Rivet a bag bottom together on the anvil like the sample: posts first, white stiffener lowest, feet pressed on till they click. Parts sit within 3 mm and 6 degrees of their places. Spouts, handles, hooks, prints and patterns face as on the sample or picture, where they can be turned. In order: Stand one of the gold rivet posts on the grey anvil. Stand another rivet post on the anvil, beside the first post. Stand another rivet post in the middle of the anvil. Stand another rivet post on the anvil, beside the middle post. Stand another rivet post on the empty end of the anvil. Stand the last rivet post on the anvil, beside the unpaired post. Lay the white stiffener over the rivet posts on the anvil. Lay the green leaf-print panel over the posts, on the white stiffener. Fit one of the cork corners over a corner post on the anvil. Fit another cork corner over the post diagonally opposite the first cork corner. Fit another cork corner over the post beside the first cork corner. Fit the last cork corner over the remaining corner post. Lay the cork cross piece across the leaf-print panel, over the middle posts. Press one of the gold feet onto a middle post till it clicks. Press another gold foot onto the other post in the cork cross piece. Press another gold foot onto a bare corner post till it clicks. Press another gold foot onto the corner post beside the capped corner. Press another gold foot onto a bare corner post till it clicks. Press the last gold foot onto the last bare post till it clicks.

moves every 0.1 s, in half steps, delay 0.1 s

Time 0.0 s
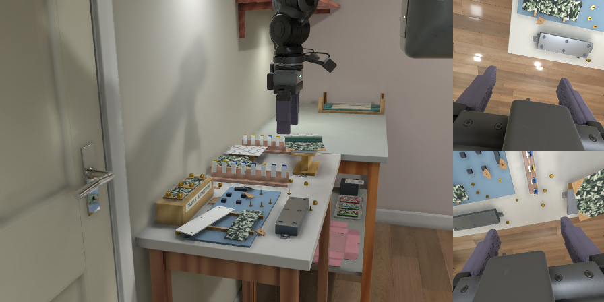C515 R548555597500600500532500595094e609443604 L536552502500600500532500595094e516430451

hold
R500494500 L500494500
R500480500e500482500 L500480500e500480500
R500464500e500464500 L500464500e500464500
R499456501e500456500 L499456501e500456500
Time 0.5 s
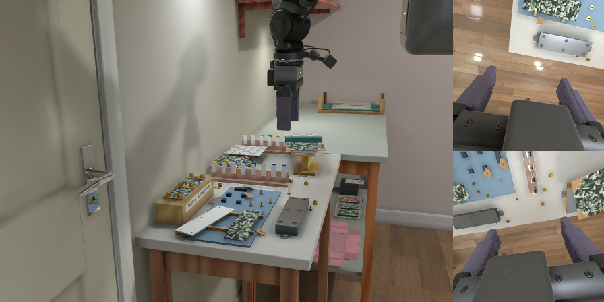C515 R548550597500600500532500595094e609439604 L536548502500600500532500595094e516426451

R500458500e500458500 L500458500e500458500
R500464500e497460500 L501464499e500462503
R500480500e497474500 L500480500e499478504
hold
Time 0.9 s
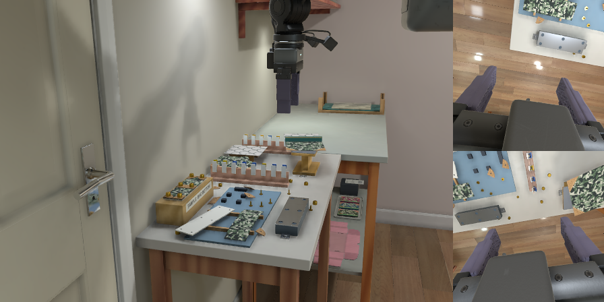C515 R547543597500600500532500595094e609431604 L536540502500600500532500595094e516418451

hold
hold
L500498500
hold
L497492489
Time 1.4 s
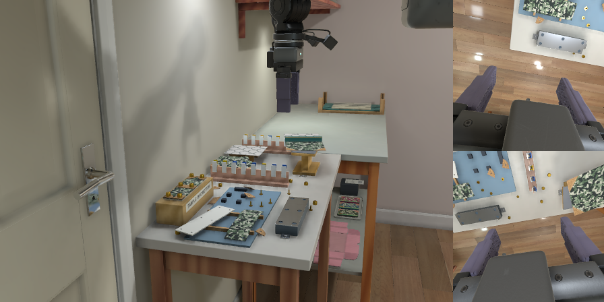C515 R548543597500600500532500595094e609431604 L536540502500600500532500595094e516418451

L493480472
L486468453
L482458436
L482452427
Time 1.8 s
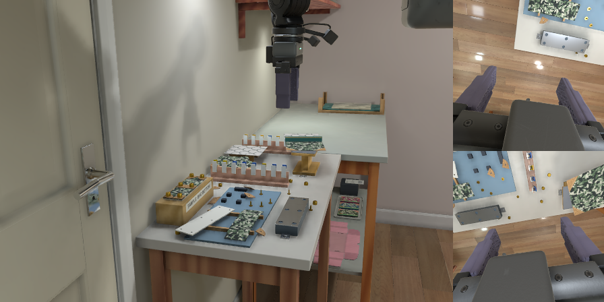C515 R548543597500600500532500595094e609431604 L534535494500600500532500595094e514412441

L480450423
L480448423
L479448422
L477450423e517460403
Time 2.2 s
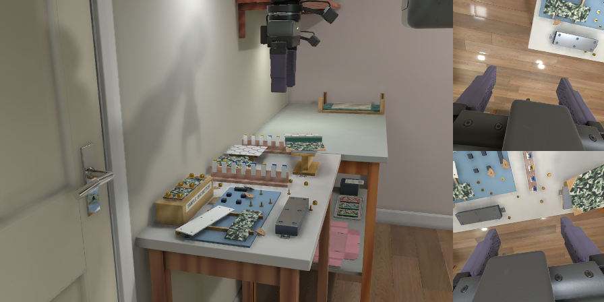C515 R548543597500600500532500595094e609431604 L530524478500600500532500595094e514403420

L479450425
L482450425
L480450426
L482456436
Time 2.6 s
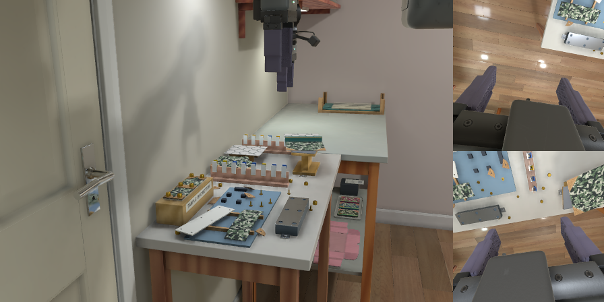C515 R548543597500600500532500595094e609431604 L525512461500600501532500595094e519397397

L486466450e513508423
L493480469e500514449
L498492487
hold
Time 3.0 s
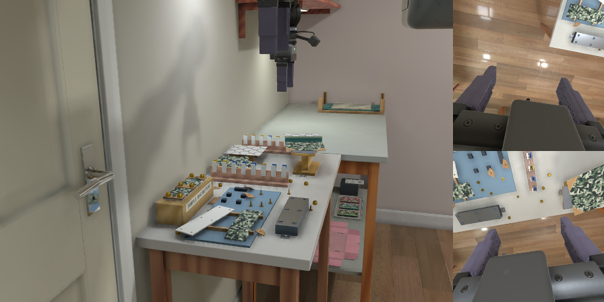C515 R548543597500600500532500595094e609431604 L523506451500600500532500595094e521399385

hold
hold
hold
R503504500
R508512500500498503500
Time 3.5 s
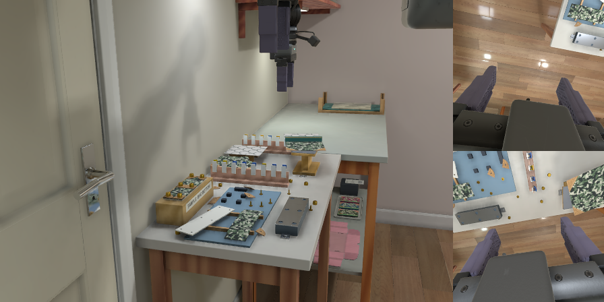C515 R548543597500600500532500595094e609432604 L523506451500600500532500595094e521398385

R513522498499496504500
R517530499499494504500
R520538496499492507500e530534511
R525544493499492507500e542544513
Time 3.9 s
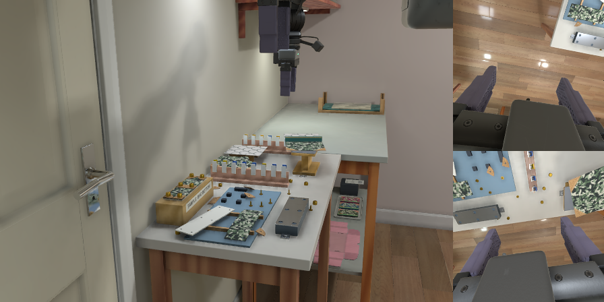C515 R551548596497600499528501596094e614437606 L523506451500600500532500595094e521398385

R529550488498492509500
R532556483499490510500
R535560475501490511500e557560505
R536562468501490511500e562570502
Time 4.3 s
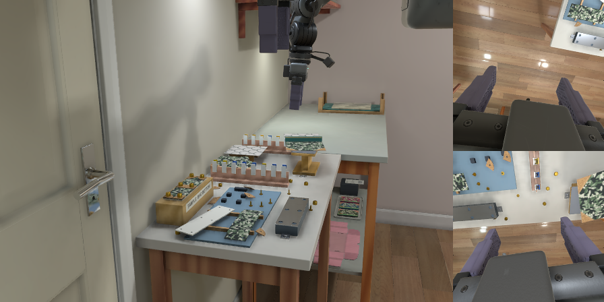C515 R557560593490600498521504598094e624449608 L523506451500600500532500595094e521398385

R539564460501490511500e562574496
R540564452501490511500e564576488
R538562443501492511500e568582481
R536558433503494511500e569584473
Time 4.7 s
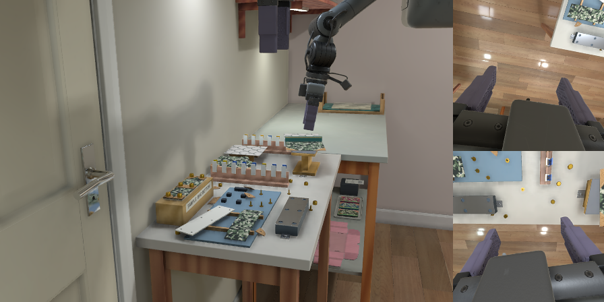C515 R566574584482598497513505599094e639465606 L523506451500600500532500595094e521398385

R534552426505494510500e566584465
R534544420503494508500e567582455
R532538416503496505500e565580448
R532532410503498503500e560578441
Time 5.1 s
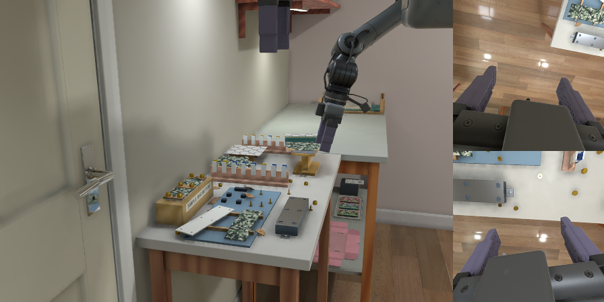C515 R574585567475597499509503600094e653484596 L523506451500600500532500595094e521398385

R525522409503498503500e554572436
R523514408e550568429
R520508408501500499500e547566424
R516500410501500496500e541562421
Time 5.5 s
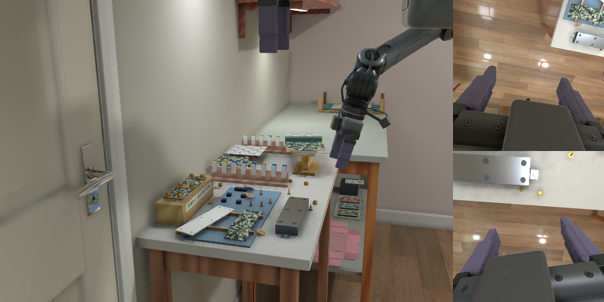C515 R579589547475597501508501600094e665499581 L523506451500600500532500595094e521398385

R513492413500498494500e534554420
R512488417498498493500e531548423
R511484424498500493500e525540423
R509482430495500493500e520534427
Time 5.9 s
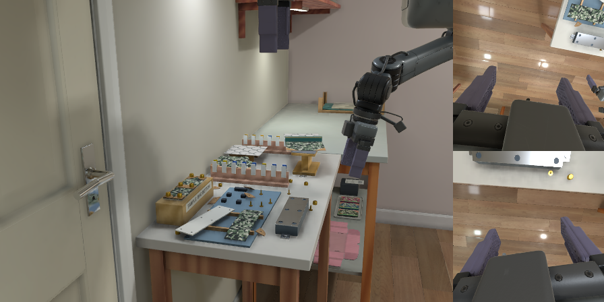C515 R582587528479598500507501600094e671510563 L523506451500600500532500595094e521398385

R506480436495498493500e515528433
R504480445495498493500e511524440
R504480453495500493500e508520446
R504482463497500495500
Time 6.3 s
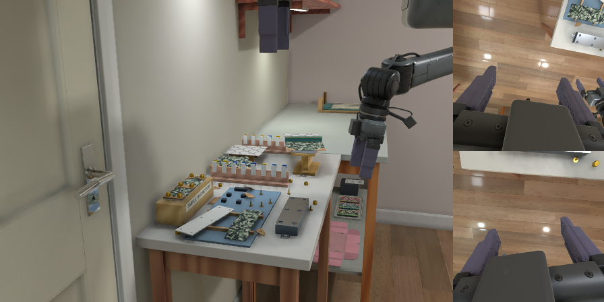C515 R584583514484599497506504600094e674516550 L523506451500600500532500595094e521398385

R504484469496498496500
R502486477497498497500
R502492483497500497500
R498496496 L499500501
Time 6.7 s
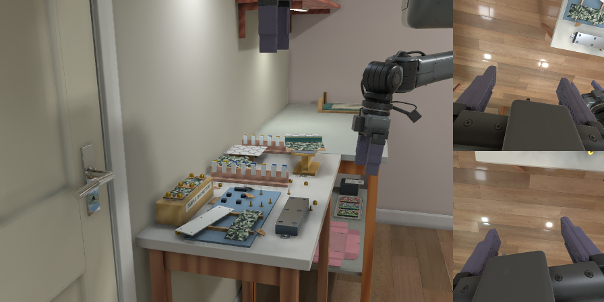C515 R584579508487599494505506600094e675517543 L523506451500600500532500595094e521398385

hold
hold
hold
hold
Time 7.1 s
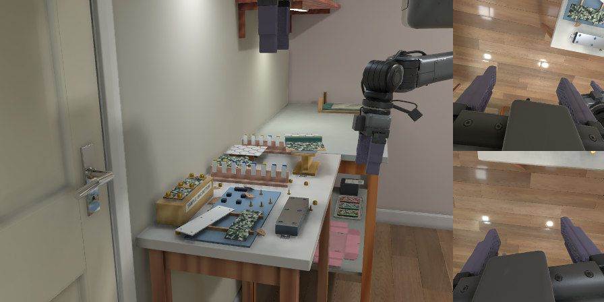C515 R584579508487599494506507600094e675517542 L523506451500600500532500595094e521398385

B503501498
B512503490
B526506479
R494500500 B540508469
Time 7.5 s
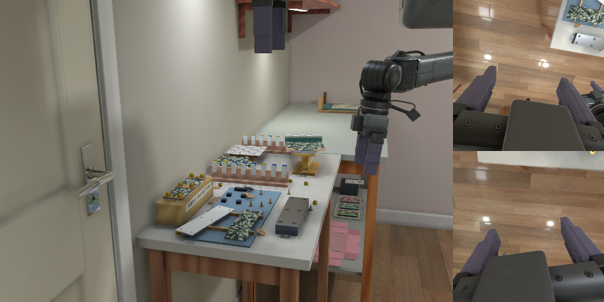C515 R581579509487599494509507599094e672517541 L517506454500600500535500594094e513398388

B550510461
B555511456
B556511455
B554510458
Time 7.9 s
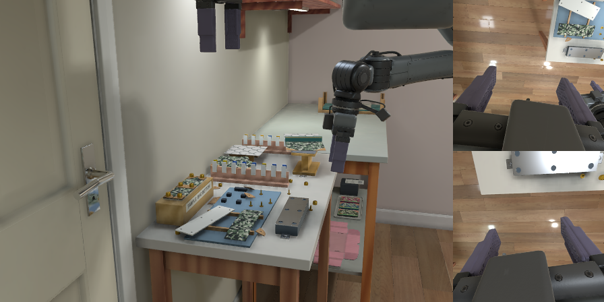C515 R563579515486599496522507597094e658517535 L493506469500600500547500589094e481398405

B547509463
B535507472
B521504482
B508502493
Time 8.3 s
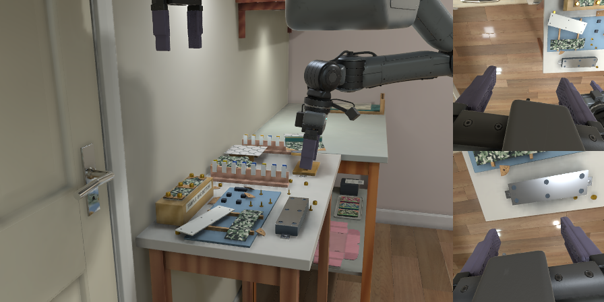C515 R551579522486599497530507595094e647517533 L477506482500600500554500584094e460398419

hold
hold
hold
hold
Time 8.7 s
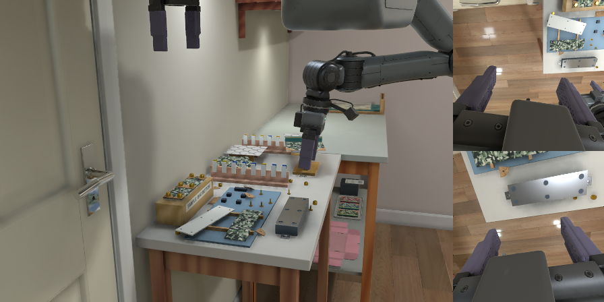C515 R551579521486599497530507595094e647517533 L478506482500600500554500584094e460398419

hold
R502506522504500500500
R506512546507500499500
R507516569509500500500
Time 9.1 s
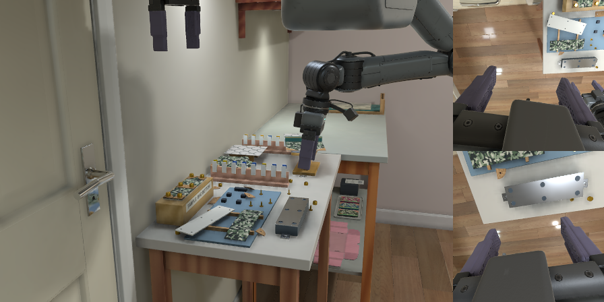C515 R552581527486599500530504595094e648517531 L478506482500600500554500584094e460398419

R509520579509502500500
R510522593509500500500
R512522594510500498500
R512522590510502498500
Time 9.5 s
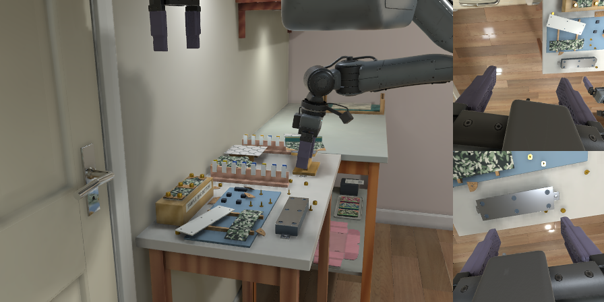C515 R554586544486599506531498595094e639519500 L478506482500600500554500584094e460398419

R511518591512500499500
R511514566510500498500
R508510549510502498500
R506504528
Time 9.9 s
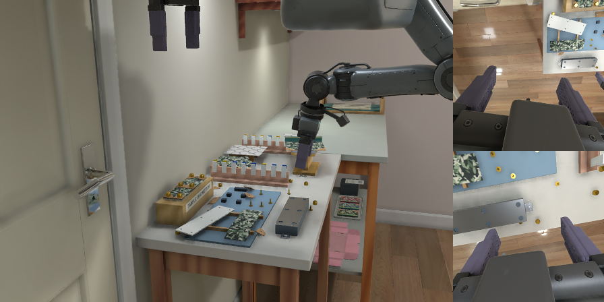C515 R556589560487598513531491595094e631523497 L478506482500600500554500584094e460398419

R502500510
hold
hold
hold
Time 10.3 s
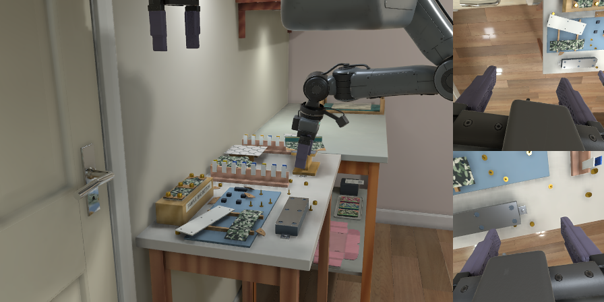C515 R556589561487598514532490594094e631524498 L478506482500600500554500584094e460398419

hold
R499500497
hold
R501500498
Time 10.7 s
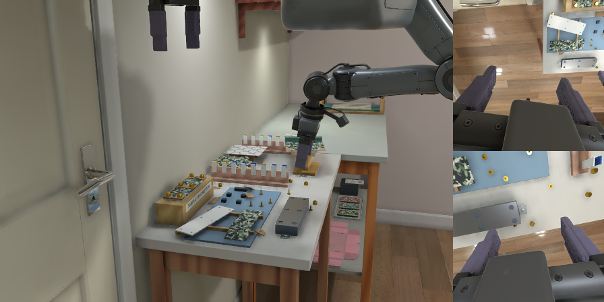C515 R556589561487598514531490594094e632524498 L478506482500600500554500584094e460398419

hold
hold
hold
R509488487497500496460
R517482471494500495460
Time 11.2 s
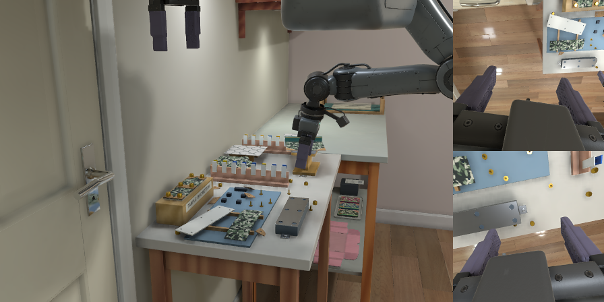C515 R556589560488598514531491594094e631523496 L478506482500600500554500584094e460398419

R524506454490500493460
R531538449491500491500
R528568463491500491460
R517588480488502492460
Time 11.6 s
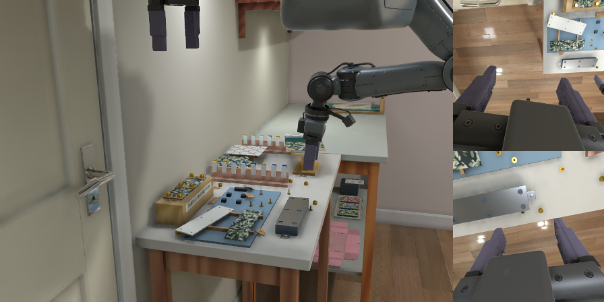C515 R562593551494599508531494595061e640519503 L478506482500600500554500584094e460398419

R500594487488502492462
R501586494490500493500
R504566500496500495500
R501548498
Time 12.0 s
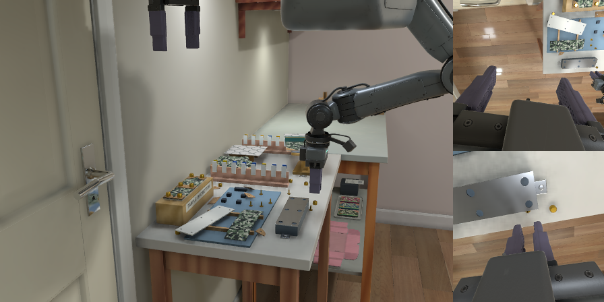C515 R563612549500600500532500595016e636524510 L478506482500600500554500584094e460398419

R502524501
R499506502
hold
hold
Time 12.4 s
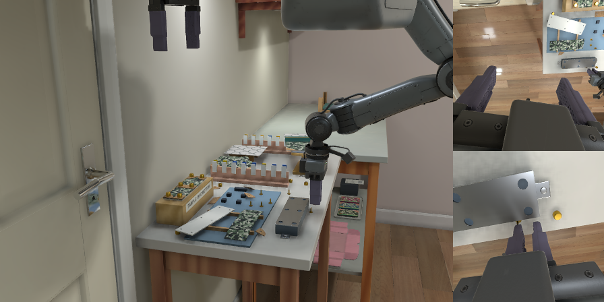C515 R563617549500600500532500595016e637525512 L478506482500600500554500584094e460398419

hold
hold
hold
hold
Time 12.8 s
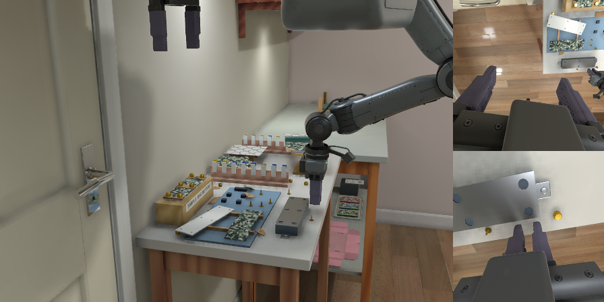C515 R563617549500600500532500595016e637525512 L478506482500600500554500584094e460398419

R495496484498500499500
R489494469
R485496456
R483498451
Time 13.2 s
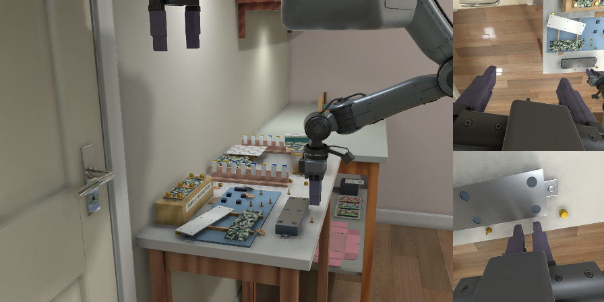C515 R562616544500600500532500595016e638524515 L478506482500600500554500584094e460398419

R486502457
R489506469
R495506484
hold
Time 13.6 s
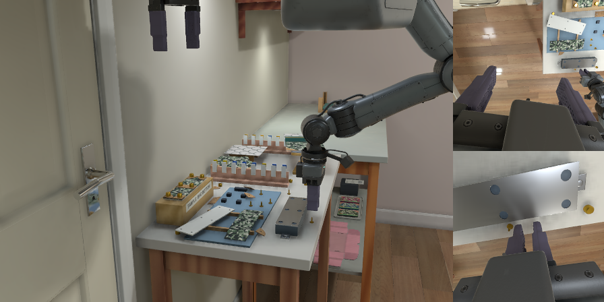C515 R559616536500600500532500595016e640524522 L478506482500600500554500584094e460398419

hold
hold
hold
R494498486
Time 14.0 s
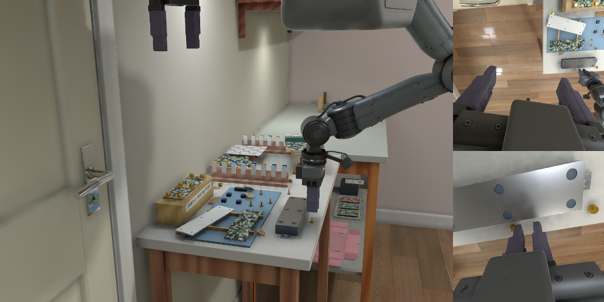C515 R559617536500600500532500595016e640524522 L478506482500600500554500584094e460398419

R491496470
R491498469
R494504472
R498504483
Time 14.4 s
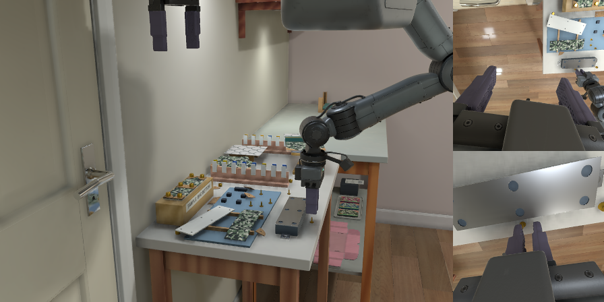C515 R557616530500600500532500595016e640525528 L478506482500600500554500584094e460398419

hold
hold
hold
R497510501
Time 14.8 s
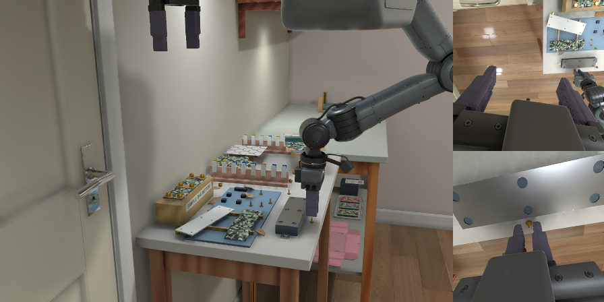C515 R557617529500600500532500595016e640525528 L478506482500600500554500584094e460398419

R495518502
R495520502
R497516501
hold
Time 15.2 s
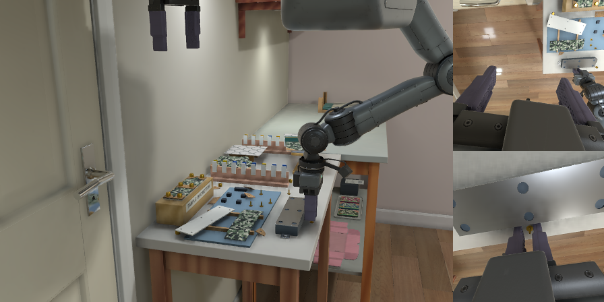C515 R556621529500600500532500595016e638526528 L478506482500600500554500584094e460398419

R500502500
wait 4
R502500501
R501500503
hold
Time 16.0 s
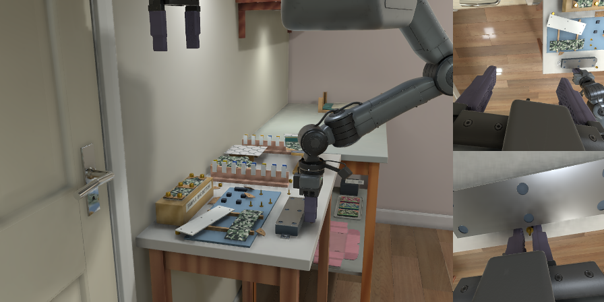C515 R557621529500600500532500595016e638526528 L478506482500600500554500584094e460398419

hold
hold
R500500500500500500484
hold
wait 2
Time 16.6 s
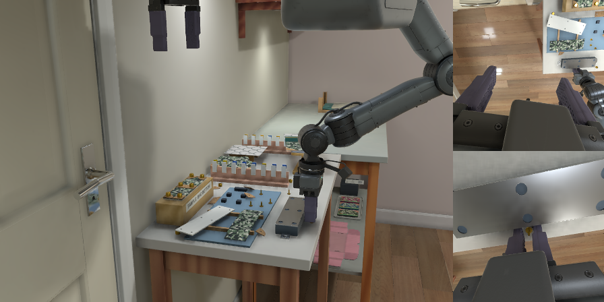C515 R556621529500600500532500595004e638526528 L478506482500600500554500584094e460398419

hold
hold
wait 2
R500474500
R500450509
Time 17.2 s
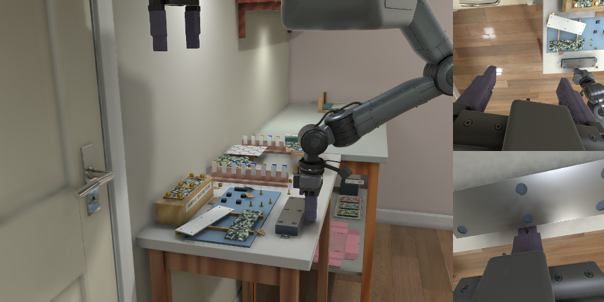C515 R556619529500600500532500595002e639526528 L478506482500600500554500584094e460398419

R499444538
R495452567
R495474588
R498498591
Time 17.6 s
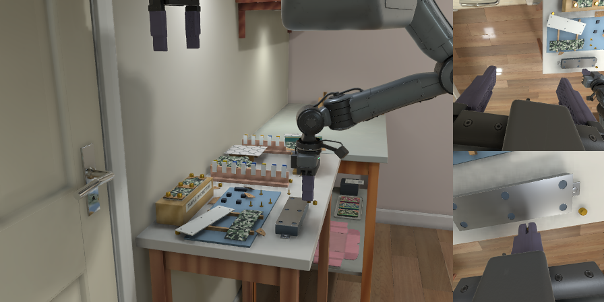C515 R556609542500600499532501595002e635526511 L478506482500600500554500584094e460398419

R500516570
R500522543
R501516521
R499506506
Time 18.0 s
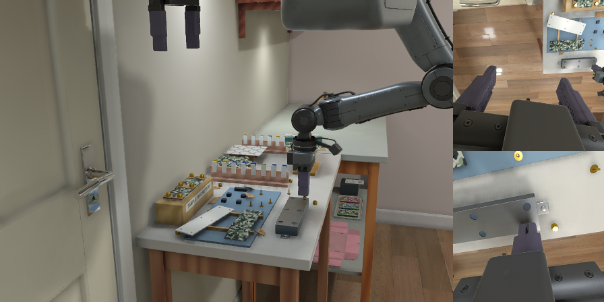C515 R556612553500600499532500595002e626530506 L478506482500600500554500584094e460398419

hold
hold
R500506500
R499514502
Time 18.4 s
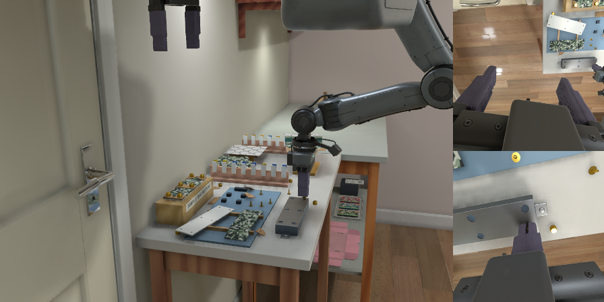C515 R555613553500600500532500595002e627530507 L478506482500600500554500584094e460398419

R499510502
R500504500
hold
hold
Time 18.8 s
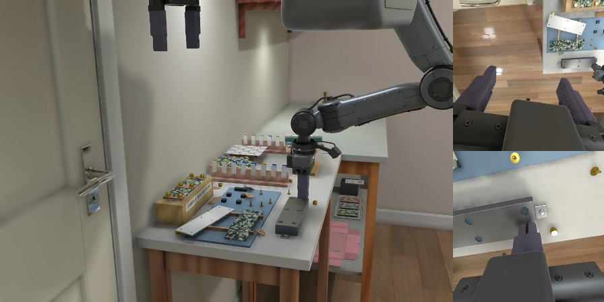C515 R555614553500600500532500595002e627530508 L478506482500600500554500584094e460398419

R500502500500500500514
hold
hold
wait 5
R489486503
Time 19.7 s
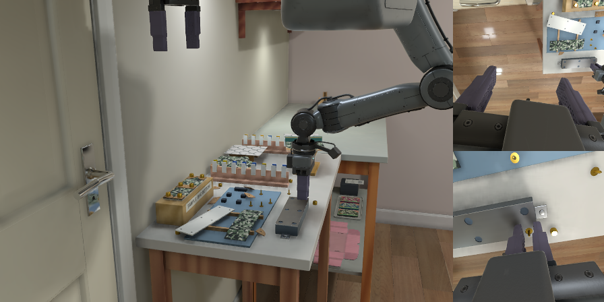C515 R555615553500600500532500595016e627530508 L478506482500600500554500584094e460398419

R473476509
R446480517
R424490526
R417500529
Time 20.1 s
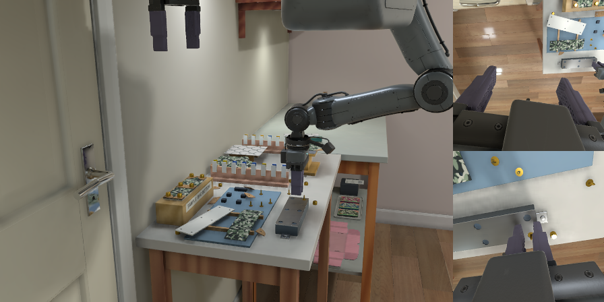C515 R547611556500600500532500595016e618535511 L478506482500600500554500584094e460398419

R425508527
R449518516
R473524509
R492518503
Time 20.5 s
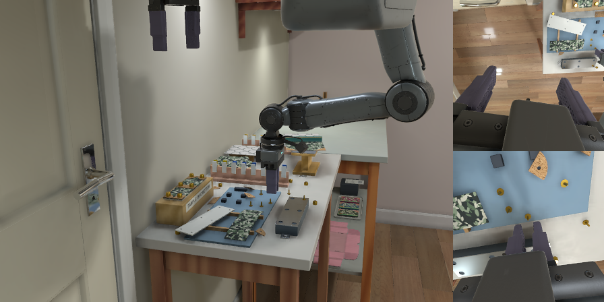C515 R533613561500600500532500595016e609540518 L477506482500600500554500584094e460398419

hold
hold
R500500500
R500502500
R499510502
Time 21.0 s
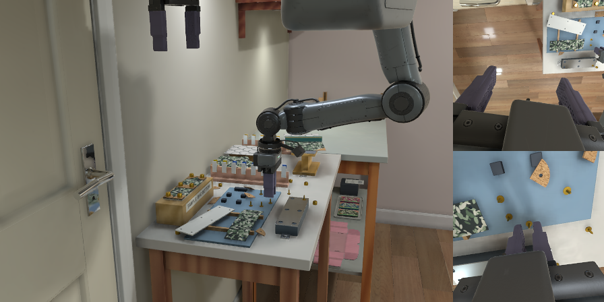C515 R532615561500600500532500595016e609540519 L478506482500600500554500584094e460398419

R499518502
R500520500
R500516500
hold
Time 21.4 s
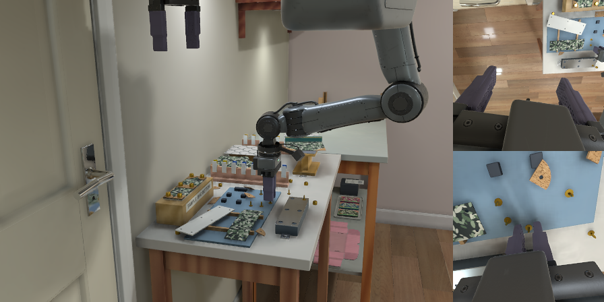C515 R532619561500600500532500595016e609540521 L478506482500600500554500584094e460398419

hold
hold
hold
R500500500500500500484
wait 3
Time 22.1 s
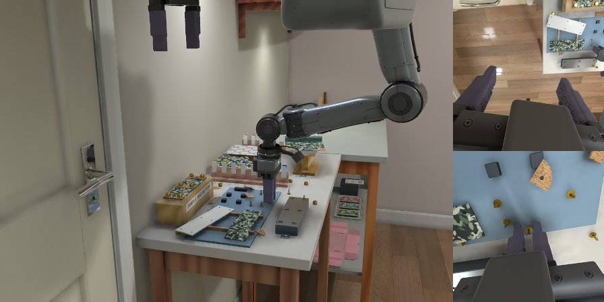C515 R532619561500600500532500595016e609540521 L478506482500600500554500584094e460398419

hold
hold
hold
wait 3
R501480498
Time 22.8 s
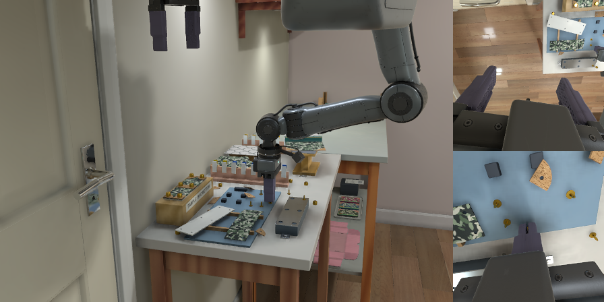C515 R532619561500600500532500595002e609540521 L478506482500600500554500584094e460398419

R504458497
R522446491
R543448486
R563472479
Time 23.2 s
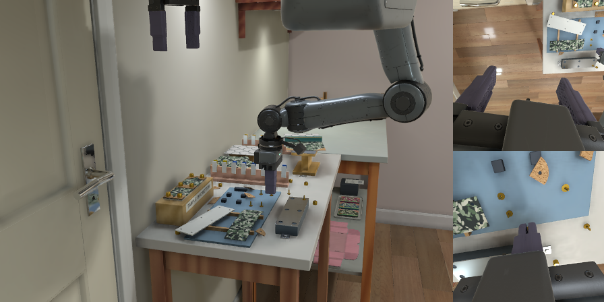C515 R535610560500600500532500595002e612538513 L477506482500600500554500584094e460398419

R568500477
R548520482
R522530491
R505520498
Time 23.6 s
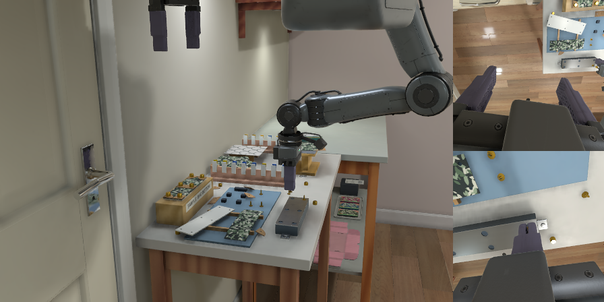C515 R547611556500600500532500595002e621534510 L478506482500600500554500584094e460398419

R502506501
hold
hold
R498508499
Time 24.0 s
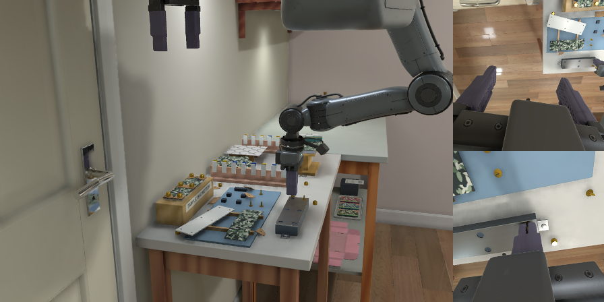C515 R548612556500600500532500595002e621534510 L478506482500600500554500584094e460398419

R498514499
R499510502
R500504500
hold
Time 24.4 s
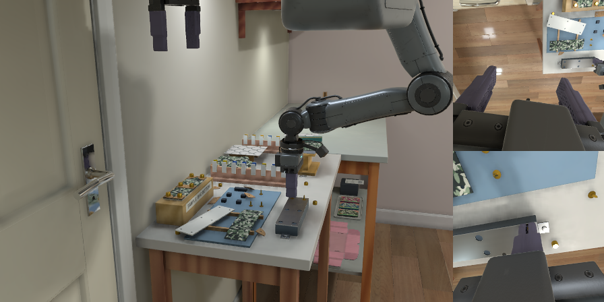C515 R547614556500600500532500595002e621534511 L478506482500600500554500584094e460398419

hold
R500502500500500500514
hold
hold
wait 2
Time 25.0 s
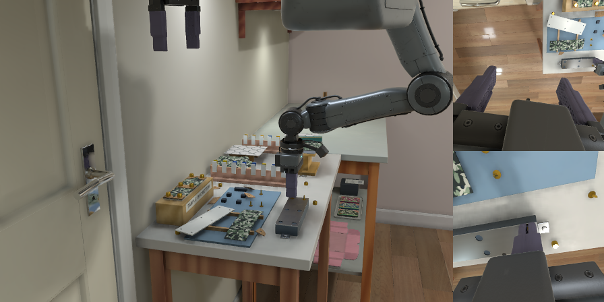C515 R547614556500600500532500595013e621534511 L478506482500600500554500584094e460398419

hold
hold
hold
R491482500
R478466500
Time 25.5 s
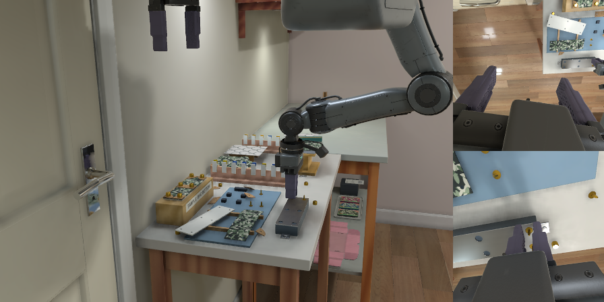C515 R547613556500600500532500595016e620534511 L478506482500600500554500584094e460398419

R449472498
R425486497
R414502501
R421516500
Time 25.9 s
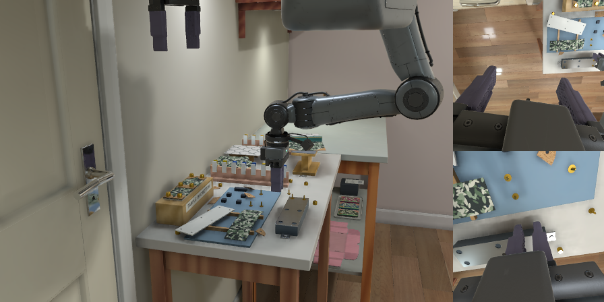C515 R532610555500600500532500595016e612539517 L478506482500600500554500584094e460398419

R451526499
R480532499
R496522498
hold
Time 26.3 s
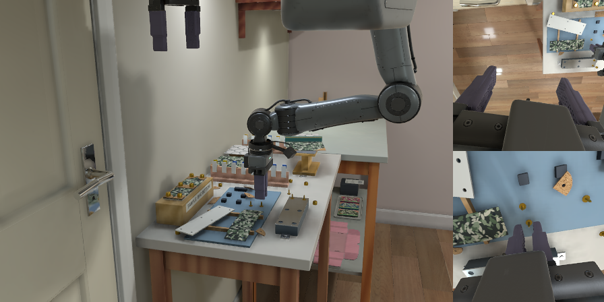C515 R526615555501600500532500595016e607541522 L478506482500600500554500584094e460398419

hold
hold
R499510502
R499520502
R500520500
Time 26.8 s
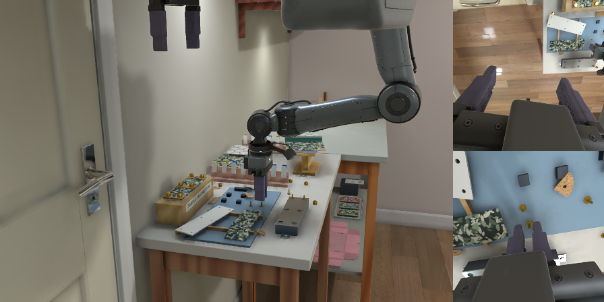C515 R525617556500600500532500595016e606541523 L478506482500600500554500584094e460398419

R500516500
hold
R500502500
hold
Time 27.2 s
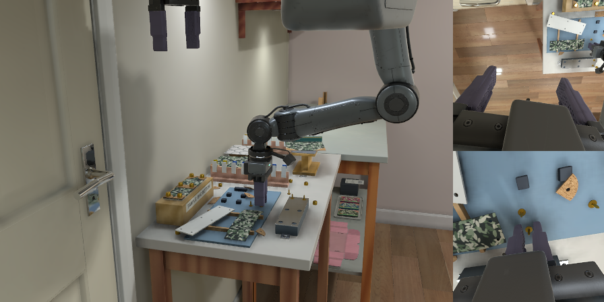C515 R525619556500600500532500595016e606541524 L478506482500600500554500584094e460398419

hold
R500500500500500500484
hold
hold
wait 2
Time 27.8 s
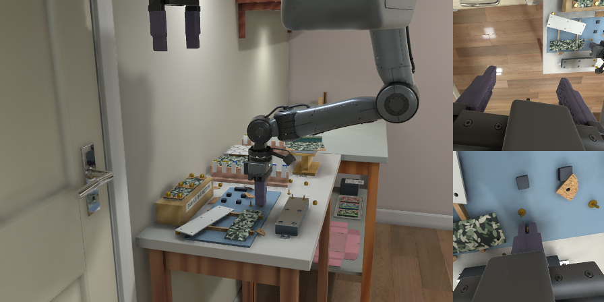C515 R525619556500600500532500595002e606541524 L478506482500600500554500584094e460398419

hold
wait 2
R501476498
R507452490
R527450465
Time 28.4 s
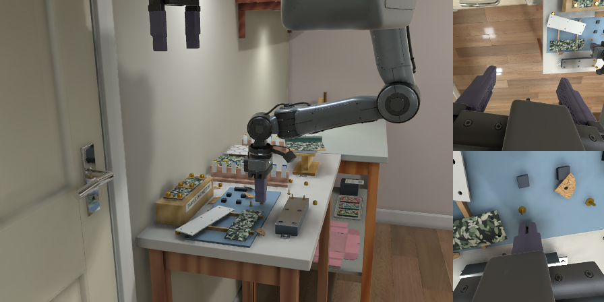C515 R526614555500600500532500595002e608541522 L478506482500600500554500584094e460398419

R549460440
R561480426
R558500427
R544516446
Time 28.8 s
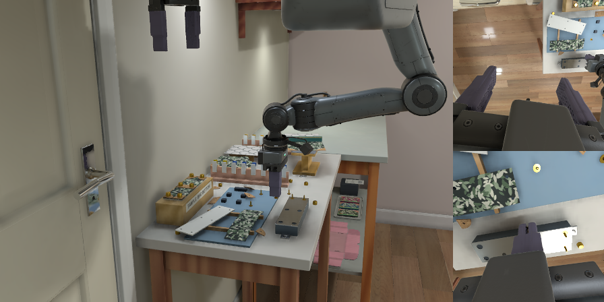C515 R538609540500600500532500595002e624535522 L478506482500600500554500584094e460398419

R525524468
R510518485
hold
hold
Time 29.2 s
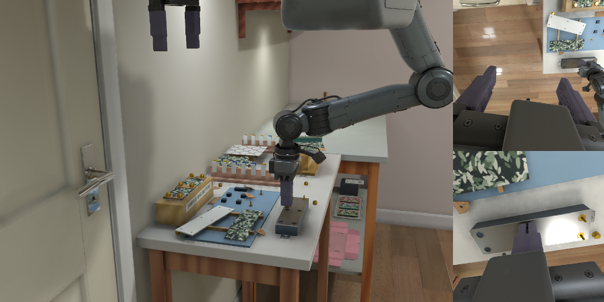C515 R541612536500600500532500595002e627533525 L478506482500600500554500584094e460398419

hold
R497508501
R497514501
R497510501
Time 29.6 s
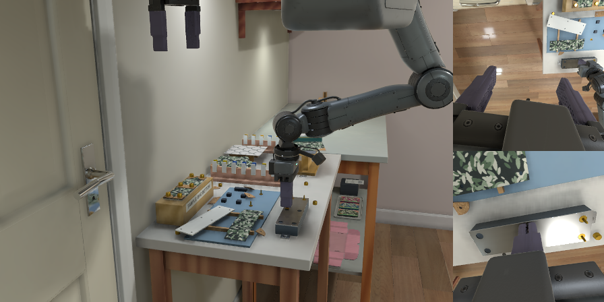C515 R541614536500600500532500595002e627533525 L478506482500600500554500584094e460398419

R500504500
hold
hold
R500502500500500500514
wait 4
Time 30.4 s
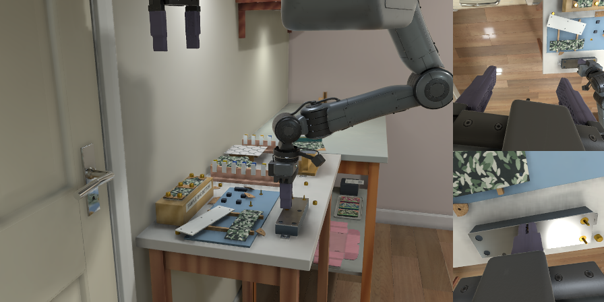C515 R541614536500600500532500595012e627533525 L478506482500600500554500584094e460398419

hold
hold
hold
R495482506
R485466515
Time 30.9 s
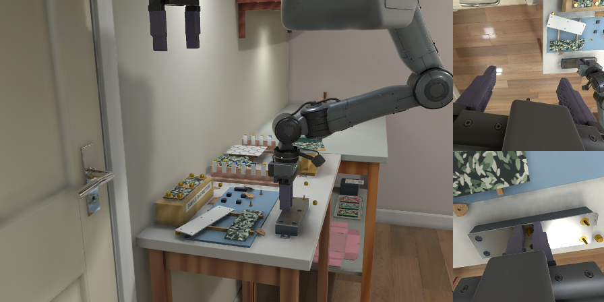C515 R540613536500600500532500595016e626533525 L478506482500600500554500584094e460398419

R464470531
R446480548
R433490560
R432500562
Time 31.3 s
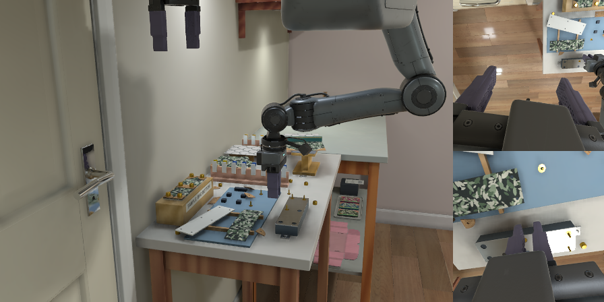C515 R530608546500600500532500595016e615538520 L478506482500600500554500584094e460398419

R436510559
R445520550
R466530532
R486532513
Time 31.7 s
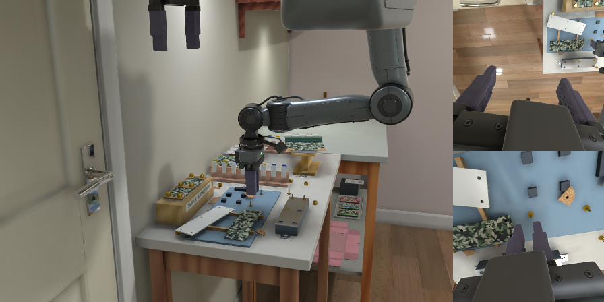C515 R518612556500600499532500595016e600542524 L477506482500600500554500584094e460398419

R500522504
hold
R500500500
hold
hold
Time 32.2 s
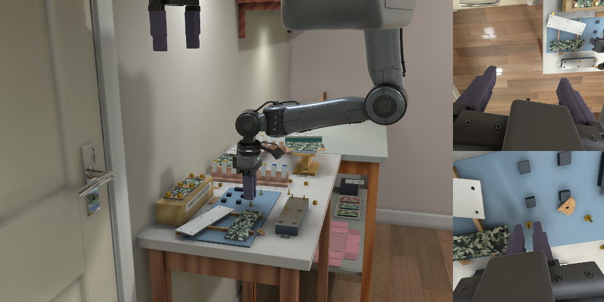C515 R518615557500600500532500595016e600542525 L478506482500600500554500584094e460398419

hold
R500510500
R500518500
R499520502
R500516500
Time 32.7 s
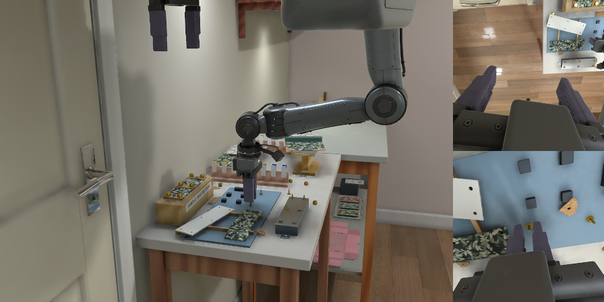C515 R518618557500600500532500595016e600543526 L478506482500600500554500584094e460398419

hold
R500502500
hold
hold
R500500500500500500484
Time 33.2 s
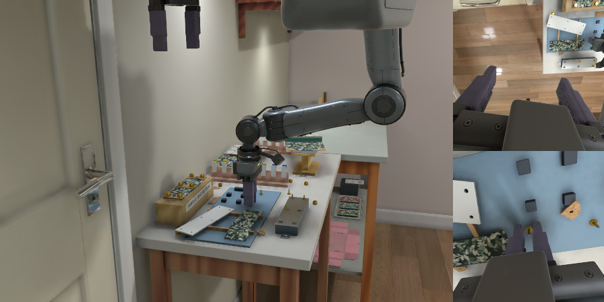C515 R518619557500600500532500595016e600543527 L478506482500600500554500584094e460398419

hold
hold
hold
hold
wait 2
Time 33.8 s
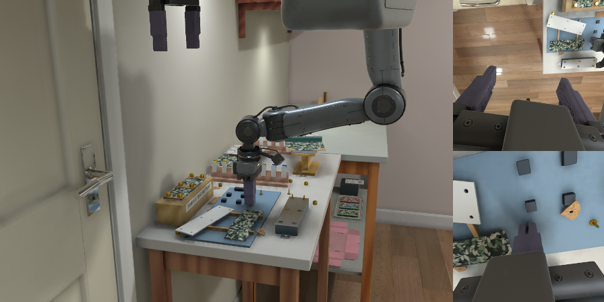C515 R518619557500600500532500595002e600543527 L478506482500600500554500584094e460398419

hold
R501478498
R505456496
R523446482
R544446467500500500500
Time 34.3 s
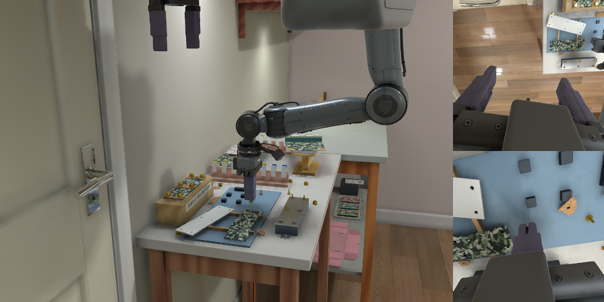C515 R519613556500600500532500595002e603542523 L477506482500600500554500584094e460398419

R563464452
R573482446
R577494443
R576502440
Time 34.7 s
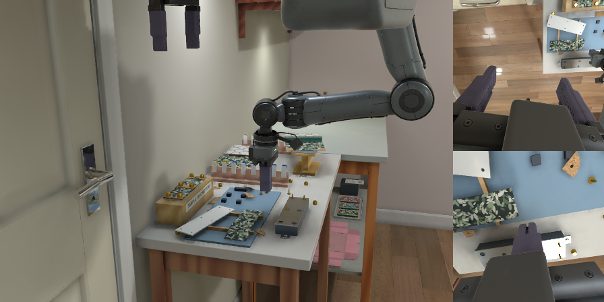C515 R533606546500600500532500595002e620536519 L478506482500600500554500584094e459398419

R572512443
R566518451
R543526468
R519532485
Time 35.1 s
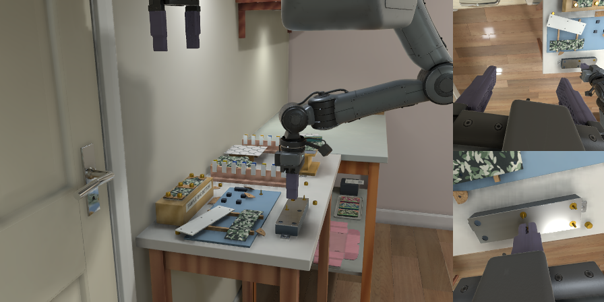C515 R548609534500600500532500595002e634528526 L478506482500600500554500584094e459398419

R505522496
hold
hold
hold
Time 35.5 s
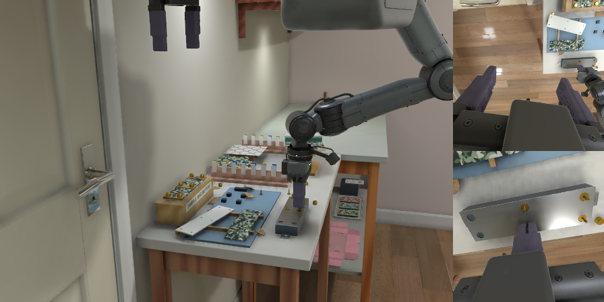C515 R549613533500600500532500595002e635528527 L478506482500600500554500584094e460398419

R497508501e497502514
R497514501e494504517
R499510502e497502505
Re499502497
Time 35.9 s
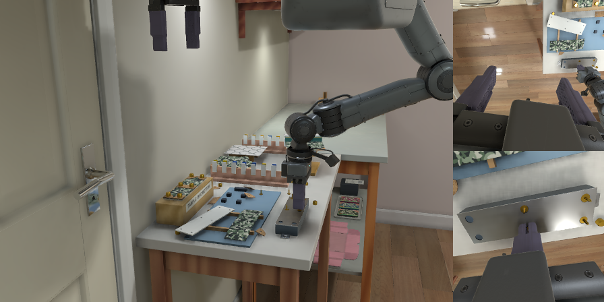C515 R549614533500600500532500595002e634529529 L478506482500600500554500584094e459398419

hold
hold
R500502500500500500514
hold
hold
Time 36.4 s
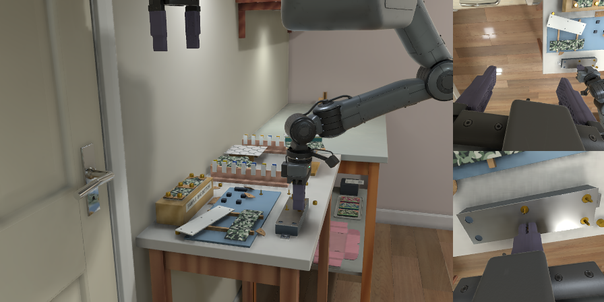C515 R549614533500600500532500595002e634529529 L478506482500600500554500584094e460398419

hold
hold
hold
hold
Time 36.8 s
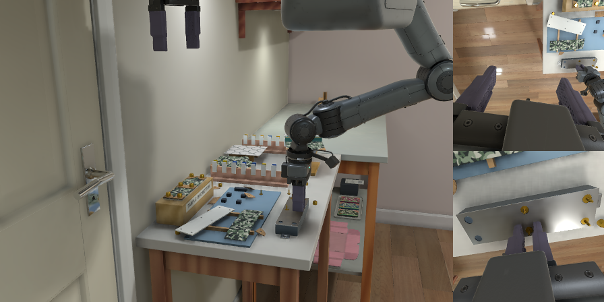C515 R549615533500600500532500595016e634529529 L478506482500600500554500584094e460398419

hold
R499480506
R499460515
R499460542
R499470572
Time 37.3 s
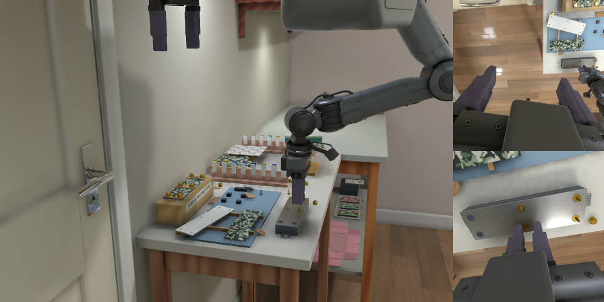C515 R549608538500600500532500595016e634529521 L478506482500600500554500584094e460398419

R499484589
R500494595
R501498598
R502500596
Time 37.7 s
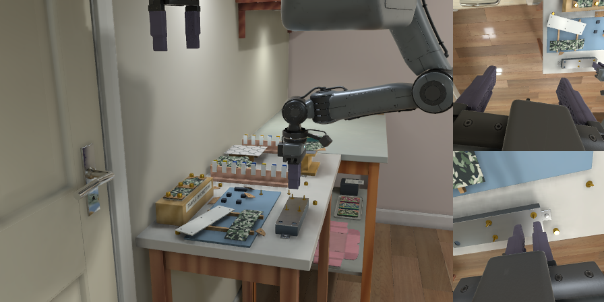C515 R549606558500600499532501595016e617534504 L478506482500600500554500584094e460398419

R500504597
R499510594
R499524585
R500538570
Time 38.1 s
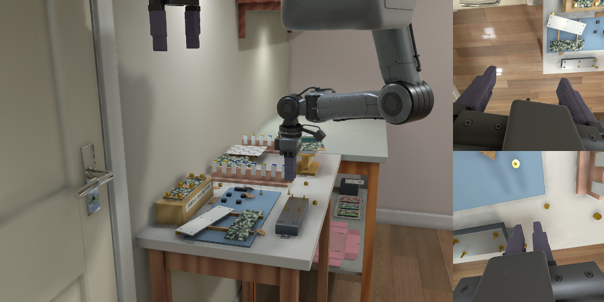C515 R549609578500600499532501595016e601540509 L478506482500600500554500584094e460398419

R501542541
R502538514
R500524500
hold
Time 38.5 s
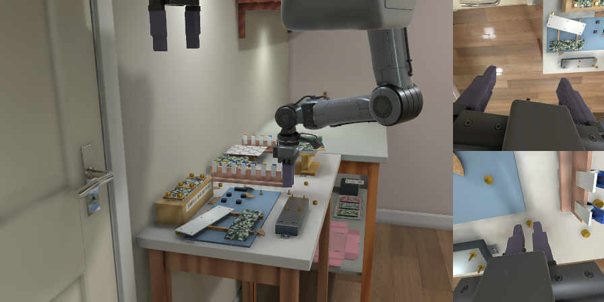C515 R549617583500600499532500595016e602541516 L478506482500600500554500584094e460398419

hold
hold
R500510500
R500518500
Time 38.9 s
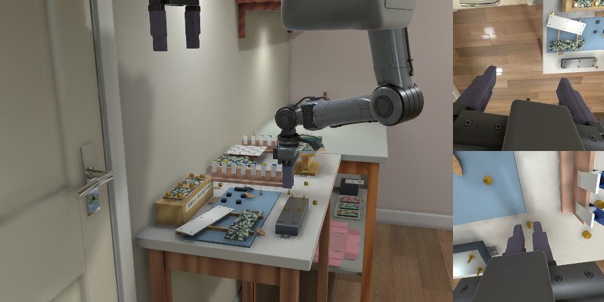C515 R549618583500600500532500595016e603541516 L478506482500600500554500584094e460398419

R502520501
R500516500
hold
R500502500
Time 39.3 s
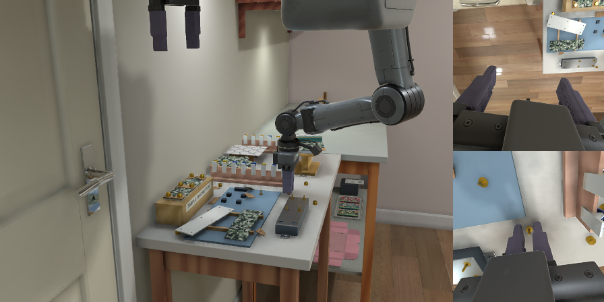C515 R549621583500600500532500595016e604541518 L478506482500600500554500584094e460398419

hold
hold
R500500500500500500484
hold
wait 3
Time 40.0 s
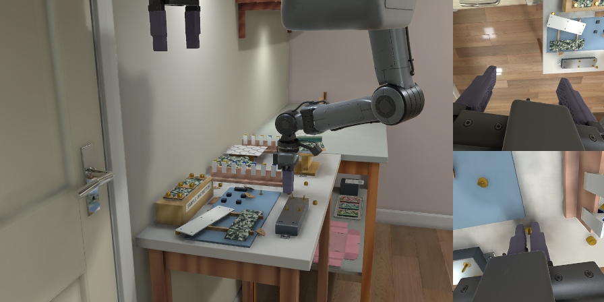C515 R549621583500600500532500595003e604541518 L478506482500600500554500584094e460398419

hold
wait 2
R498474499
R497448492
R492438467
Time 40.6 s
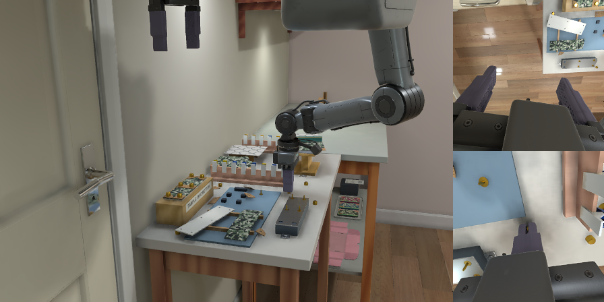C515 R549617583500600500532500595002e602541515 L478506482500600500554500584094e460398419

R487442437
R482460414
R478482403
R476494398
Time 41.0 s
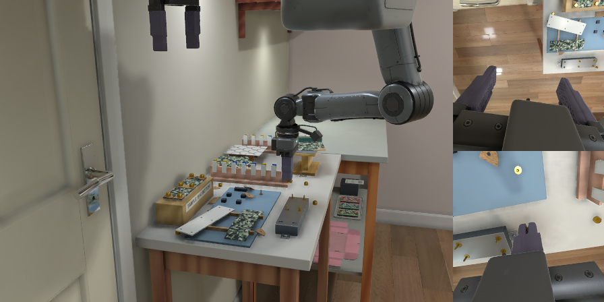C515 R546606568500600500532500595002e610537507 L478506482500600500554500584094e460398419

R476500395
R476502393
R476502393
R476502393
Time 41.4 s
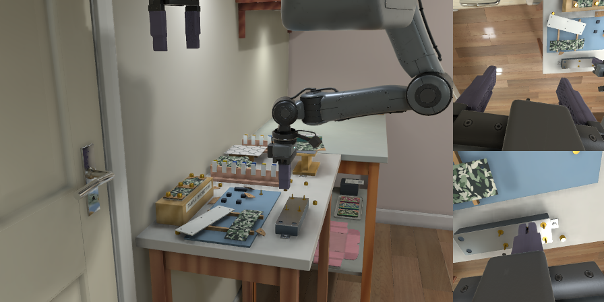C515 R541606545501600500532500595002e625534519 L478506482500600500554500584094e460398419

R476502395
R475508397
R478516408
R485528438
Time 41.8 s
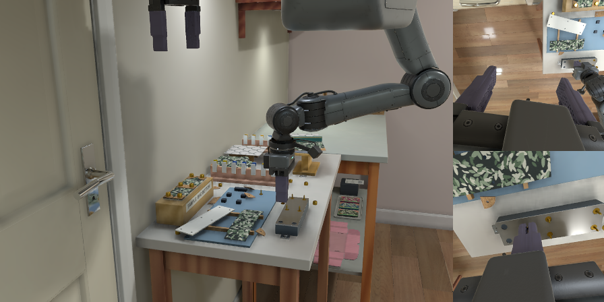C515 R536607522500600500532500595002e622535536 L478506482500600500554500584094e460398419

R491536469
R497524489
R499508497
hold
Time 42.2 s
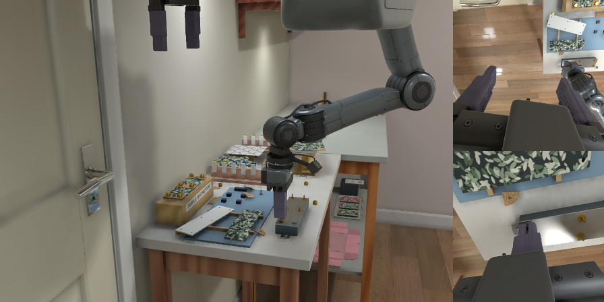C515 R534613516500600500532500595002e619536538 L478506482500600500554500584094e460398419

hold
R497506501
R497512501
R497510501
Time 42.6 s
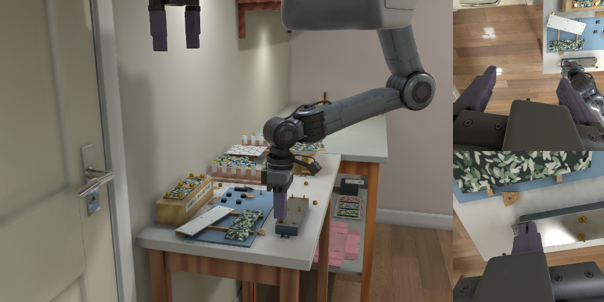C515 R534614516500600500532500595002e619537538 L478506482500600500554500584094e460398419

hold
R500502500
hold
R500502500500500500514
hold
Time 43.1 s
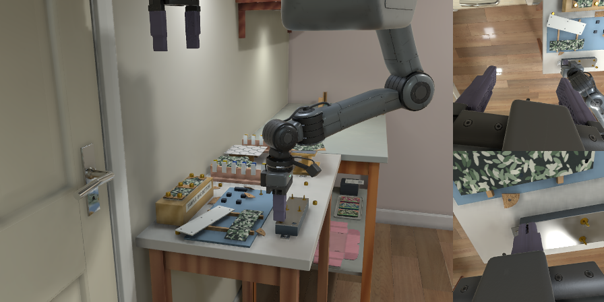C515 R534614516500600500532500595002e618537538 L478506482500600500554500584094e460398419

hold
hold
hold
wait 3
R501478507502492501500
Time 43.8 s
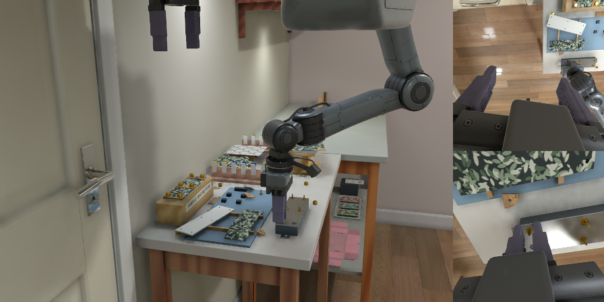C515 R534615516500600500532500595016e618537538 L478506482500600500554500584094e460398419

R498458517500484500500
R495462536500476500500
R493474553500468500500
R492484568500466500500
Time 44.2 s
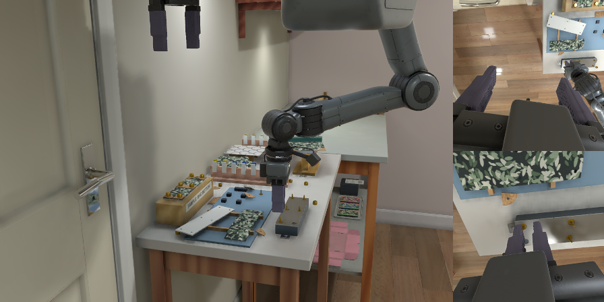C515 R533608521500600500518500598016e621536533 L478506482500600500554500584094e460398419

R493494571500466500500
R493498571500464500500
R493500571500464500500
R493500571503466499500
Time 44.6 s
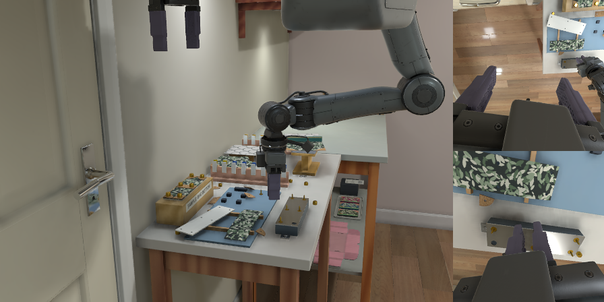C515 R532606537500600499491501600016e617537521 L478506482500600500554500584094e460398419

R493500571503466499500
R492498572500464500500
R492500568500464500500
R492500568500466500500
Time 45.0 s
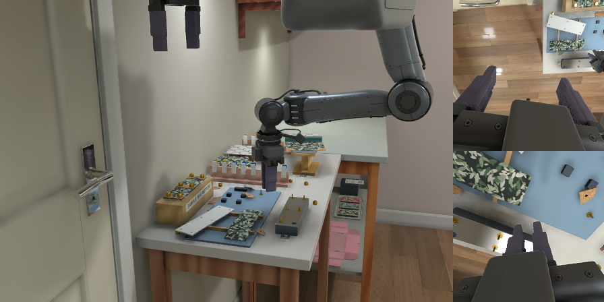C515 R530606553500600499464500593016e607540517 L478506482500600500554500584094e460398419

R493500571500466500500
R491502570502466501500
R493506571503464499500
R494516569501464498500
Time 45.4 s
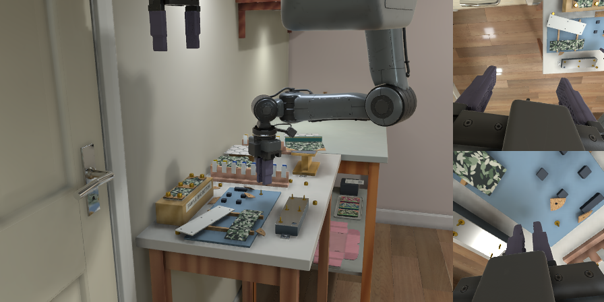C515 R528607568500600500441500581016e596543520 L478506482500600500554500584094e460398419

R492526559500466500500
R494536537500472500500
R501538516500480500500
R501524503502490501500
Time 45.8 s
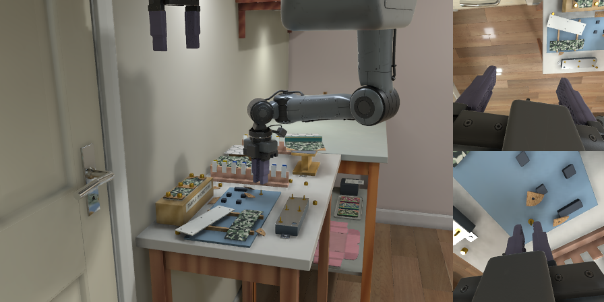C515 R527613579501600500424501564016e595543532 L478506482500600500554500584094e460398419

R500508500
hold
hold
R500510500
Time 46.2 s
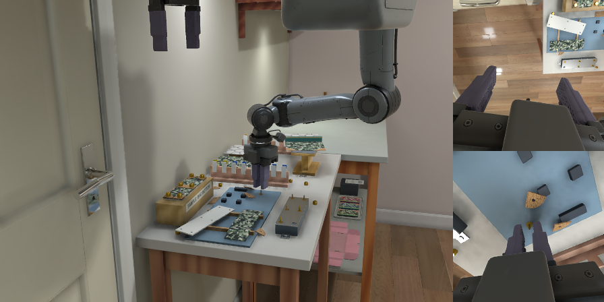C515 R527615579500600500422500562016e597543534 L478506482500600500554500584094e460398419

R499518502
R501520503
R500516500
hold
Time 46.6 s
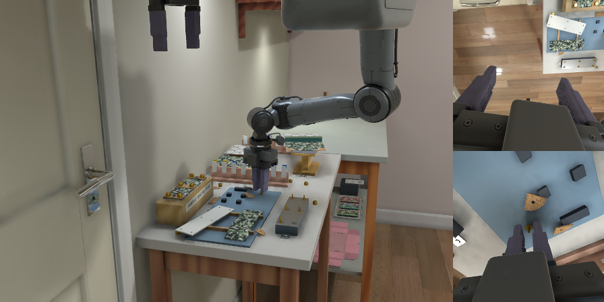C515 R527619579500600500422500563016e598542538 L478506482500600500554500584094e460398419

R500502500
hold
hold
R500500500500500500484
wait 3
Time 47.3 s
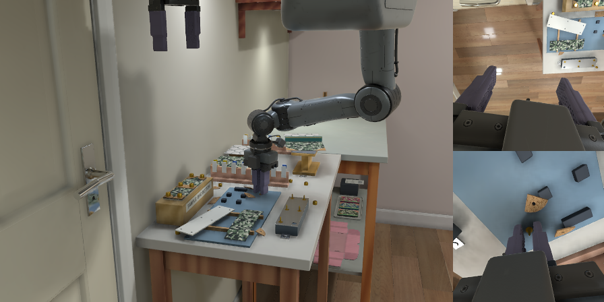C515 R527619579500600500422500563016e599542538 L478506482500600500554500584094e460398419

hold
hold
hold
hold
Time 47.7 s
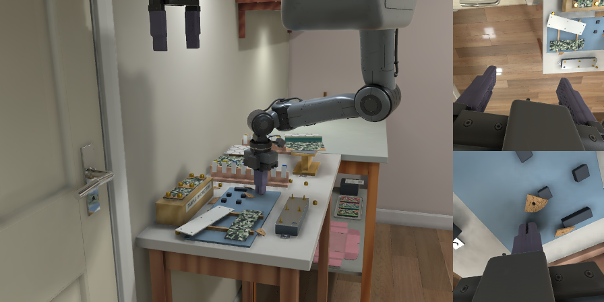C515 R527619579500600500422500563002e599542538 L478506482500600500554500584094e460398419

R499476497
R501452489
R510450460498498499500
R516460430
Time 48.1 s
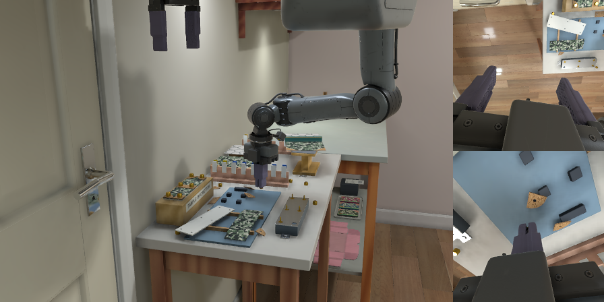C515 R528611575500600500422500562002e596543528 L477506482500600500554500584094e460398419

R522476410500498500500
R526490403500498500500
R525498400500496500500
R522500401
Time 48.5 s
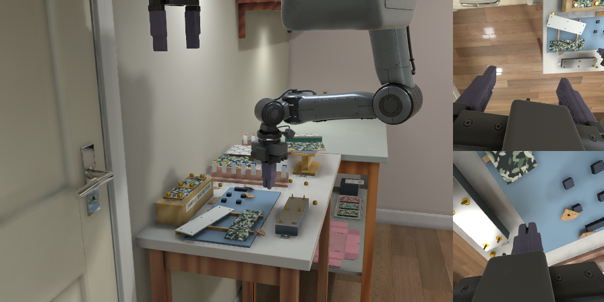C515 R533608554500600501420499560002e609540521 L478506482500600500554500584094e460398419

R521502403
R522502401498498499500
R520500400
R520502400499498502500
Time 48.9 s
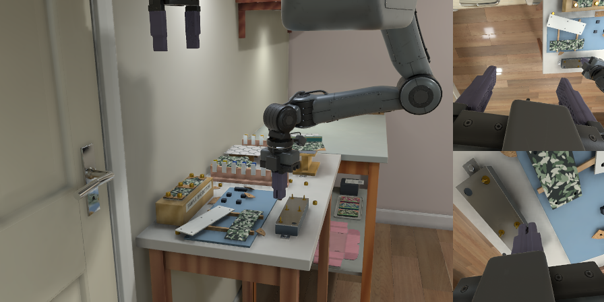C515 R538608532500600501420500560002e622536531 L478506482500600500554500584094e460398419

R521506403499498502500
R523510413498498499500
R513518435498498499500
R508526463
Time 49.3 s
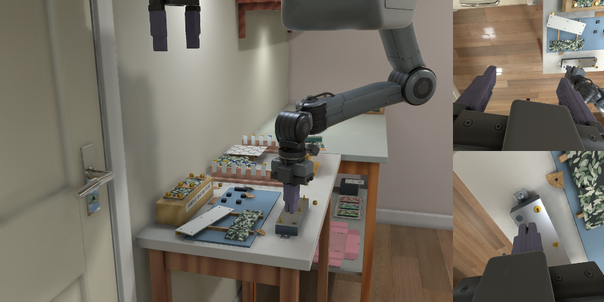C515 R542610514500600501419500558002e621534547 L478506482500600500554500584094e460398419

R504518488
hold
hold
R497500501500498500500
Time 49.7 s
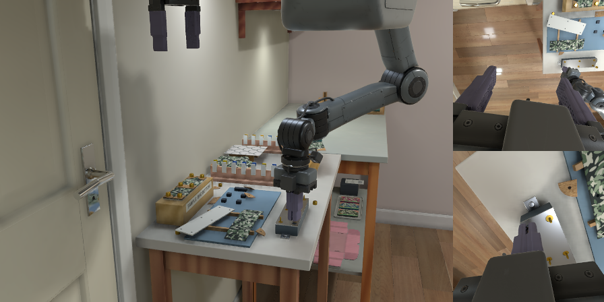C515 R543613512500600500419500558002e620534550 L478506482500600500554500584094e460398419

hold
R500502500
R500508500
R497512501
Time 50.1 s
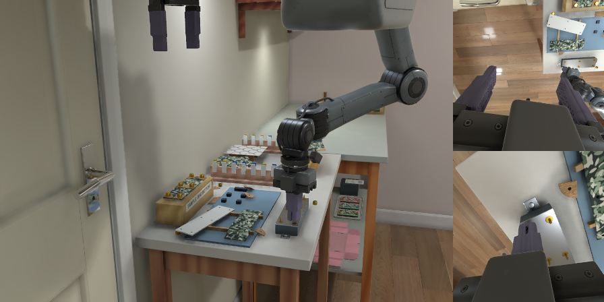C515 R543613512500600500418500558002e619534550 L478506482500600500554500584094e460398419

R497508501
R500504500
hold
hold
R499502502500500500514
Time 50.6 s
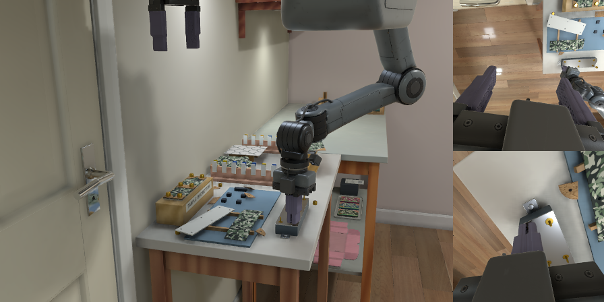C515 R542614512500600500418500558002e618535550 L478506482500600500554500584094e460398419

hold
hold
hold
hold
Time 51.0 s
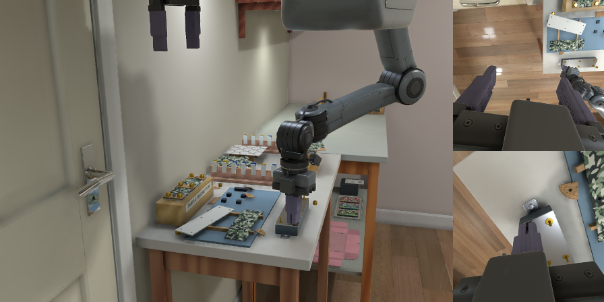C515 R542614512500600500418500558014e618535550 L478506482500600500554500584094e460398419

R500500500
hold
hold
hold
R490482502500500500540
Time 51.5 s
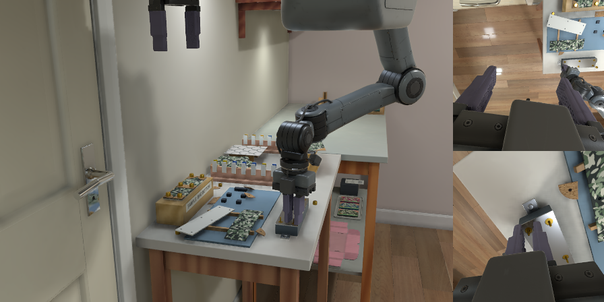C515 R542615512500600500418500558016e618535550 L478506482500600500554500584094e460398419

R477466506500500500540
R451468513500500500540
R424480521500500500540
R407490526500500500540
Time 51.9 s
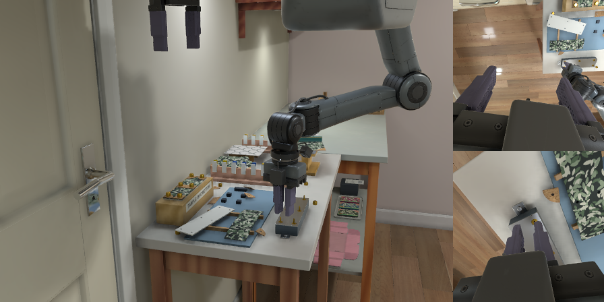C515 R532608515500600500418500558034e615538537 L478506482500600500554500584094e460398419

R405496527500500500530
R405500527
R405500527
R405500527502500501500
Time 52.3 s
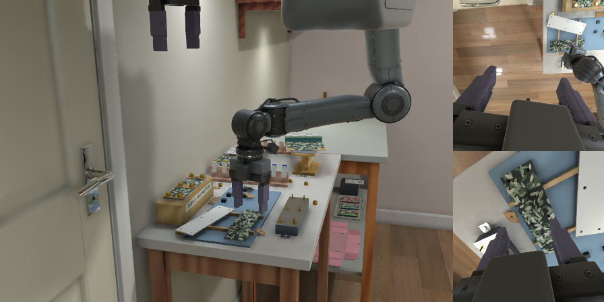C515 R511608521500600499418501558064e597543530 L478506482500600500554500584094e460398419

R407500526
R410504526
R418512523
R444522516
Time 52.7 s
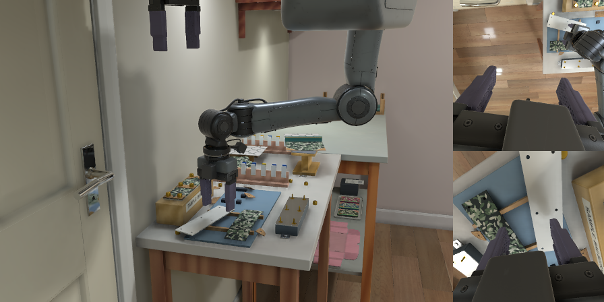C515 R491610527500600500418500558064e577543532 L478506482500600500554500584094e460398419

R473528509
R492520503
hold
hold
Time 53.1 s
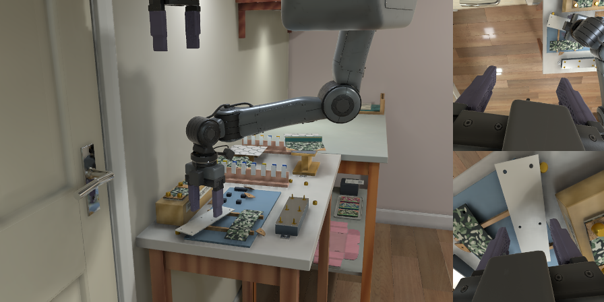C515 R487613528500600500418500558064e573543535 L478506482500600500554500584094e460398419

hold
R501514503
R500524504
R500524504
R500520500
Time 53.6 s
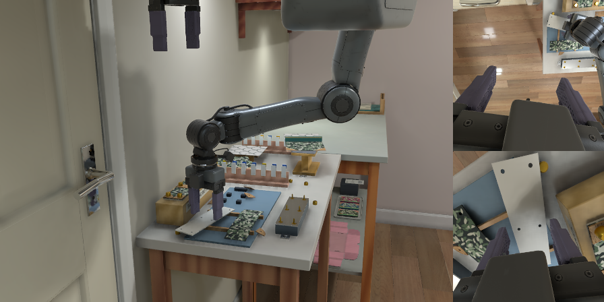C515 R487617529500600500418500558064e572542537 L478506482500600500554500584094e460398419

R500512500
hold
hold
R500500500
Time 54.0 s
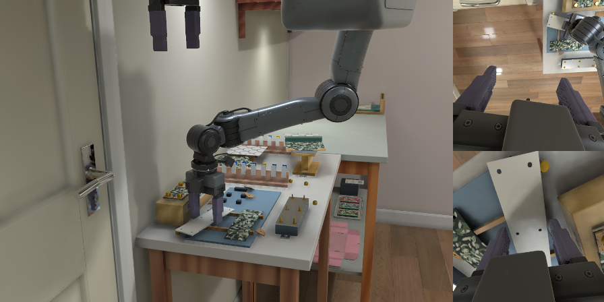C515 R487619529500600500418500558064e572542538 L478506482500600500554500584094e460398419

R500500500500500500488
hold
R500500500
hold
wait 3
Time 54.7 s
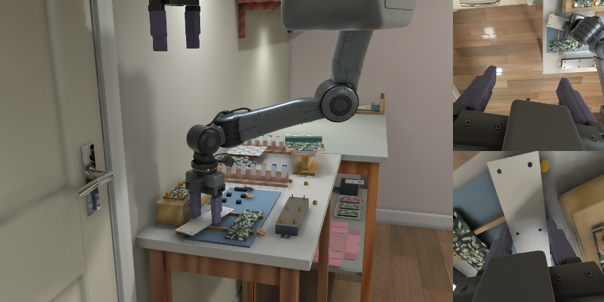C515 R487619529500600500418500558055e572542538 L478506482500600500554500584094e460398419

R500500500500500500496
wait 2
R503476499500498500500
R509450500500496500500
R538444501500492500500
R571452505500488500500
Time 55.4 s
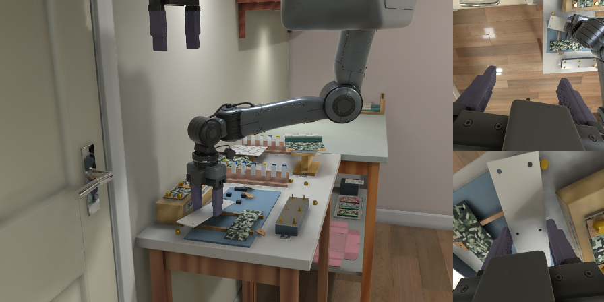C515 R490610529499600500416499555055e577543533 L477506482500600500554500584094e460398419

R596472509501488498500
R603488510501488498500
R605498511501488498500
R606500512500488500500
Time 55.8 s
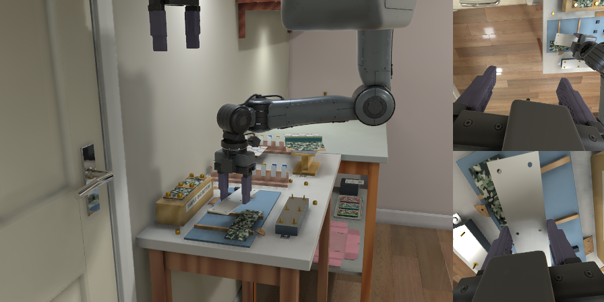C515 R512606531500600500412500547055e598543528 L478506482500600500554500584094e460398419

R607502510498488499500
R605502510498488499500
R601506509501488498500
R594510510501488498500
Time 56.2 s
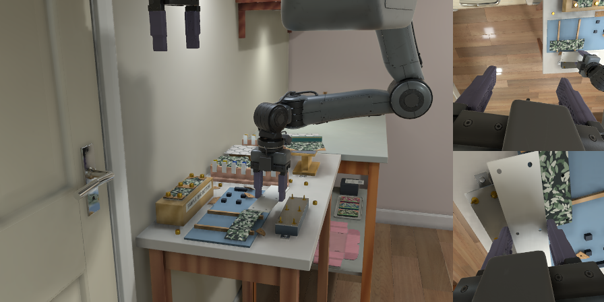C515 R535607533500600500408500538055e619537528 L478506482500600500554500584094e460398419

R566518507500488500500
R537526503500490500500
R514518503
hold
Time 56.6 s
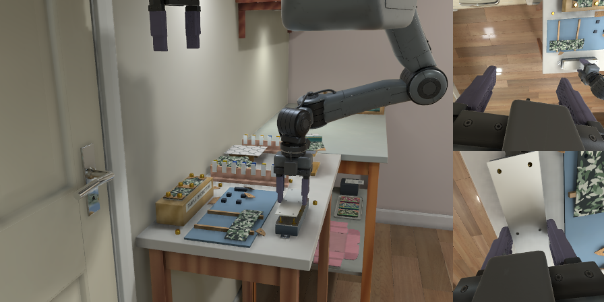C515 R545611535500600500405500532055e627532540 L478506482500600500554500584094e460398419

hold
hold
R499506502
R499512502
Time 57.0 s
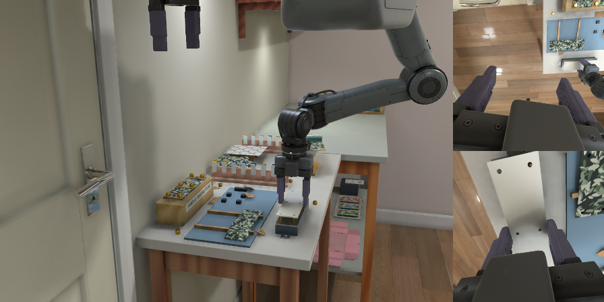C515 R545611534500600500405500532055e627532541 L478506482500600500554500584094e460398419

R499514502
R498514499
R500514500
R502514501
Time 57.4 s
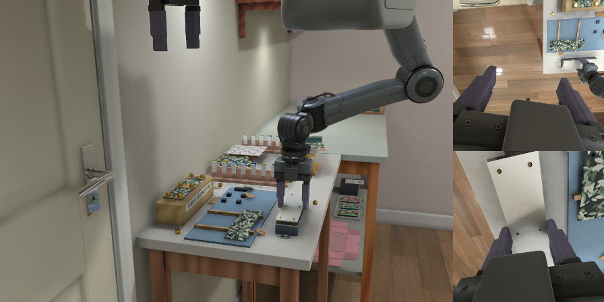C515 R545615534500600500405500532055e626532545 L478506482500600500554500584094e460398419

R500508500
hold
hold
hold
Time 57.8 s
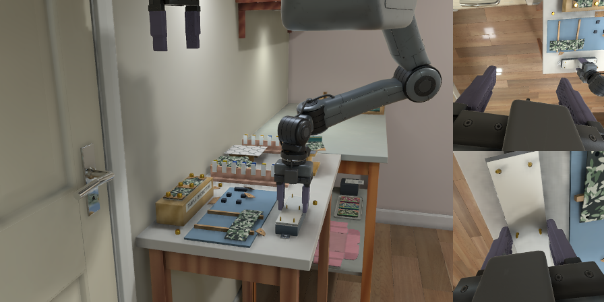C515 R545616534500600500405500532055e626532546 L478506482500600500554500584094e460398419

R500500500500500500510
R500500500500500500509
hold
hold
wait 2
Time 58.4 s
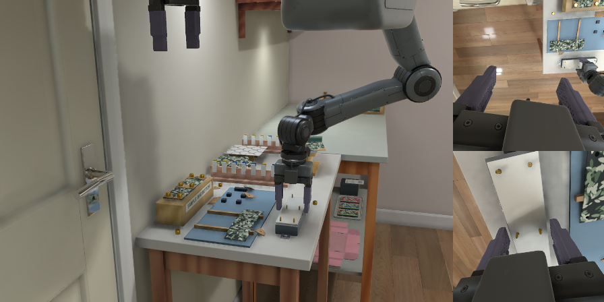C515 R545616534500600500405500532063e626532546 L478506482500600500554500584094e460398419

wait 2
R493476496
R482456491
R452464475
R422482464
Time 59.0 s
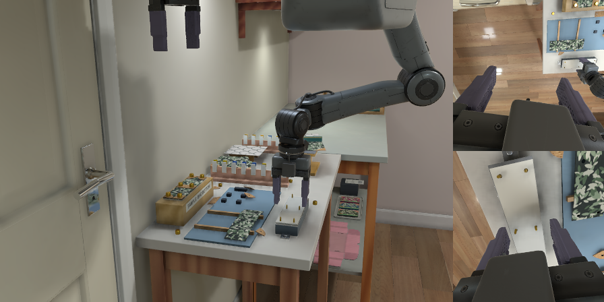C515 R541609532500600500405500532063e623535536 L478506482500600500554500584094e460398419

R404492459
R404498455
R408502457
R415506460
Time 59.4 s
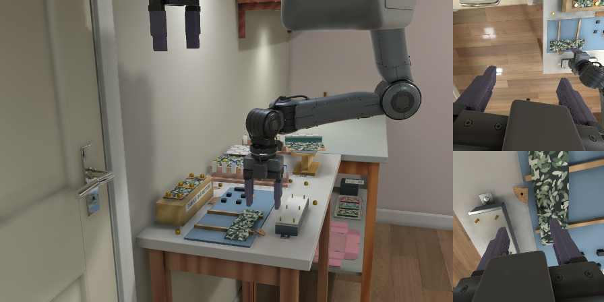C515 R519609522500600500405500532063e604542532 L478506482500600500554500584094e460398419

R440518471
R468526483
R489520494
hold
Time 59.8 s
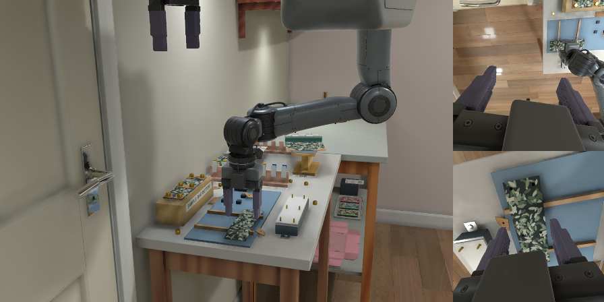C515 R510613518500600501405500532063e594543535 L478506482500600500554500584094e460398419

hold
hold
R501514503
R501530503
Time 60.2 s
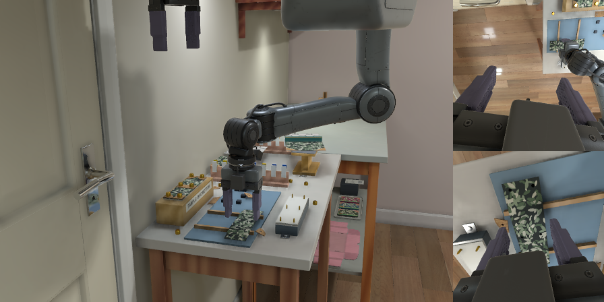C515 R511614518500600500405500532063e594543536 L478506482500600500554500584094e460398419

R501530503
R500524500
R498514499
hold
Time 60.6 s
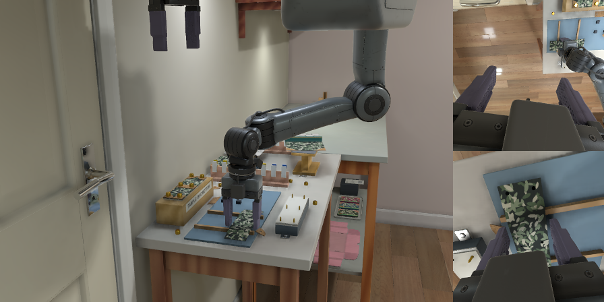C515 R511619518500600500405500532063e592543540 L478506482500600500554500584094e460398419

hold
hold
R500500500500500500490
hold
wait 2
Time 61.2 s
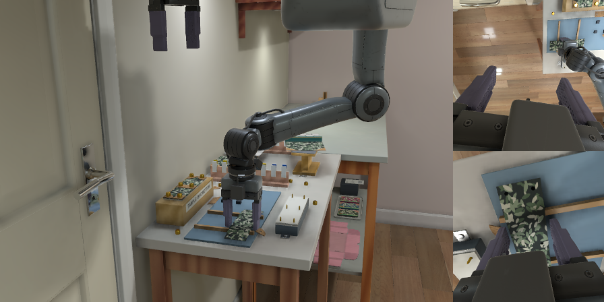C515 R510619518500600500405500532055e592543540 L478506482500600500554500584094e460398419

hold
hold
hold
hold
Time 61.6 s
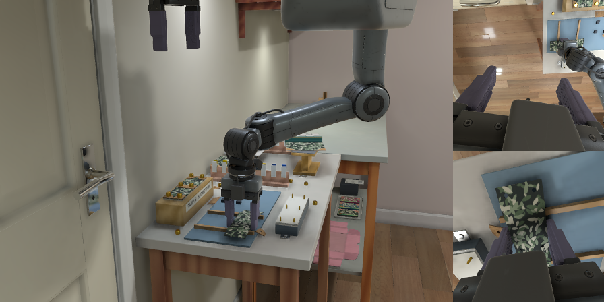C515 R510619518500600500405500532054e592543540 L478506482500600500554500584094e460398419

hold
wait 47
R500486500
R501460498
R501434498
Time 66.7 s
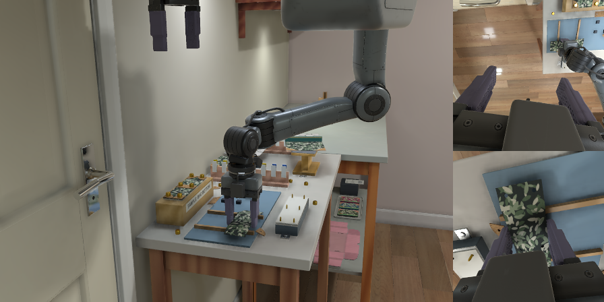C515 R511615518500600500405500532054e593543538 L478506482500600500554500584094e460398419

R501412498
R522416509
R555438524
R584466537
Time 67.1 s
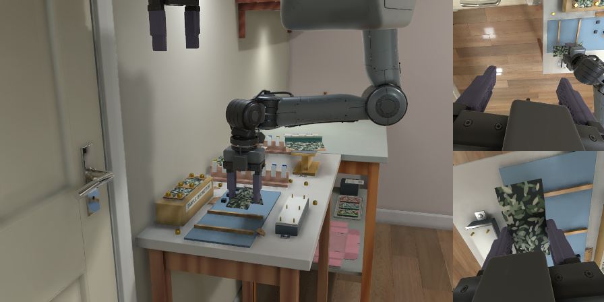C515 R516599521500600500405500532054e601542520 L477506482500600500554500584094e460398419

R596486541
R598498542
R594502540
R580506532
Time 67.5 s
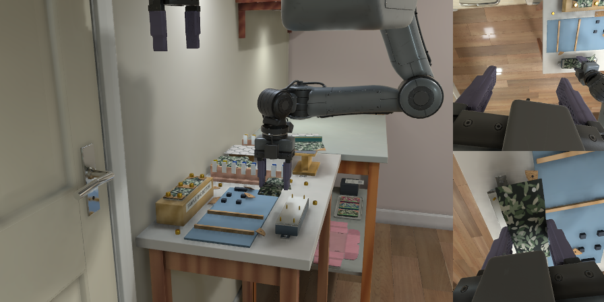C515 R537597529500600500405500532054e620535516 L478506482500600500554500584094e460398419

R556514522
R529516513
R511508506
hold
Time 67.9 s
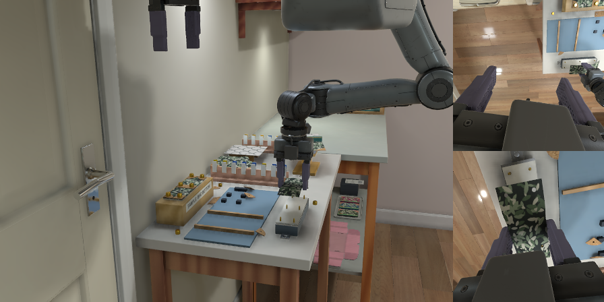C515 R545599533500600500405500532054e628532519 L478506482500600500554500584094e460398419

hold
hold
R499512502500502500500
R498524504500504500500
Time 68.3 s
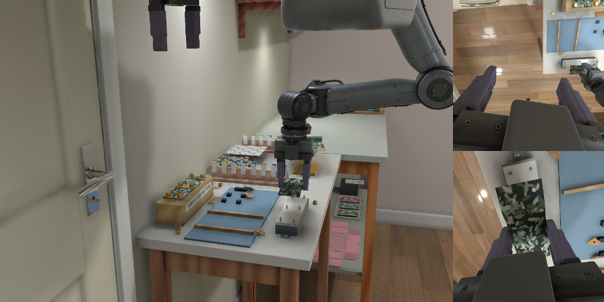C515 R545600533500600500405500533054e628532521 L478506482500600500554500584094e460398419

R498524504
R498520499
R500516496
R498516495
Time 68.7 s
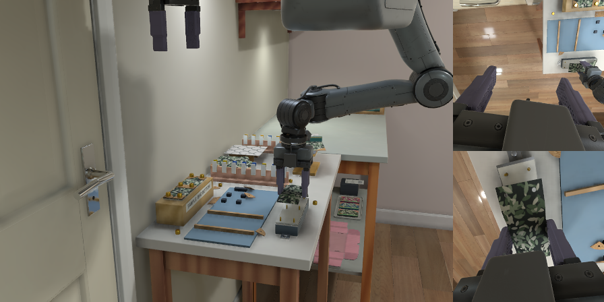C515 R545605533500600500406500534054e628533530 L478506482500600500554500584094e460398419

R497516494
R497516492
R497514492
R497514492
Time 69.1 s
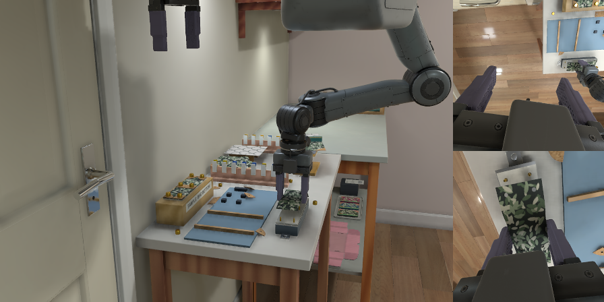C515 R544608531500600500406500534054e627533537 L478506482500600500554500584094e460398419

R497514492
R497514492
R497516492
R497518492
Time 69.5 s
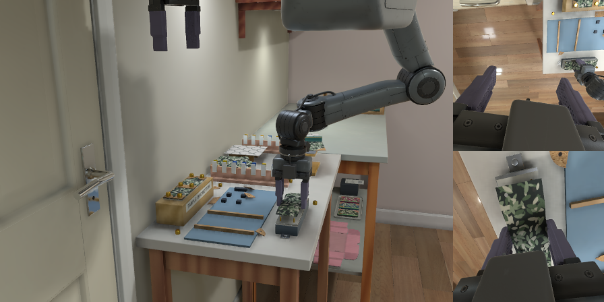C515 R543612529500600500406500534054e626533542 L478506482500600500554500584094e460398419

R500514496
R499510497
R501508498
R500504500
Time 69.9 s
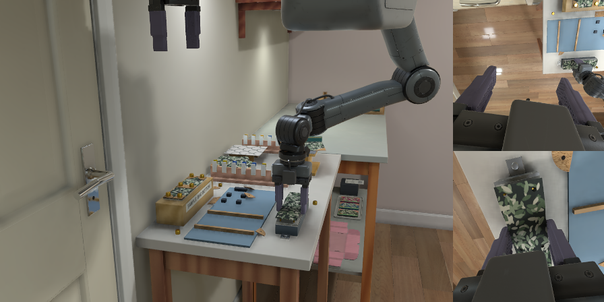C515 R543615529500600500406500534054e625533545 L478506482500600500554500584094e460398419

R500502500
hold
hold
hold
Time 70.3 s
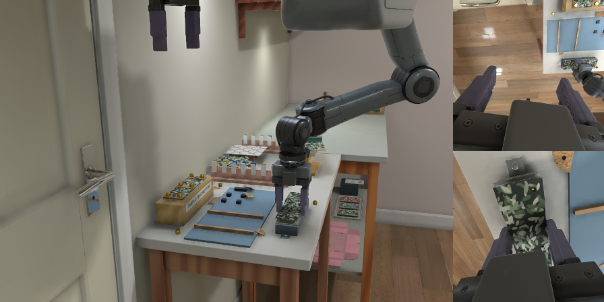C515 R543615529500600500406500534054e625533546 L478506482500600500554500584094e460398419

R500500500500500500510
hold
hold
hold
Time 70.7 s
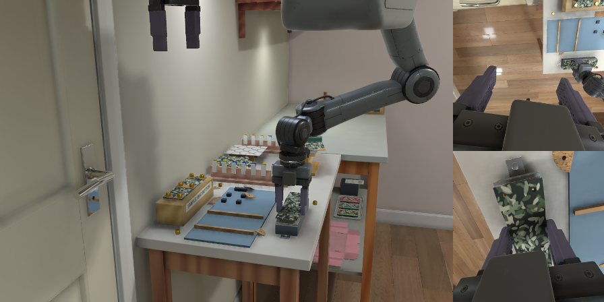C515 R543615529500600500406500534064e625533546 L478506482500600500554500584094e460398419

hold
hold
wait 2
Re493500514
Re484500530
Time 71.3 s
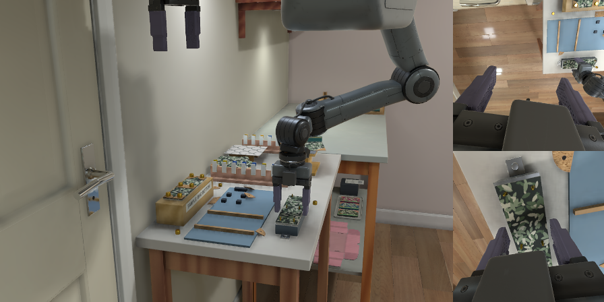C515 R543615528500600500406500534064e624533547 L478506482500600500554500584094e460398419

Re477500540
R500500500e473500543
Re473498544
Re470496545
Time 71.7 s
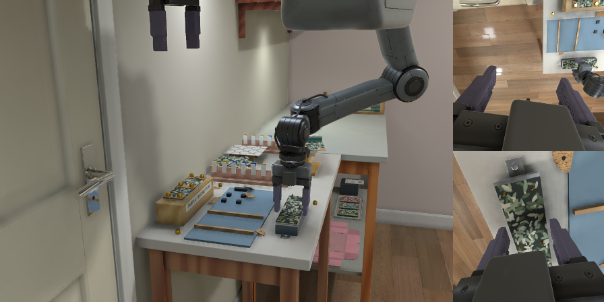C515 R543615529500600501406500534064e619532557 L478506482500600500554500584094e460398419

Re466494548
Re464492549
Re461490550
R500500500498500499473e461488550
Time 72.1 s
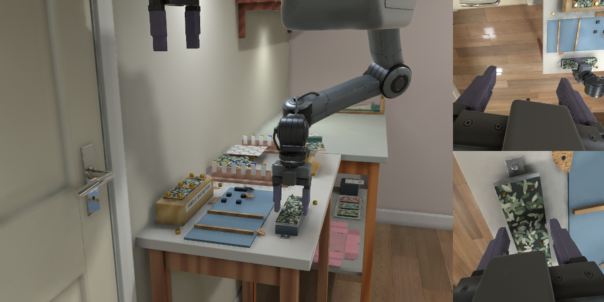C515 R543615529500600501406500534064e611530568 L478506482500600500554500584094e460398419

R499486502e466490539
R497462505e478496516
R488458528496504503500e497492514
R475470561490510506500
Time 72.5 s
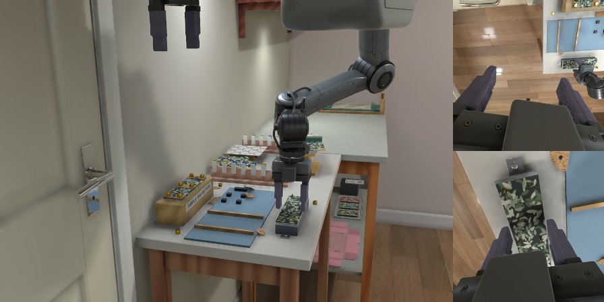C515 R543609530499600499406500534041e606528574 L478506482500600500554500584094e459398419

R468482587487514507500
R461492592485514508500
R459498592484514510500
R461498592484516510500
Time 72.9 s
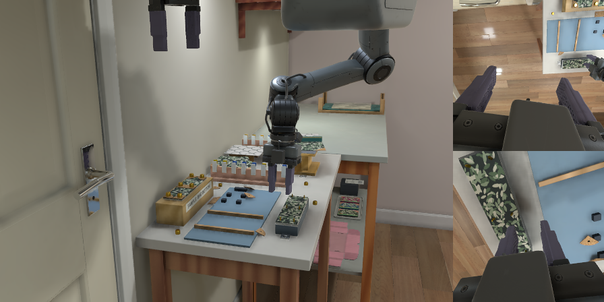C515 R535606548494599490410499544037e609520583 L478506482500600500554500584094e460398419

R461498592483516507500
R460500594483516507500
R460500594485514508500
R463498593483514507500
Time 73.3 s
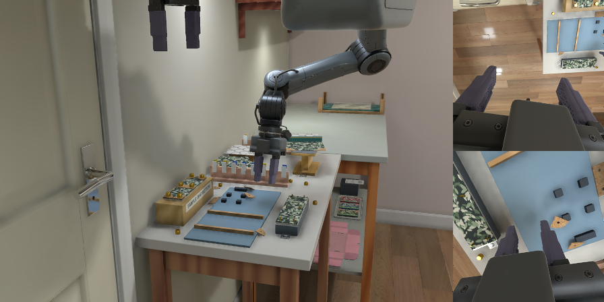C515 R527606569486597478416500554037e606516588 L478506482500600500554500584094e460398419

R464506587483514507500
R466520579484514505500
R477534553487512504500
R487540525492508503500
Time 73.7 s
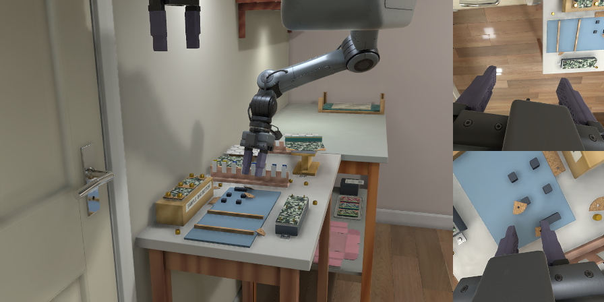C515 R519609587479592468422504563037e598517590 L478506482500600500554500584094e460398419

R499534506
R500516500
hold
hold
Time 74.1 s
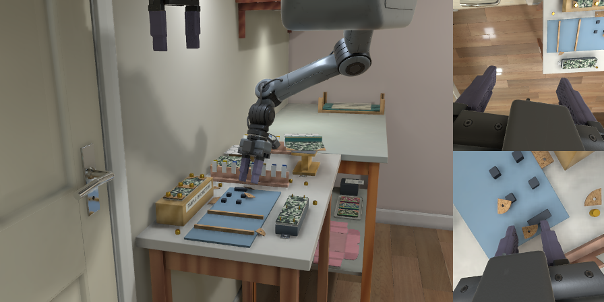C515 R518614589477591466424505564037e595518589 L478506482500600500554500584094e460398419

R501502498
R501512498500502500500
R500522500
R500524500500502500500
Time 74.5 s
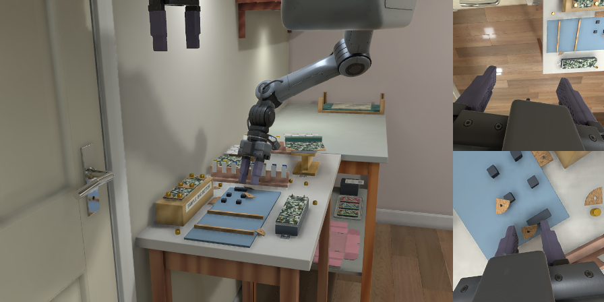C515 R518617589477591466424505565037e595519588 L478506482500600500554500584094e460398419

R500518500500502500500
R500510500
hold
hold
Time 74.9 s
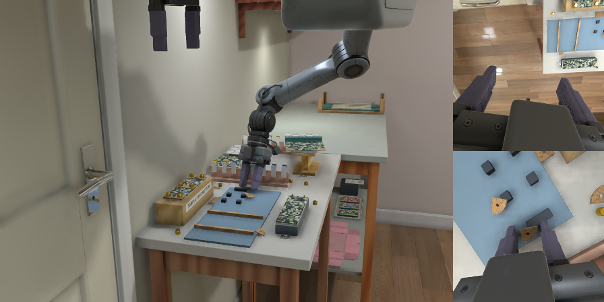C515 R518619589477591466425505566037e594520588 L478506482500600500554500584094e460398419

R500500500500500500488
hold
hold
hold
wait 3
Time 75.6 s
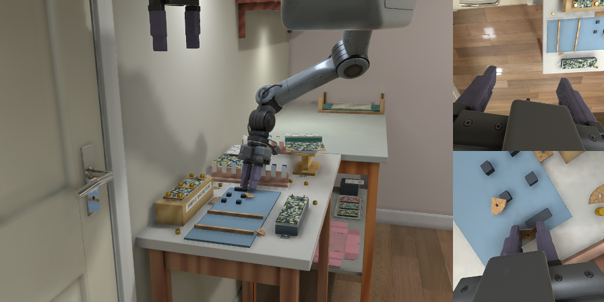C515 R518619589477591466425505566025e594520588 L478506482500600500554500584094e460398419

hold
hold
hold
hold
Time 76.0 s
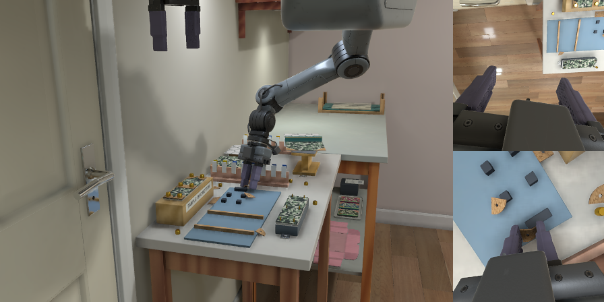C515 R518619589477591466425505566025e594520588 L478506482500600500554500584094e460398419

hold
R501474498501498498500
R504448493503496499500
R509436473510494498500
R520440440513490497500
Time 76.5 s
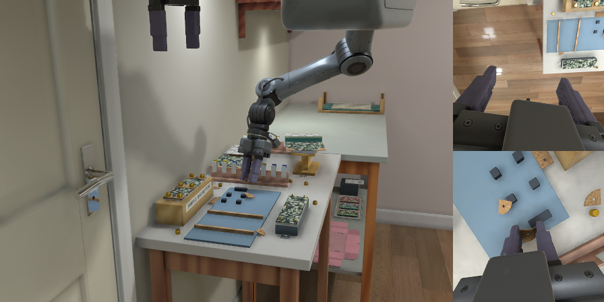C515 R519610586479593469423503564025e599517590 L478506482500600500554500584094e460398419

R526460414513488496500
R529482405512486495500
R529496396512486495500
R531500397513488496500
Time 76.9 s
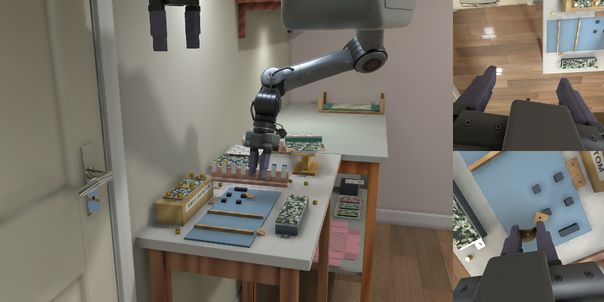C515 R525604566485596477417500556025e607517588 L478506482500600500554500584094e460398419

R530502398513488496500
R530502398512486495500
R531500397512486495500
R531500397512486495500
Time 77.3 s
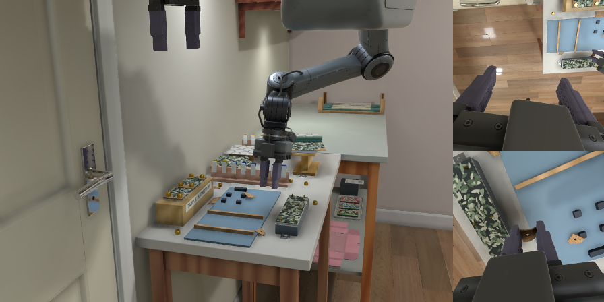C515 R532605543490598486412498547025e608522581 L478506482500600500554500584094e460398419

R533502398511486492500
R532504399511488492500e481546441
R528508402513488493500
R528516411513486493500
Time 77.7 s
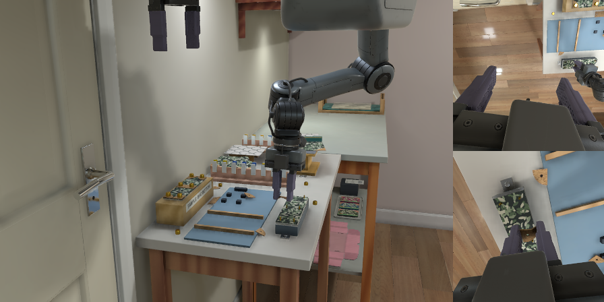C515 R539605521496600494408499538025e604532569 L478506482500600500554500584094e460398419

R518528439510488494500
R510534472507490495500
R504524493506494497500
R501508498
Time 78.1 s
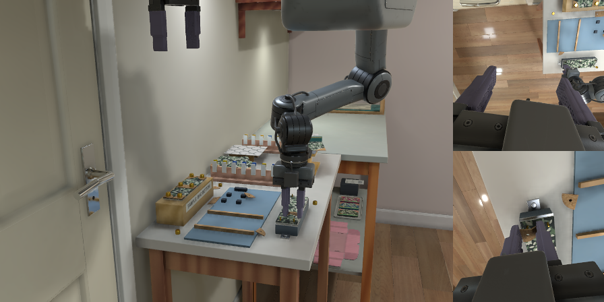C515 R542611512500600500405500531025e600535564 L478506482500600500554500584094e460398419

hold
hold
hold
hold
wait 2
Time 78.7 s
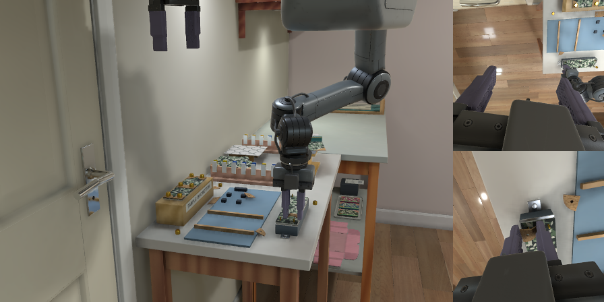C515 R542611512500600500405500531025e600535564 L478506482500600500554500584094e460398419

hold
R500504500500498500500
R499510497500496500500
R498514499
R500514500
R500508500
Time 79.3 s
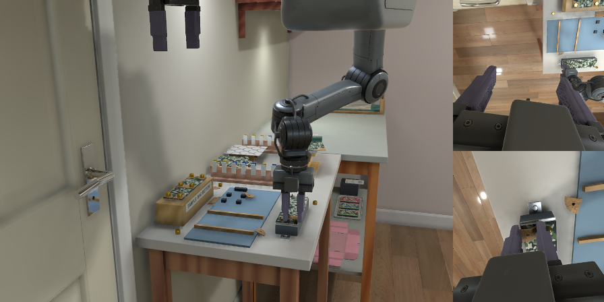C515 R542614512500600500404500529025e599534566 L478506482500600500554500584094e460398419

hold
hold
hold
R500500500500500500511
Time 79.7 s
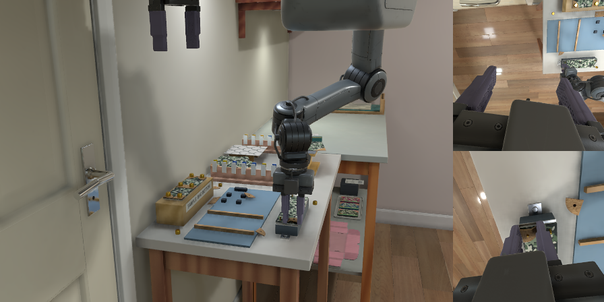C515 R542614512500600500404500529025e598534566 L478506482500600500554500584094e460398419

hold
hold
hold
hold
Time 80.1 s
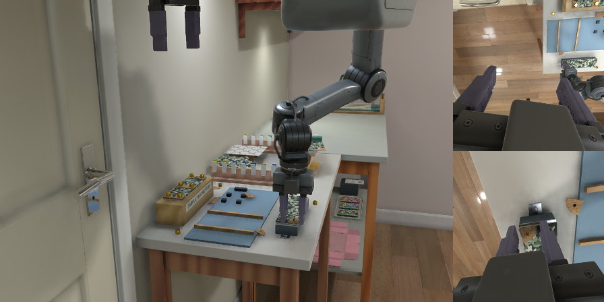C515 R542614512500600500404500529036e598534566 L478506482500600500554500584094e460398419

hold
R497474501500500500495
R490448502500498500500e525524430
R474452502498486504500e519524424
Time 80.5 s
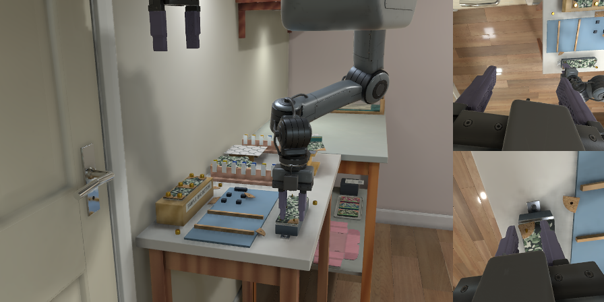C515 R541609512500600500404500529035e601537559 L478506482500600500554500584094e459398419

R458468507500472509500e512518438
R448484514502466510500e498508483
R447496511502466510500e473494535
R442504513503464513500e453482573
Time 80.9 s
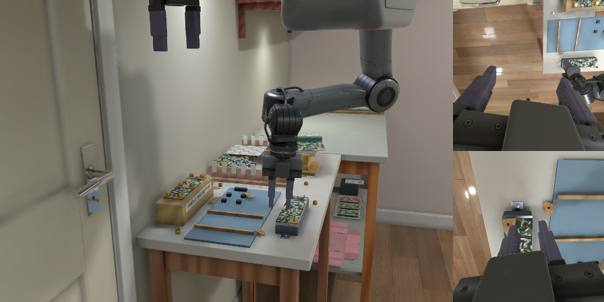C515 R530604514493600499400493506031e600538556 L478506482500600500554500584094e460398419

R446514513503464513500
R462530508503464513500
R476542503503466511500
R491550504503478508500
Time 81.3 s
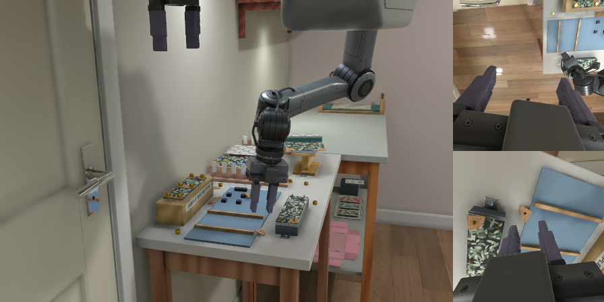C515 R521610516485599499404485478031e589532572 L478506482500600500554500584094e460398419

R497548501
R502528501
R501508498
hold
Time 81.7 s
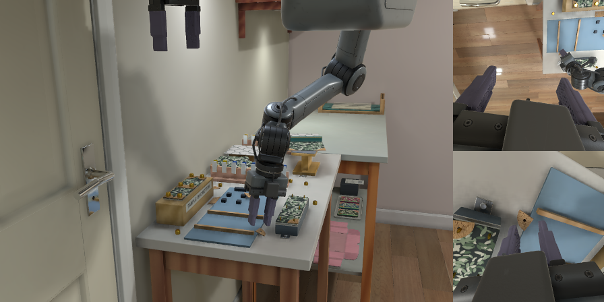C515 R521617516483599499405483475031e587530575 L478506482500600500554500584094e460398419

hold
R499506502499496502500
R498512504497492501500
R498514504497492501500
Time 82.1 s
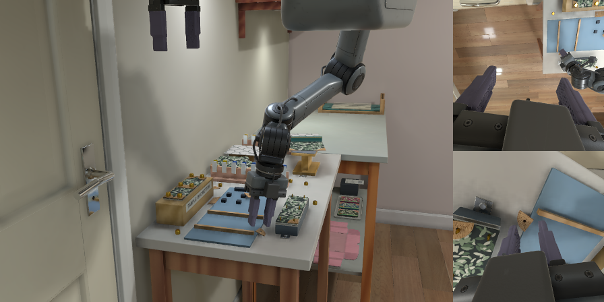C515 R521618517482598497406482472031e586530576 L478506482500600500554500584094e460398419

R500514500497494501500
R501516498500496500500
R500514500
R501508498
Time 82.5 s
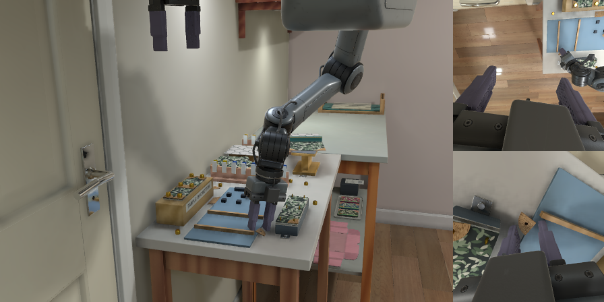C515 R521622517482598496407482469031e585530576 L478506482500600500554500584094e460398419

R500502500
hold
hold
R500502500500500500494
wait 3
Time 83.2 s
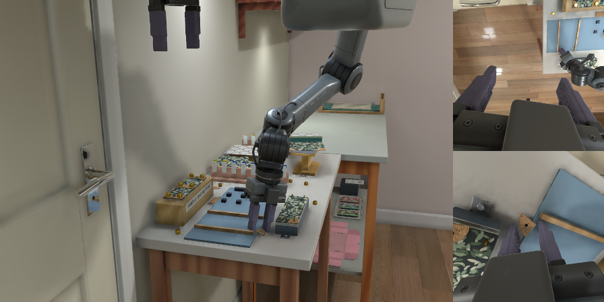C515 R521622517482598496407482469031e585530576 L478506482500600500554500584094e460398419

hold
R500502500500500500497
hold
hold
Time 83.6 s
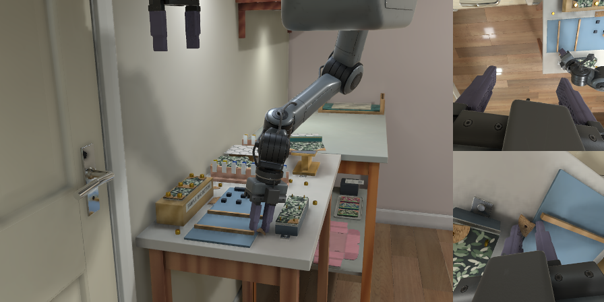C515 R521622516482598496407482469024e585530576 L478506482500600500554500584094e460398419

hold
hold
R499476502
R499448502
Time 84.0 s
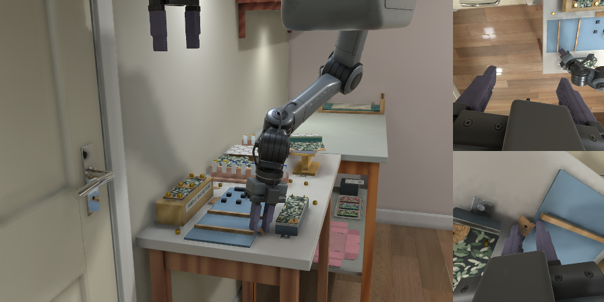C515 R521620516483598496407482469024e586529577 L478506482500600500554500584094e460398419

R504430505498506499500
R510428512498514499500
R516448522497522496500
R522472532497532494500
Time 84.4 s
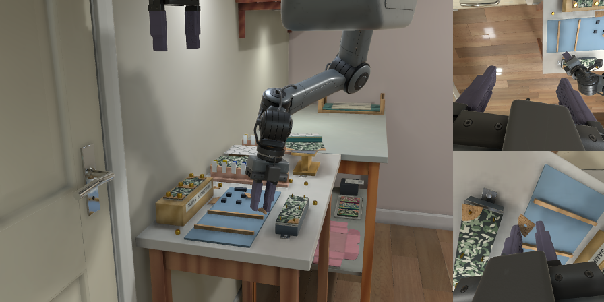C515 R523605519483598496404482479024e592529576 L478506482500600500554500584094e460398419

R528490537497536494500
R529498540497536494500
R527500539497536494500
R527502539497538494500
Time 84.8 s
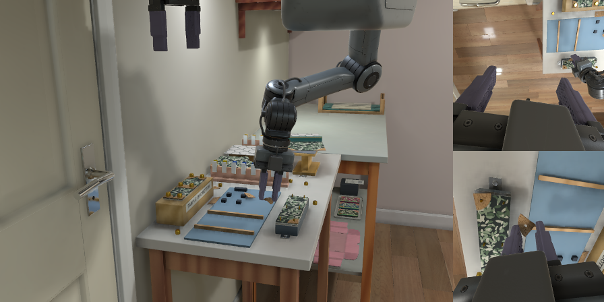C515 R529604528487599497401487507024e600528577 L478506482500600500554500584094e460398419

R530502538497538494500
R531500541497536494500
R527500539497536494500
R527500539498536495500
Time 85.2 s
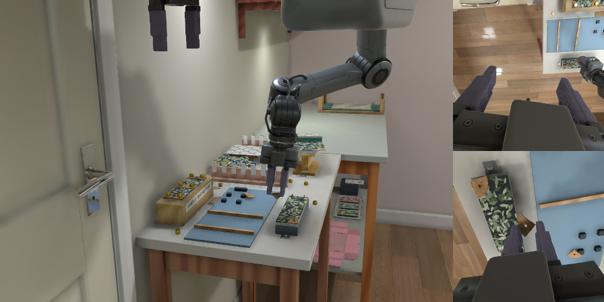C515 R535604536491600498407492535024e607525578 L478506482500600500554500584094e460398419

R527500539498536495500
R531502541498536495500
R529502540498538495500
R527500539498538495500
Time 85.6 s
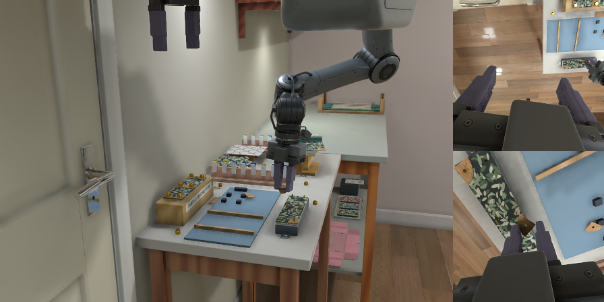C515 R541604545494600499420496560024e613522580 L478506482500600500554500584094e460398419

R527500539501536494500
R529502540501536494500
R528508537500536496500
R525516533500536496500
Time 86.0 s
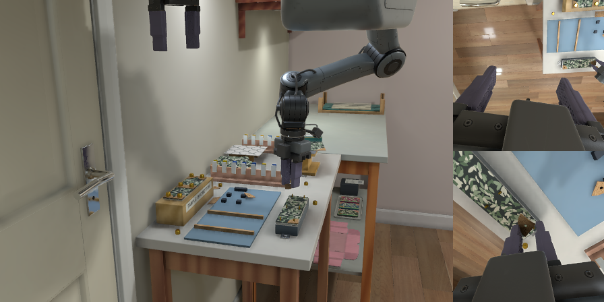C515 R548605554498600500440499580024e617518582 L478506482500600500554500584094e460398419

R518528523500528496500
R508534511501518498500
R503522504
hold
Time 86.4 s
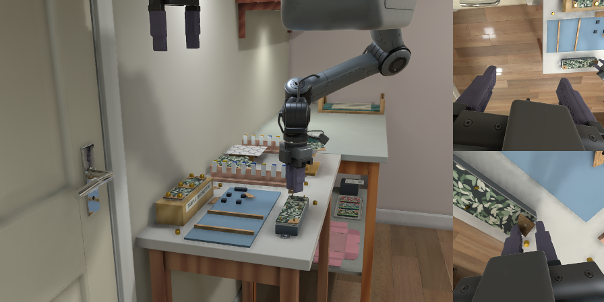C515 R550611557500600500453500588024e619518581 L478506482500600500554500584094e460398419

R500500500500500500500
hold
hold
R497506501500498500500
R496512503500496500500
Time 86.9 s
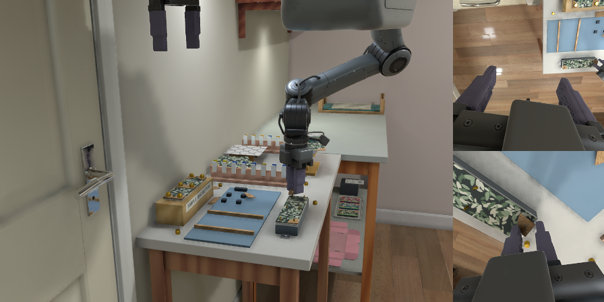C515 R550611557500600500453500588024e619518581 L478506482500600500554500584094e460398419

R499514502500496500500
R502512501
R500508500
hold
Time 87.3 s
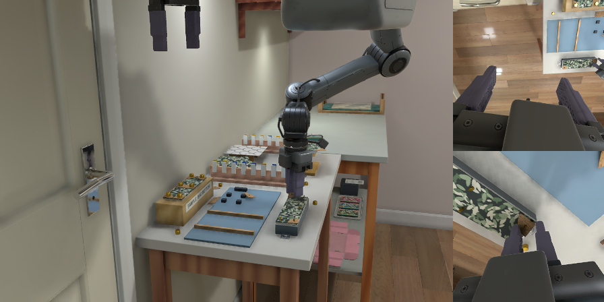C515 R550614557500600500451500587023e619518580 L478506482500600500554500584094e460398419

hold
R500500500500500500512
hold
hold
hold
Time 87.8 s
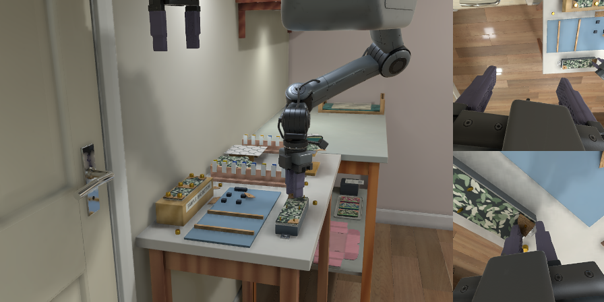C515 R550614557500600500451500587023e619518580 L478506482500600500554500584094e460398419

hold
hold
hold
hold
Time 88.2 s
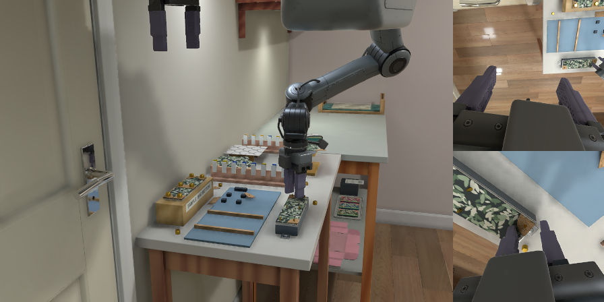C515 R550614557500600500451500587035e619518580 L478506482500600500554500584094e460398419

hold
hold
R502502496
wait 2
R496476500
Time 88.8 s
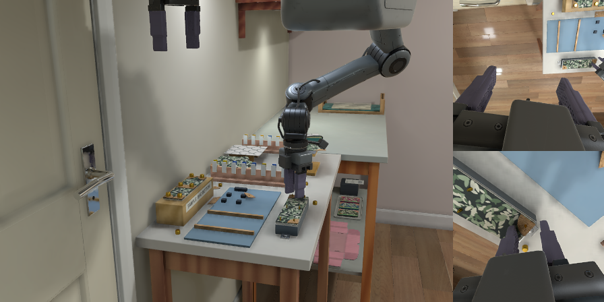C515 R550614557500600500451500587035e619518580 L478506482500600500554500584094e460398419

R486454506
R451458524505500507500
R418476541509500514500
R404490547510500516500
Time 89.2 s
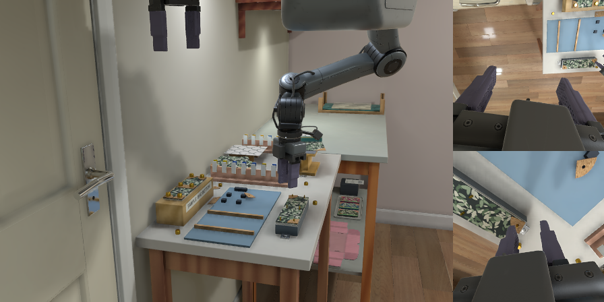C515 R540606562495600503451495587035e614519582 L478506482500600500554500584094e460398419

R400498550509498518500
R406512546509498518500
R418528541510500516500
R450540523507500513500
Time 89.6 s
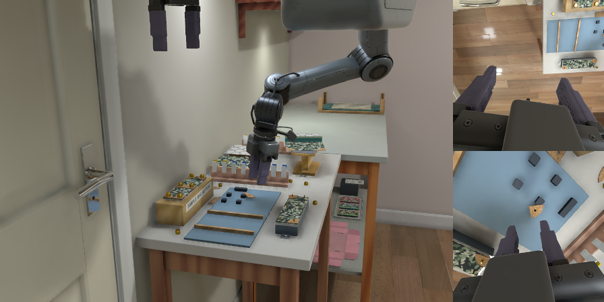C515 R520609572482598510452483586035e606523582 L478506482500600500554500584094e460398419

R482542509505500507500
R501528503
R503510499
hold
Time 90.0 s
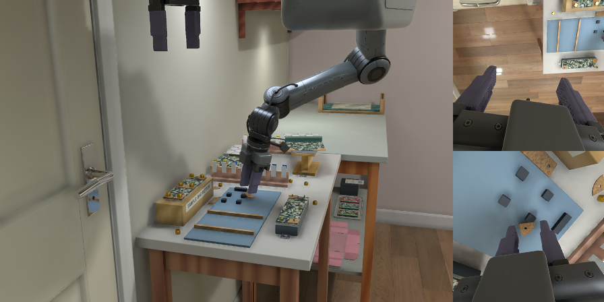C515 R517615574480597512452479585035e605523581 L478506482500600500554500584094e460398419

hold
R500512500
R499524502500502500500
R500524500
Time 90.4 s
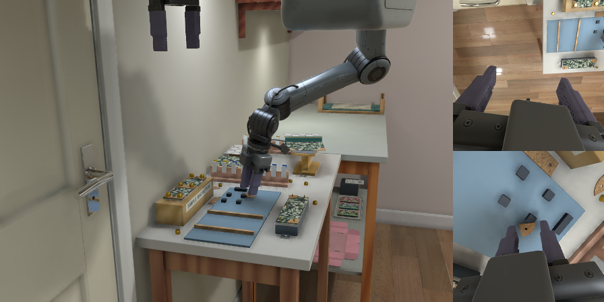C515 R517617574480597512453479586035e605524581 L478506482500600500554500584094e460398419

R500518500500502500500
R502510501
hold
hold
R500500500500500500489
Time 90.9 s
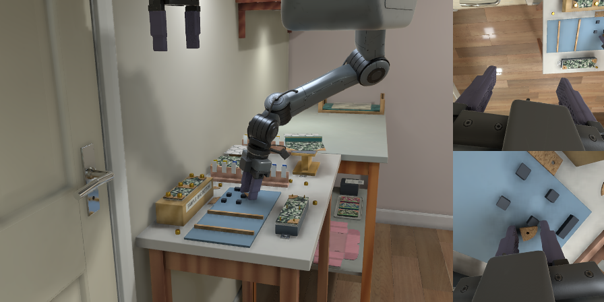C515 R517620574480597512454479586035e604524580 L478506482500600500554500584094e460398419

hold
hold
hold
hold
hold
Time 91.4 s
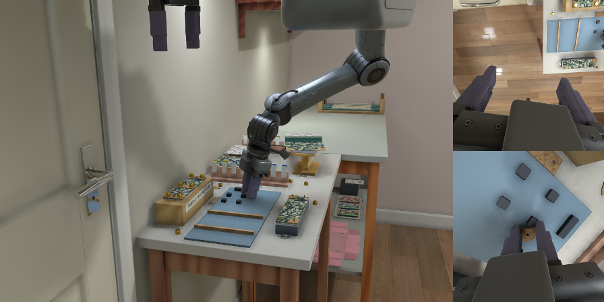C515 R517620573480597512454479586025e604524580 L478506482500600500554500584094e460398419

R500474500
R502446496500502500500
R507432481498508499500e511492506
R512434459494516499500
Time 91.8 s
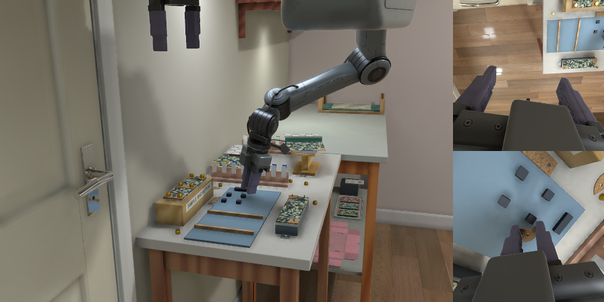C515 R518612573480597513455479587025e607523581 L478506482500600500554500584094e460398419

R518458435490526497500
R525486416488532494500
R526500406488534492500
R526502406490536493500
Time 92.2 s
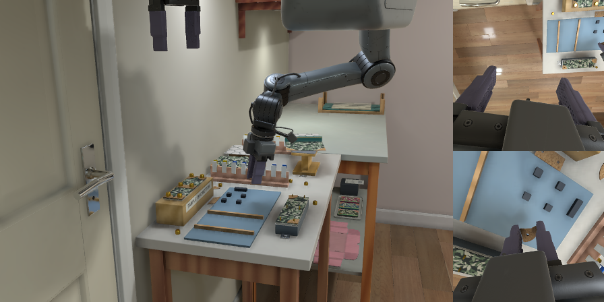C515 R522604558485598509473487595025e607530571 L478506482500600500554500584094e460398419

R526502406490536493500
R527502408490536493500
R525502407492536494500e521532380
R527502408493536492500e534518382
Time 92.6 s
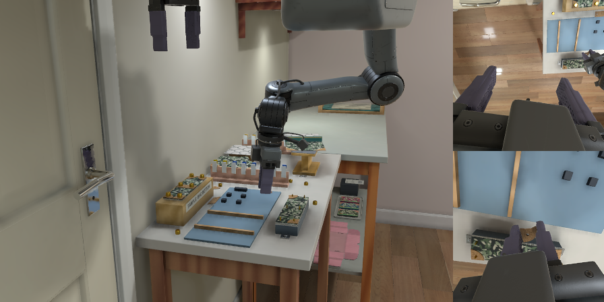C515 R528604537492600505500495600025e610538549 L477506482500600500554500584094e460398419

R530506407491536491500e526506423
R524512418493534492500e512500472
R516528447497526494500e499500515
R509538473497516496500e489500539
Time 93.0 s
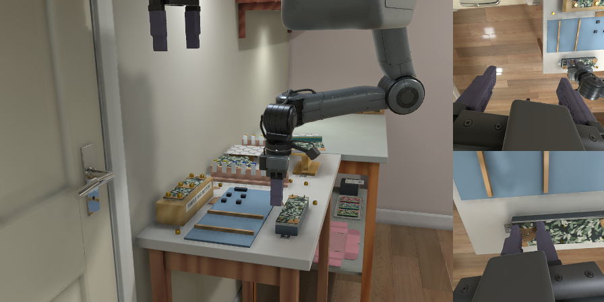C515 R534606518499600501526500597025e613538541 L478506482500600500554500584094e460398419

R503526495498508499500e490498528
Re497498510
hold
hold
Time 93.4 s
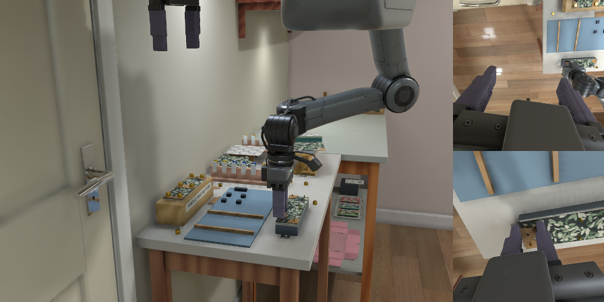C515 R534611516500600500531500595025e612538545 L478506482500600500554500584094e460398419

hold
hold
R500506500500498500500
R497512501500496500500
R497514501
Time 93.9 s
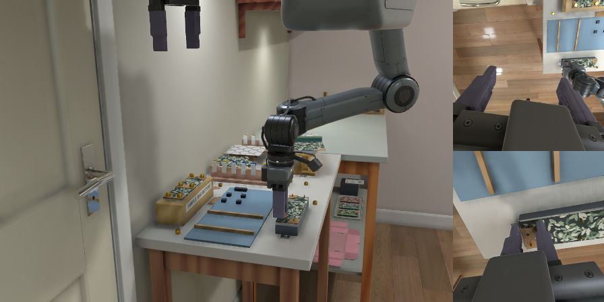C515 R534612516500600500530500595025e611538547 L478506482500600500554500584094e460398419

R500514500500498500500
hold
hold
hold
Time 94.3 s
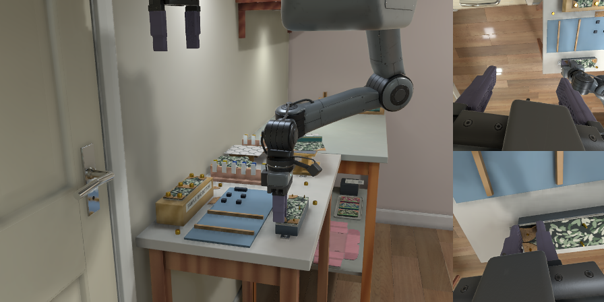C515 R534614516500600500529500596025e610538549 L478506482500600500554500584094e460398419

R500500500500500500511
hold
hold
hold
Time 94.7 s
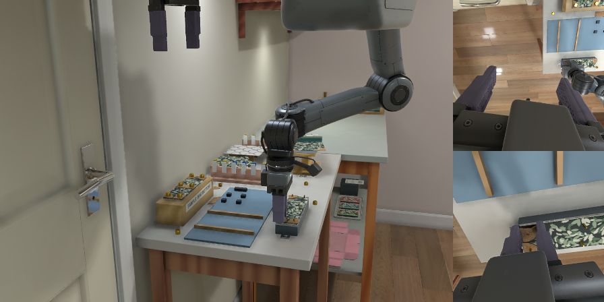C515 R534614516500600500529500596036e610538549 L478506482500600500554500584094e460398419

hold
hold
R496474503
R490452515500498500500
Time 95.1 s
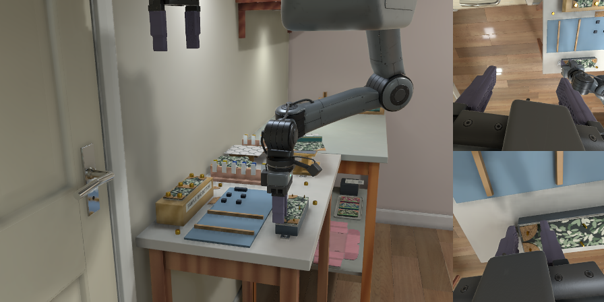C515 R534613517500600500529500596036e611539546 L478506482500600500554500584094e460398419

R477458544500486500500
R463476580500472500500
R454490598501466498500e452514428
R453498600501466498500e439512457
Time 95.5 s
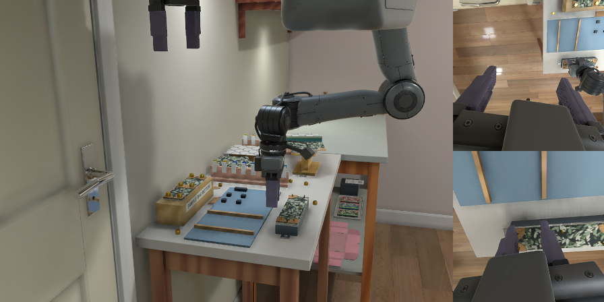C515 R528606529500600499515501599036e606541525 L478506482500600500554500584094e460398419

R452500601502466501500e430512482
R450498600502464501500e429512502
R450498600503464499500e427508519
R449498599502466501500e429504537
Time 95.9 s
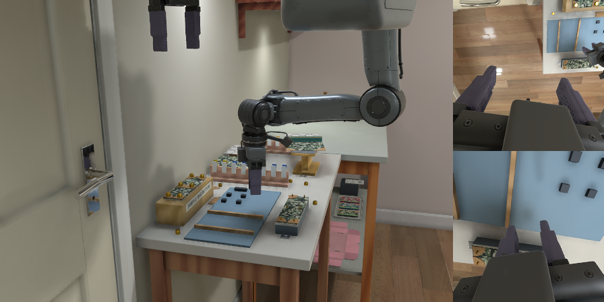C515 R518606551500600499488501599036e590544524 L478506482500600500554500584094e460398419

R450498600502466501500e432500553
R453498600500466500500e436496566
R452498601500466500500e443490576
R452498601502466501500e450484589
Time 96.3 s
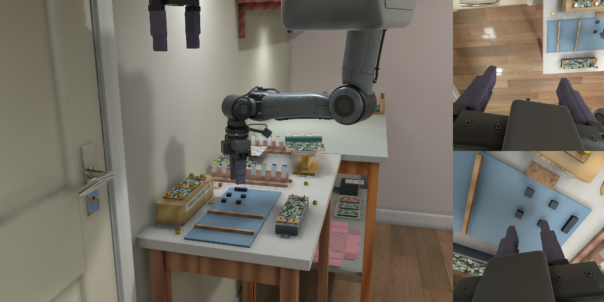C515 R507606572500600499463501593036e576543538 L478506482500600500554500584094e460398419

R451500599502466501500e453476600
R453504595502466501500
R458524582500466500500
R469546565500468500500
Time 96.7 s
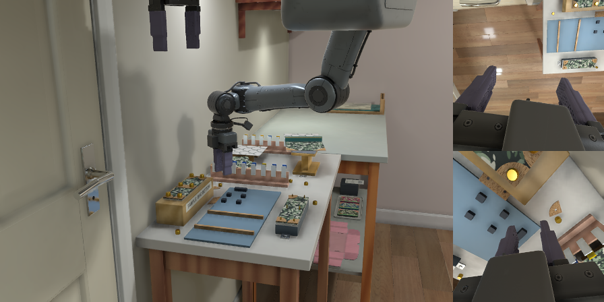C515 R496607594500600500440500580036e566535561 L478506482500600500554500584094e460398419

R485554537502480501500
R497550510
R500532496
R499512497
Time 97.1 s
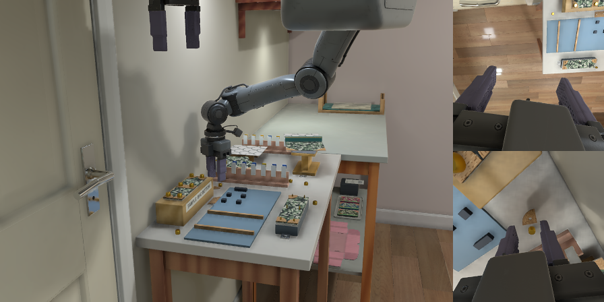C515 R493618601501600500430500572036e564531568 L478506482500600500554500584094e460398419

hold
hold
R499512497500496500500
R497522501500494500500
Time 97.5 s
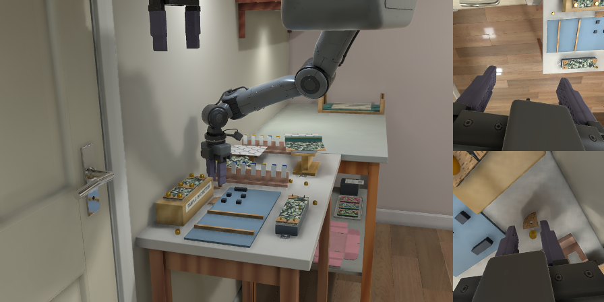C515 R493618601500600500430500572036e564531569 L478506482500600500554500584094e460398419

R499522502500496500500
R499518502500498500500
hold
hold
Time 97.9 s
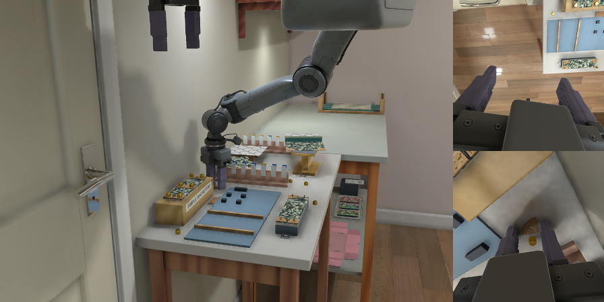C515 R493623601500600500428500570036e563530569 L478506482500600500554500584094e460398419

hold
hold
R500502500500500500489
hold
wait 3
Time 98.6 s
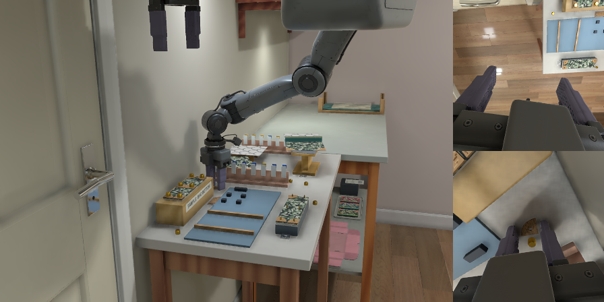C515 R493623601500600500428500570032e562530570 L478506482500600500554500584094e460398419

hold
R501502498500500500497
hold
hold
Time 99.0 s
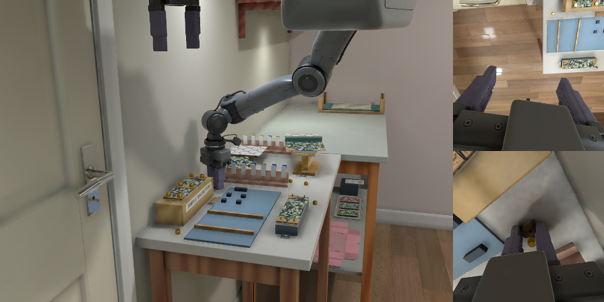C515 R493623601500600500428500570023e563530569 L478506482500600500554500584094e460398419

hold
R501476498500502500500
R504448493500506500500
R521432482500518500500
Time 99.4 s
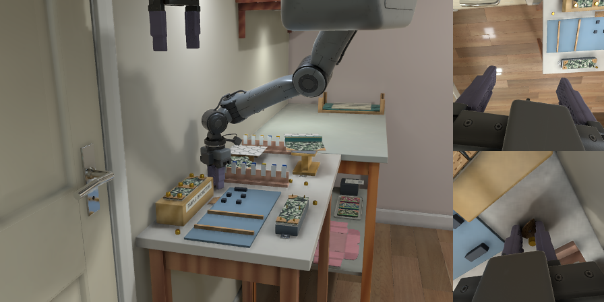C515 R493619601500600500429500570023e565531568 L478506482500600500554500584094e460398419

R543434466500532500500
R566454451500538500500
R580478440498538499500e547546383
R588494435498538499500e553538372
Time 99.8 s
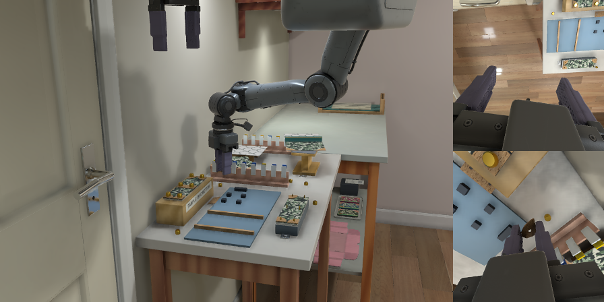C515 R503607592499600501447499585023e574540550 L478506482500600500554500584094e460398419

R590502434499538497500e560524385
R589502436501538498500e566512399
R586500434500538500500e569502410
R586500434498536499500
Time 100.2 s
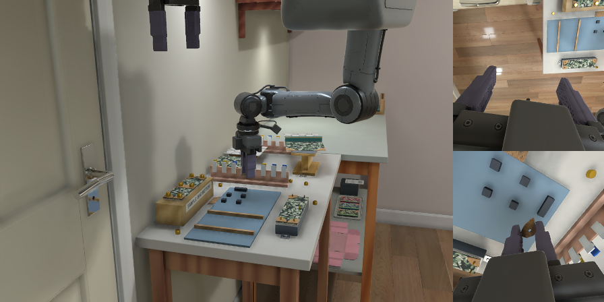C515 R523606578500600500473500596023e589544527 L478506482500600500554500584094e460398419

R583502435498536499500
R586502434501536498500
R585502436500536500500
R582506437500536500500
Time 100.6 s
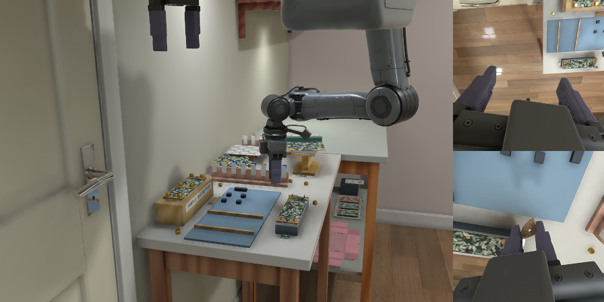C515 R542606563500600500501500600023e609539513 L478506482500600500554500584094e460398419

R575510442500536500500
R555518459500534500500
R531526475499528502500
R513518489499516502500
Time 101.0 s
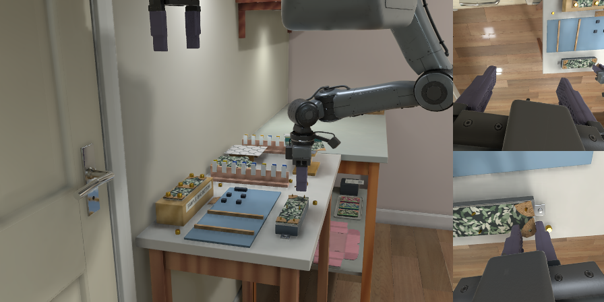C515 R556610553500600501527499596023e631530518 L478506482500600500554500584094e459398419

hold
hold
hold
hold
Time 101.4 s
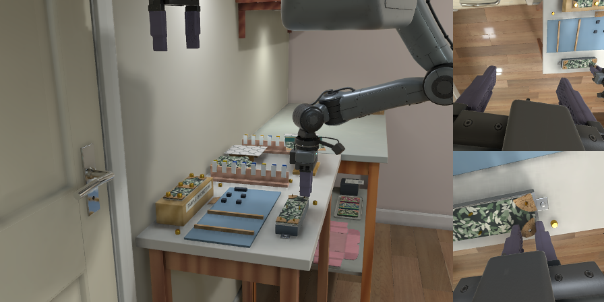C515 R557611552500600500532500595023e632529518 L478506482500600500554500584094e460398419

hold
R499500502
hold
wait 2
R499506502500496500500
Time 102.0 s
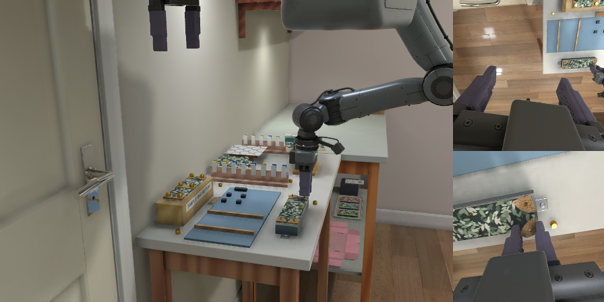C515 R557611552500600500532500595023e632529518 L478506482500600500554500584094e460398419

R499512502500490500500
R501516503500492500500
R502514501
R501508498500498500500
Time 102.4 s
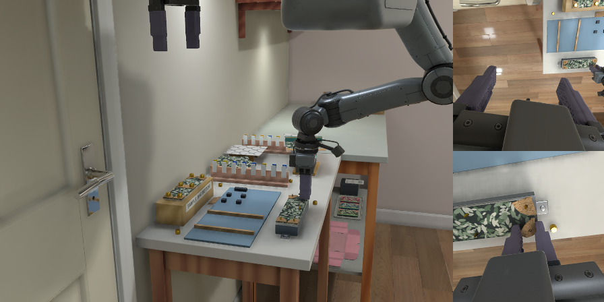C515 R557614552500600500527500596023e633529522 L478506482500600500554500584094e460398419

R500502500
hold
hold
R498500499500500500513
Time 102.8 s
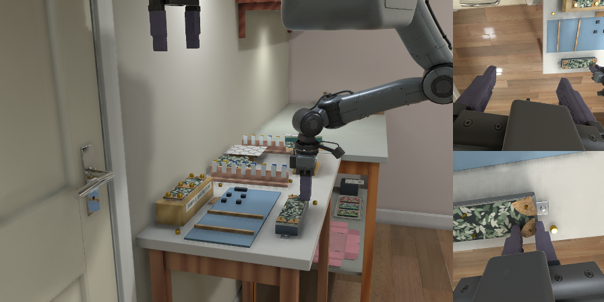C515 R557614552500600500526500596023e633529523 L478506482500600500554500584094e460398419

hold
R500500500
hold
hold
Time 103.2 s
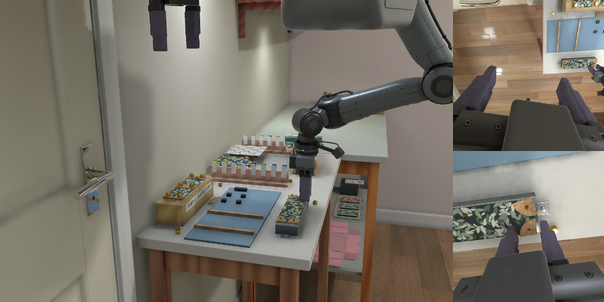C515 R557614552500600500526500596036e633529523 L478506482500600500554500584094e460398419

hold
R492478503500500500530
R479458505
R449460512500502500500
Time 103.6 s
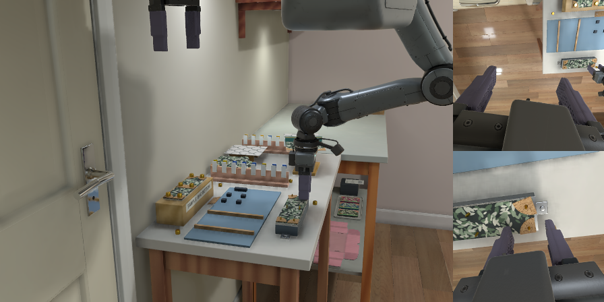C515 R555610553500600500526500596064e629531517 L478506482500600500554500584094e460398419

R421474522
R404486529500502500500
R399494529500502500500
R399498529
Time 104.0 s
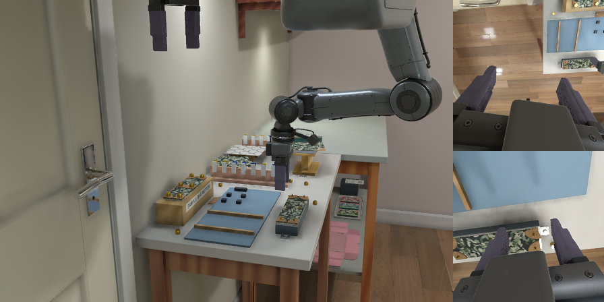C515 R535606558499600500528500596066e608540515 L478506482500600500554500584094e460398419

R399498529500502500500
R399500529502504501500
R399500529
R401502530500502500500
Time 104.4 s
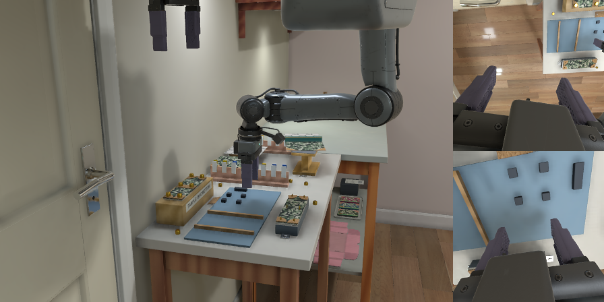C515 R513606565500600501530500595066e590544527 L478506482500600500554500584094e460398419

R403508526499502502500
R411524524
R428540521
R457548514502502501500
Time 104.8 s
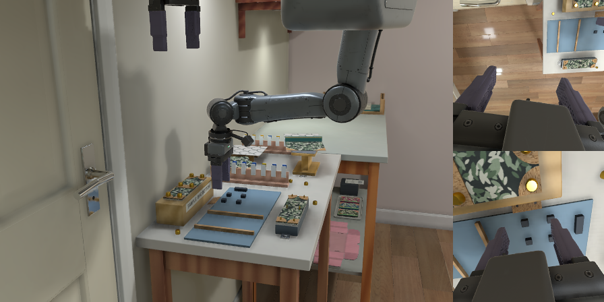C515 R493611570499600500531500595066e575542540 L478506482500600500554500584094e460398419

R487546504
R503528499
R503510499
R500500500499500502500
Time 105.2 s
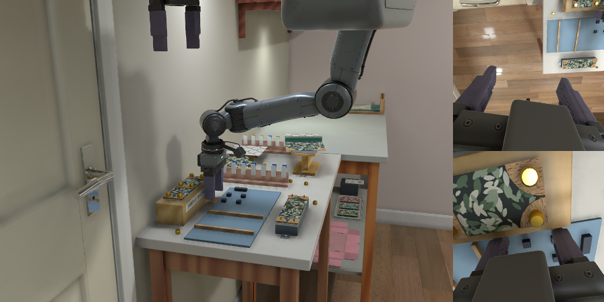C515 R492617571499600501531499595066e574541545 L478506482500600500554500584094e460398419

R500500500
hold
R501500498499500497500
R508502497496500487500
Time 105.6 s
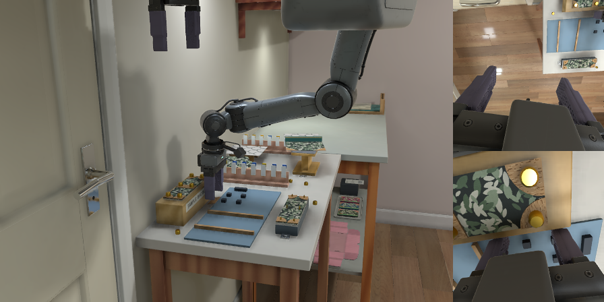C515 R492617571499600500531500595066e573541545 L478506482500600500554500584094e460398419

R514506494491500478500
R512508495491500475500
R509512496492500476500
R504514500497500485500
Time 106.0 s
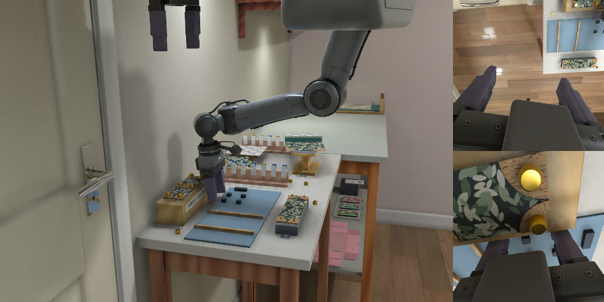C515 R494619570517598494532500595066e564539545 L478506482500600500554500584094e460398419

R502514501
hold
hold
hold
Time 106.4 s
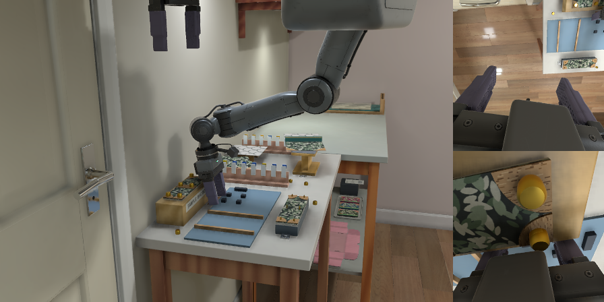C515 R495621570519598494531500595066e562539546 L478506482500600500554500584094e460398419

R501502498500500500487
hold
hold
hold
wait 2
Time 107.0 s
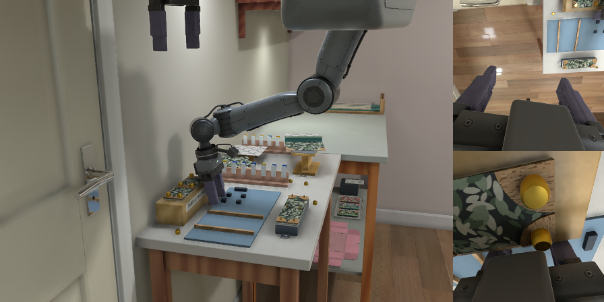C515 R495621570519598494531500595055e562539546 L478506482500600500554500584094e460398419

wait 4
Re507504486
hold
R499500497e506506483
Re506506480
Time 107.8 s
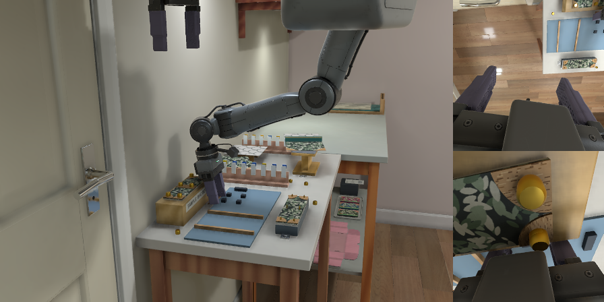C515 R495621570519598494531500595055e564540543 L478506482500600500554500584094e460398419

hold
R500484500
R500458500
R504436497499496502500
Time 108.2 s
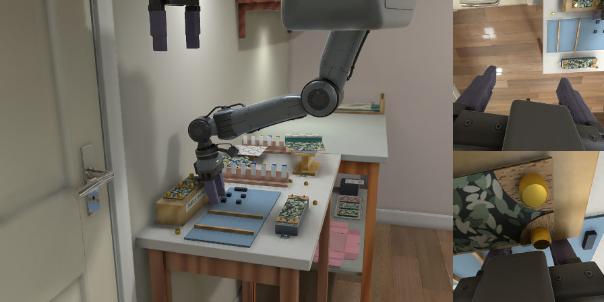C515 R495619570519598494531500595055e565540540 L478506482500600500554500584094e460398419

R511428492498488504500
R523442485496478503500
R536466478495470504500
R542486475495464506500
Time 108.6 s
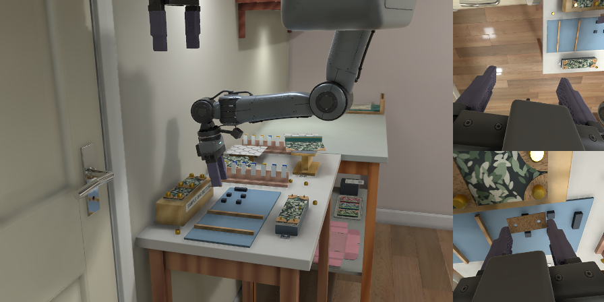C515 R498605567517598494520502598055e572543534 L478506482500600500554500584094e460398419

R546498472495462504500e555508472
R544502471497464505500e554504474
R544502471496464507500e552502469
R544500471495462506500
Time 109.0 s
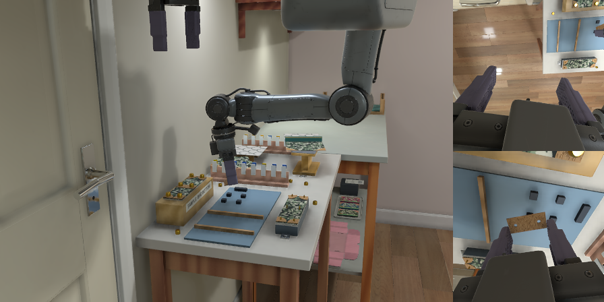C515 R508604561514599496492506599055e584544527 L478506482500600500554500584094e460398419

R546500472497462505500
R543500473497464505500
R545502474497464505500
R544500471497464505500
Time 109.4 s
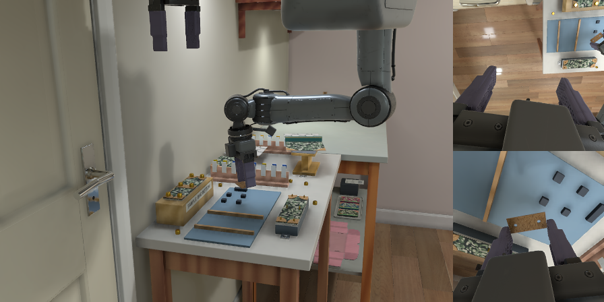C515 R518604555510599496463507593055e595543520 L478506482500600500554500584094e460398419

R546500472497462505500
R543500473499462506500
R543502473500464504500
R546502472498464504500
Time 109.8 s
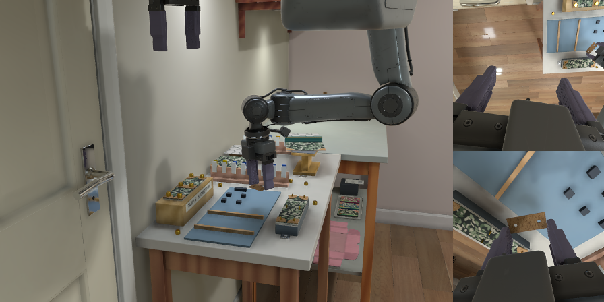C515 R528604549507600498438506578055e606540516 L478506482500600500554500584094e460398419

R544500471497462505500
R544500471500462504500
R545500474500464504500
R545506474500464504500
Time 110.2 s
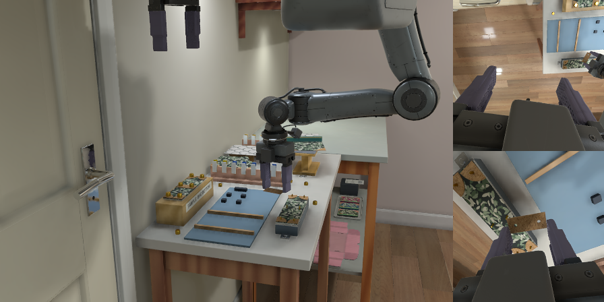C515 R538604543504600499418504557055e618536515 L478506482500600500554500584094e460398419

R542512472502462505500
R532522481500468504500
R519534490499478502500
R505530494499490502500
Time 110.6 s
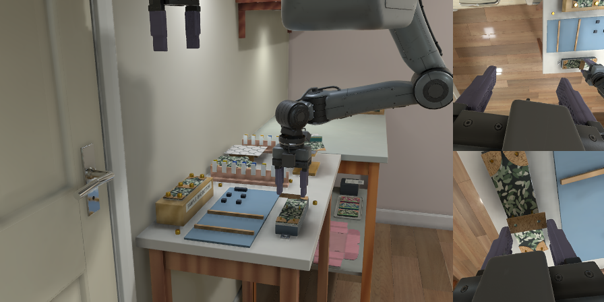C515 R546608538501600500406501535055e629532531 L478506482500600500554500584094e460398419

R502514501
hold
R501500498500500500500
hold
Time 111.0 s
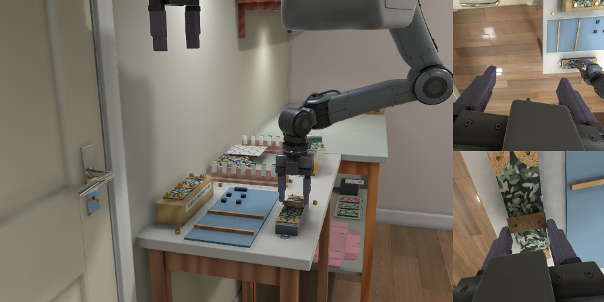C515 R546611537500600500405500532055e630532534 L478506482500600500554500584094e460398419

hold
R500504500
R500510500
R499514502
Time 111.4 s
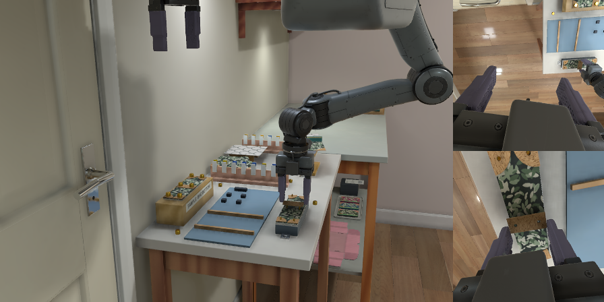C515 R547612537500600500405500532055e630531536 L478506482500600500554500584094e460398419

R500516500
R500510500
R500504500
hold
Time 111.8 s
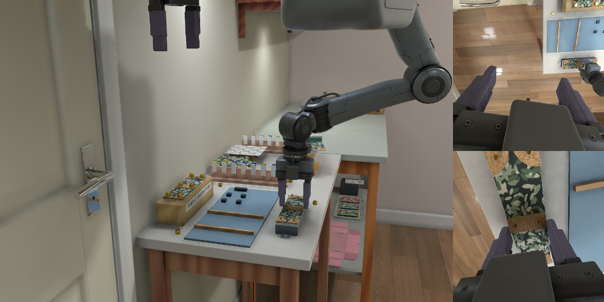C515 R547614537500600500405500532055e629531538 L478506482500600500554500584094e460398419

hold
R500500500500498500509
hold
R500500500500500500500
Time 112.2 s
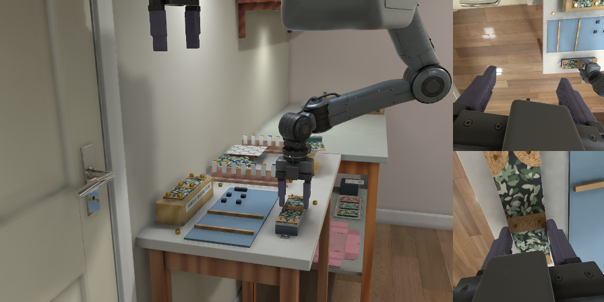C515 R546614537500600500405500531055e629531539 L478506482500600500554500584094e460398419

hold
hold
hold
Re501500489
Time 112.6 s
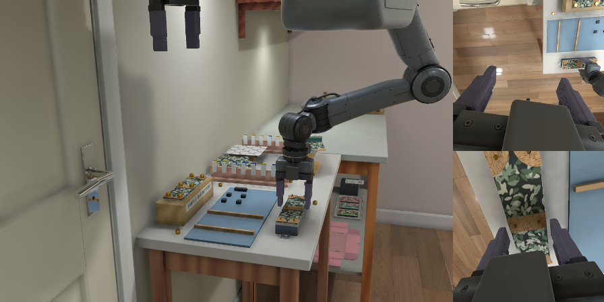C515 R546614537500600500405500531064e629531538 L478506482500600500554500584094e460398419

Re506500471
Re509498462
Re508496463
Re506496467
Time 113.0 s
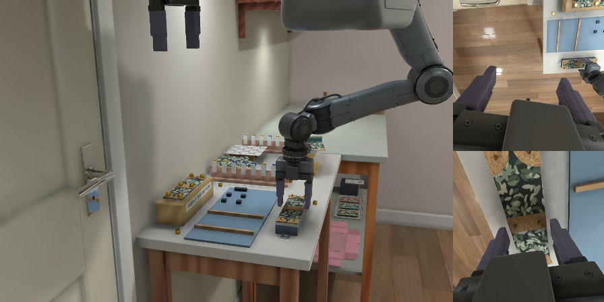C515 R547614537500600500405500531064e631531531 L478506482500600500554500584094e460398419

Re505498469
R498498499500500500460e503498472
R499478502500502500500e505494473
R500454504500504500500e508492471
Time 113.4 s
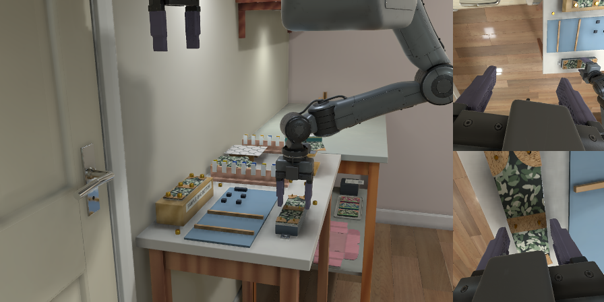C515 R546614537500600500405500532064e631530523 L478506482500600500554500584094e459398419

R502442530502510501500e497496445
R505442564500514500500e472502411
R510460589501516498500e441510402
R513482601501518498500
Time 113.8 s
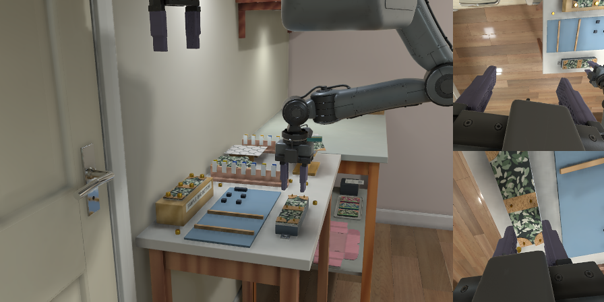C515 R547601547500600500408500539026e625531506 L478506482500600500554500584094e460398419

R514494608500518500500
R511498609500518500500
R512500608501518498500
R512500612503518499500
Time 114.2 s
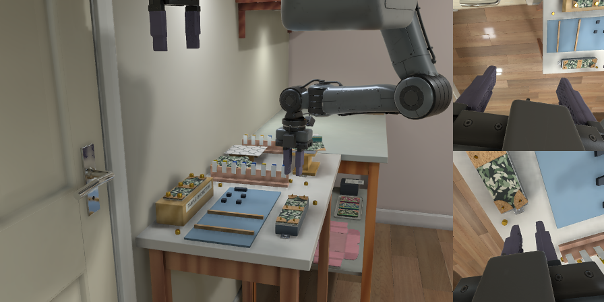C515 R550600570500600499414500552024e603537501 L478506482500600500554500584094e460398419

R511500609502518501500
R511500609500518500500
R511508609501518498500
R511518605503518499500
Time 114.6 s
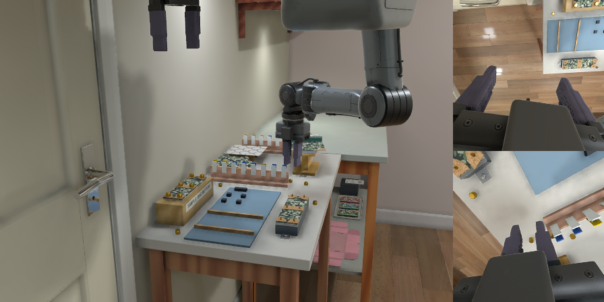C515 R553601594500600499422500563024e589543515 L478506482500600500554500584094e460398419

R510544584503518499500
R506570557501518498500
R505572530500514500500
R502558510502508501500
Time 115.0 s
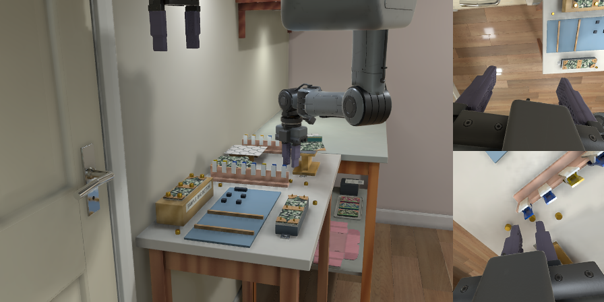C515 R555612610501600499431501573024e588544528 L478506482500600500554500584094e460398419

R500534500502504501500
hold
hold
R498500499
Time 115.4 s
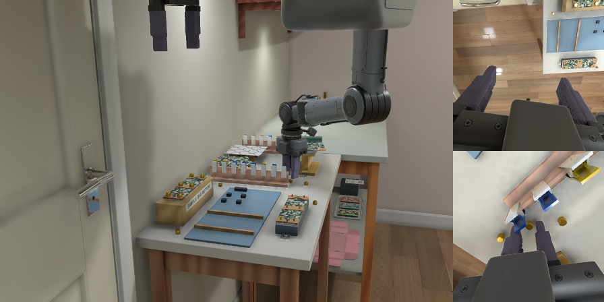C515 R555618611500600500433500575024e589544529 L478506482500600500554500584094e460398419

hold
hold
R499510502
R499518502
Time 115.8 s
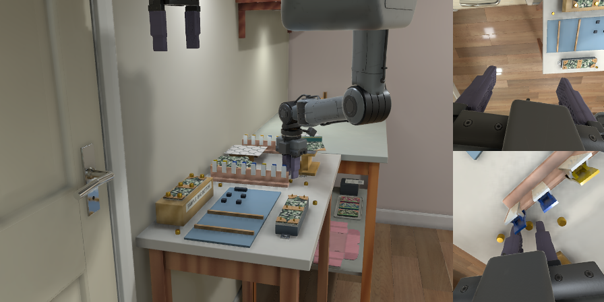C515 R555618610500600500433500575024e589544529 L478506482500600500554500584094e460398419

R500518500
R500516500
hold
R500502500
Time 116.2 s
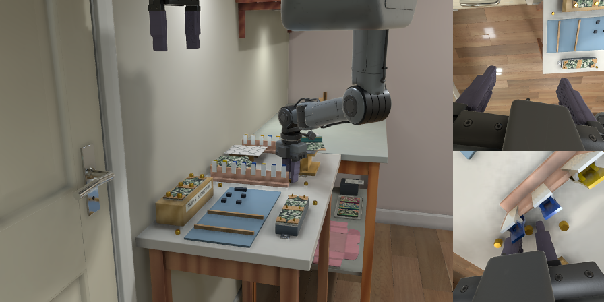C515 R555622610500600500433500575024e589544531 L478506482500600500554500584094e460398419

hold
hold
R500500500500500500476
hold
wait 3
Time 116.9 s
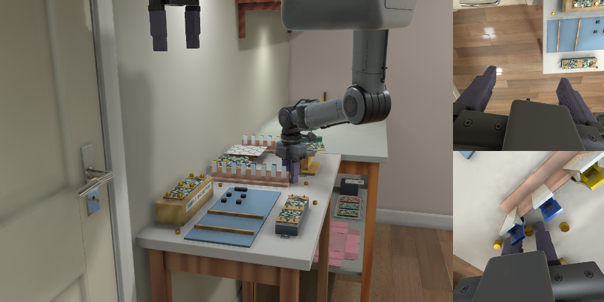C515 R555622610500600500433500575013e589544530 L478506482500600500554500584094e460398419

hold
hold
hold
R500474500
R500446500
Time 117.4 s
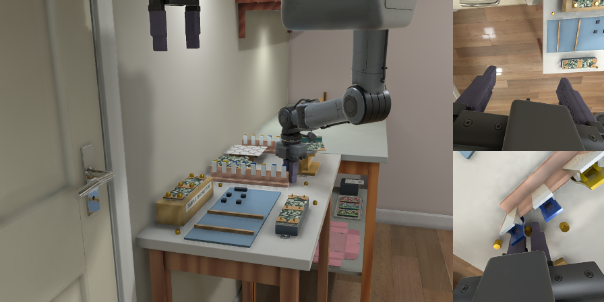C515 R555620611500600500433500575012e589544530 L478506482500600500554500584094e460398419

R500420500
R499408493500502500500
R493420465500508500500
R487446430498516499500e520494440
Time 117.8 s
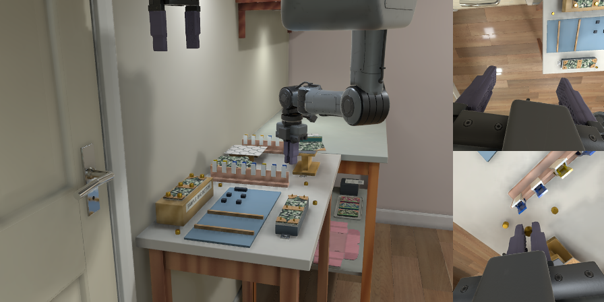C515 R554602608499600501435499576012e587544523 L478506482500600500554500584094e460398419

R483474406498518499500e540490431
R482494396498518499500
R481502393500520500500
R479502392500520500500
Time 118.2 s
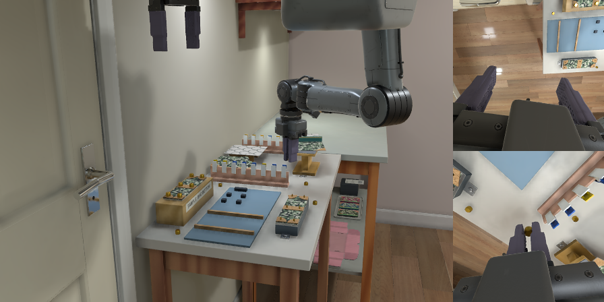C515 R550598586500600501447499585012e598540509 L478506482500600500554500584094e460398419

R481500393497520501500
R481500398499520502500
R480502395500518500500
R482502396500518500500
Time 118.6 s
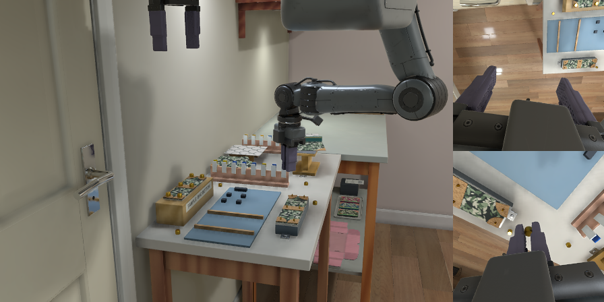C515 R546599562500600501460499592012e617535506 L478506482500600500554500584094e460398419

R480500395499520502500
R479504397497520501500
R483526410497518501500
R488548433500518500500
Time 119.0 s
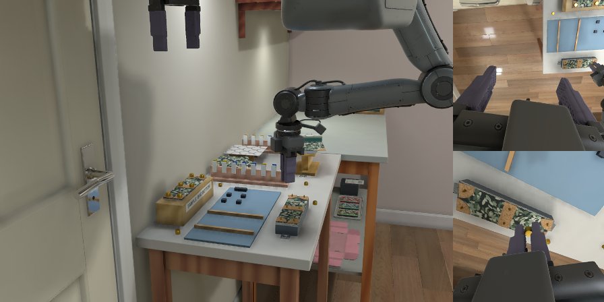C515 R542601540500600500474500597012e629531520 L478506482500600500554500584094e460398419

R492554462500512500500
R497548489
R498530499
hold
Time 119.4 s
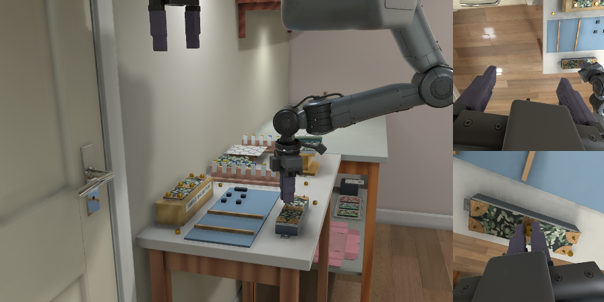C515 R541611535500600500480500598012e628533522 L478506482500600500554500584094e460398419

R500500504500500500500
hold
hold
R500504500
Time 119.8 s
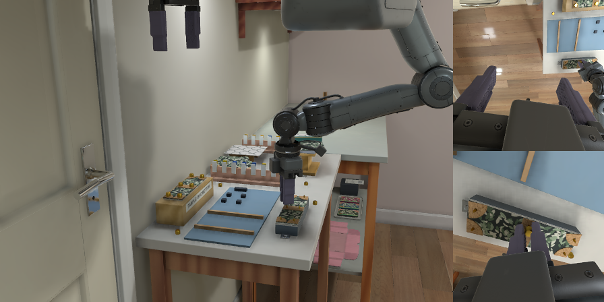C515 R541611536500600500480500598012e628533522 L478506482500600500554500584094e460398419

R500508500
R498508499
R499508502
hold
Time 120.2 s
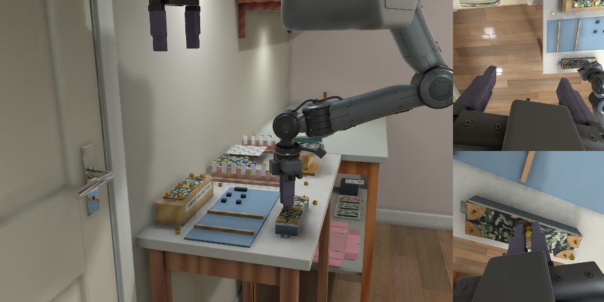C515 R541612536500600500480500598012e627533521 L478506482500600500554500584094e460398419

hold
hold
R501506498
R501514498
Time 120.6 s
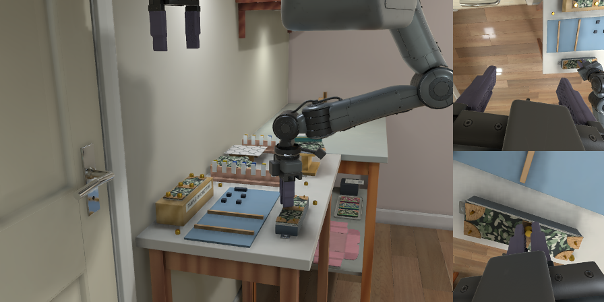C515 R541613536500600500480500598012e627533521 L478506482500600500554500584094e460398419

R501518498
R504524497
R504526497
R504528497
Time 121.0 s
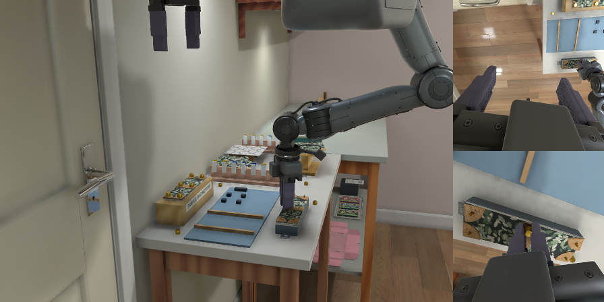C515 R541613536500600500480500598012e627533521 L478506482500600500554500584094e459398419

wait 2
R504518497
R503508499
R501502498
R500498500
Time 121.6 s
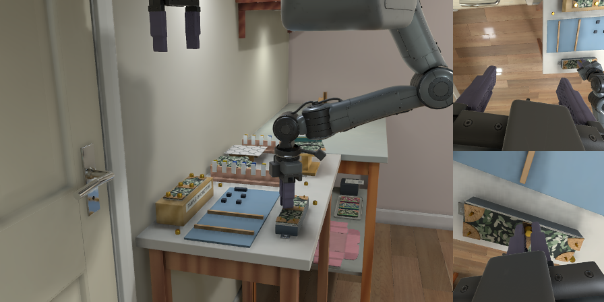C515 R541613536500600500480500598012e627533521 L478506482500600500554500584094e460398419

R500496500
hold
hold
hold
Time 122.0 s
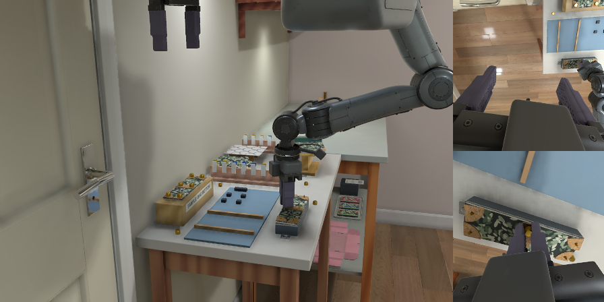C515 R541613536500600500480500598012e627533521 L478506482500600500554500584094e460398419

R500502500
R500504500500500500512
R500504500
hold
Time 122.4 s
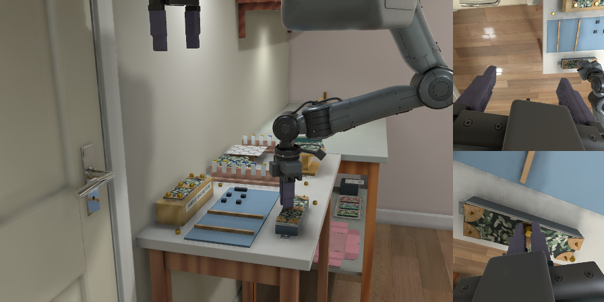C515 R541613536500600500480500598012e627533521 L478506482500600500554500584094e460398419

hold
hold
hold
hold
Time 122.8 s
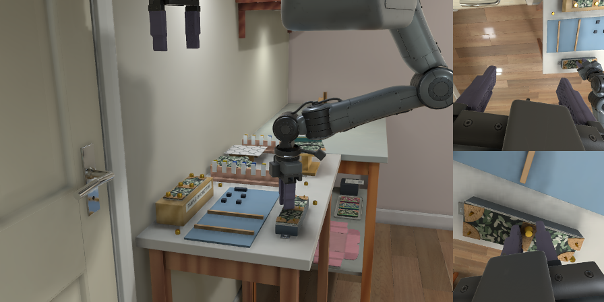C515 R541613536500600500480500598024e627533521 L478506482500600500554500584094e460398419

hold
R499474502
R500450509
R502448539
R503460573500498500500
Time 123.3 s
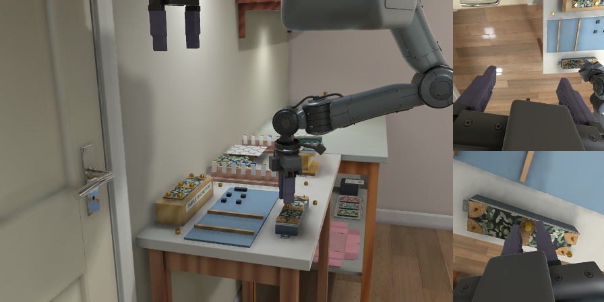C515 R541606537500600500480500598024e628532520 L478506482500600500554500584094e460398419

R503478594
R507494605500498500500
R507500607500496500500
R506500607
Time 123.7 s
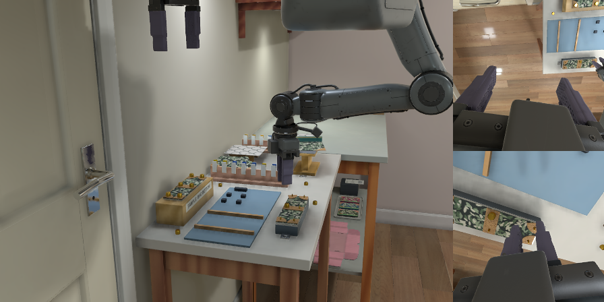C515 R543602558500600499478501598024e614536507 L478506482500600500554500584094e460398419

R505502608503496499500
R506500611
R507500609
R505500608500498500500
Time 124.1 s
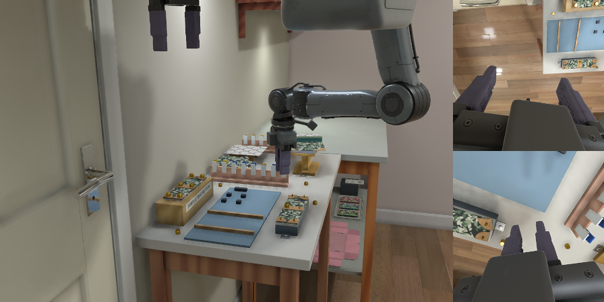C515 R544602582500600500476500597024e597541512 L478506482500600500554500584094e460398419

R506500607500496500500
R506498607
R506500607503498499500
R505508604503496499500
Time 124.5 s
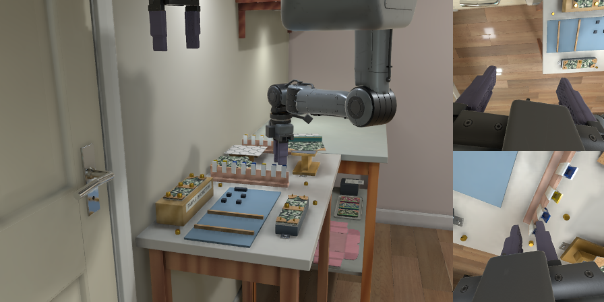C515 R545603606500600499474501597024e586544528 L478506482500600500554500584094e460398419

R505538577
R503568547500498500500
R502570519
R500554504
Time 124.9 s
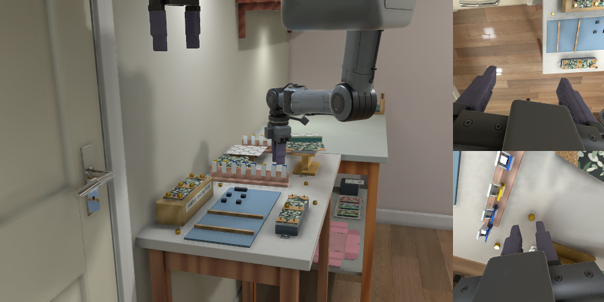C515 R546613620500600499471501596024e583543540 L478506482500600500554500584094e460398419

R501530498
hold
hold
hold
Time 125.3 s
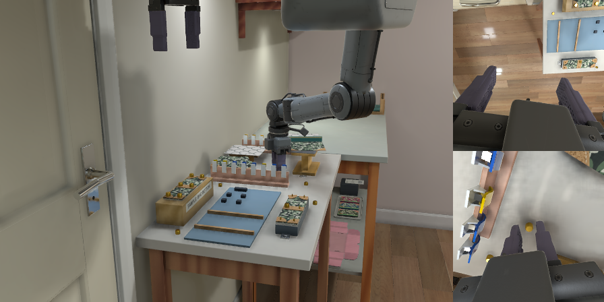C515 R546618621500600500472500596024e583543541 L478506482500600500554500584094e460398419

R498510499
R498518499
R500518500
R500516500
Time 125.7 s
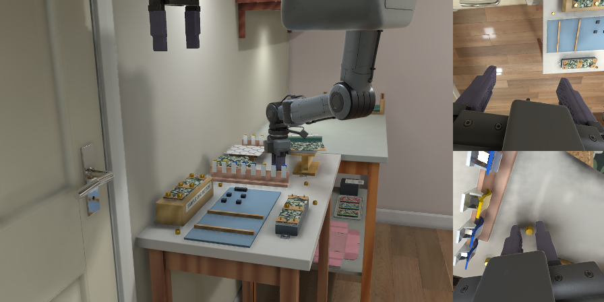C515 R546621620500600500472500596024e583543541 L478506482500600500554500584094e460398419

R500510500
hold
hold
R500500500500500500476
R500500500
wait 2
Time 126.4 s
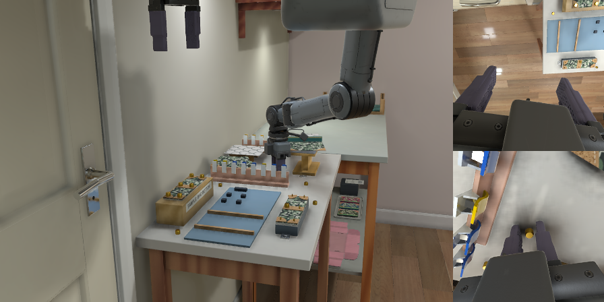C515 R546622621500600500472500596024e583543542 L478506482500600500554500584094e460398419

hold
hold
hold
hold
R500476500
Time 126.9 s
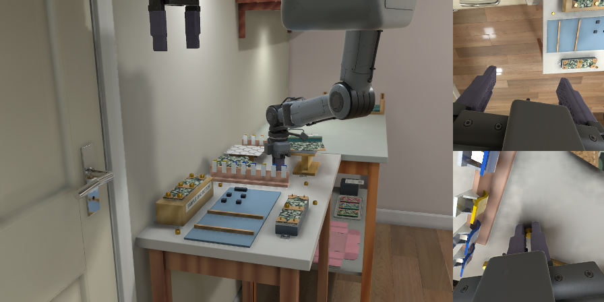C515 R546622621500600500472500596012e583543542 L478506482500600500554500584094e460398419

R500448500
R500426496
R499416488
R501432458500506500500
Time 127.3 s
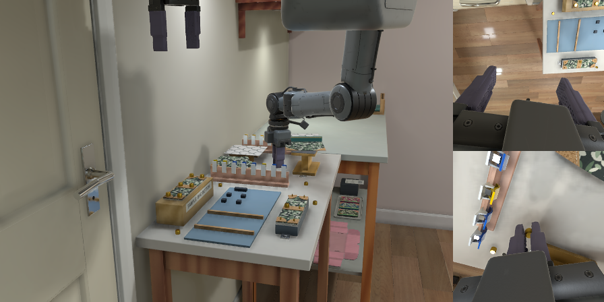C515 R546607619500600500471500596012e583543537 L478506482500600500554500584094e460398419

R504460423500510500500
R504484401498510499500
R503496398498510499500
R503502398498512499500
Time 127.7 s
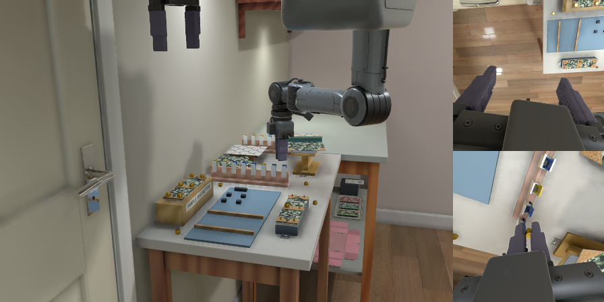C515 R546601601500600500479500598012e590543521 L478506482500600500554500584094e460398419

R504502396500512500500
R503500398500510500500
R503502398499512502500e567476449
R502502400499512502500e572472461
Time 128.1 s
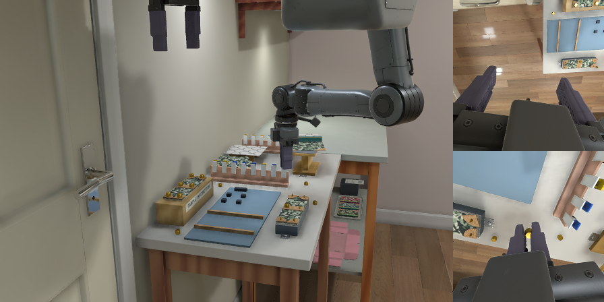C515 R547602578500600501488499599012e604539507 L478506482500600500554500584094e460398419

R503500398498510499500
R504500401498510499500
R504500401500512500500
R503500398499512502500
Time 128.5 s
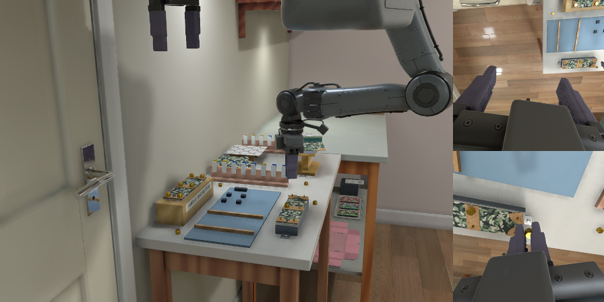C515 R548602555501600501497499600012e623532507 L478506482500600500554500584094e460398419

R502504400499510502500
R500516408499510502500
R501530424500510500500
R502540454498508499500
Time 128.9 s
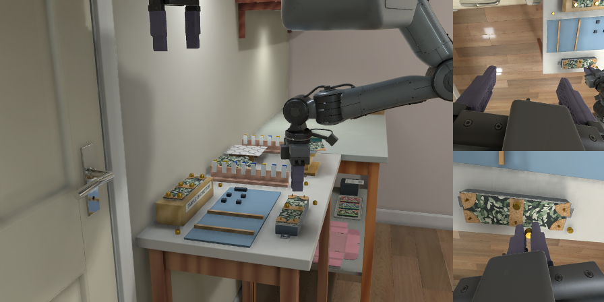C515 R549605535500600501505499600012e635528522 L478506482500600500554500584094e460398419

R499540484
R498526495
hold
R500500504
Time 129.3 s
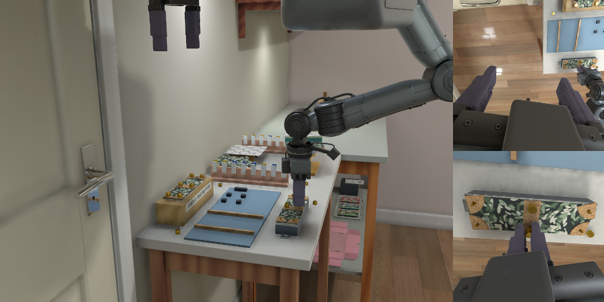C515 R549611533500600500506500600012e633529520 L478506482500600500554500584094e460398419

hold
hold
R501504503
R499508502
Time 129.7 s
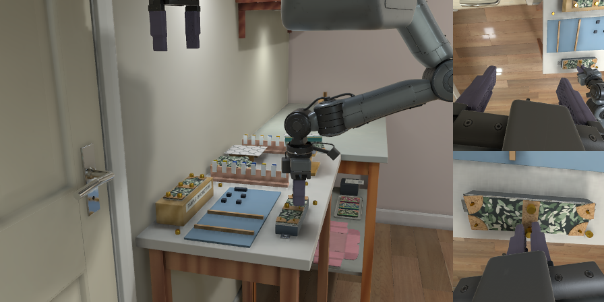C515 R549611533500600500506500600012e633529519 L478506482500600500554500584094e460398419

R500508500
R500508500
hold
hold
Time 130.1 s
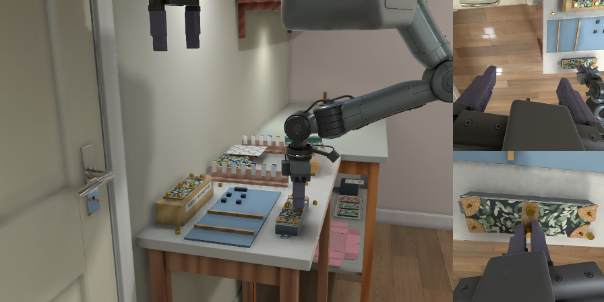C515 R549613533500600500506500600012e633529518 L478506482500600500554500584094e460398419

hold
R500506500
R501514498
R501518498
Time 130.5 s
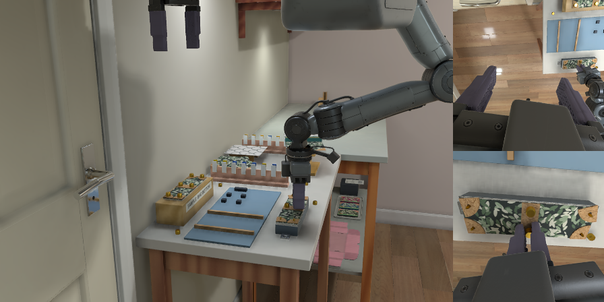C515 R549613533500600500506500600012e632529518 L478506482500600500554500584094e460398419

R504524497
R504526497
R504528497
hold
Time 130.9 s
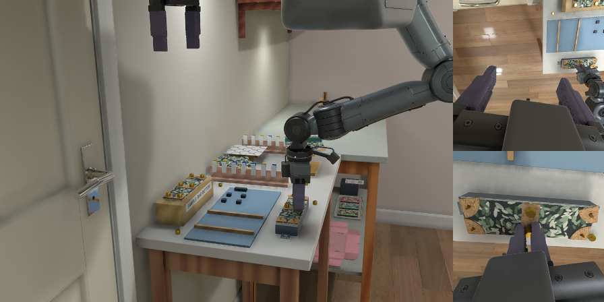C515 R549613533500600500506500600012e632529518 L478506482500600500554500584094e459398419

hold
R504518497
R503508499
R503502499
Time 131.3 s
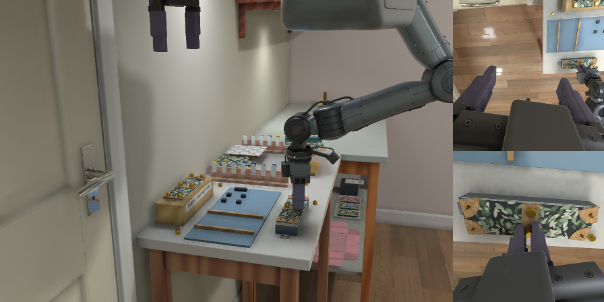C515 R549613533500600500506500600012e632529518 L478506482500600500554500584094e460398419

R500498500
R500496500
hold
hold
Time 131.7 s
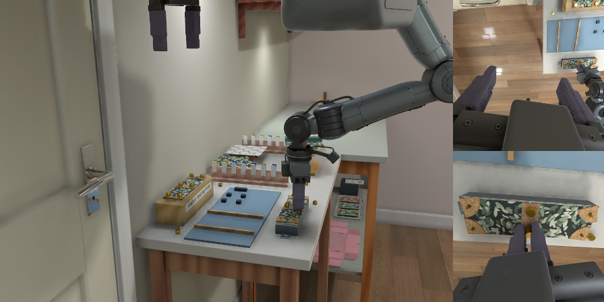C515 R549613533500600500506500600012e633529518 L478506482500600500554500584094e460398419

hold
R500504500
R500504500500500500512
R500502500
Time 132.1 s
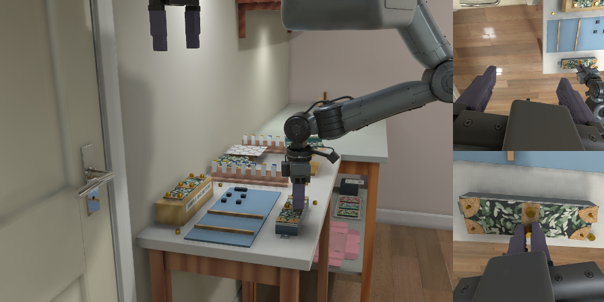C515 R549613533500600500506500600012e632529518 L478506482500600500554500584094e460398419

R500502500
hold
hold
hold
Re497500489
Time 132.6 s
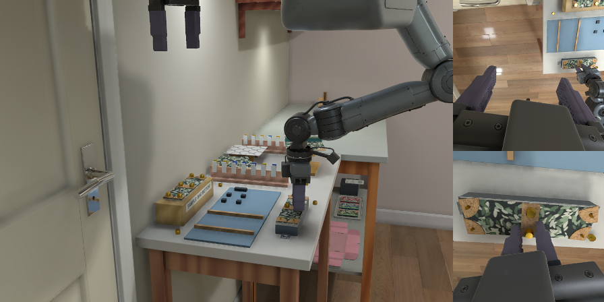C515 R549614533500600500506500600024e632529518 L478506482500600500554500584094e460398419

Re492500476
Re487502469
Re483504467
Re480504465
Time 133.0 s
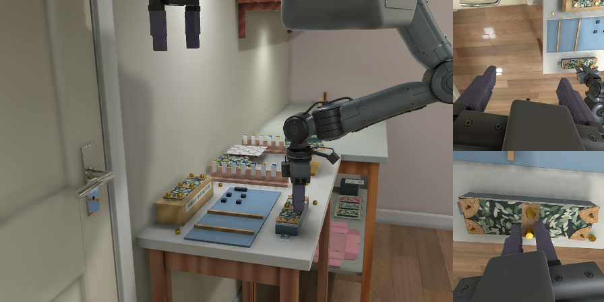C515 R549614533500600500506500600024e630529511 L478506482500600500554500584094e460398419

Re478502464
R501496503e481502472
R501478507e499502506
R504460518e516502535
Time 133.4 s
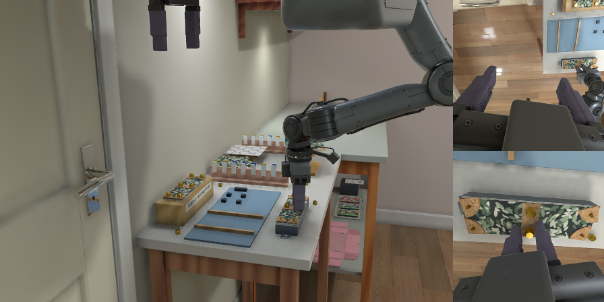C515 R549613533500600500506500600024e627530506 L478506482500600500554500584094e460398419

R515462550
R520474575
R521486590
R523494595
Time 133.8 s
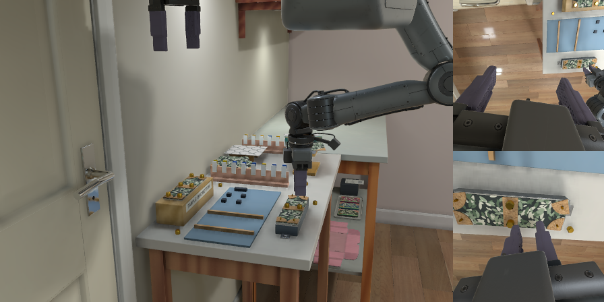C515 R552605546500600500506500600024e624530503 L478506482500600500554500584094e460398419

R525500596
R526502594
R526500594
R525500596
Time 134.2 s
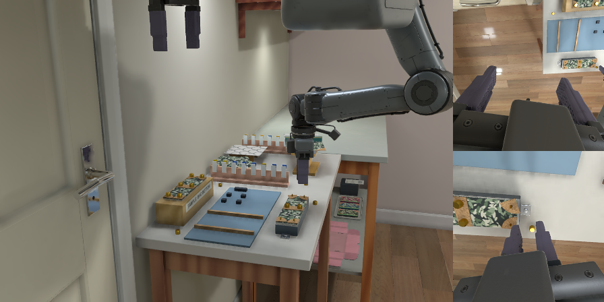C515 R557605566500600499506501600024e608534497 L478506482500600500554500584094e460398419

R525500596
R525500596
R525506596
R525514592
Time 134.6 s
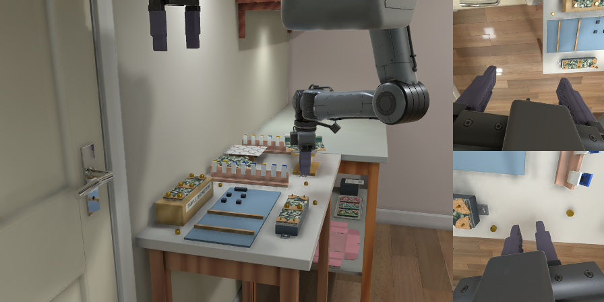C515 R563605588500600499506501600024e595540507 L478506482500600500554500584094e460398419

R520534578
R514550559e456512549
R506552528
R501542507
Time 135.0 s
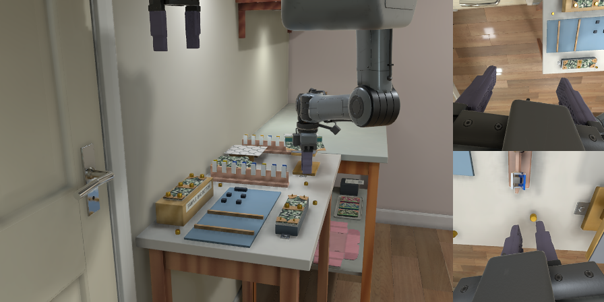C515 R566614603500600499506501600024e586543518 L478506482500600500554500584094e460398419

R504524497
R500506500
hold
hold
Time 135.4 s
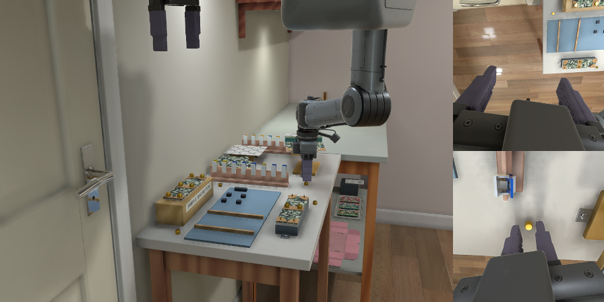C515 R567618603500600500506500600024e585543518 L478506482500600500554500584094e460398419

R500510500
R500520500
R500520500
R501516498
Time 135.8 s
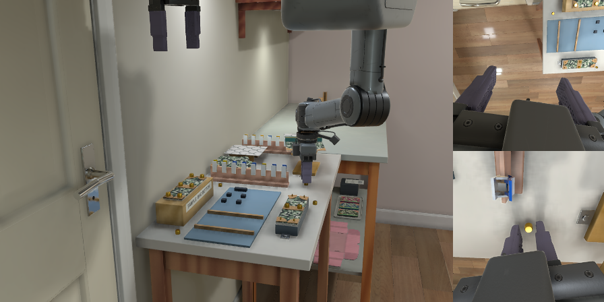C515 R567621603500600500506500600024e584543518 L478506482500600500554500584094e460398419

hold
hold
R499500502
hold
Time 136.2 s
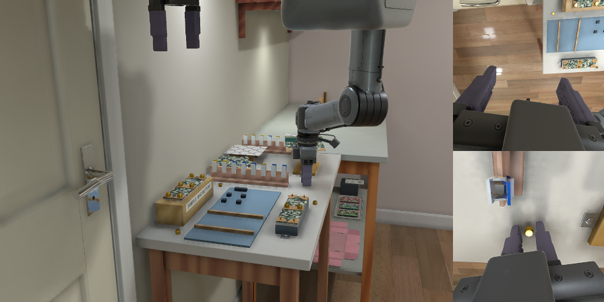C515 R567622603500600500506500600024e583543518 L478506482500600500554500584094e460398419

R500500500500500500476
hold
hold
hold
hold
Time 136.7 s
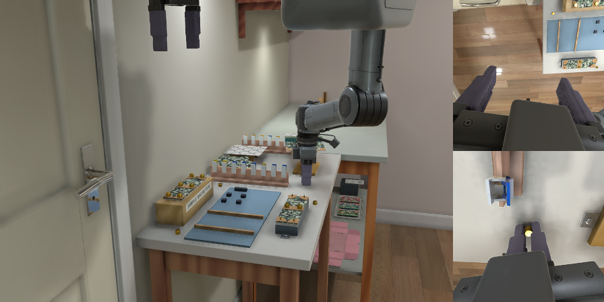C515 R567622603500600500506500600012e583543518 L478506482500600500554500584094e460398419

hold
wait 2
R500476500
R499450497
R494432481
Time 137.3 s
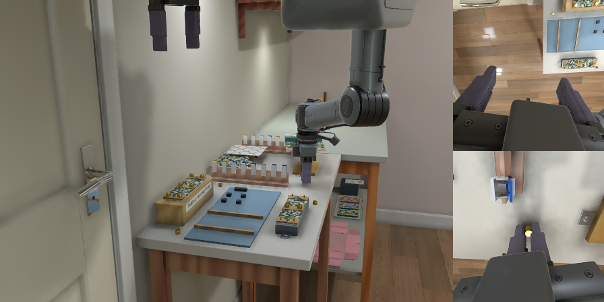C515 R567617603500600500506500600012e586543517 L478506482500600500554500584094e460398419

R484426460
R475444435
R468468418
R463488406
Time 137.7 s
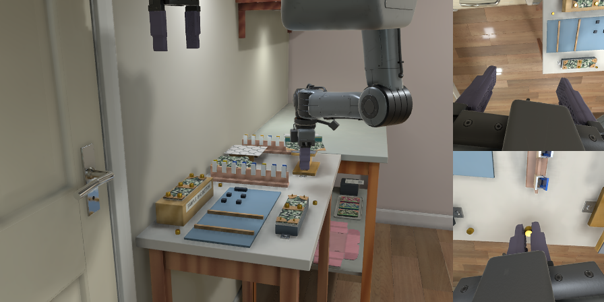C515 R562605590500600500506500600012e597540509 L478506482500600500554500584094e460398419

R462496404
R462500404
R464502405
R464508409
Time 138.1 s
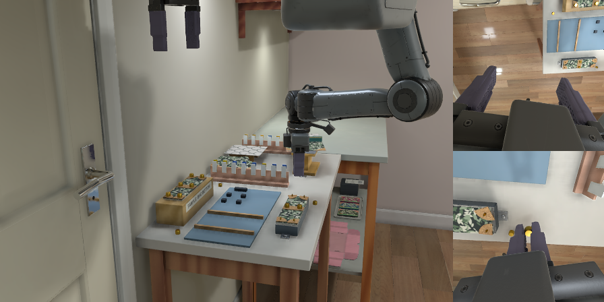C515 R553604568501600500506500600012e611536503 L478506482500600500554500584094e460398419

R468518418
R477528445
R490532472e480500478
R494522490e477502479
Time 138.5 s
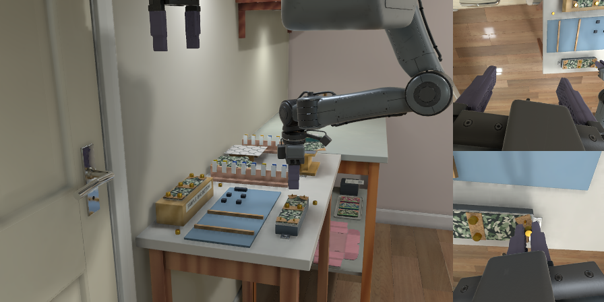C515 R548610556500600500506500600012e615534502 L478506482500600500554500584094e460398419

hold
hold
hold
R498504499
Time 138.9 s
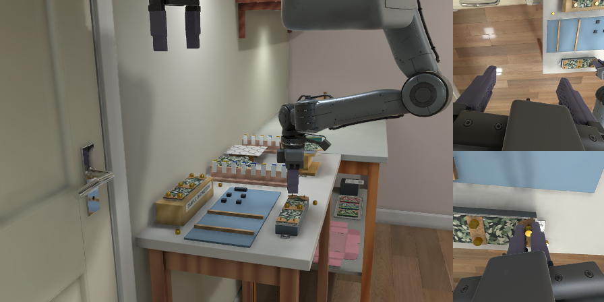C515 R548611556500600500506500600012e614534501 L478506482500600500554500584094e460398419

R500508500
R502508501
R500508500
hold
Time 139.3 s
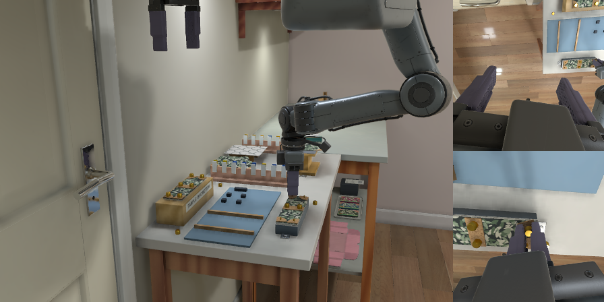C515 R548612556500600500506500600012e612534500 L478506482500600500554500584094e460398419

hold
hold
R500506500
R501514498
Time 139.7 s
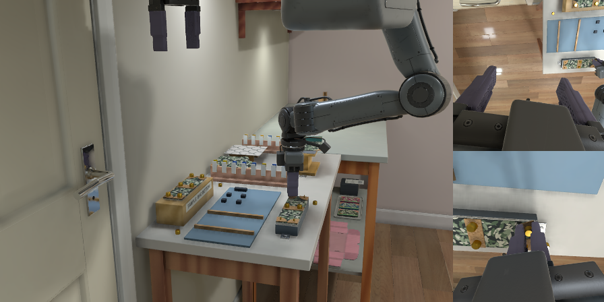C515 R548613556500600500506500600012e612534500 L478506482500600500554500584094e460398419

R503518499
R504524497
R504526497
R504528497
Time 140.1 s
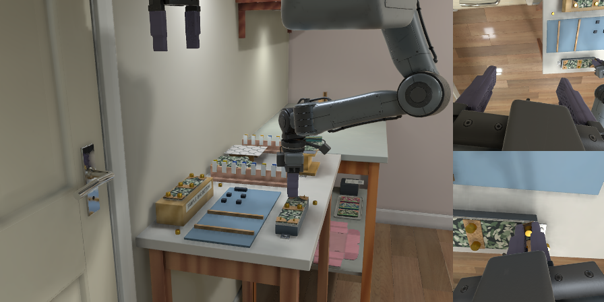C515 R548613556500600500506500600012e611534499 L478506482500600500554500584094e459398419

hold
hold
R504518497
R503508499
R501502498
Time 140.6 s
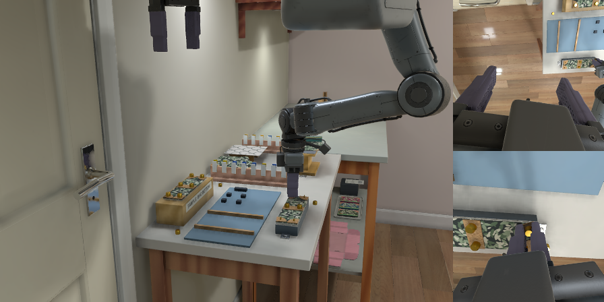C515 R548613556500600500506500600012e611534499 L478506482500600500554500584094e459398419

R501498498
hold
R500498500
hold
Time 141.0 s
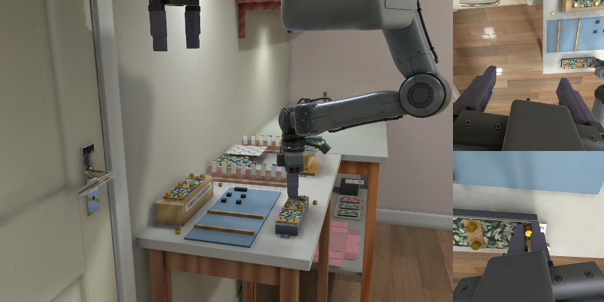C515 R548613555500600500506500600012e612534500 L478506482500600500554500584094e460398419

hold
R499502502
R499504502500500500512
R500502500
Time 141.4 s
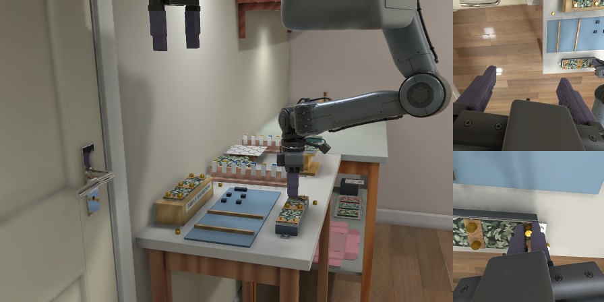C515 R548613556500600500506500600012e612534500 L478506482500600500554500584094e460398419

hold
hold
hold
hold
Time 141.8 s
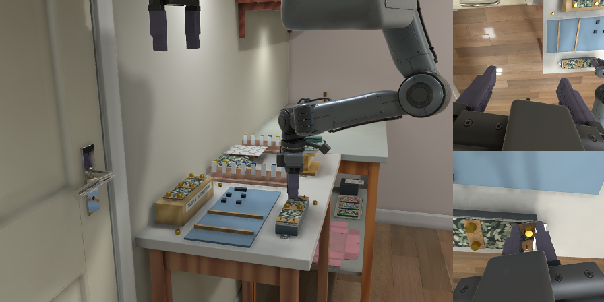C515 R548613556500600500506500600024e612534500 L478506482500600500554500584094e460398419

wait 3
Re514498507
Re526496516
Re526496516
Re520496513
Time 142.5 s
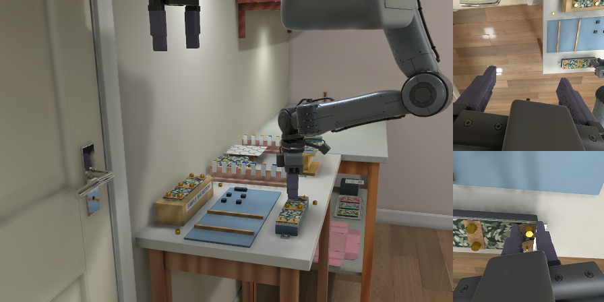C515 R548613556500600500506500600024e616534503 L478506482500600500554500584094e460398419

Re518498514
Re516498513
Re511500513
Re511500514
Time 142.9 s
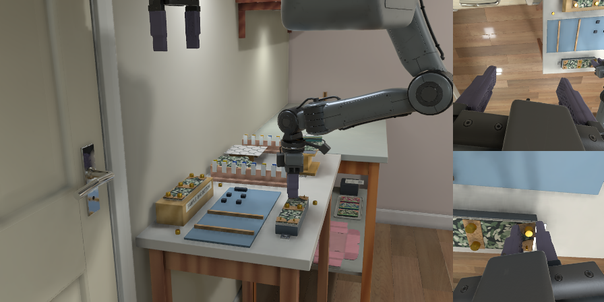C515 R548613556500600500506500600024e620533506 L478506482500600500554500584094e460398419

Re509500518
R502490501
R507470504
R526462507
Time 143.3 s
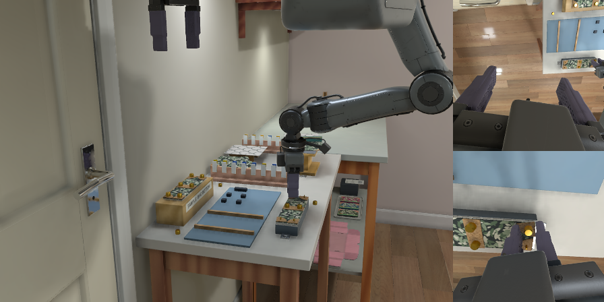C515 R549612556500600500506500600024e621533507 L478506482500600500554500584094e459398419

R557472516
R576498523
R570532521
R549550514e508498502
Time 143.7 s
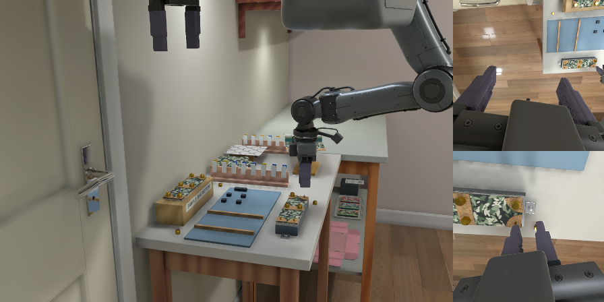C515 R561608560500600500506500600024e618529495 L478506482500600500554500584094e459398419

R523550507e522504527
R507538504e518504527
Re507502513
R500504500
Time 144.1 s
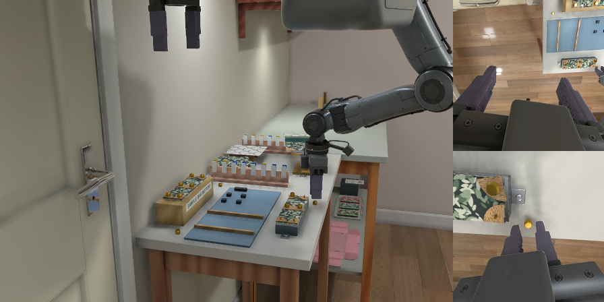C515 R566618561500600500506500600024e621530499 L478506482500600500554500584094e460398419

hold
hold
R498510499
R498518499
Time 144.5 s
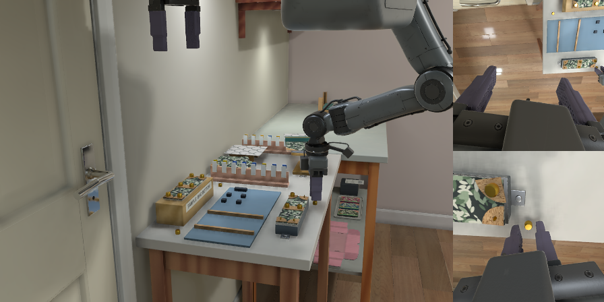C515 R566619561500600500506500600024e621530500 L478506482500600500554500584094e460398419

R500520500
R500516500
hold
R500502500
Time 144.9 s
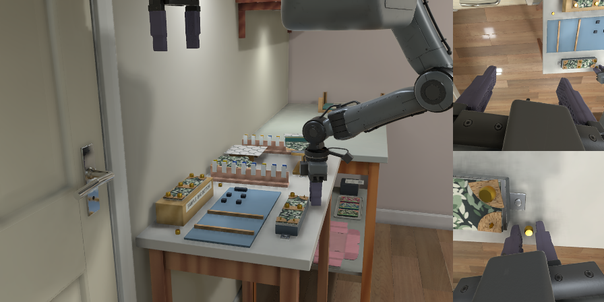C515 R566622561500600500506500600024e622531502 L478506482500600500554500584094e460398419

hold
hold
R500500500500500500476
hold
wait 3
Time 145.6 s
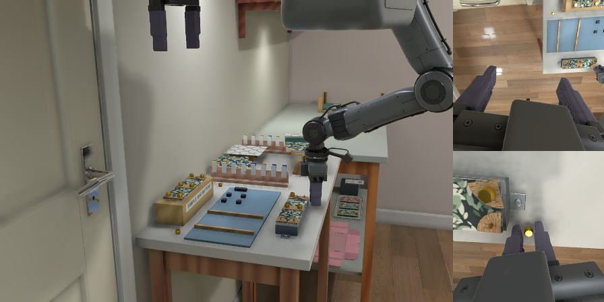C515 R566622561500600500506500600013e622531502 L478506482500600500554500584094e460398419

hold
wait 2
R500478500
R498454499
R492436494
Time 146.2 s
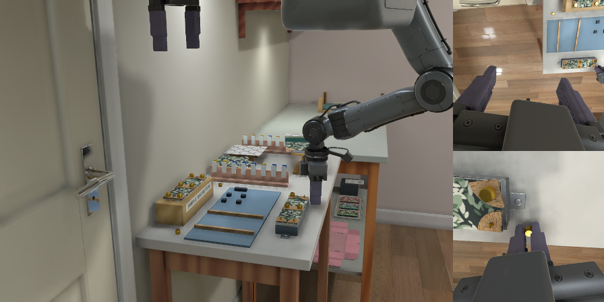C515 R566619561500600500506500600012e621530499 L478506482500600500554500584094e460398419

R483430485
R466452471
R452482462
R464510470
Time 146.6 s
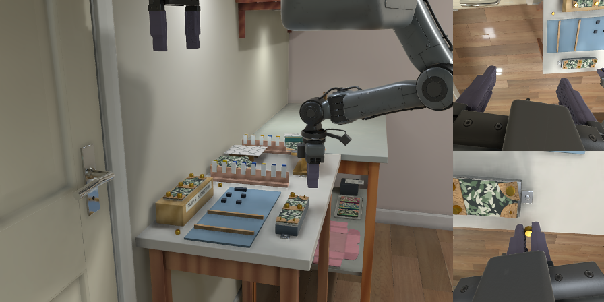C515 R560607556500600500506500600012e624528499 L478506482500600500554500584094e460398419

R481526484
R493522492
hold
hold
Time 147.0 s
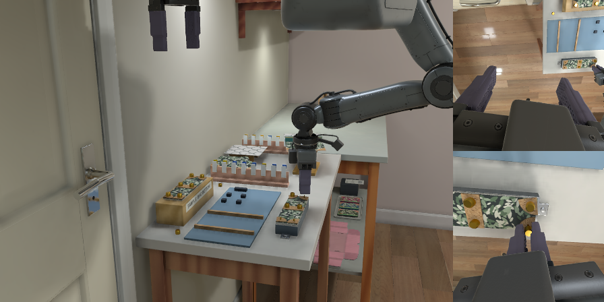C515 R556611553500600500506500600012e627529504 L478506482500600500554500584094e460398419

hold
R500504500
R500508500
R499508502
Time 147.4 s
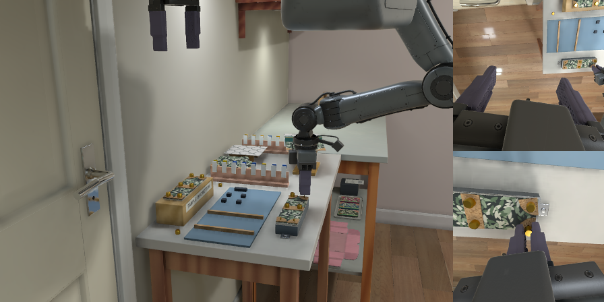C515 R556611553500600500506500600012e627529504 L478506482500600500554500584094e460398419

R500508500
hold
hold
hold
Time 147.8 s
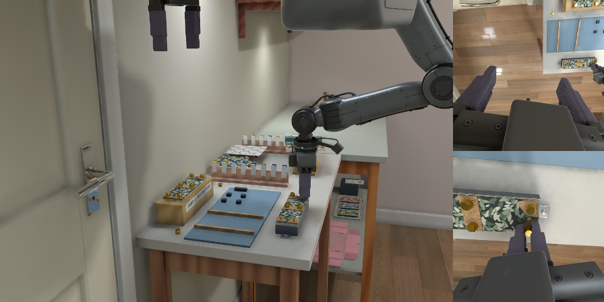C515 R556613553500600500506500600012e627529505 L478506482500600500554500584094e460398419

R500506500
R500514500
R501518498
R504524497
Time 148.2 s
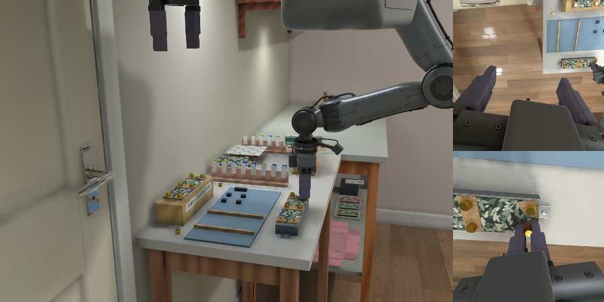C515 R556613553500600500506500600012e627529506 L478506482500600500554500584094e459398419

R504526497
R504528497
hold
hold
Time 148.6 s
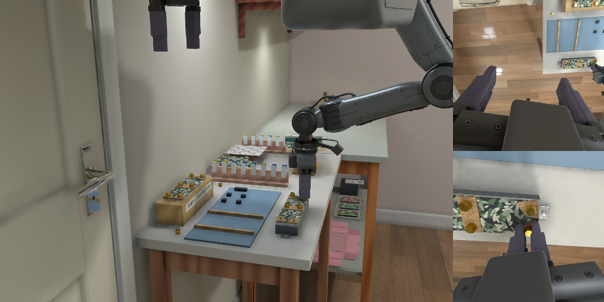C515 R556613553500600500506500600012e627529505 L478506482500600500554500584094e459398419

R503518499
R501508498
R500502500
R500498500
R500496500
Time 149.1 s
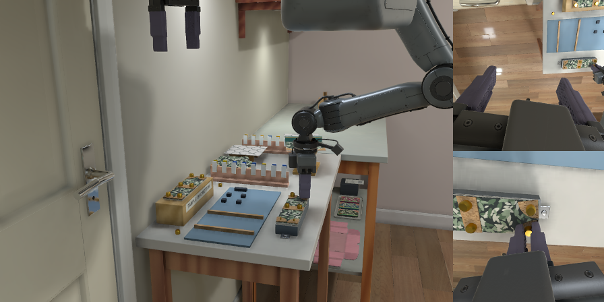C515 R556613553500600500506500600012e627530505 L478506482500600500554500584094e460398419

hold
hold
hold
R500504500
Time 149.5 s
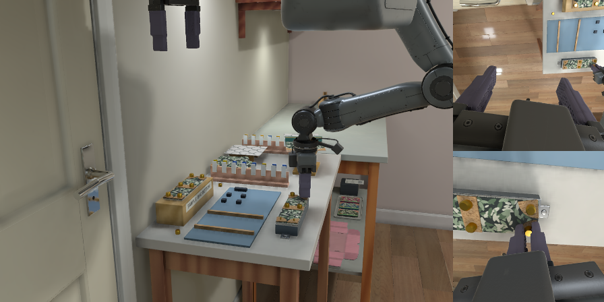C515 R556613553500600500506500600012e627529505 L478506482500600500554500584094e460398419

R500506500500500500512
hold
hold
hold
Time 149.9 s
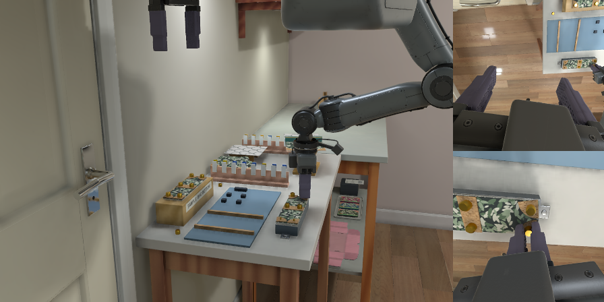C515 R556613553500600500506500600012e627529505 L478506482500600500554500584094e460398419

hold
hold
hold
hold
R493476505
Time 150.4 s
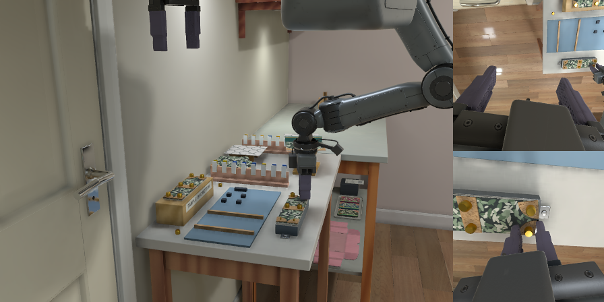C515 R556614553500600500506500600024e627529505 L478506482500600500554500584094e460398419

R484456514
R459460535
R436474555
R420486567
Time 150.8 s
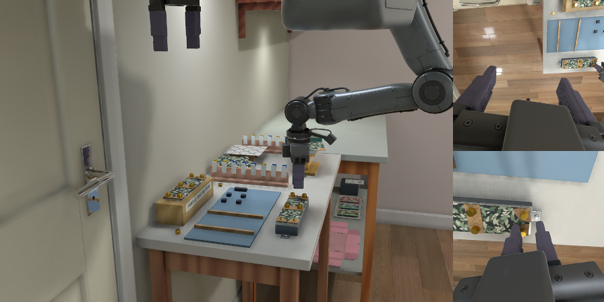C515 R548606560500600500506500600024e616534504 L478506482500600500554500584094e460398419

R421496570
R421500570
R421498570
R421498570
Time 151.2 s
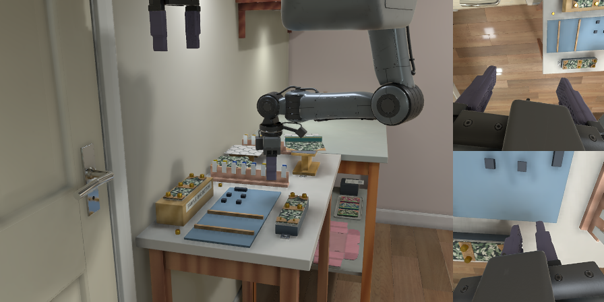C515 R530605575500600500506500600024e598542517 L478506482500600500554500584094e460398419

R421500570
R419500569
R419500569
R422504568
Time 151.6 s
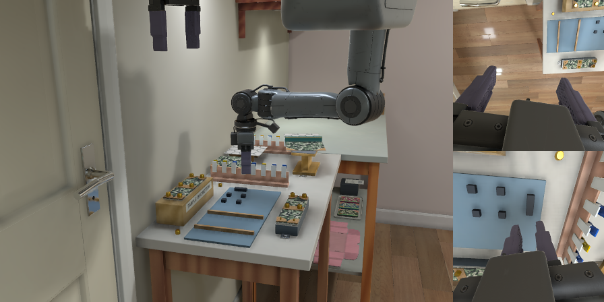C515 R512605591500600500506500600024e581543534 L478506482500600500554500584094e460398419

R425510567
R431528559
R444548548
R471554526
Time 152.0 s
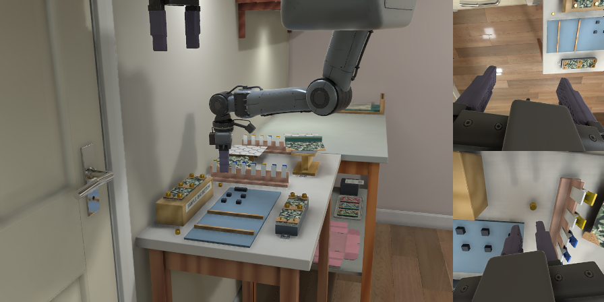C515 R497611604501600500506500600024e566539549 L478506482500600500554500584094e460398419

R492548507
R501530498
hold
hold
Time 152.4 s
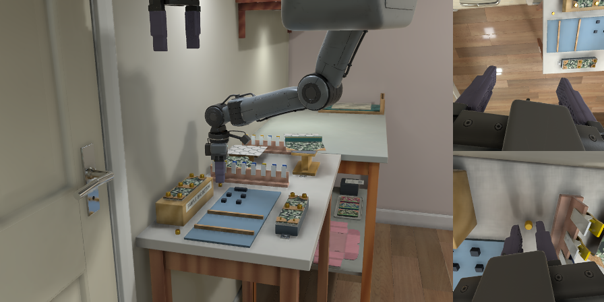C515 R496618605500600500506500600024e564538552 L478506482500600500554500584094e460398419

hold
hold
hold
R501510498
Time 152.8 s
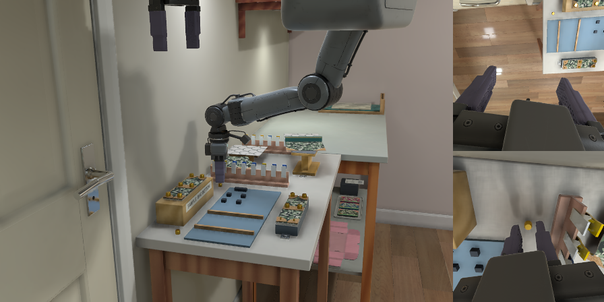C515 R496618605500600500506500600024e565538552 L478506482500600500554500584094e460398419

R501520498
R500520500
R497514501
R498508499
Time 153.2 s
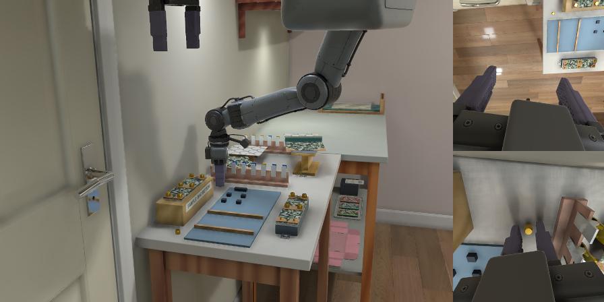C515 R496622605500600500506500600024e564537553 L478506482500600500554500584094e460398419

hold
hold
R500500500500500500476
hold
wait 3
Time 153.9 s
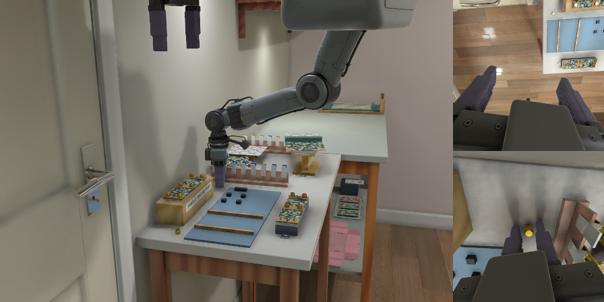C515 R496622605500600500506500600013e564537553 L478506482500600500554500584094e460398419

hold
hold
hold
R500476500
R502450496
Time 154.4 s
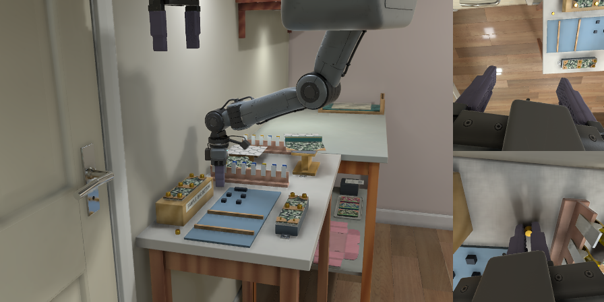C515 R496620605500600500506500600012e564537553 L478506482500600500554500584094e460398419

R510432480
R518426460
R529444436
R536468417
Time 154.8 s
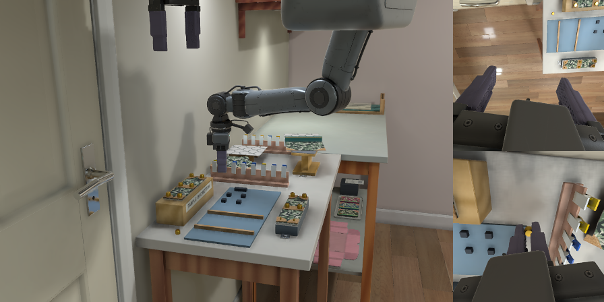C515 R500606597500600500506500600012e571541543 L478506482500600500554500584094e460398419

R540488406
R542498402
R542502405
R542502407
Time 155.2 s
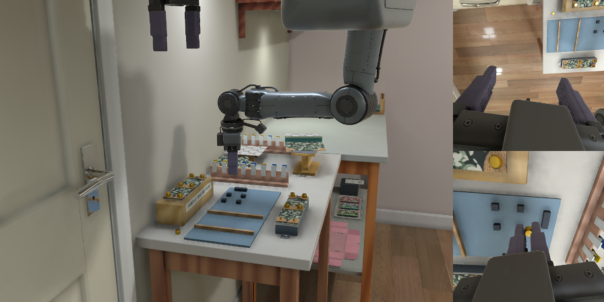C515 R509604576500600500506500600012e586544529 L478506482500600500554500584094e460398419

R540500406
R541500404
R542502405
R542502407
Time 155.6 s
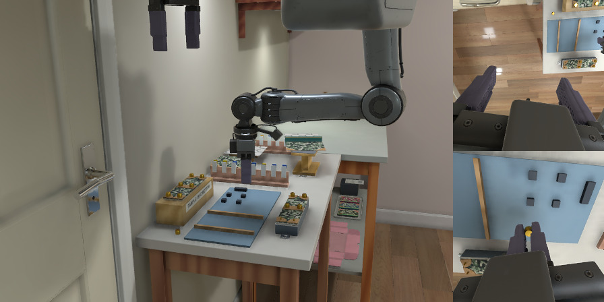C515 R518604555500600500506500600012e602542522 L478506482500600500554500584094e460398419

R540500406
R540500406
R542502407
R539504408
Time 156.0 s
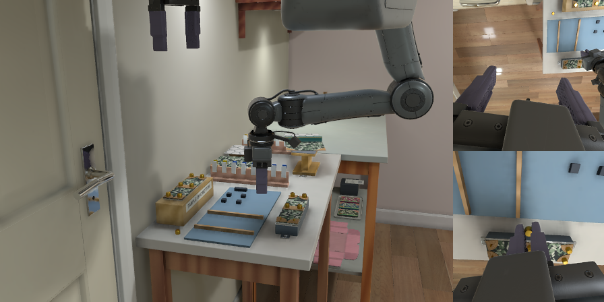C515 R527604534500600500506500600012e616538527 L478506482500600500554500584094e460398419

R537508411
R535516419
R524526445
R512534472
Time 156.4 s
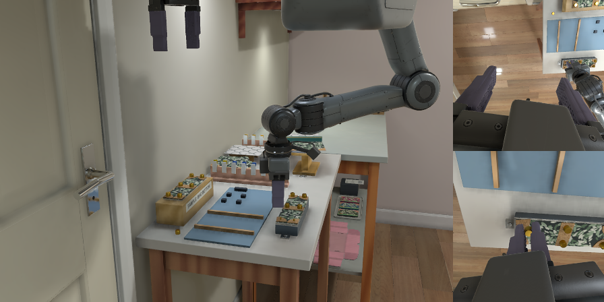C515 R534608517500600500506500600012e621536538 L478506482500600500554500584094e460398419

R503524490
hold
hold
hold
R498504499
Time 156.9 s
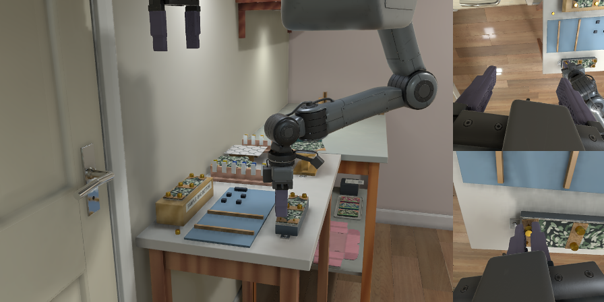C515 R535611516500600500506500600012e620536538 L478506482500600500554500584094e460398419

R498508499
R498508499
R500506500
hold
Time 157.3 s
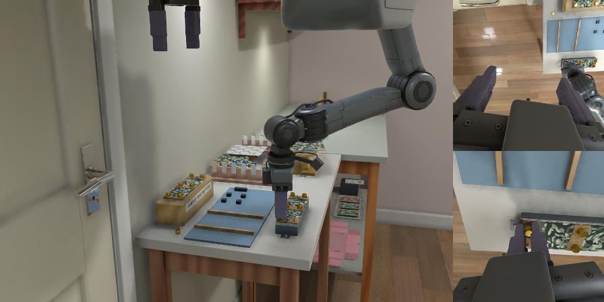C515 R535612515500600500506500600012e620536538 L478506482500600500554500584094e460398419

R499502502
hold
R500500500
hold
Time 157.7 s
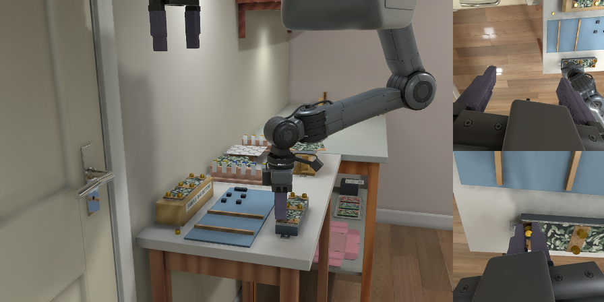C515 R535613516500600500506500600012e620536538 L478506482500600500554500584094e460398419

hold
R500506500
R501514498
R501518498
R503524499
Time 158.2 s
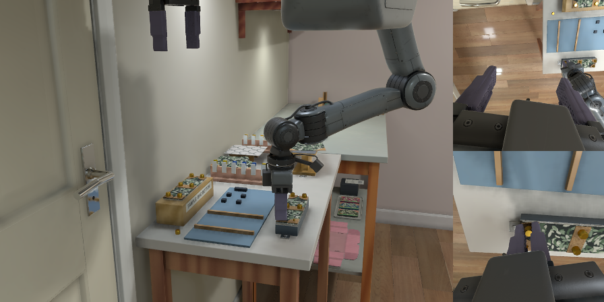C515 R535613516500600500506500600012e619536538 L478506482500600500554500584094e459398419

R504526497
R504528497
hold
hold
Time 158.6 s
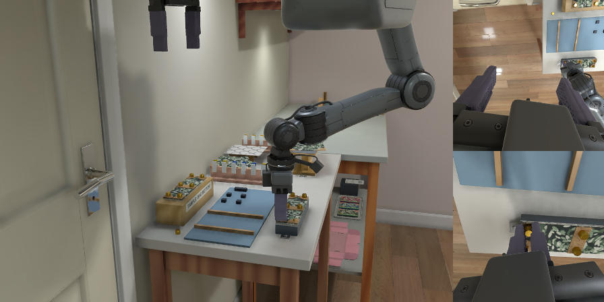C515 R535613516500600500506500600012e619536539 L478506482500600500554500584094e459398419

R503518499
R503508499
R502502501
R500498500
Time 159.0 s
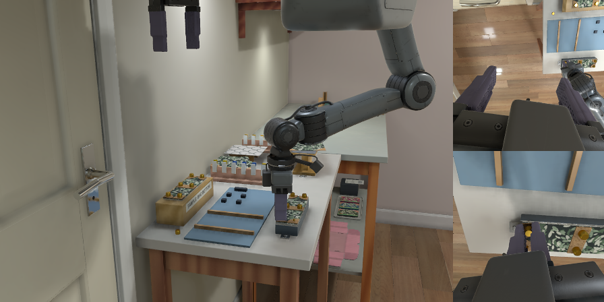C515 R535613516500600500506500600012e620536538 L478506482500600500554500584094e460398419

R500496500
hold
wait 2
R500502500
R500504500500500500512
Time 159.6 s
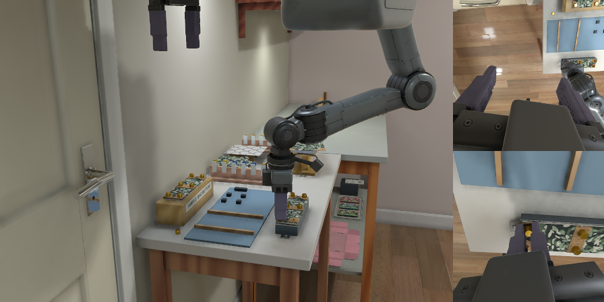C515 R535613516500600500506500600012e620536538 L478506482500600500554500584094e460398419

R500504500
hold
hold
hold
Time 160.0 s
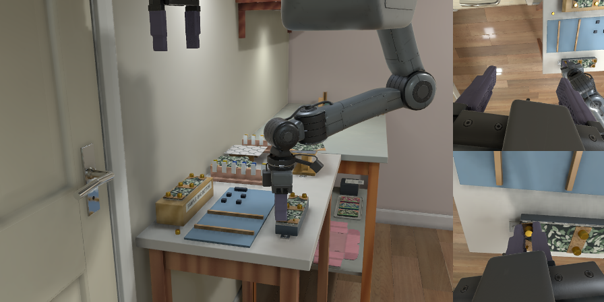C515 R535613516500600500506500600024e619536538 L478506482500600500554500584094e460398419

hold
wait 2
R491482500
R475466501
R443468502
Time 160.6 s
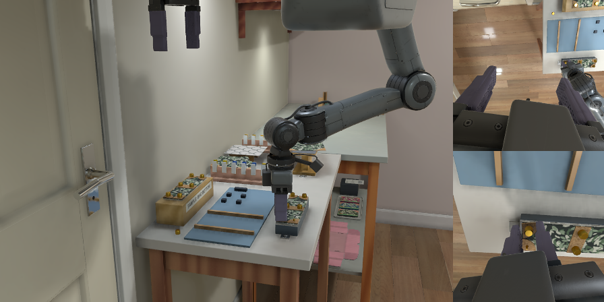C515 R533611516500600500506500600024e618537537 L478506482500600500554500584094e460398419

R418480502
R402490501
R400498502
R400500502
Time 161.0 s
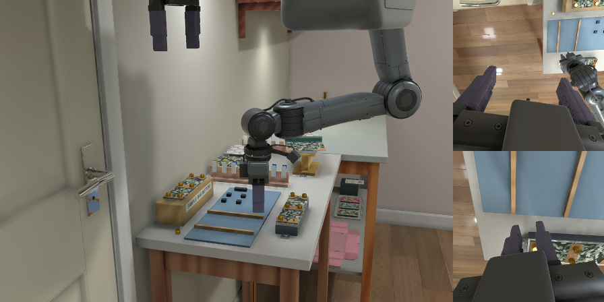C515 R515607516500600500506500600024e601542531 L478506482500600500554500584094e460398419

R402500503
R402498503
R400500502
R400502502
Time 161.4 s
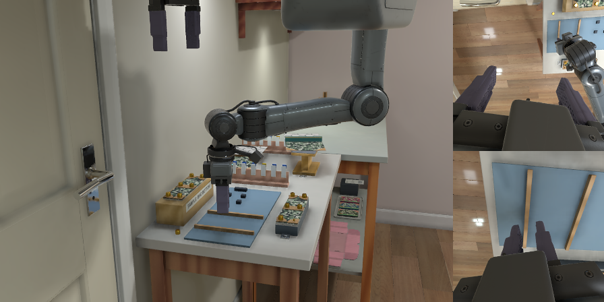C515 R493607517501600500506500600024e579543528 L478506482500600500554500584094e460398419

R402508501
R413524502
R429540502
R461546502
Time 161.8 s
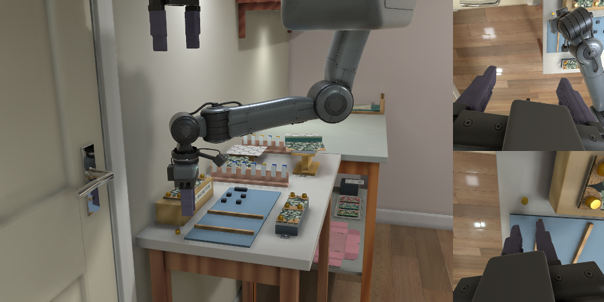C515 R472611517501600500506500600024e559539527 L477506482500600500554500584094e460398419

R487542500
R502526501
hold
R500500500
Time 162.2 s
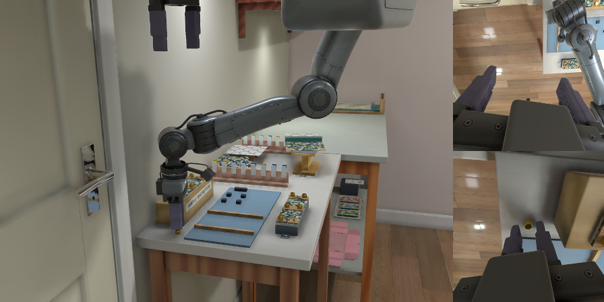C515 R469618517501600500506500600024e556538527 L478506482500600500554500584094e460398419

hold
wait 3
Re497500510
hold
R499504502e494498511
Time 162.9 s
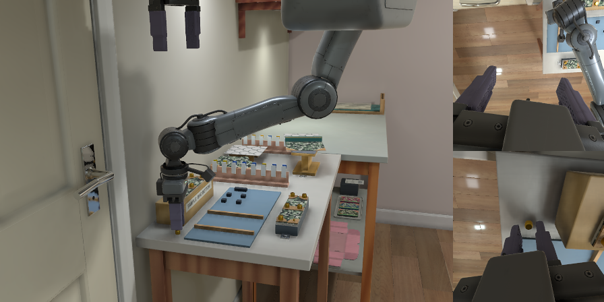C515 R469618517500600500506500600024e555538529 L478506482500600500554500584094e460398419

R498514499e491496509
R499520502
R501518498
R501512498
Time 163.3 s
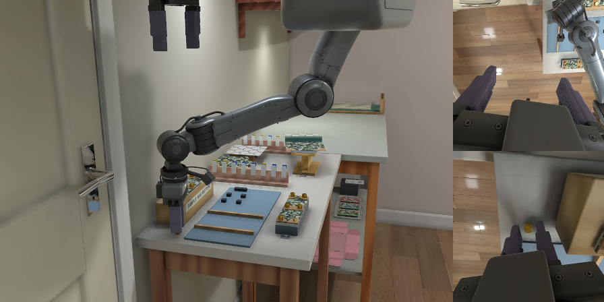C515 R469621517500600500506500600024e553537530 L478506482500600500554500584094e460398419

hold
hold
hold
R500502500500500500476
hold
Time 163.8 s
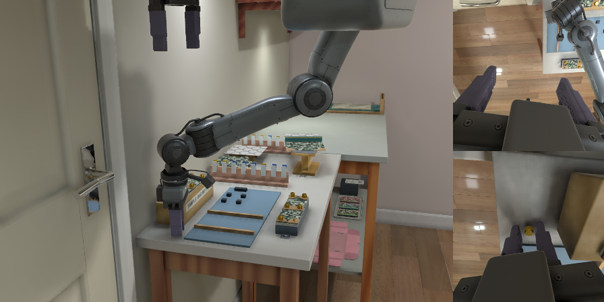C515 R469622517500600500506500600024e553537530 L478506482500600500554500584094e460398419

hold
hold
hold
hold
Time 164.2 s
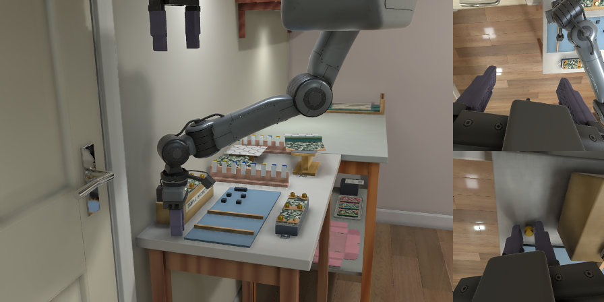C515 R469622517500600500506500600013e553537530 L478506482500600500554500584094e460398419

hold
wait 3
R500474500
R503448499
R521432499
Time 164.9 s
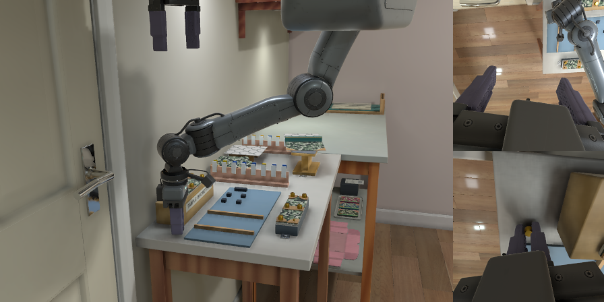C515 R469618517500600500506500600012e555538529 L478506482500600500554500584094e460398419

R544428498
R572446497
R592470496
R605488493
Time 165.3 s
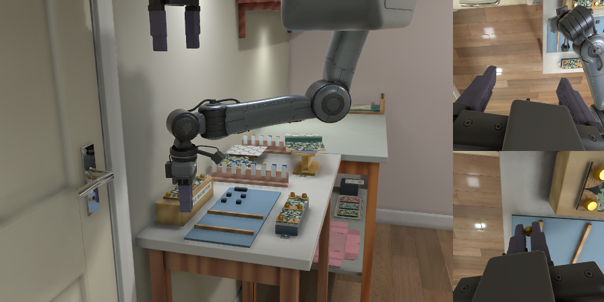C515 R480605516500600500506500600012e572543528 L477506482500600500554500584094e460398418

R605498493
R605502493
R604502495
R602502494
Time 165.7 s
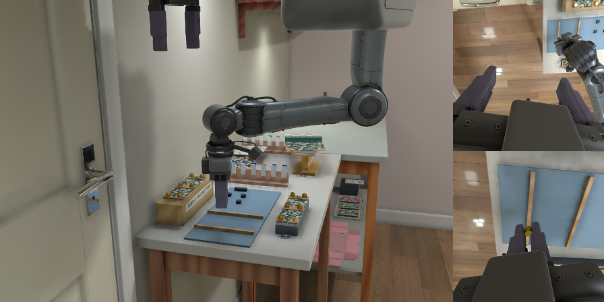C515 R503604515500600500506500600012e595543530 L478506482500600500554500584094e460398418

R602502494
R602500494
R602502494
R598510494
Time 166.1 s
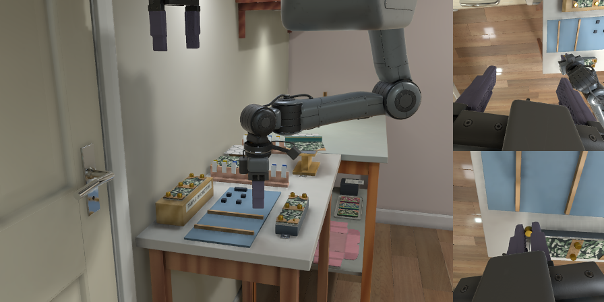C515 R526604514500600500506500600012e616538536 L478506482500600500554500584094e460398418

R588518496
R560528497
R530532498
R507522499
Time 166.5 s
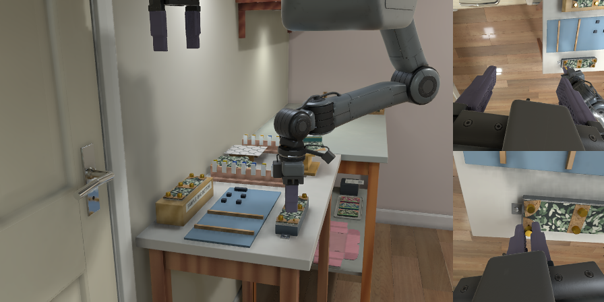C515 R542609513500600500506500600012e624533545 L478506482500600500554500584094e460398419

hold
hold
hold
R501504498
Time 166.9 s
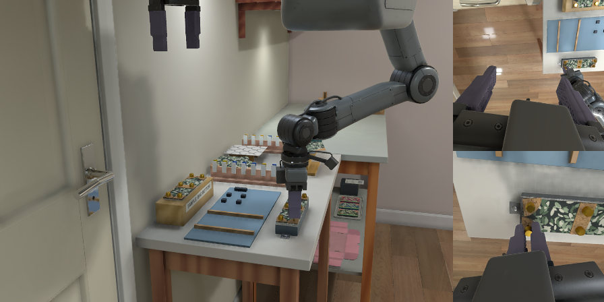C515 R543611513500600500506500600012e624533545 L478506482500600500554500584094e460398419

R501508498
R500510500
R500508500
hold
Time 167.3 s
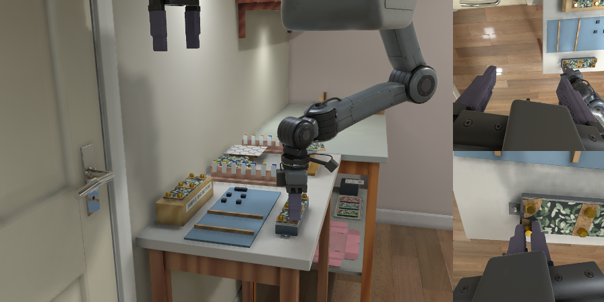C515 R543613513500600500506500600012e623533546 L478506482500600500554500584094e460398419

hold
hold
R500506500
R500514500
R500518500
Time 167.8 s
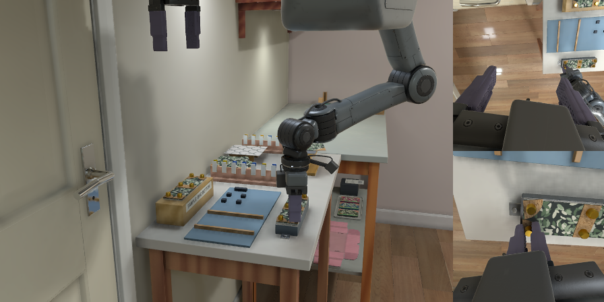C515 R543613513500600500506500600012e623533546 L478506482500600500554500584094e460398419

R503524499
R503528499
R504528497
hold
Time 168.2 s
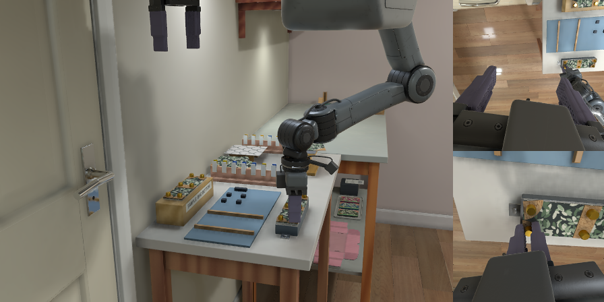C515 R543614513500600500506500600012e623533546 L478506482500600500554500584094e459398419

hold
R503518499
R502508501
R500502500
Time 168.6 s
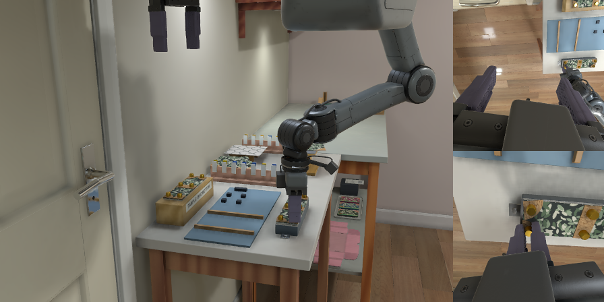C515 R543613513500600500506500600012e623534546 L478506482500600500554500584094e460399419

R500498500
R500496500
hold
hold
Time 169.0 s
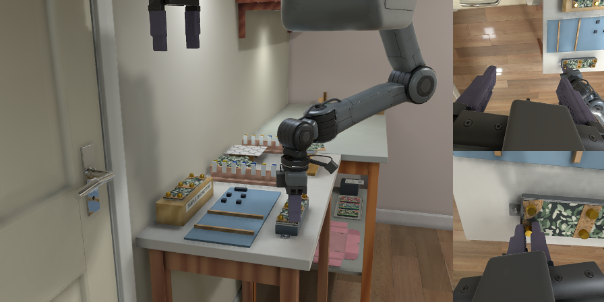C515 R543613513500600500506500600012e623534546 L478506482500600500554500584094e460398418

hold
R500502500
R500504500500500500512
R500504500
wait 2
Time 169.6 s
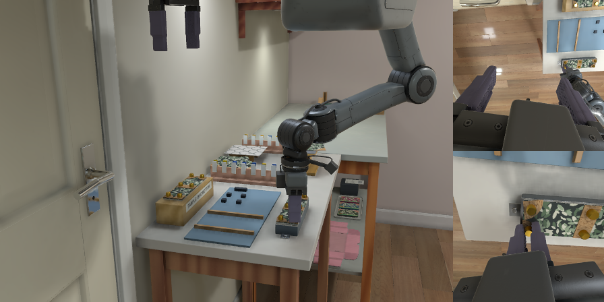C515 R543613513500600500506500600021e623534546 L478506482500600500554500584094e460398419

hold
hold
R496480503500508500514
R490464506500516500500
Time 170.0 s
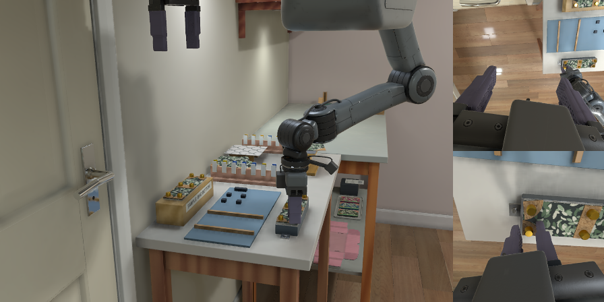C515 R543612513500600500509500600038e624533545 L478506482500600500554500584094e460398419

R473472513500522500500
R458492521500528500500
R464516517500528500500
R485528508500522500500
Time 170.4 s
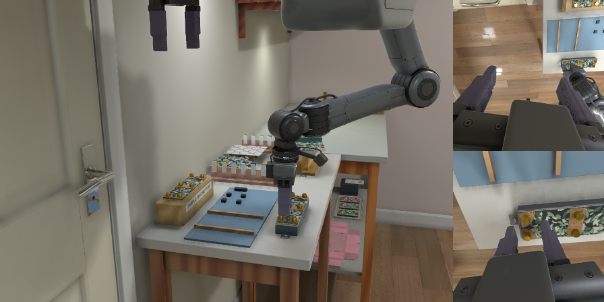C515 R536610516500600499527500596038e621536538 L477506482500600500554500584094e460398419

R495520504502512501500
R499508502
R500502500
hold
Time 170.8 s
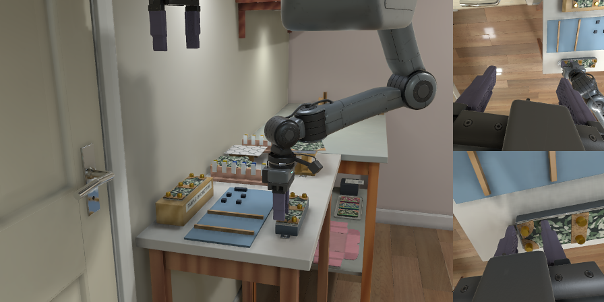C515 R535613517500600500533500595038e620536539 L478506482500600500554500584094e460398419

hold
hold
R500508500
R500514500
R500510504
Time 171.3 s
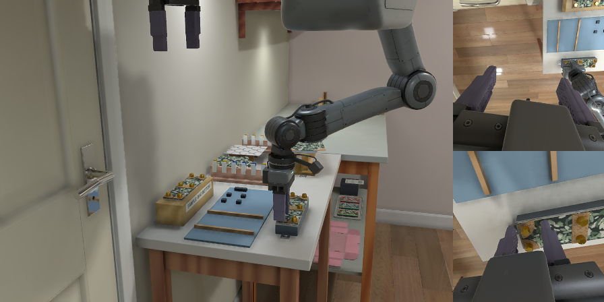C515 R535614517500600500532500595038e620536539 L478506482500600500554500584094e460398419

R500502509
hold
hold
R499500497
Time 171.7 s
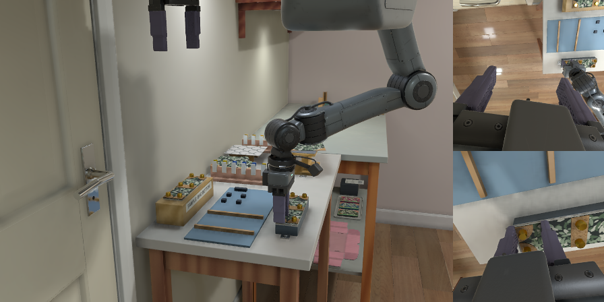C515 R535614518500600500532500595038e620536539 L478506482500600500554500584094e460398419

R497500496
R499500497
hold
hold
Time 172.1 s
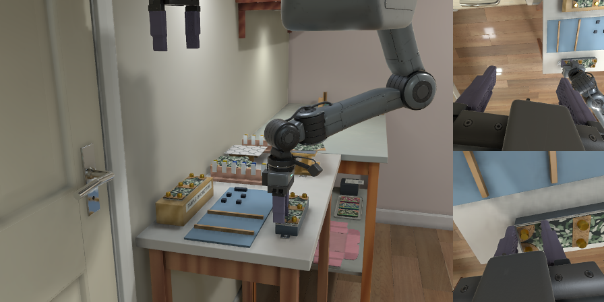C515 R535614517500600500532500595038e620536539 L478506482500600500554500584094e460398419

hold
R501480503
R503460508
R512460533
R522470561
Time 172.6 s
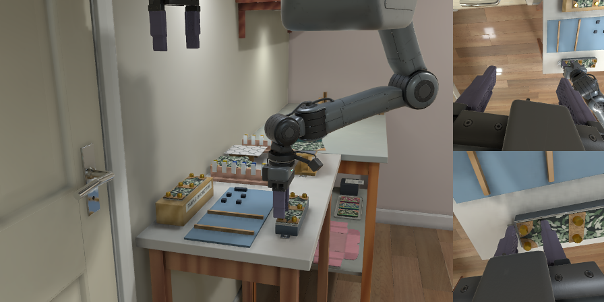C515 R535609519500600500532500595038e623535536 L478506482500600500554500584094e460398419

R531484579
R532496586
R531500588
R531502588
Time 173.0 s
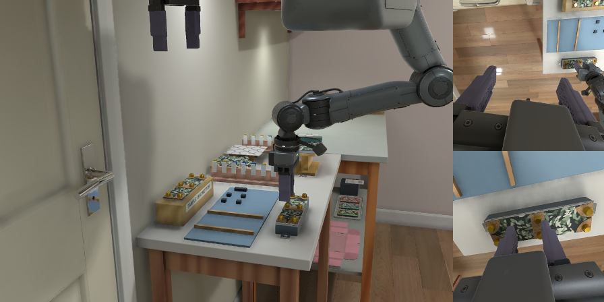C515 R542606537500600500532500595038e629532520 L478506482500600500554500584094e460398419

R531510584
R526518572
R515528544
R506532519
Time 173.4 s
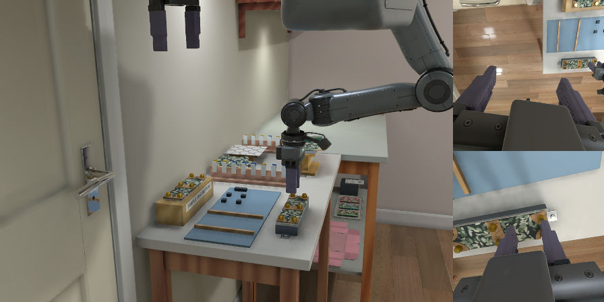C515 R548609553500600500533500595038e623533509 L478506482500600500554500584094e460398419

R501522507
R499506502500502500500
hold
hold
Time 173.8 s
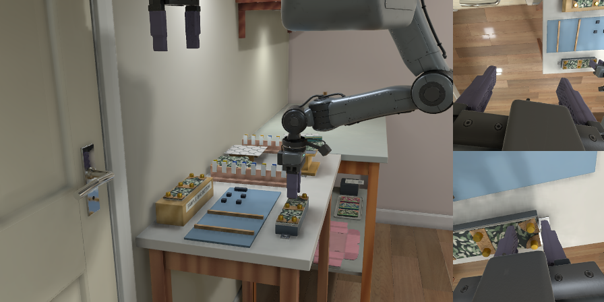C515 R549612554500600500533500594038e623533510 L478506482500600500554500584094e460398419

R500508500e504500518
R500514500e507502522
R500510496e507500513
R499504488e507498504
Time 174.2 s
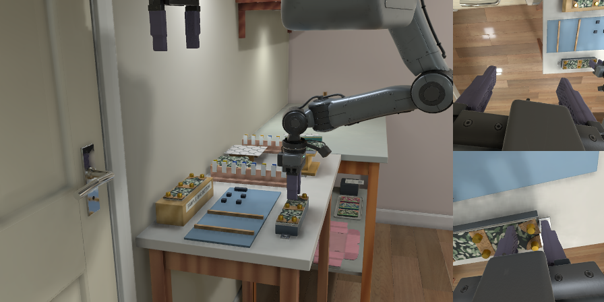C515 R549614554500600500533500594038e624533514 L478506482500600500554500584094e460398419

R500500491e505496503
Re502498501
R500500500
R501500503
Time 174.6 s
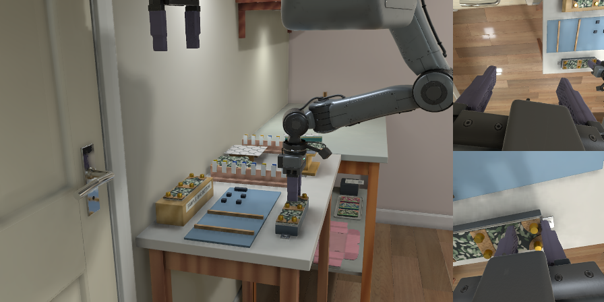C515 R549614553500600500533500594038e625533514 L478506482500600500554500584094e459398419

hold
R499500502
hold
hold
R500474500500500500540
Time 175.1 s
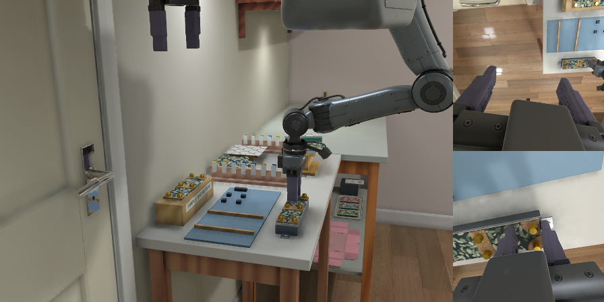C515 R549614553500600500533500594038e624533514 L478506482500600500554500584094e459398419

R500446496500500500540
R498426478500500500540
R493416461500500500540
R490422441500500500540
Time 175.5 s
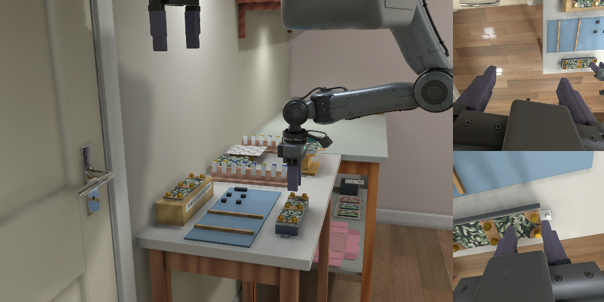C515 R548602550500600500533500594054e624530504 L478506482500600500554500584094e459398419

R486438427501500498533
R488458435
R492474451
R495488470
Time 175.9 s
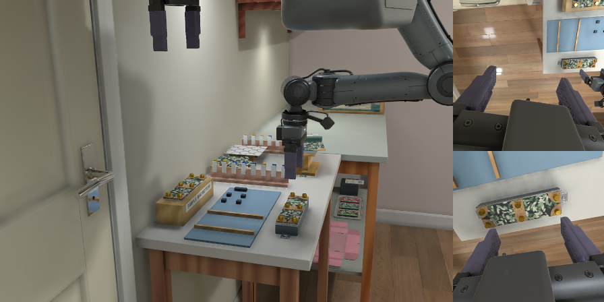C515 R546589537500600501533499594094e631528511 L478506482500600500554500584094e459398419

hold
hold
hold
R508488515499500502460
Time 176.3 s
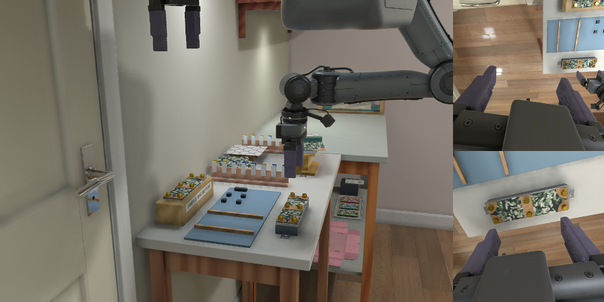C515 R545588534500600500533500594094e631528512 L478506482500600500554500584094e459398419

R519476532499500502460
R532488555500500500460
R542510571501500498460
R539546563501500498462
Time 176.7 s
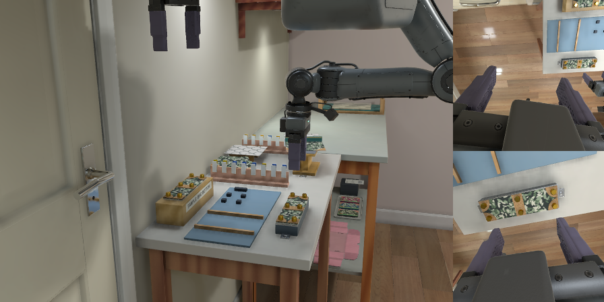C515 R551586543500600500533500594068e626526495 L478506482500600500554500584094e459398419

R527578543
R514592525
R505592512
R503574504
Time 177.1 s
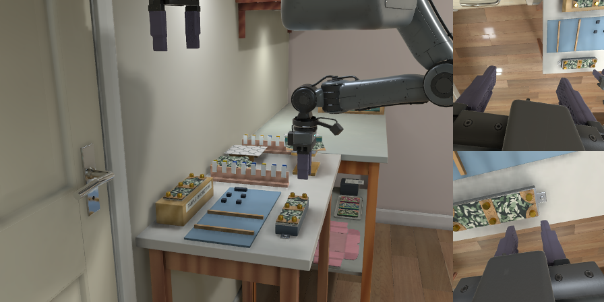C515 R556603551500600500533500594037e627528503 L478506482500600500554500584094e459398419

R502552501
R500526500
R500508500
hold
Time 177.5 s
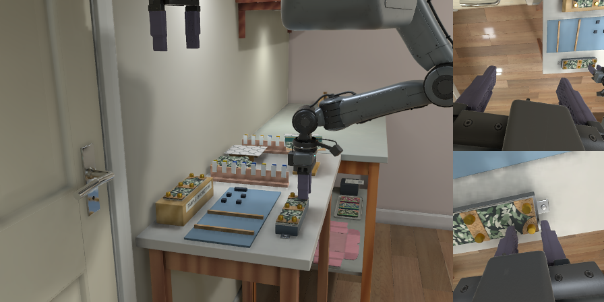C515 R556613552501600500533500594037e629529508 L478506482500600500554500584094e459398419

hold
R499506497
R499512497
R500510496
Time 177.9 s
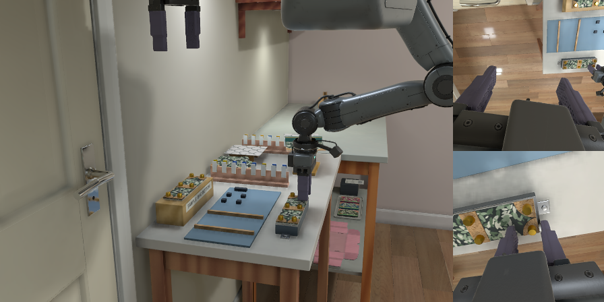C515 R556614551500600500533500594037e629529509 L478506482500600500554500584094e459398419

R499504493
hold
hold
hold
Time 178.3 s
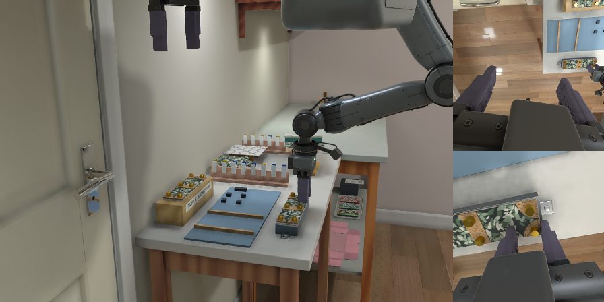C515 R556614551500600500533500594037e630529510 L478506482500600500554500584094e459398419

R501500503
hold
hold
hold
R500472500500500500540
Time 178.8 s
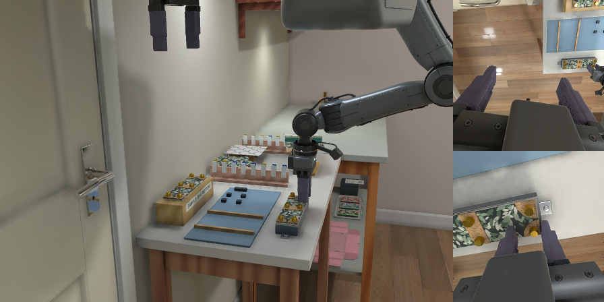C515 R556614551500600500533500594037e629529510 L478506482500600500554500584094e459398419

R499444497500500500540
R490424481500500500540
R477416466500500500540
R466424449500500500540
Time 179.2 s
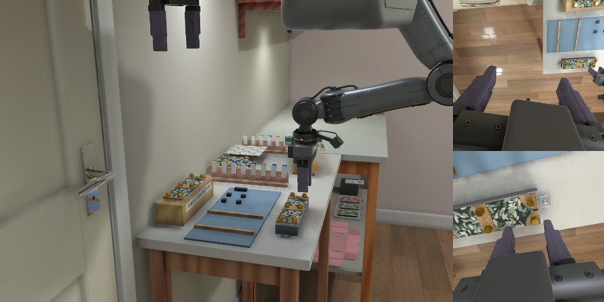C515 R554601548500600500533500594060e630527503 L478506482500600500554500584094e459398419

R459440436500498500527
R464458443
R473472457
R486486475
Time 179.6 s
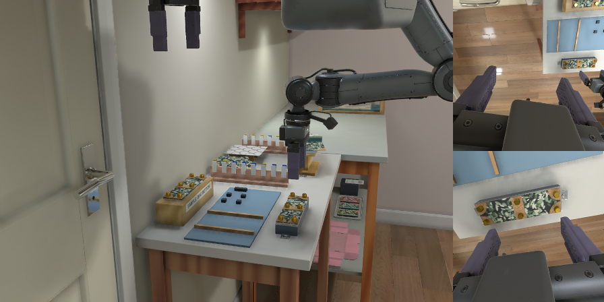C515 R547589536500600501532499595094e633528515 L478506482500600500554500584094e459398419

hold
hold
hold
hold
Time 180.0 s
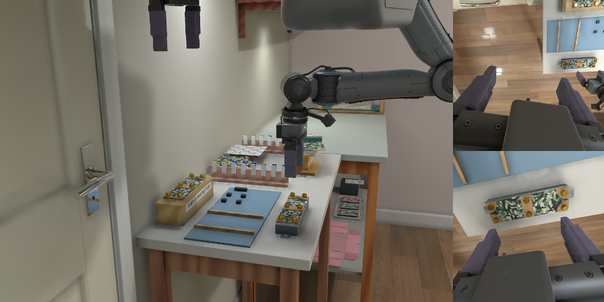C515 R546588534500600500532500595094e633528515 L478506482500600500554500584094e459398419

hold
hold
hold
hold
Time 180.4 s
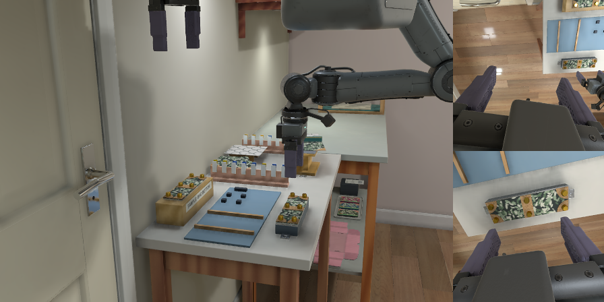C515 R546588534500600500532500595094e633528515 L478506482500600500554500584094e459398419

hold
hold
hold
hold
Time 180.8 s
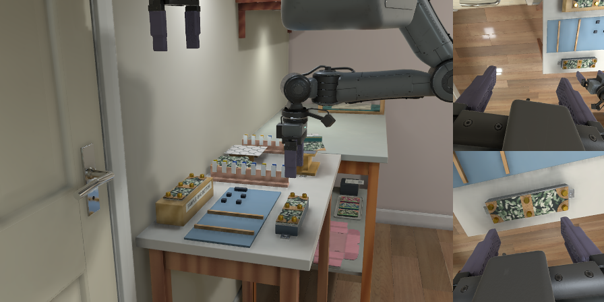C515 R546588534500600500532500595094e633528515 L478506482500600500554500584094e459398419

done
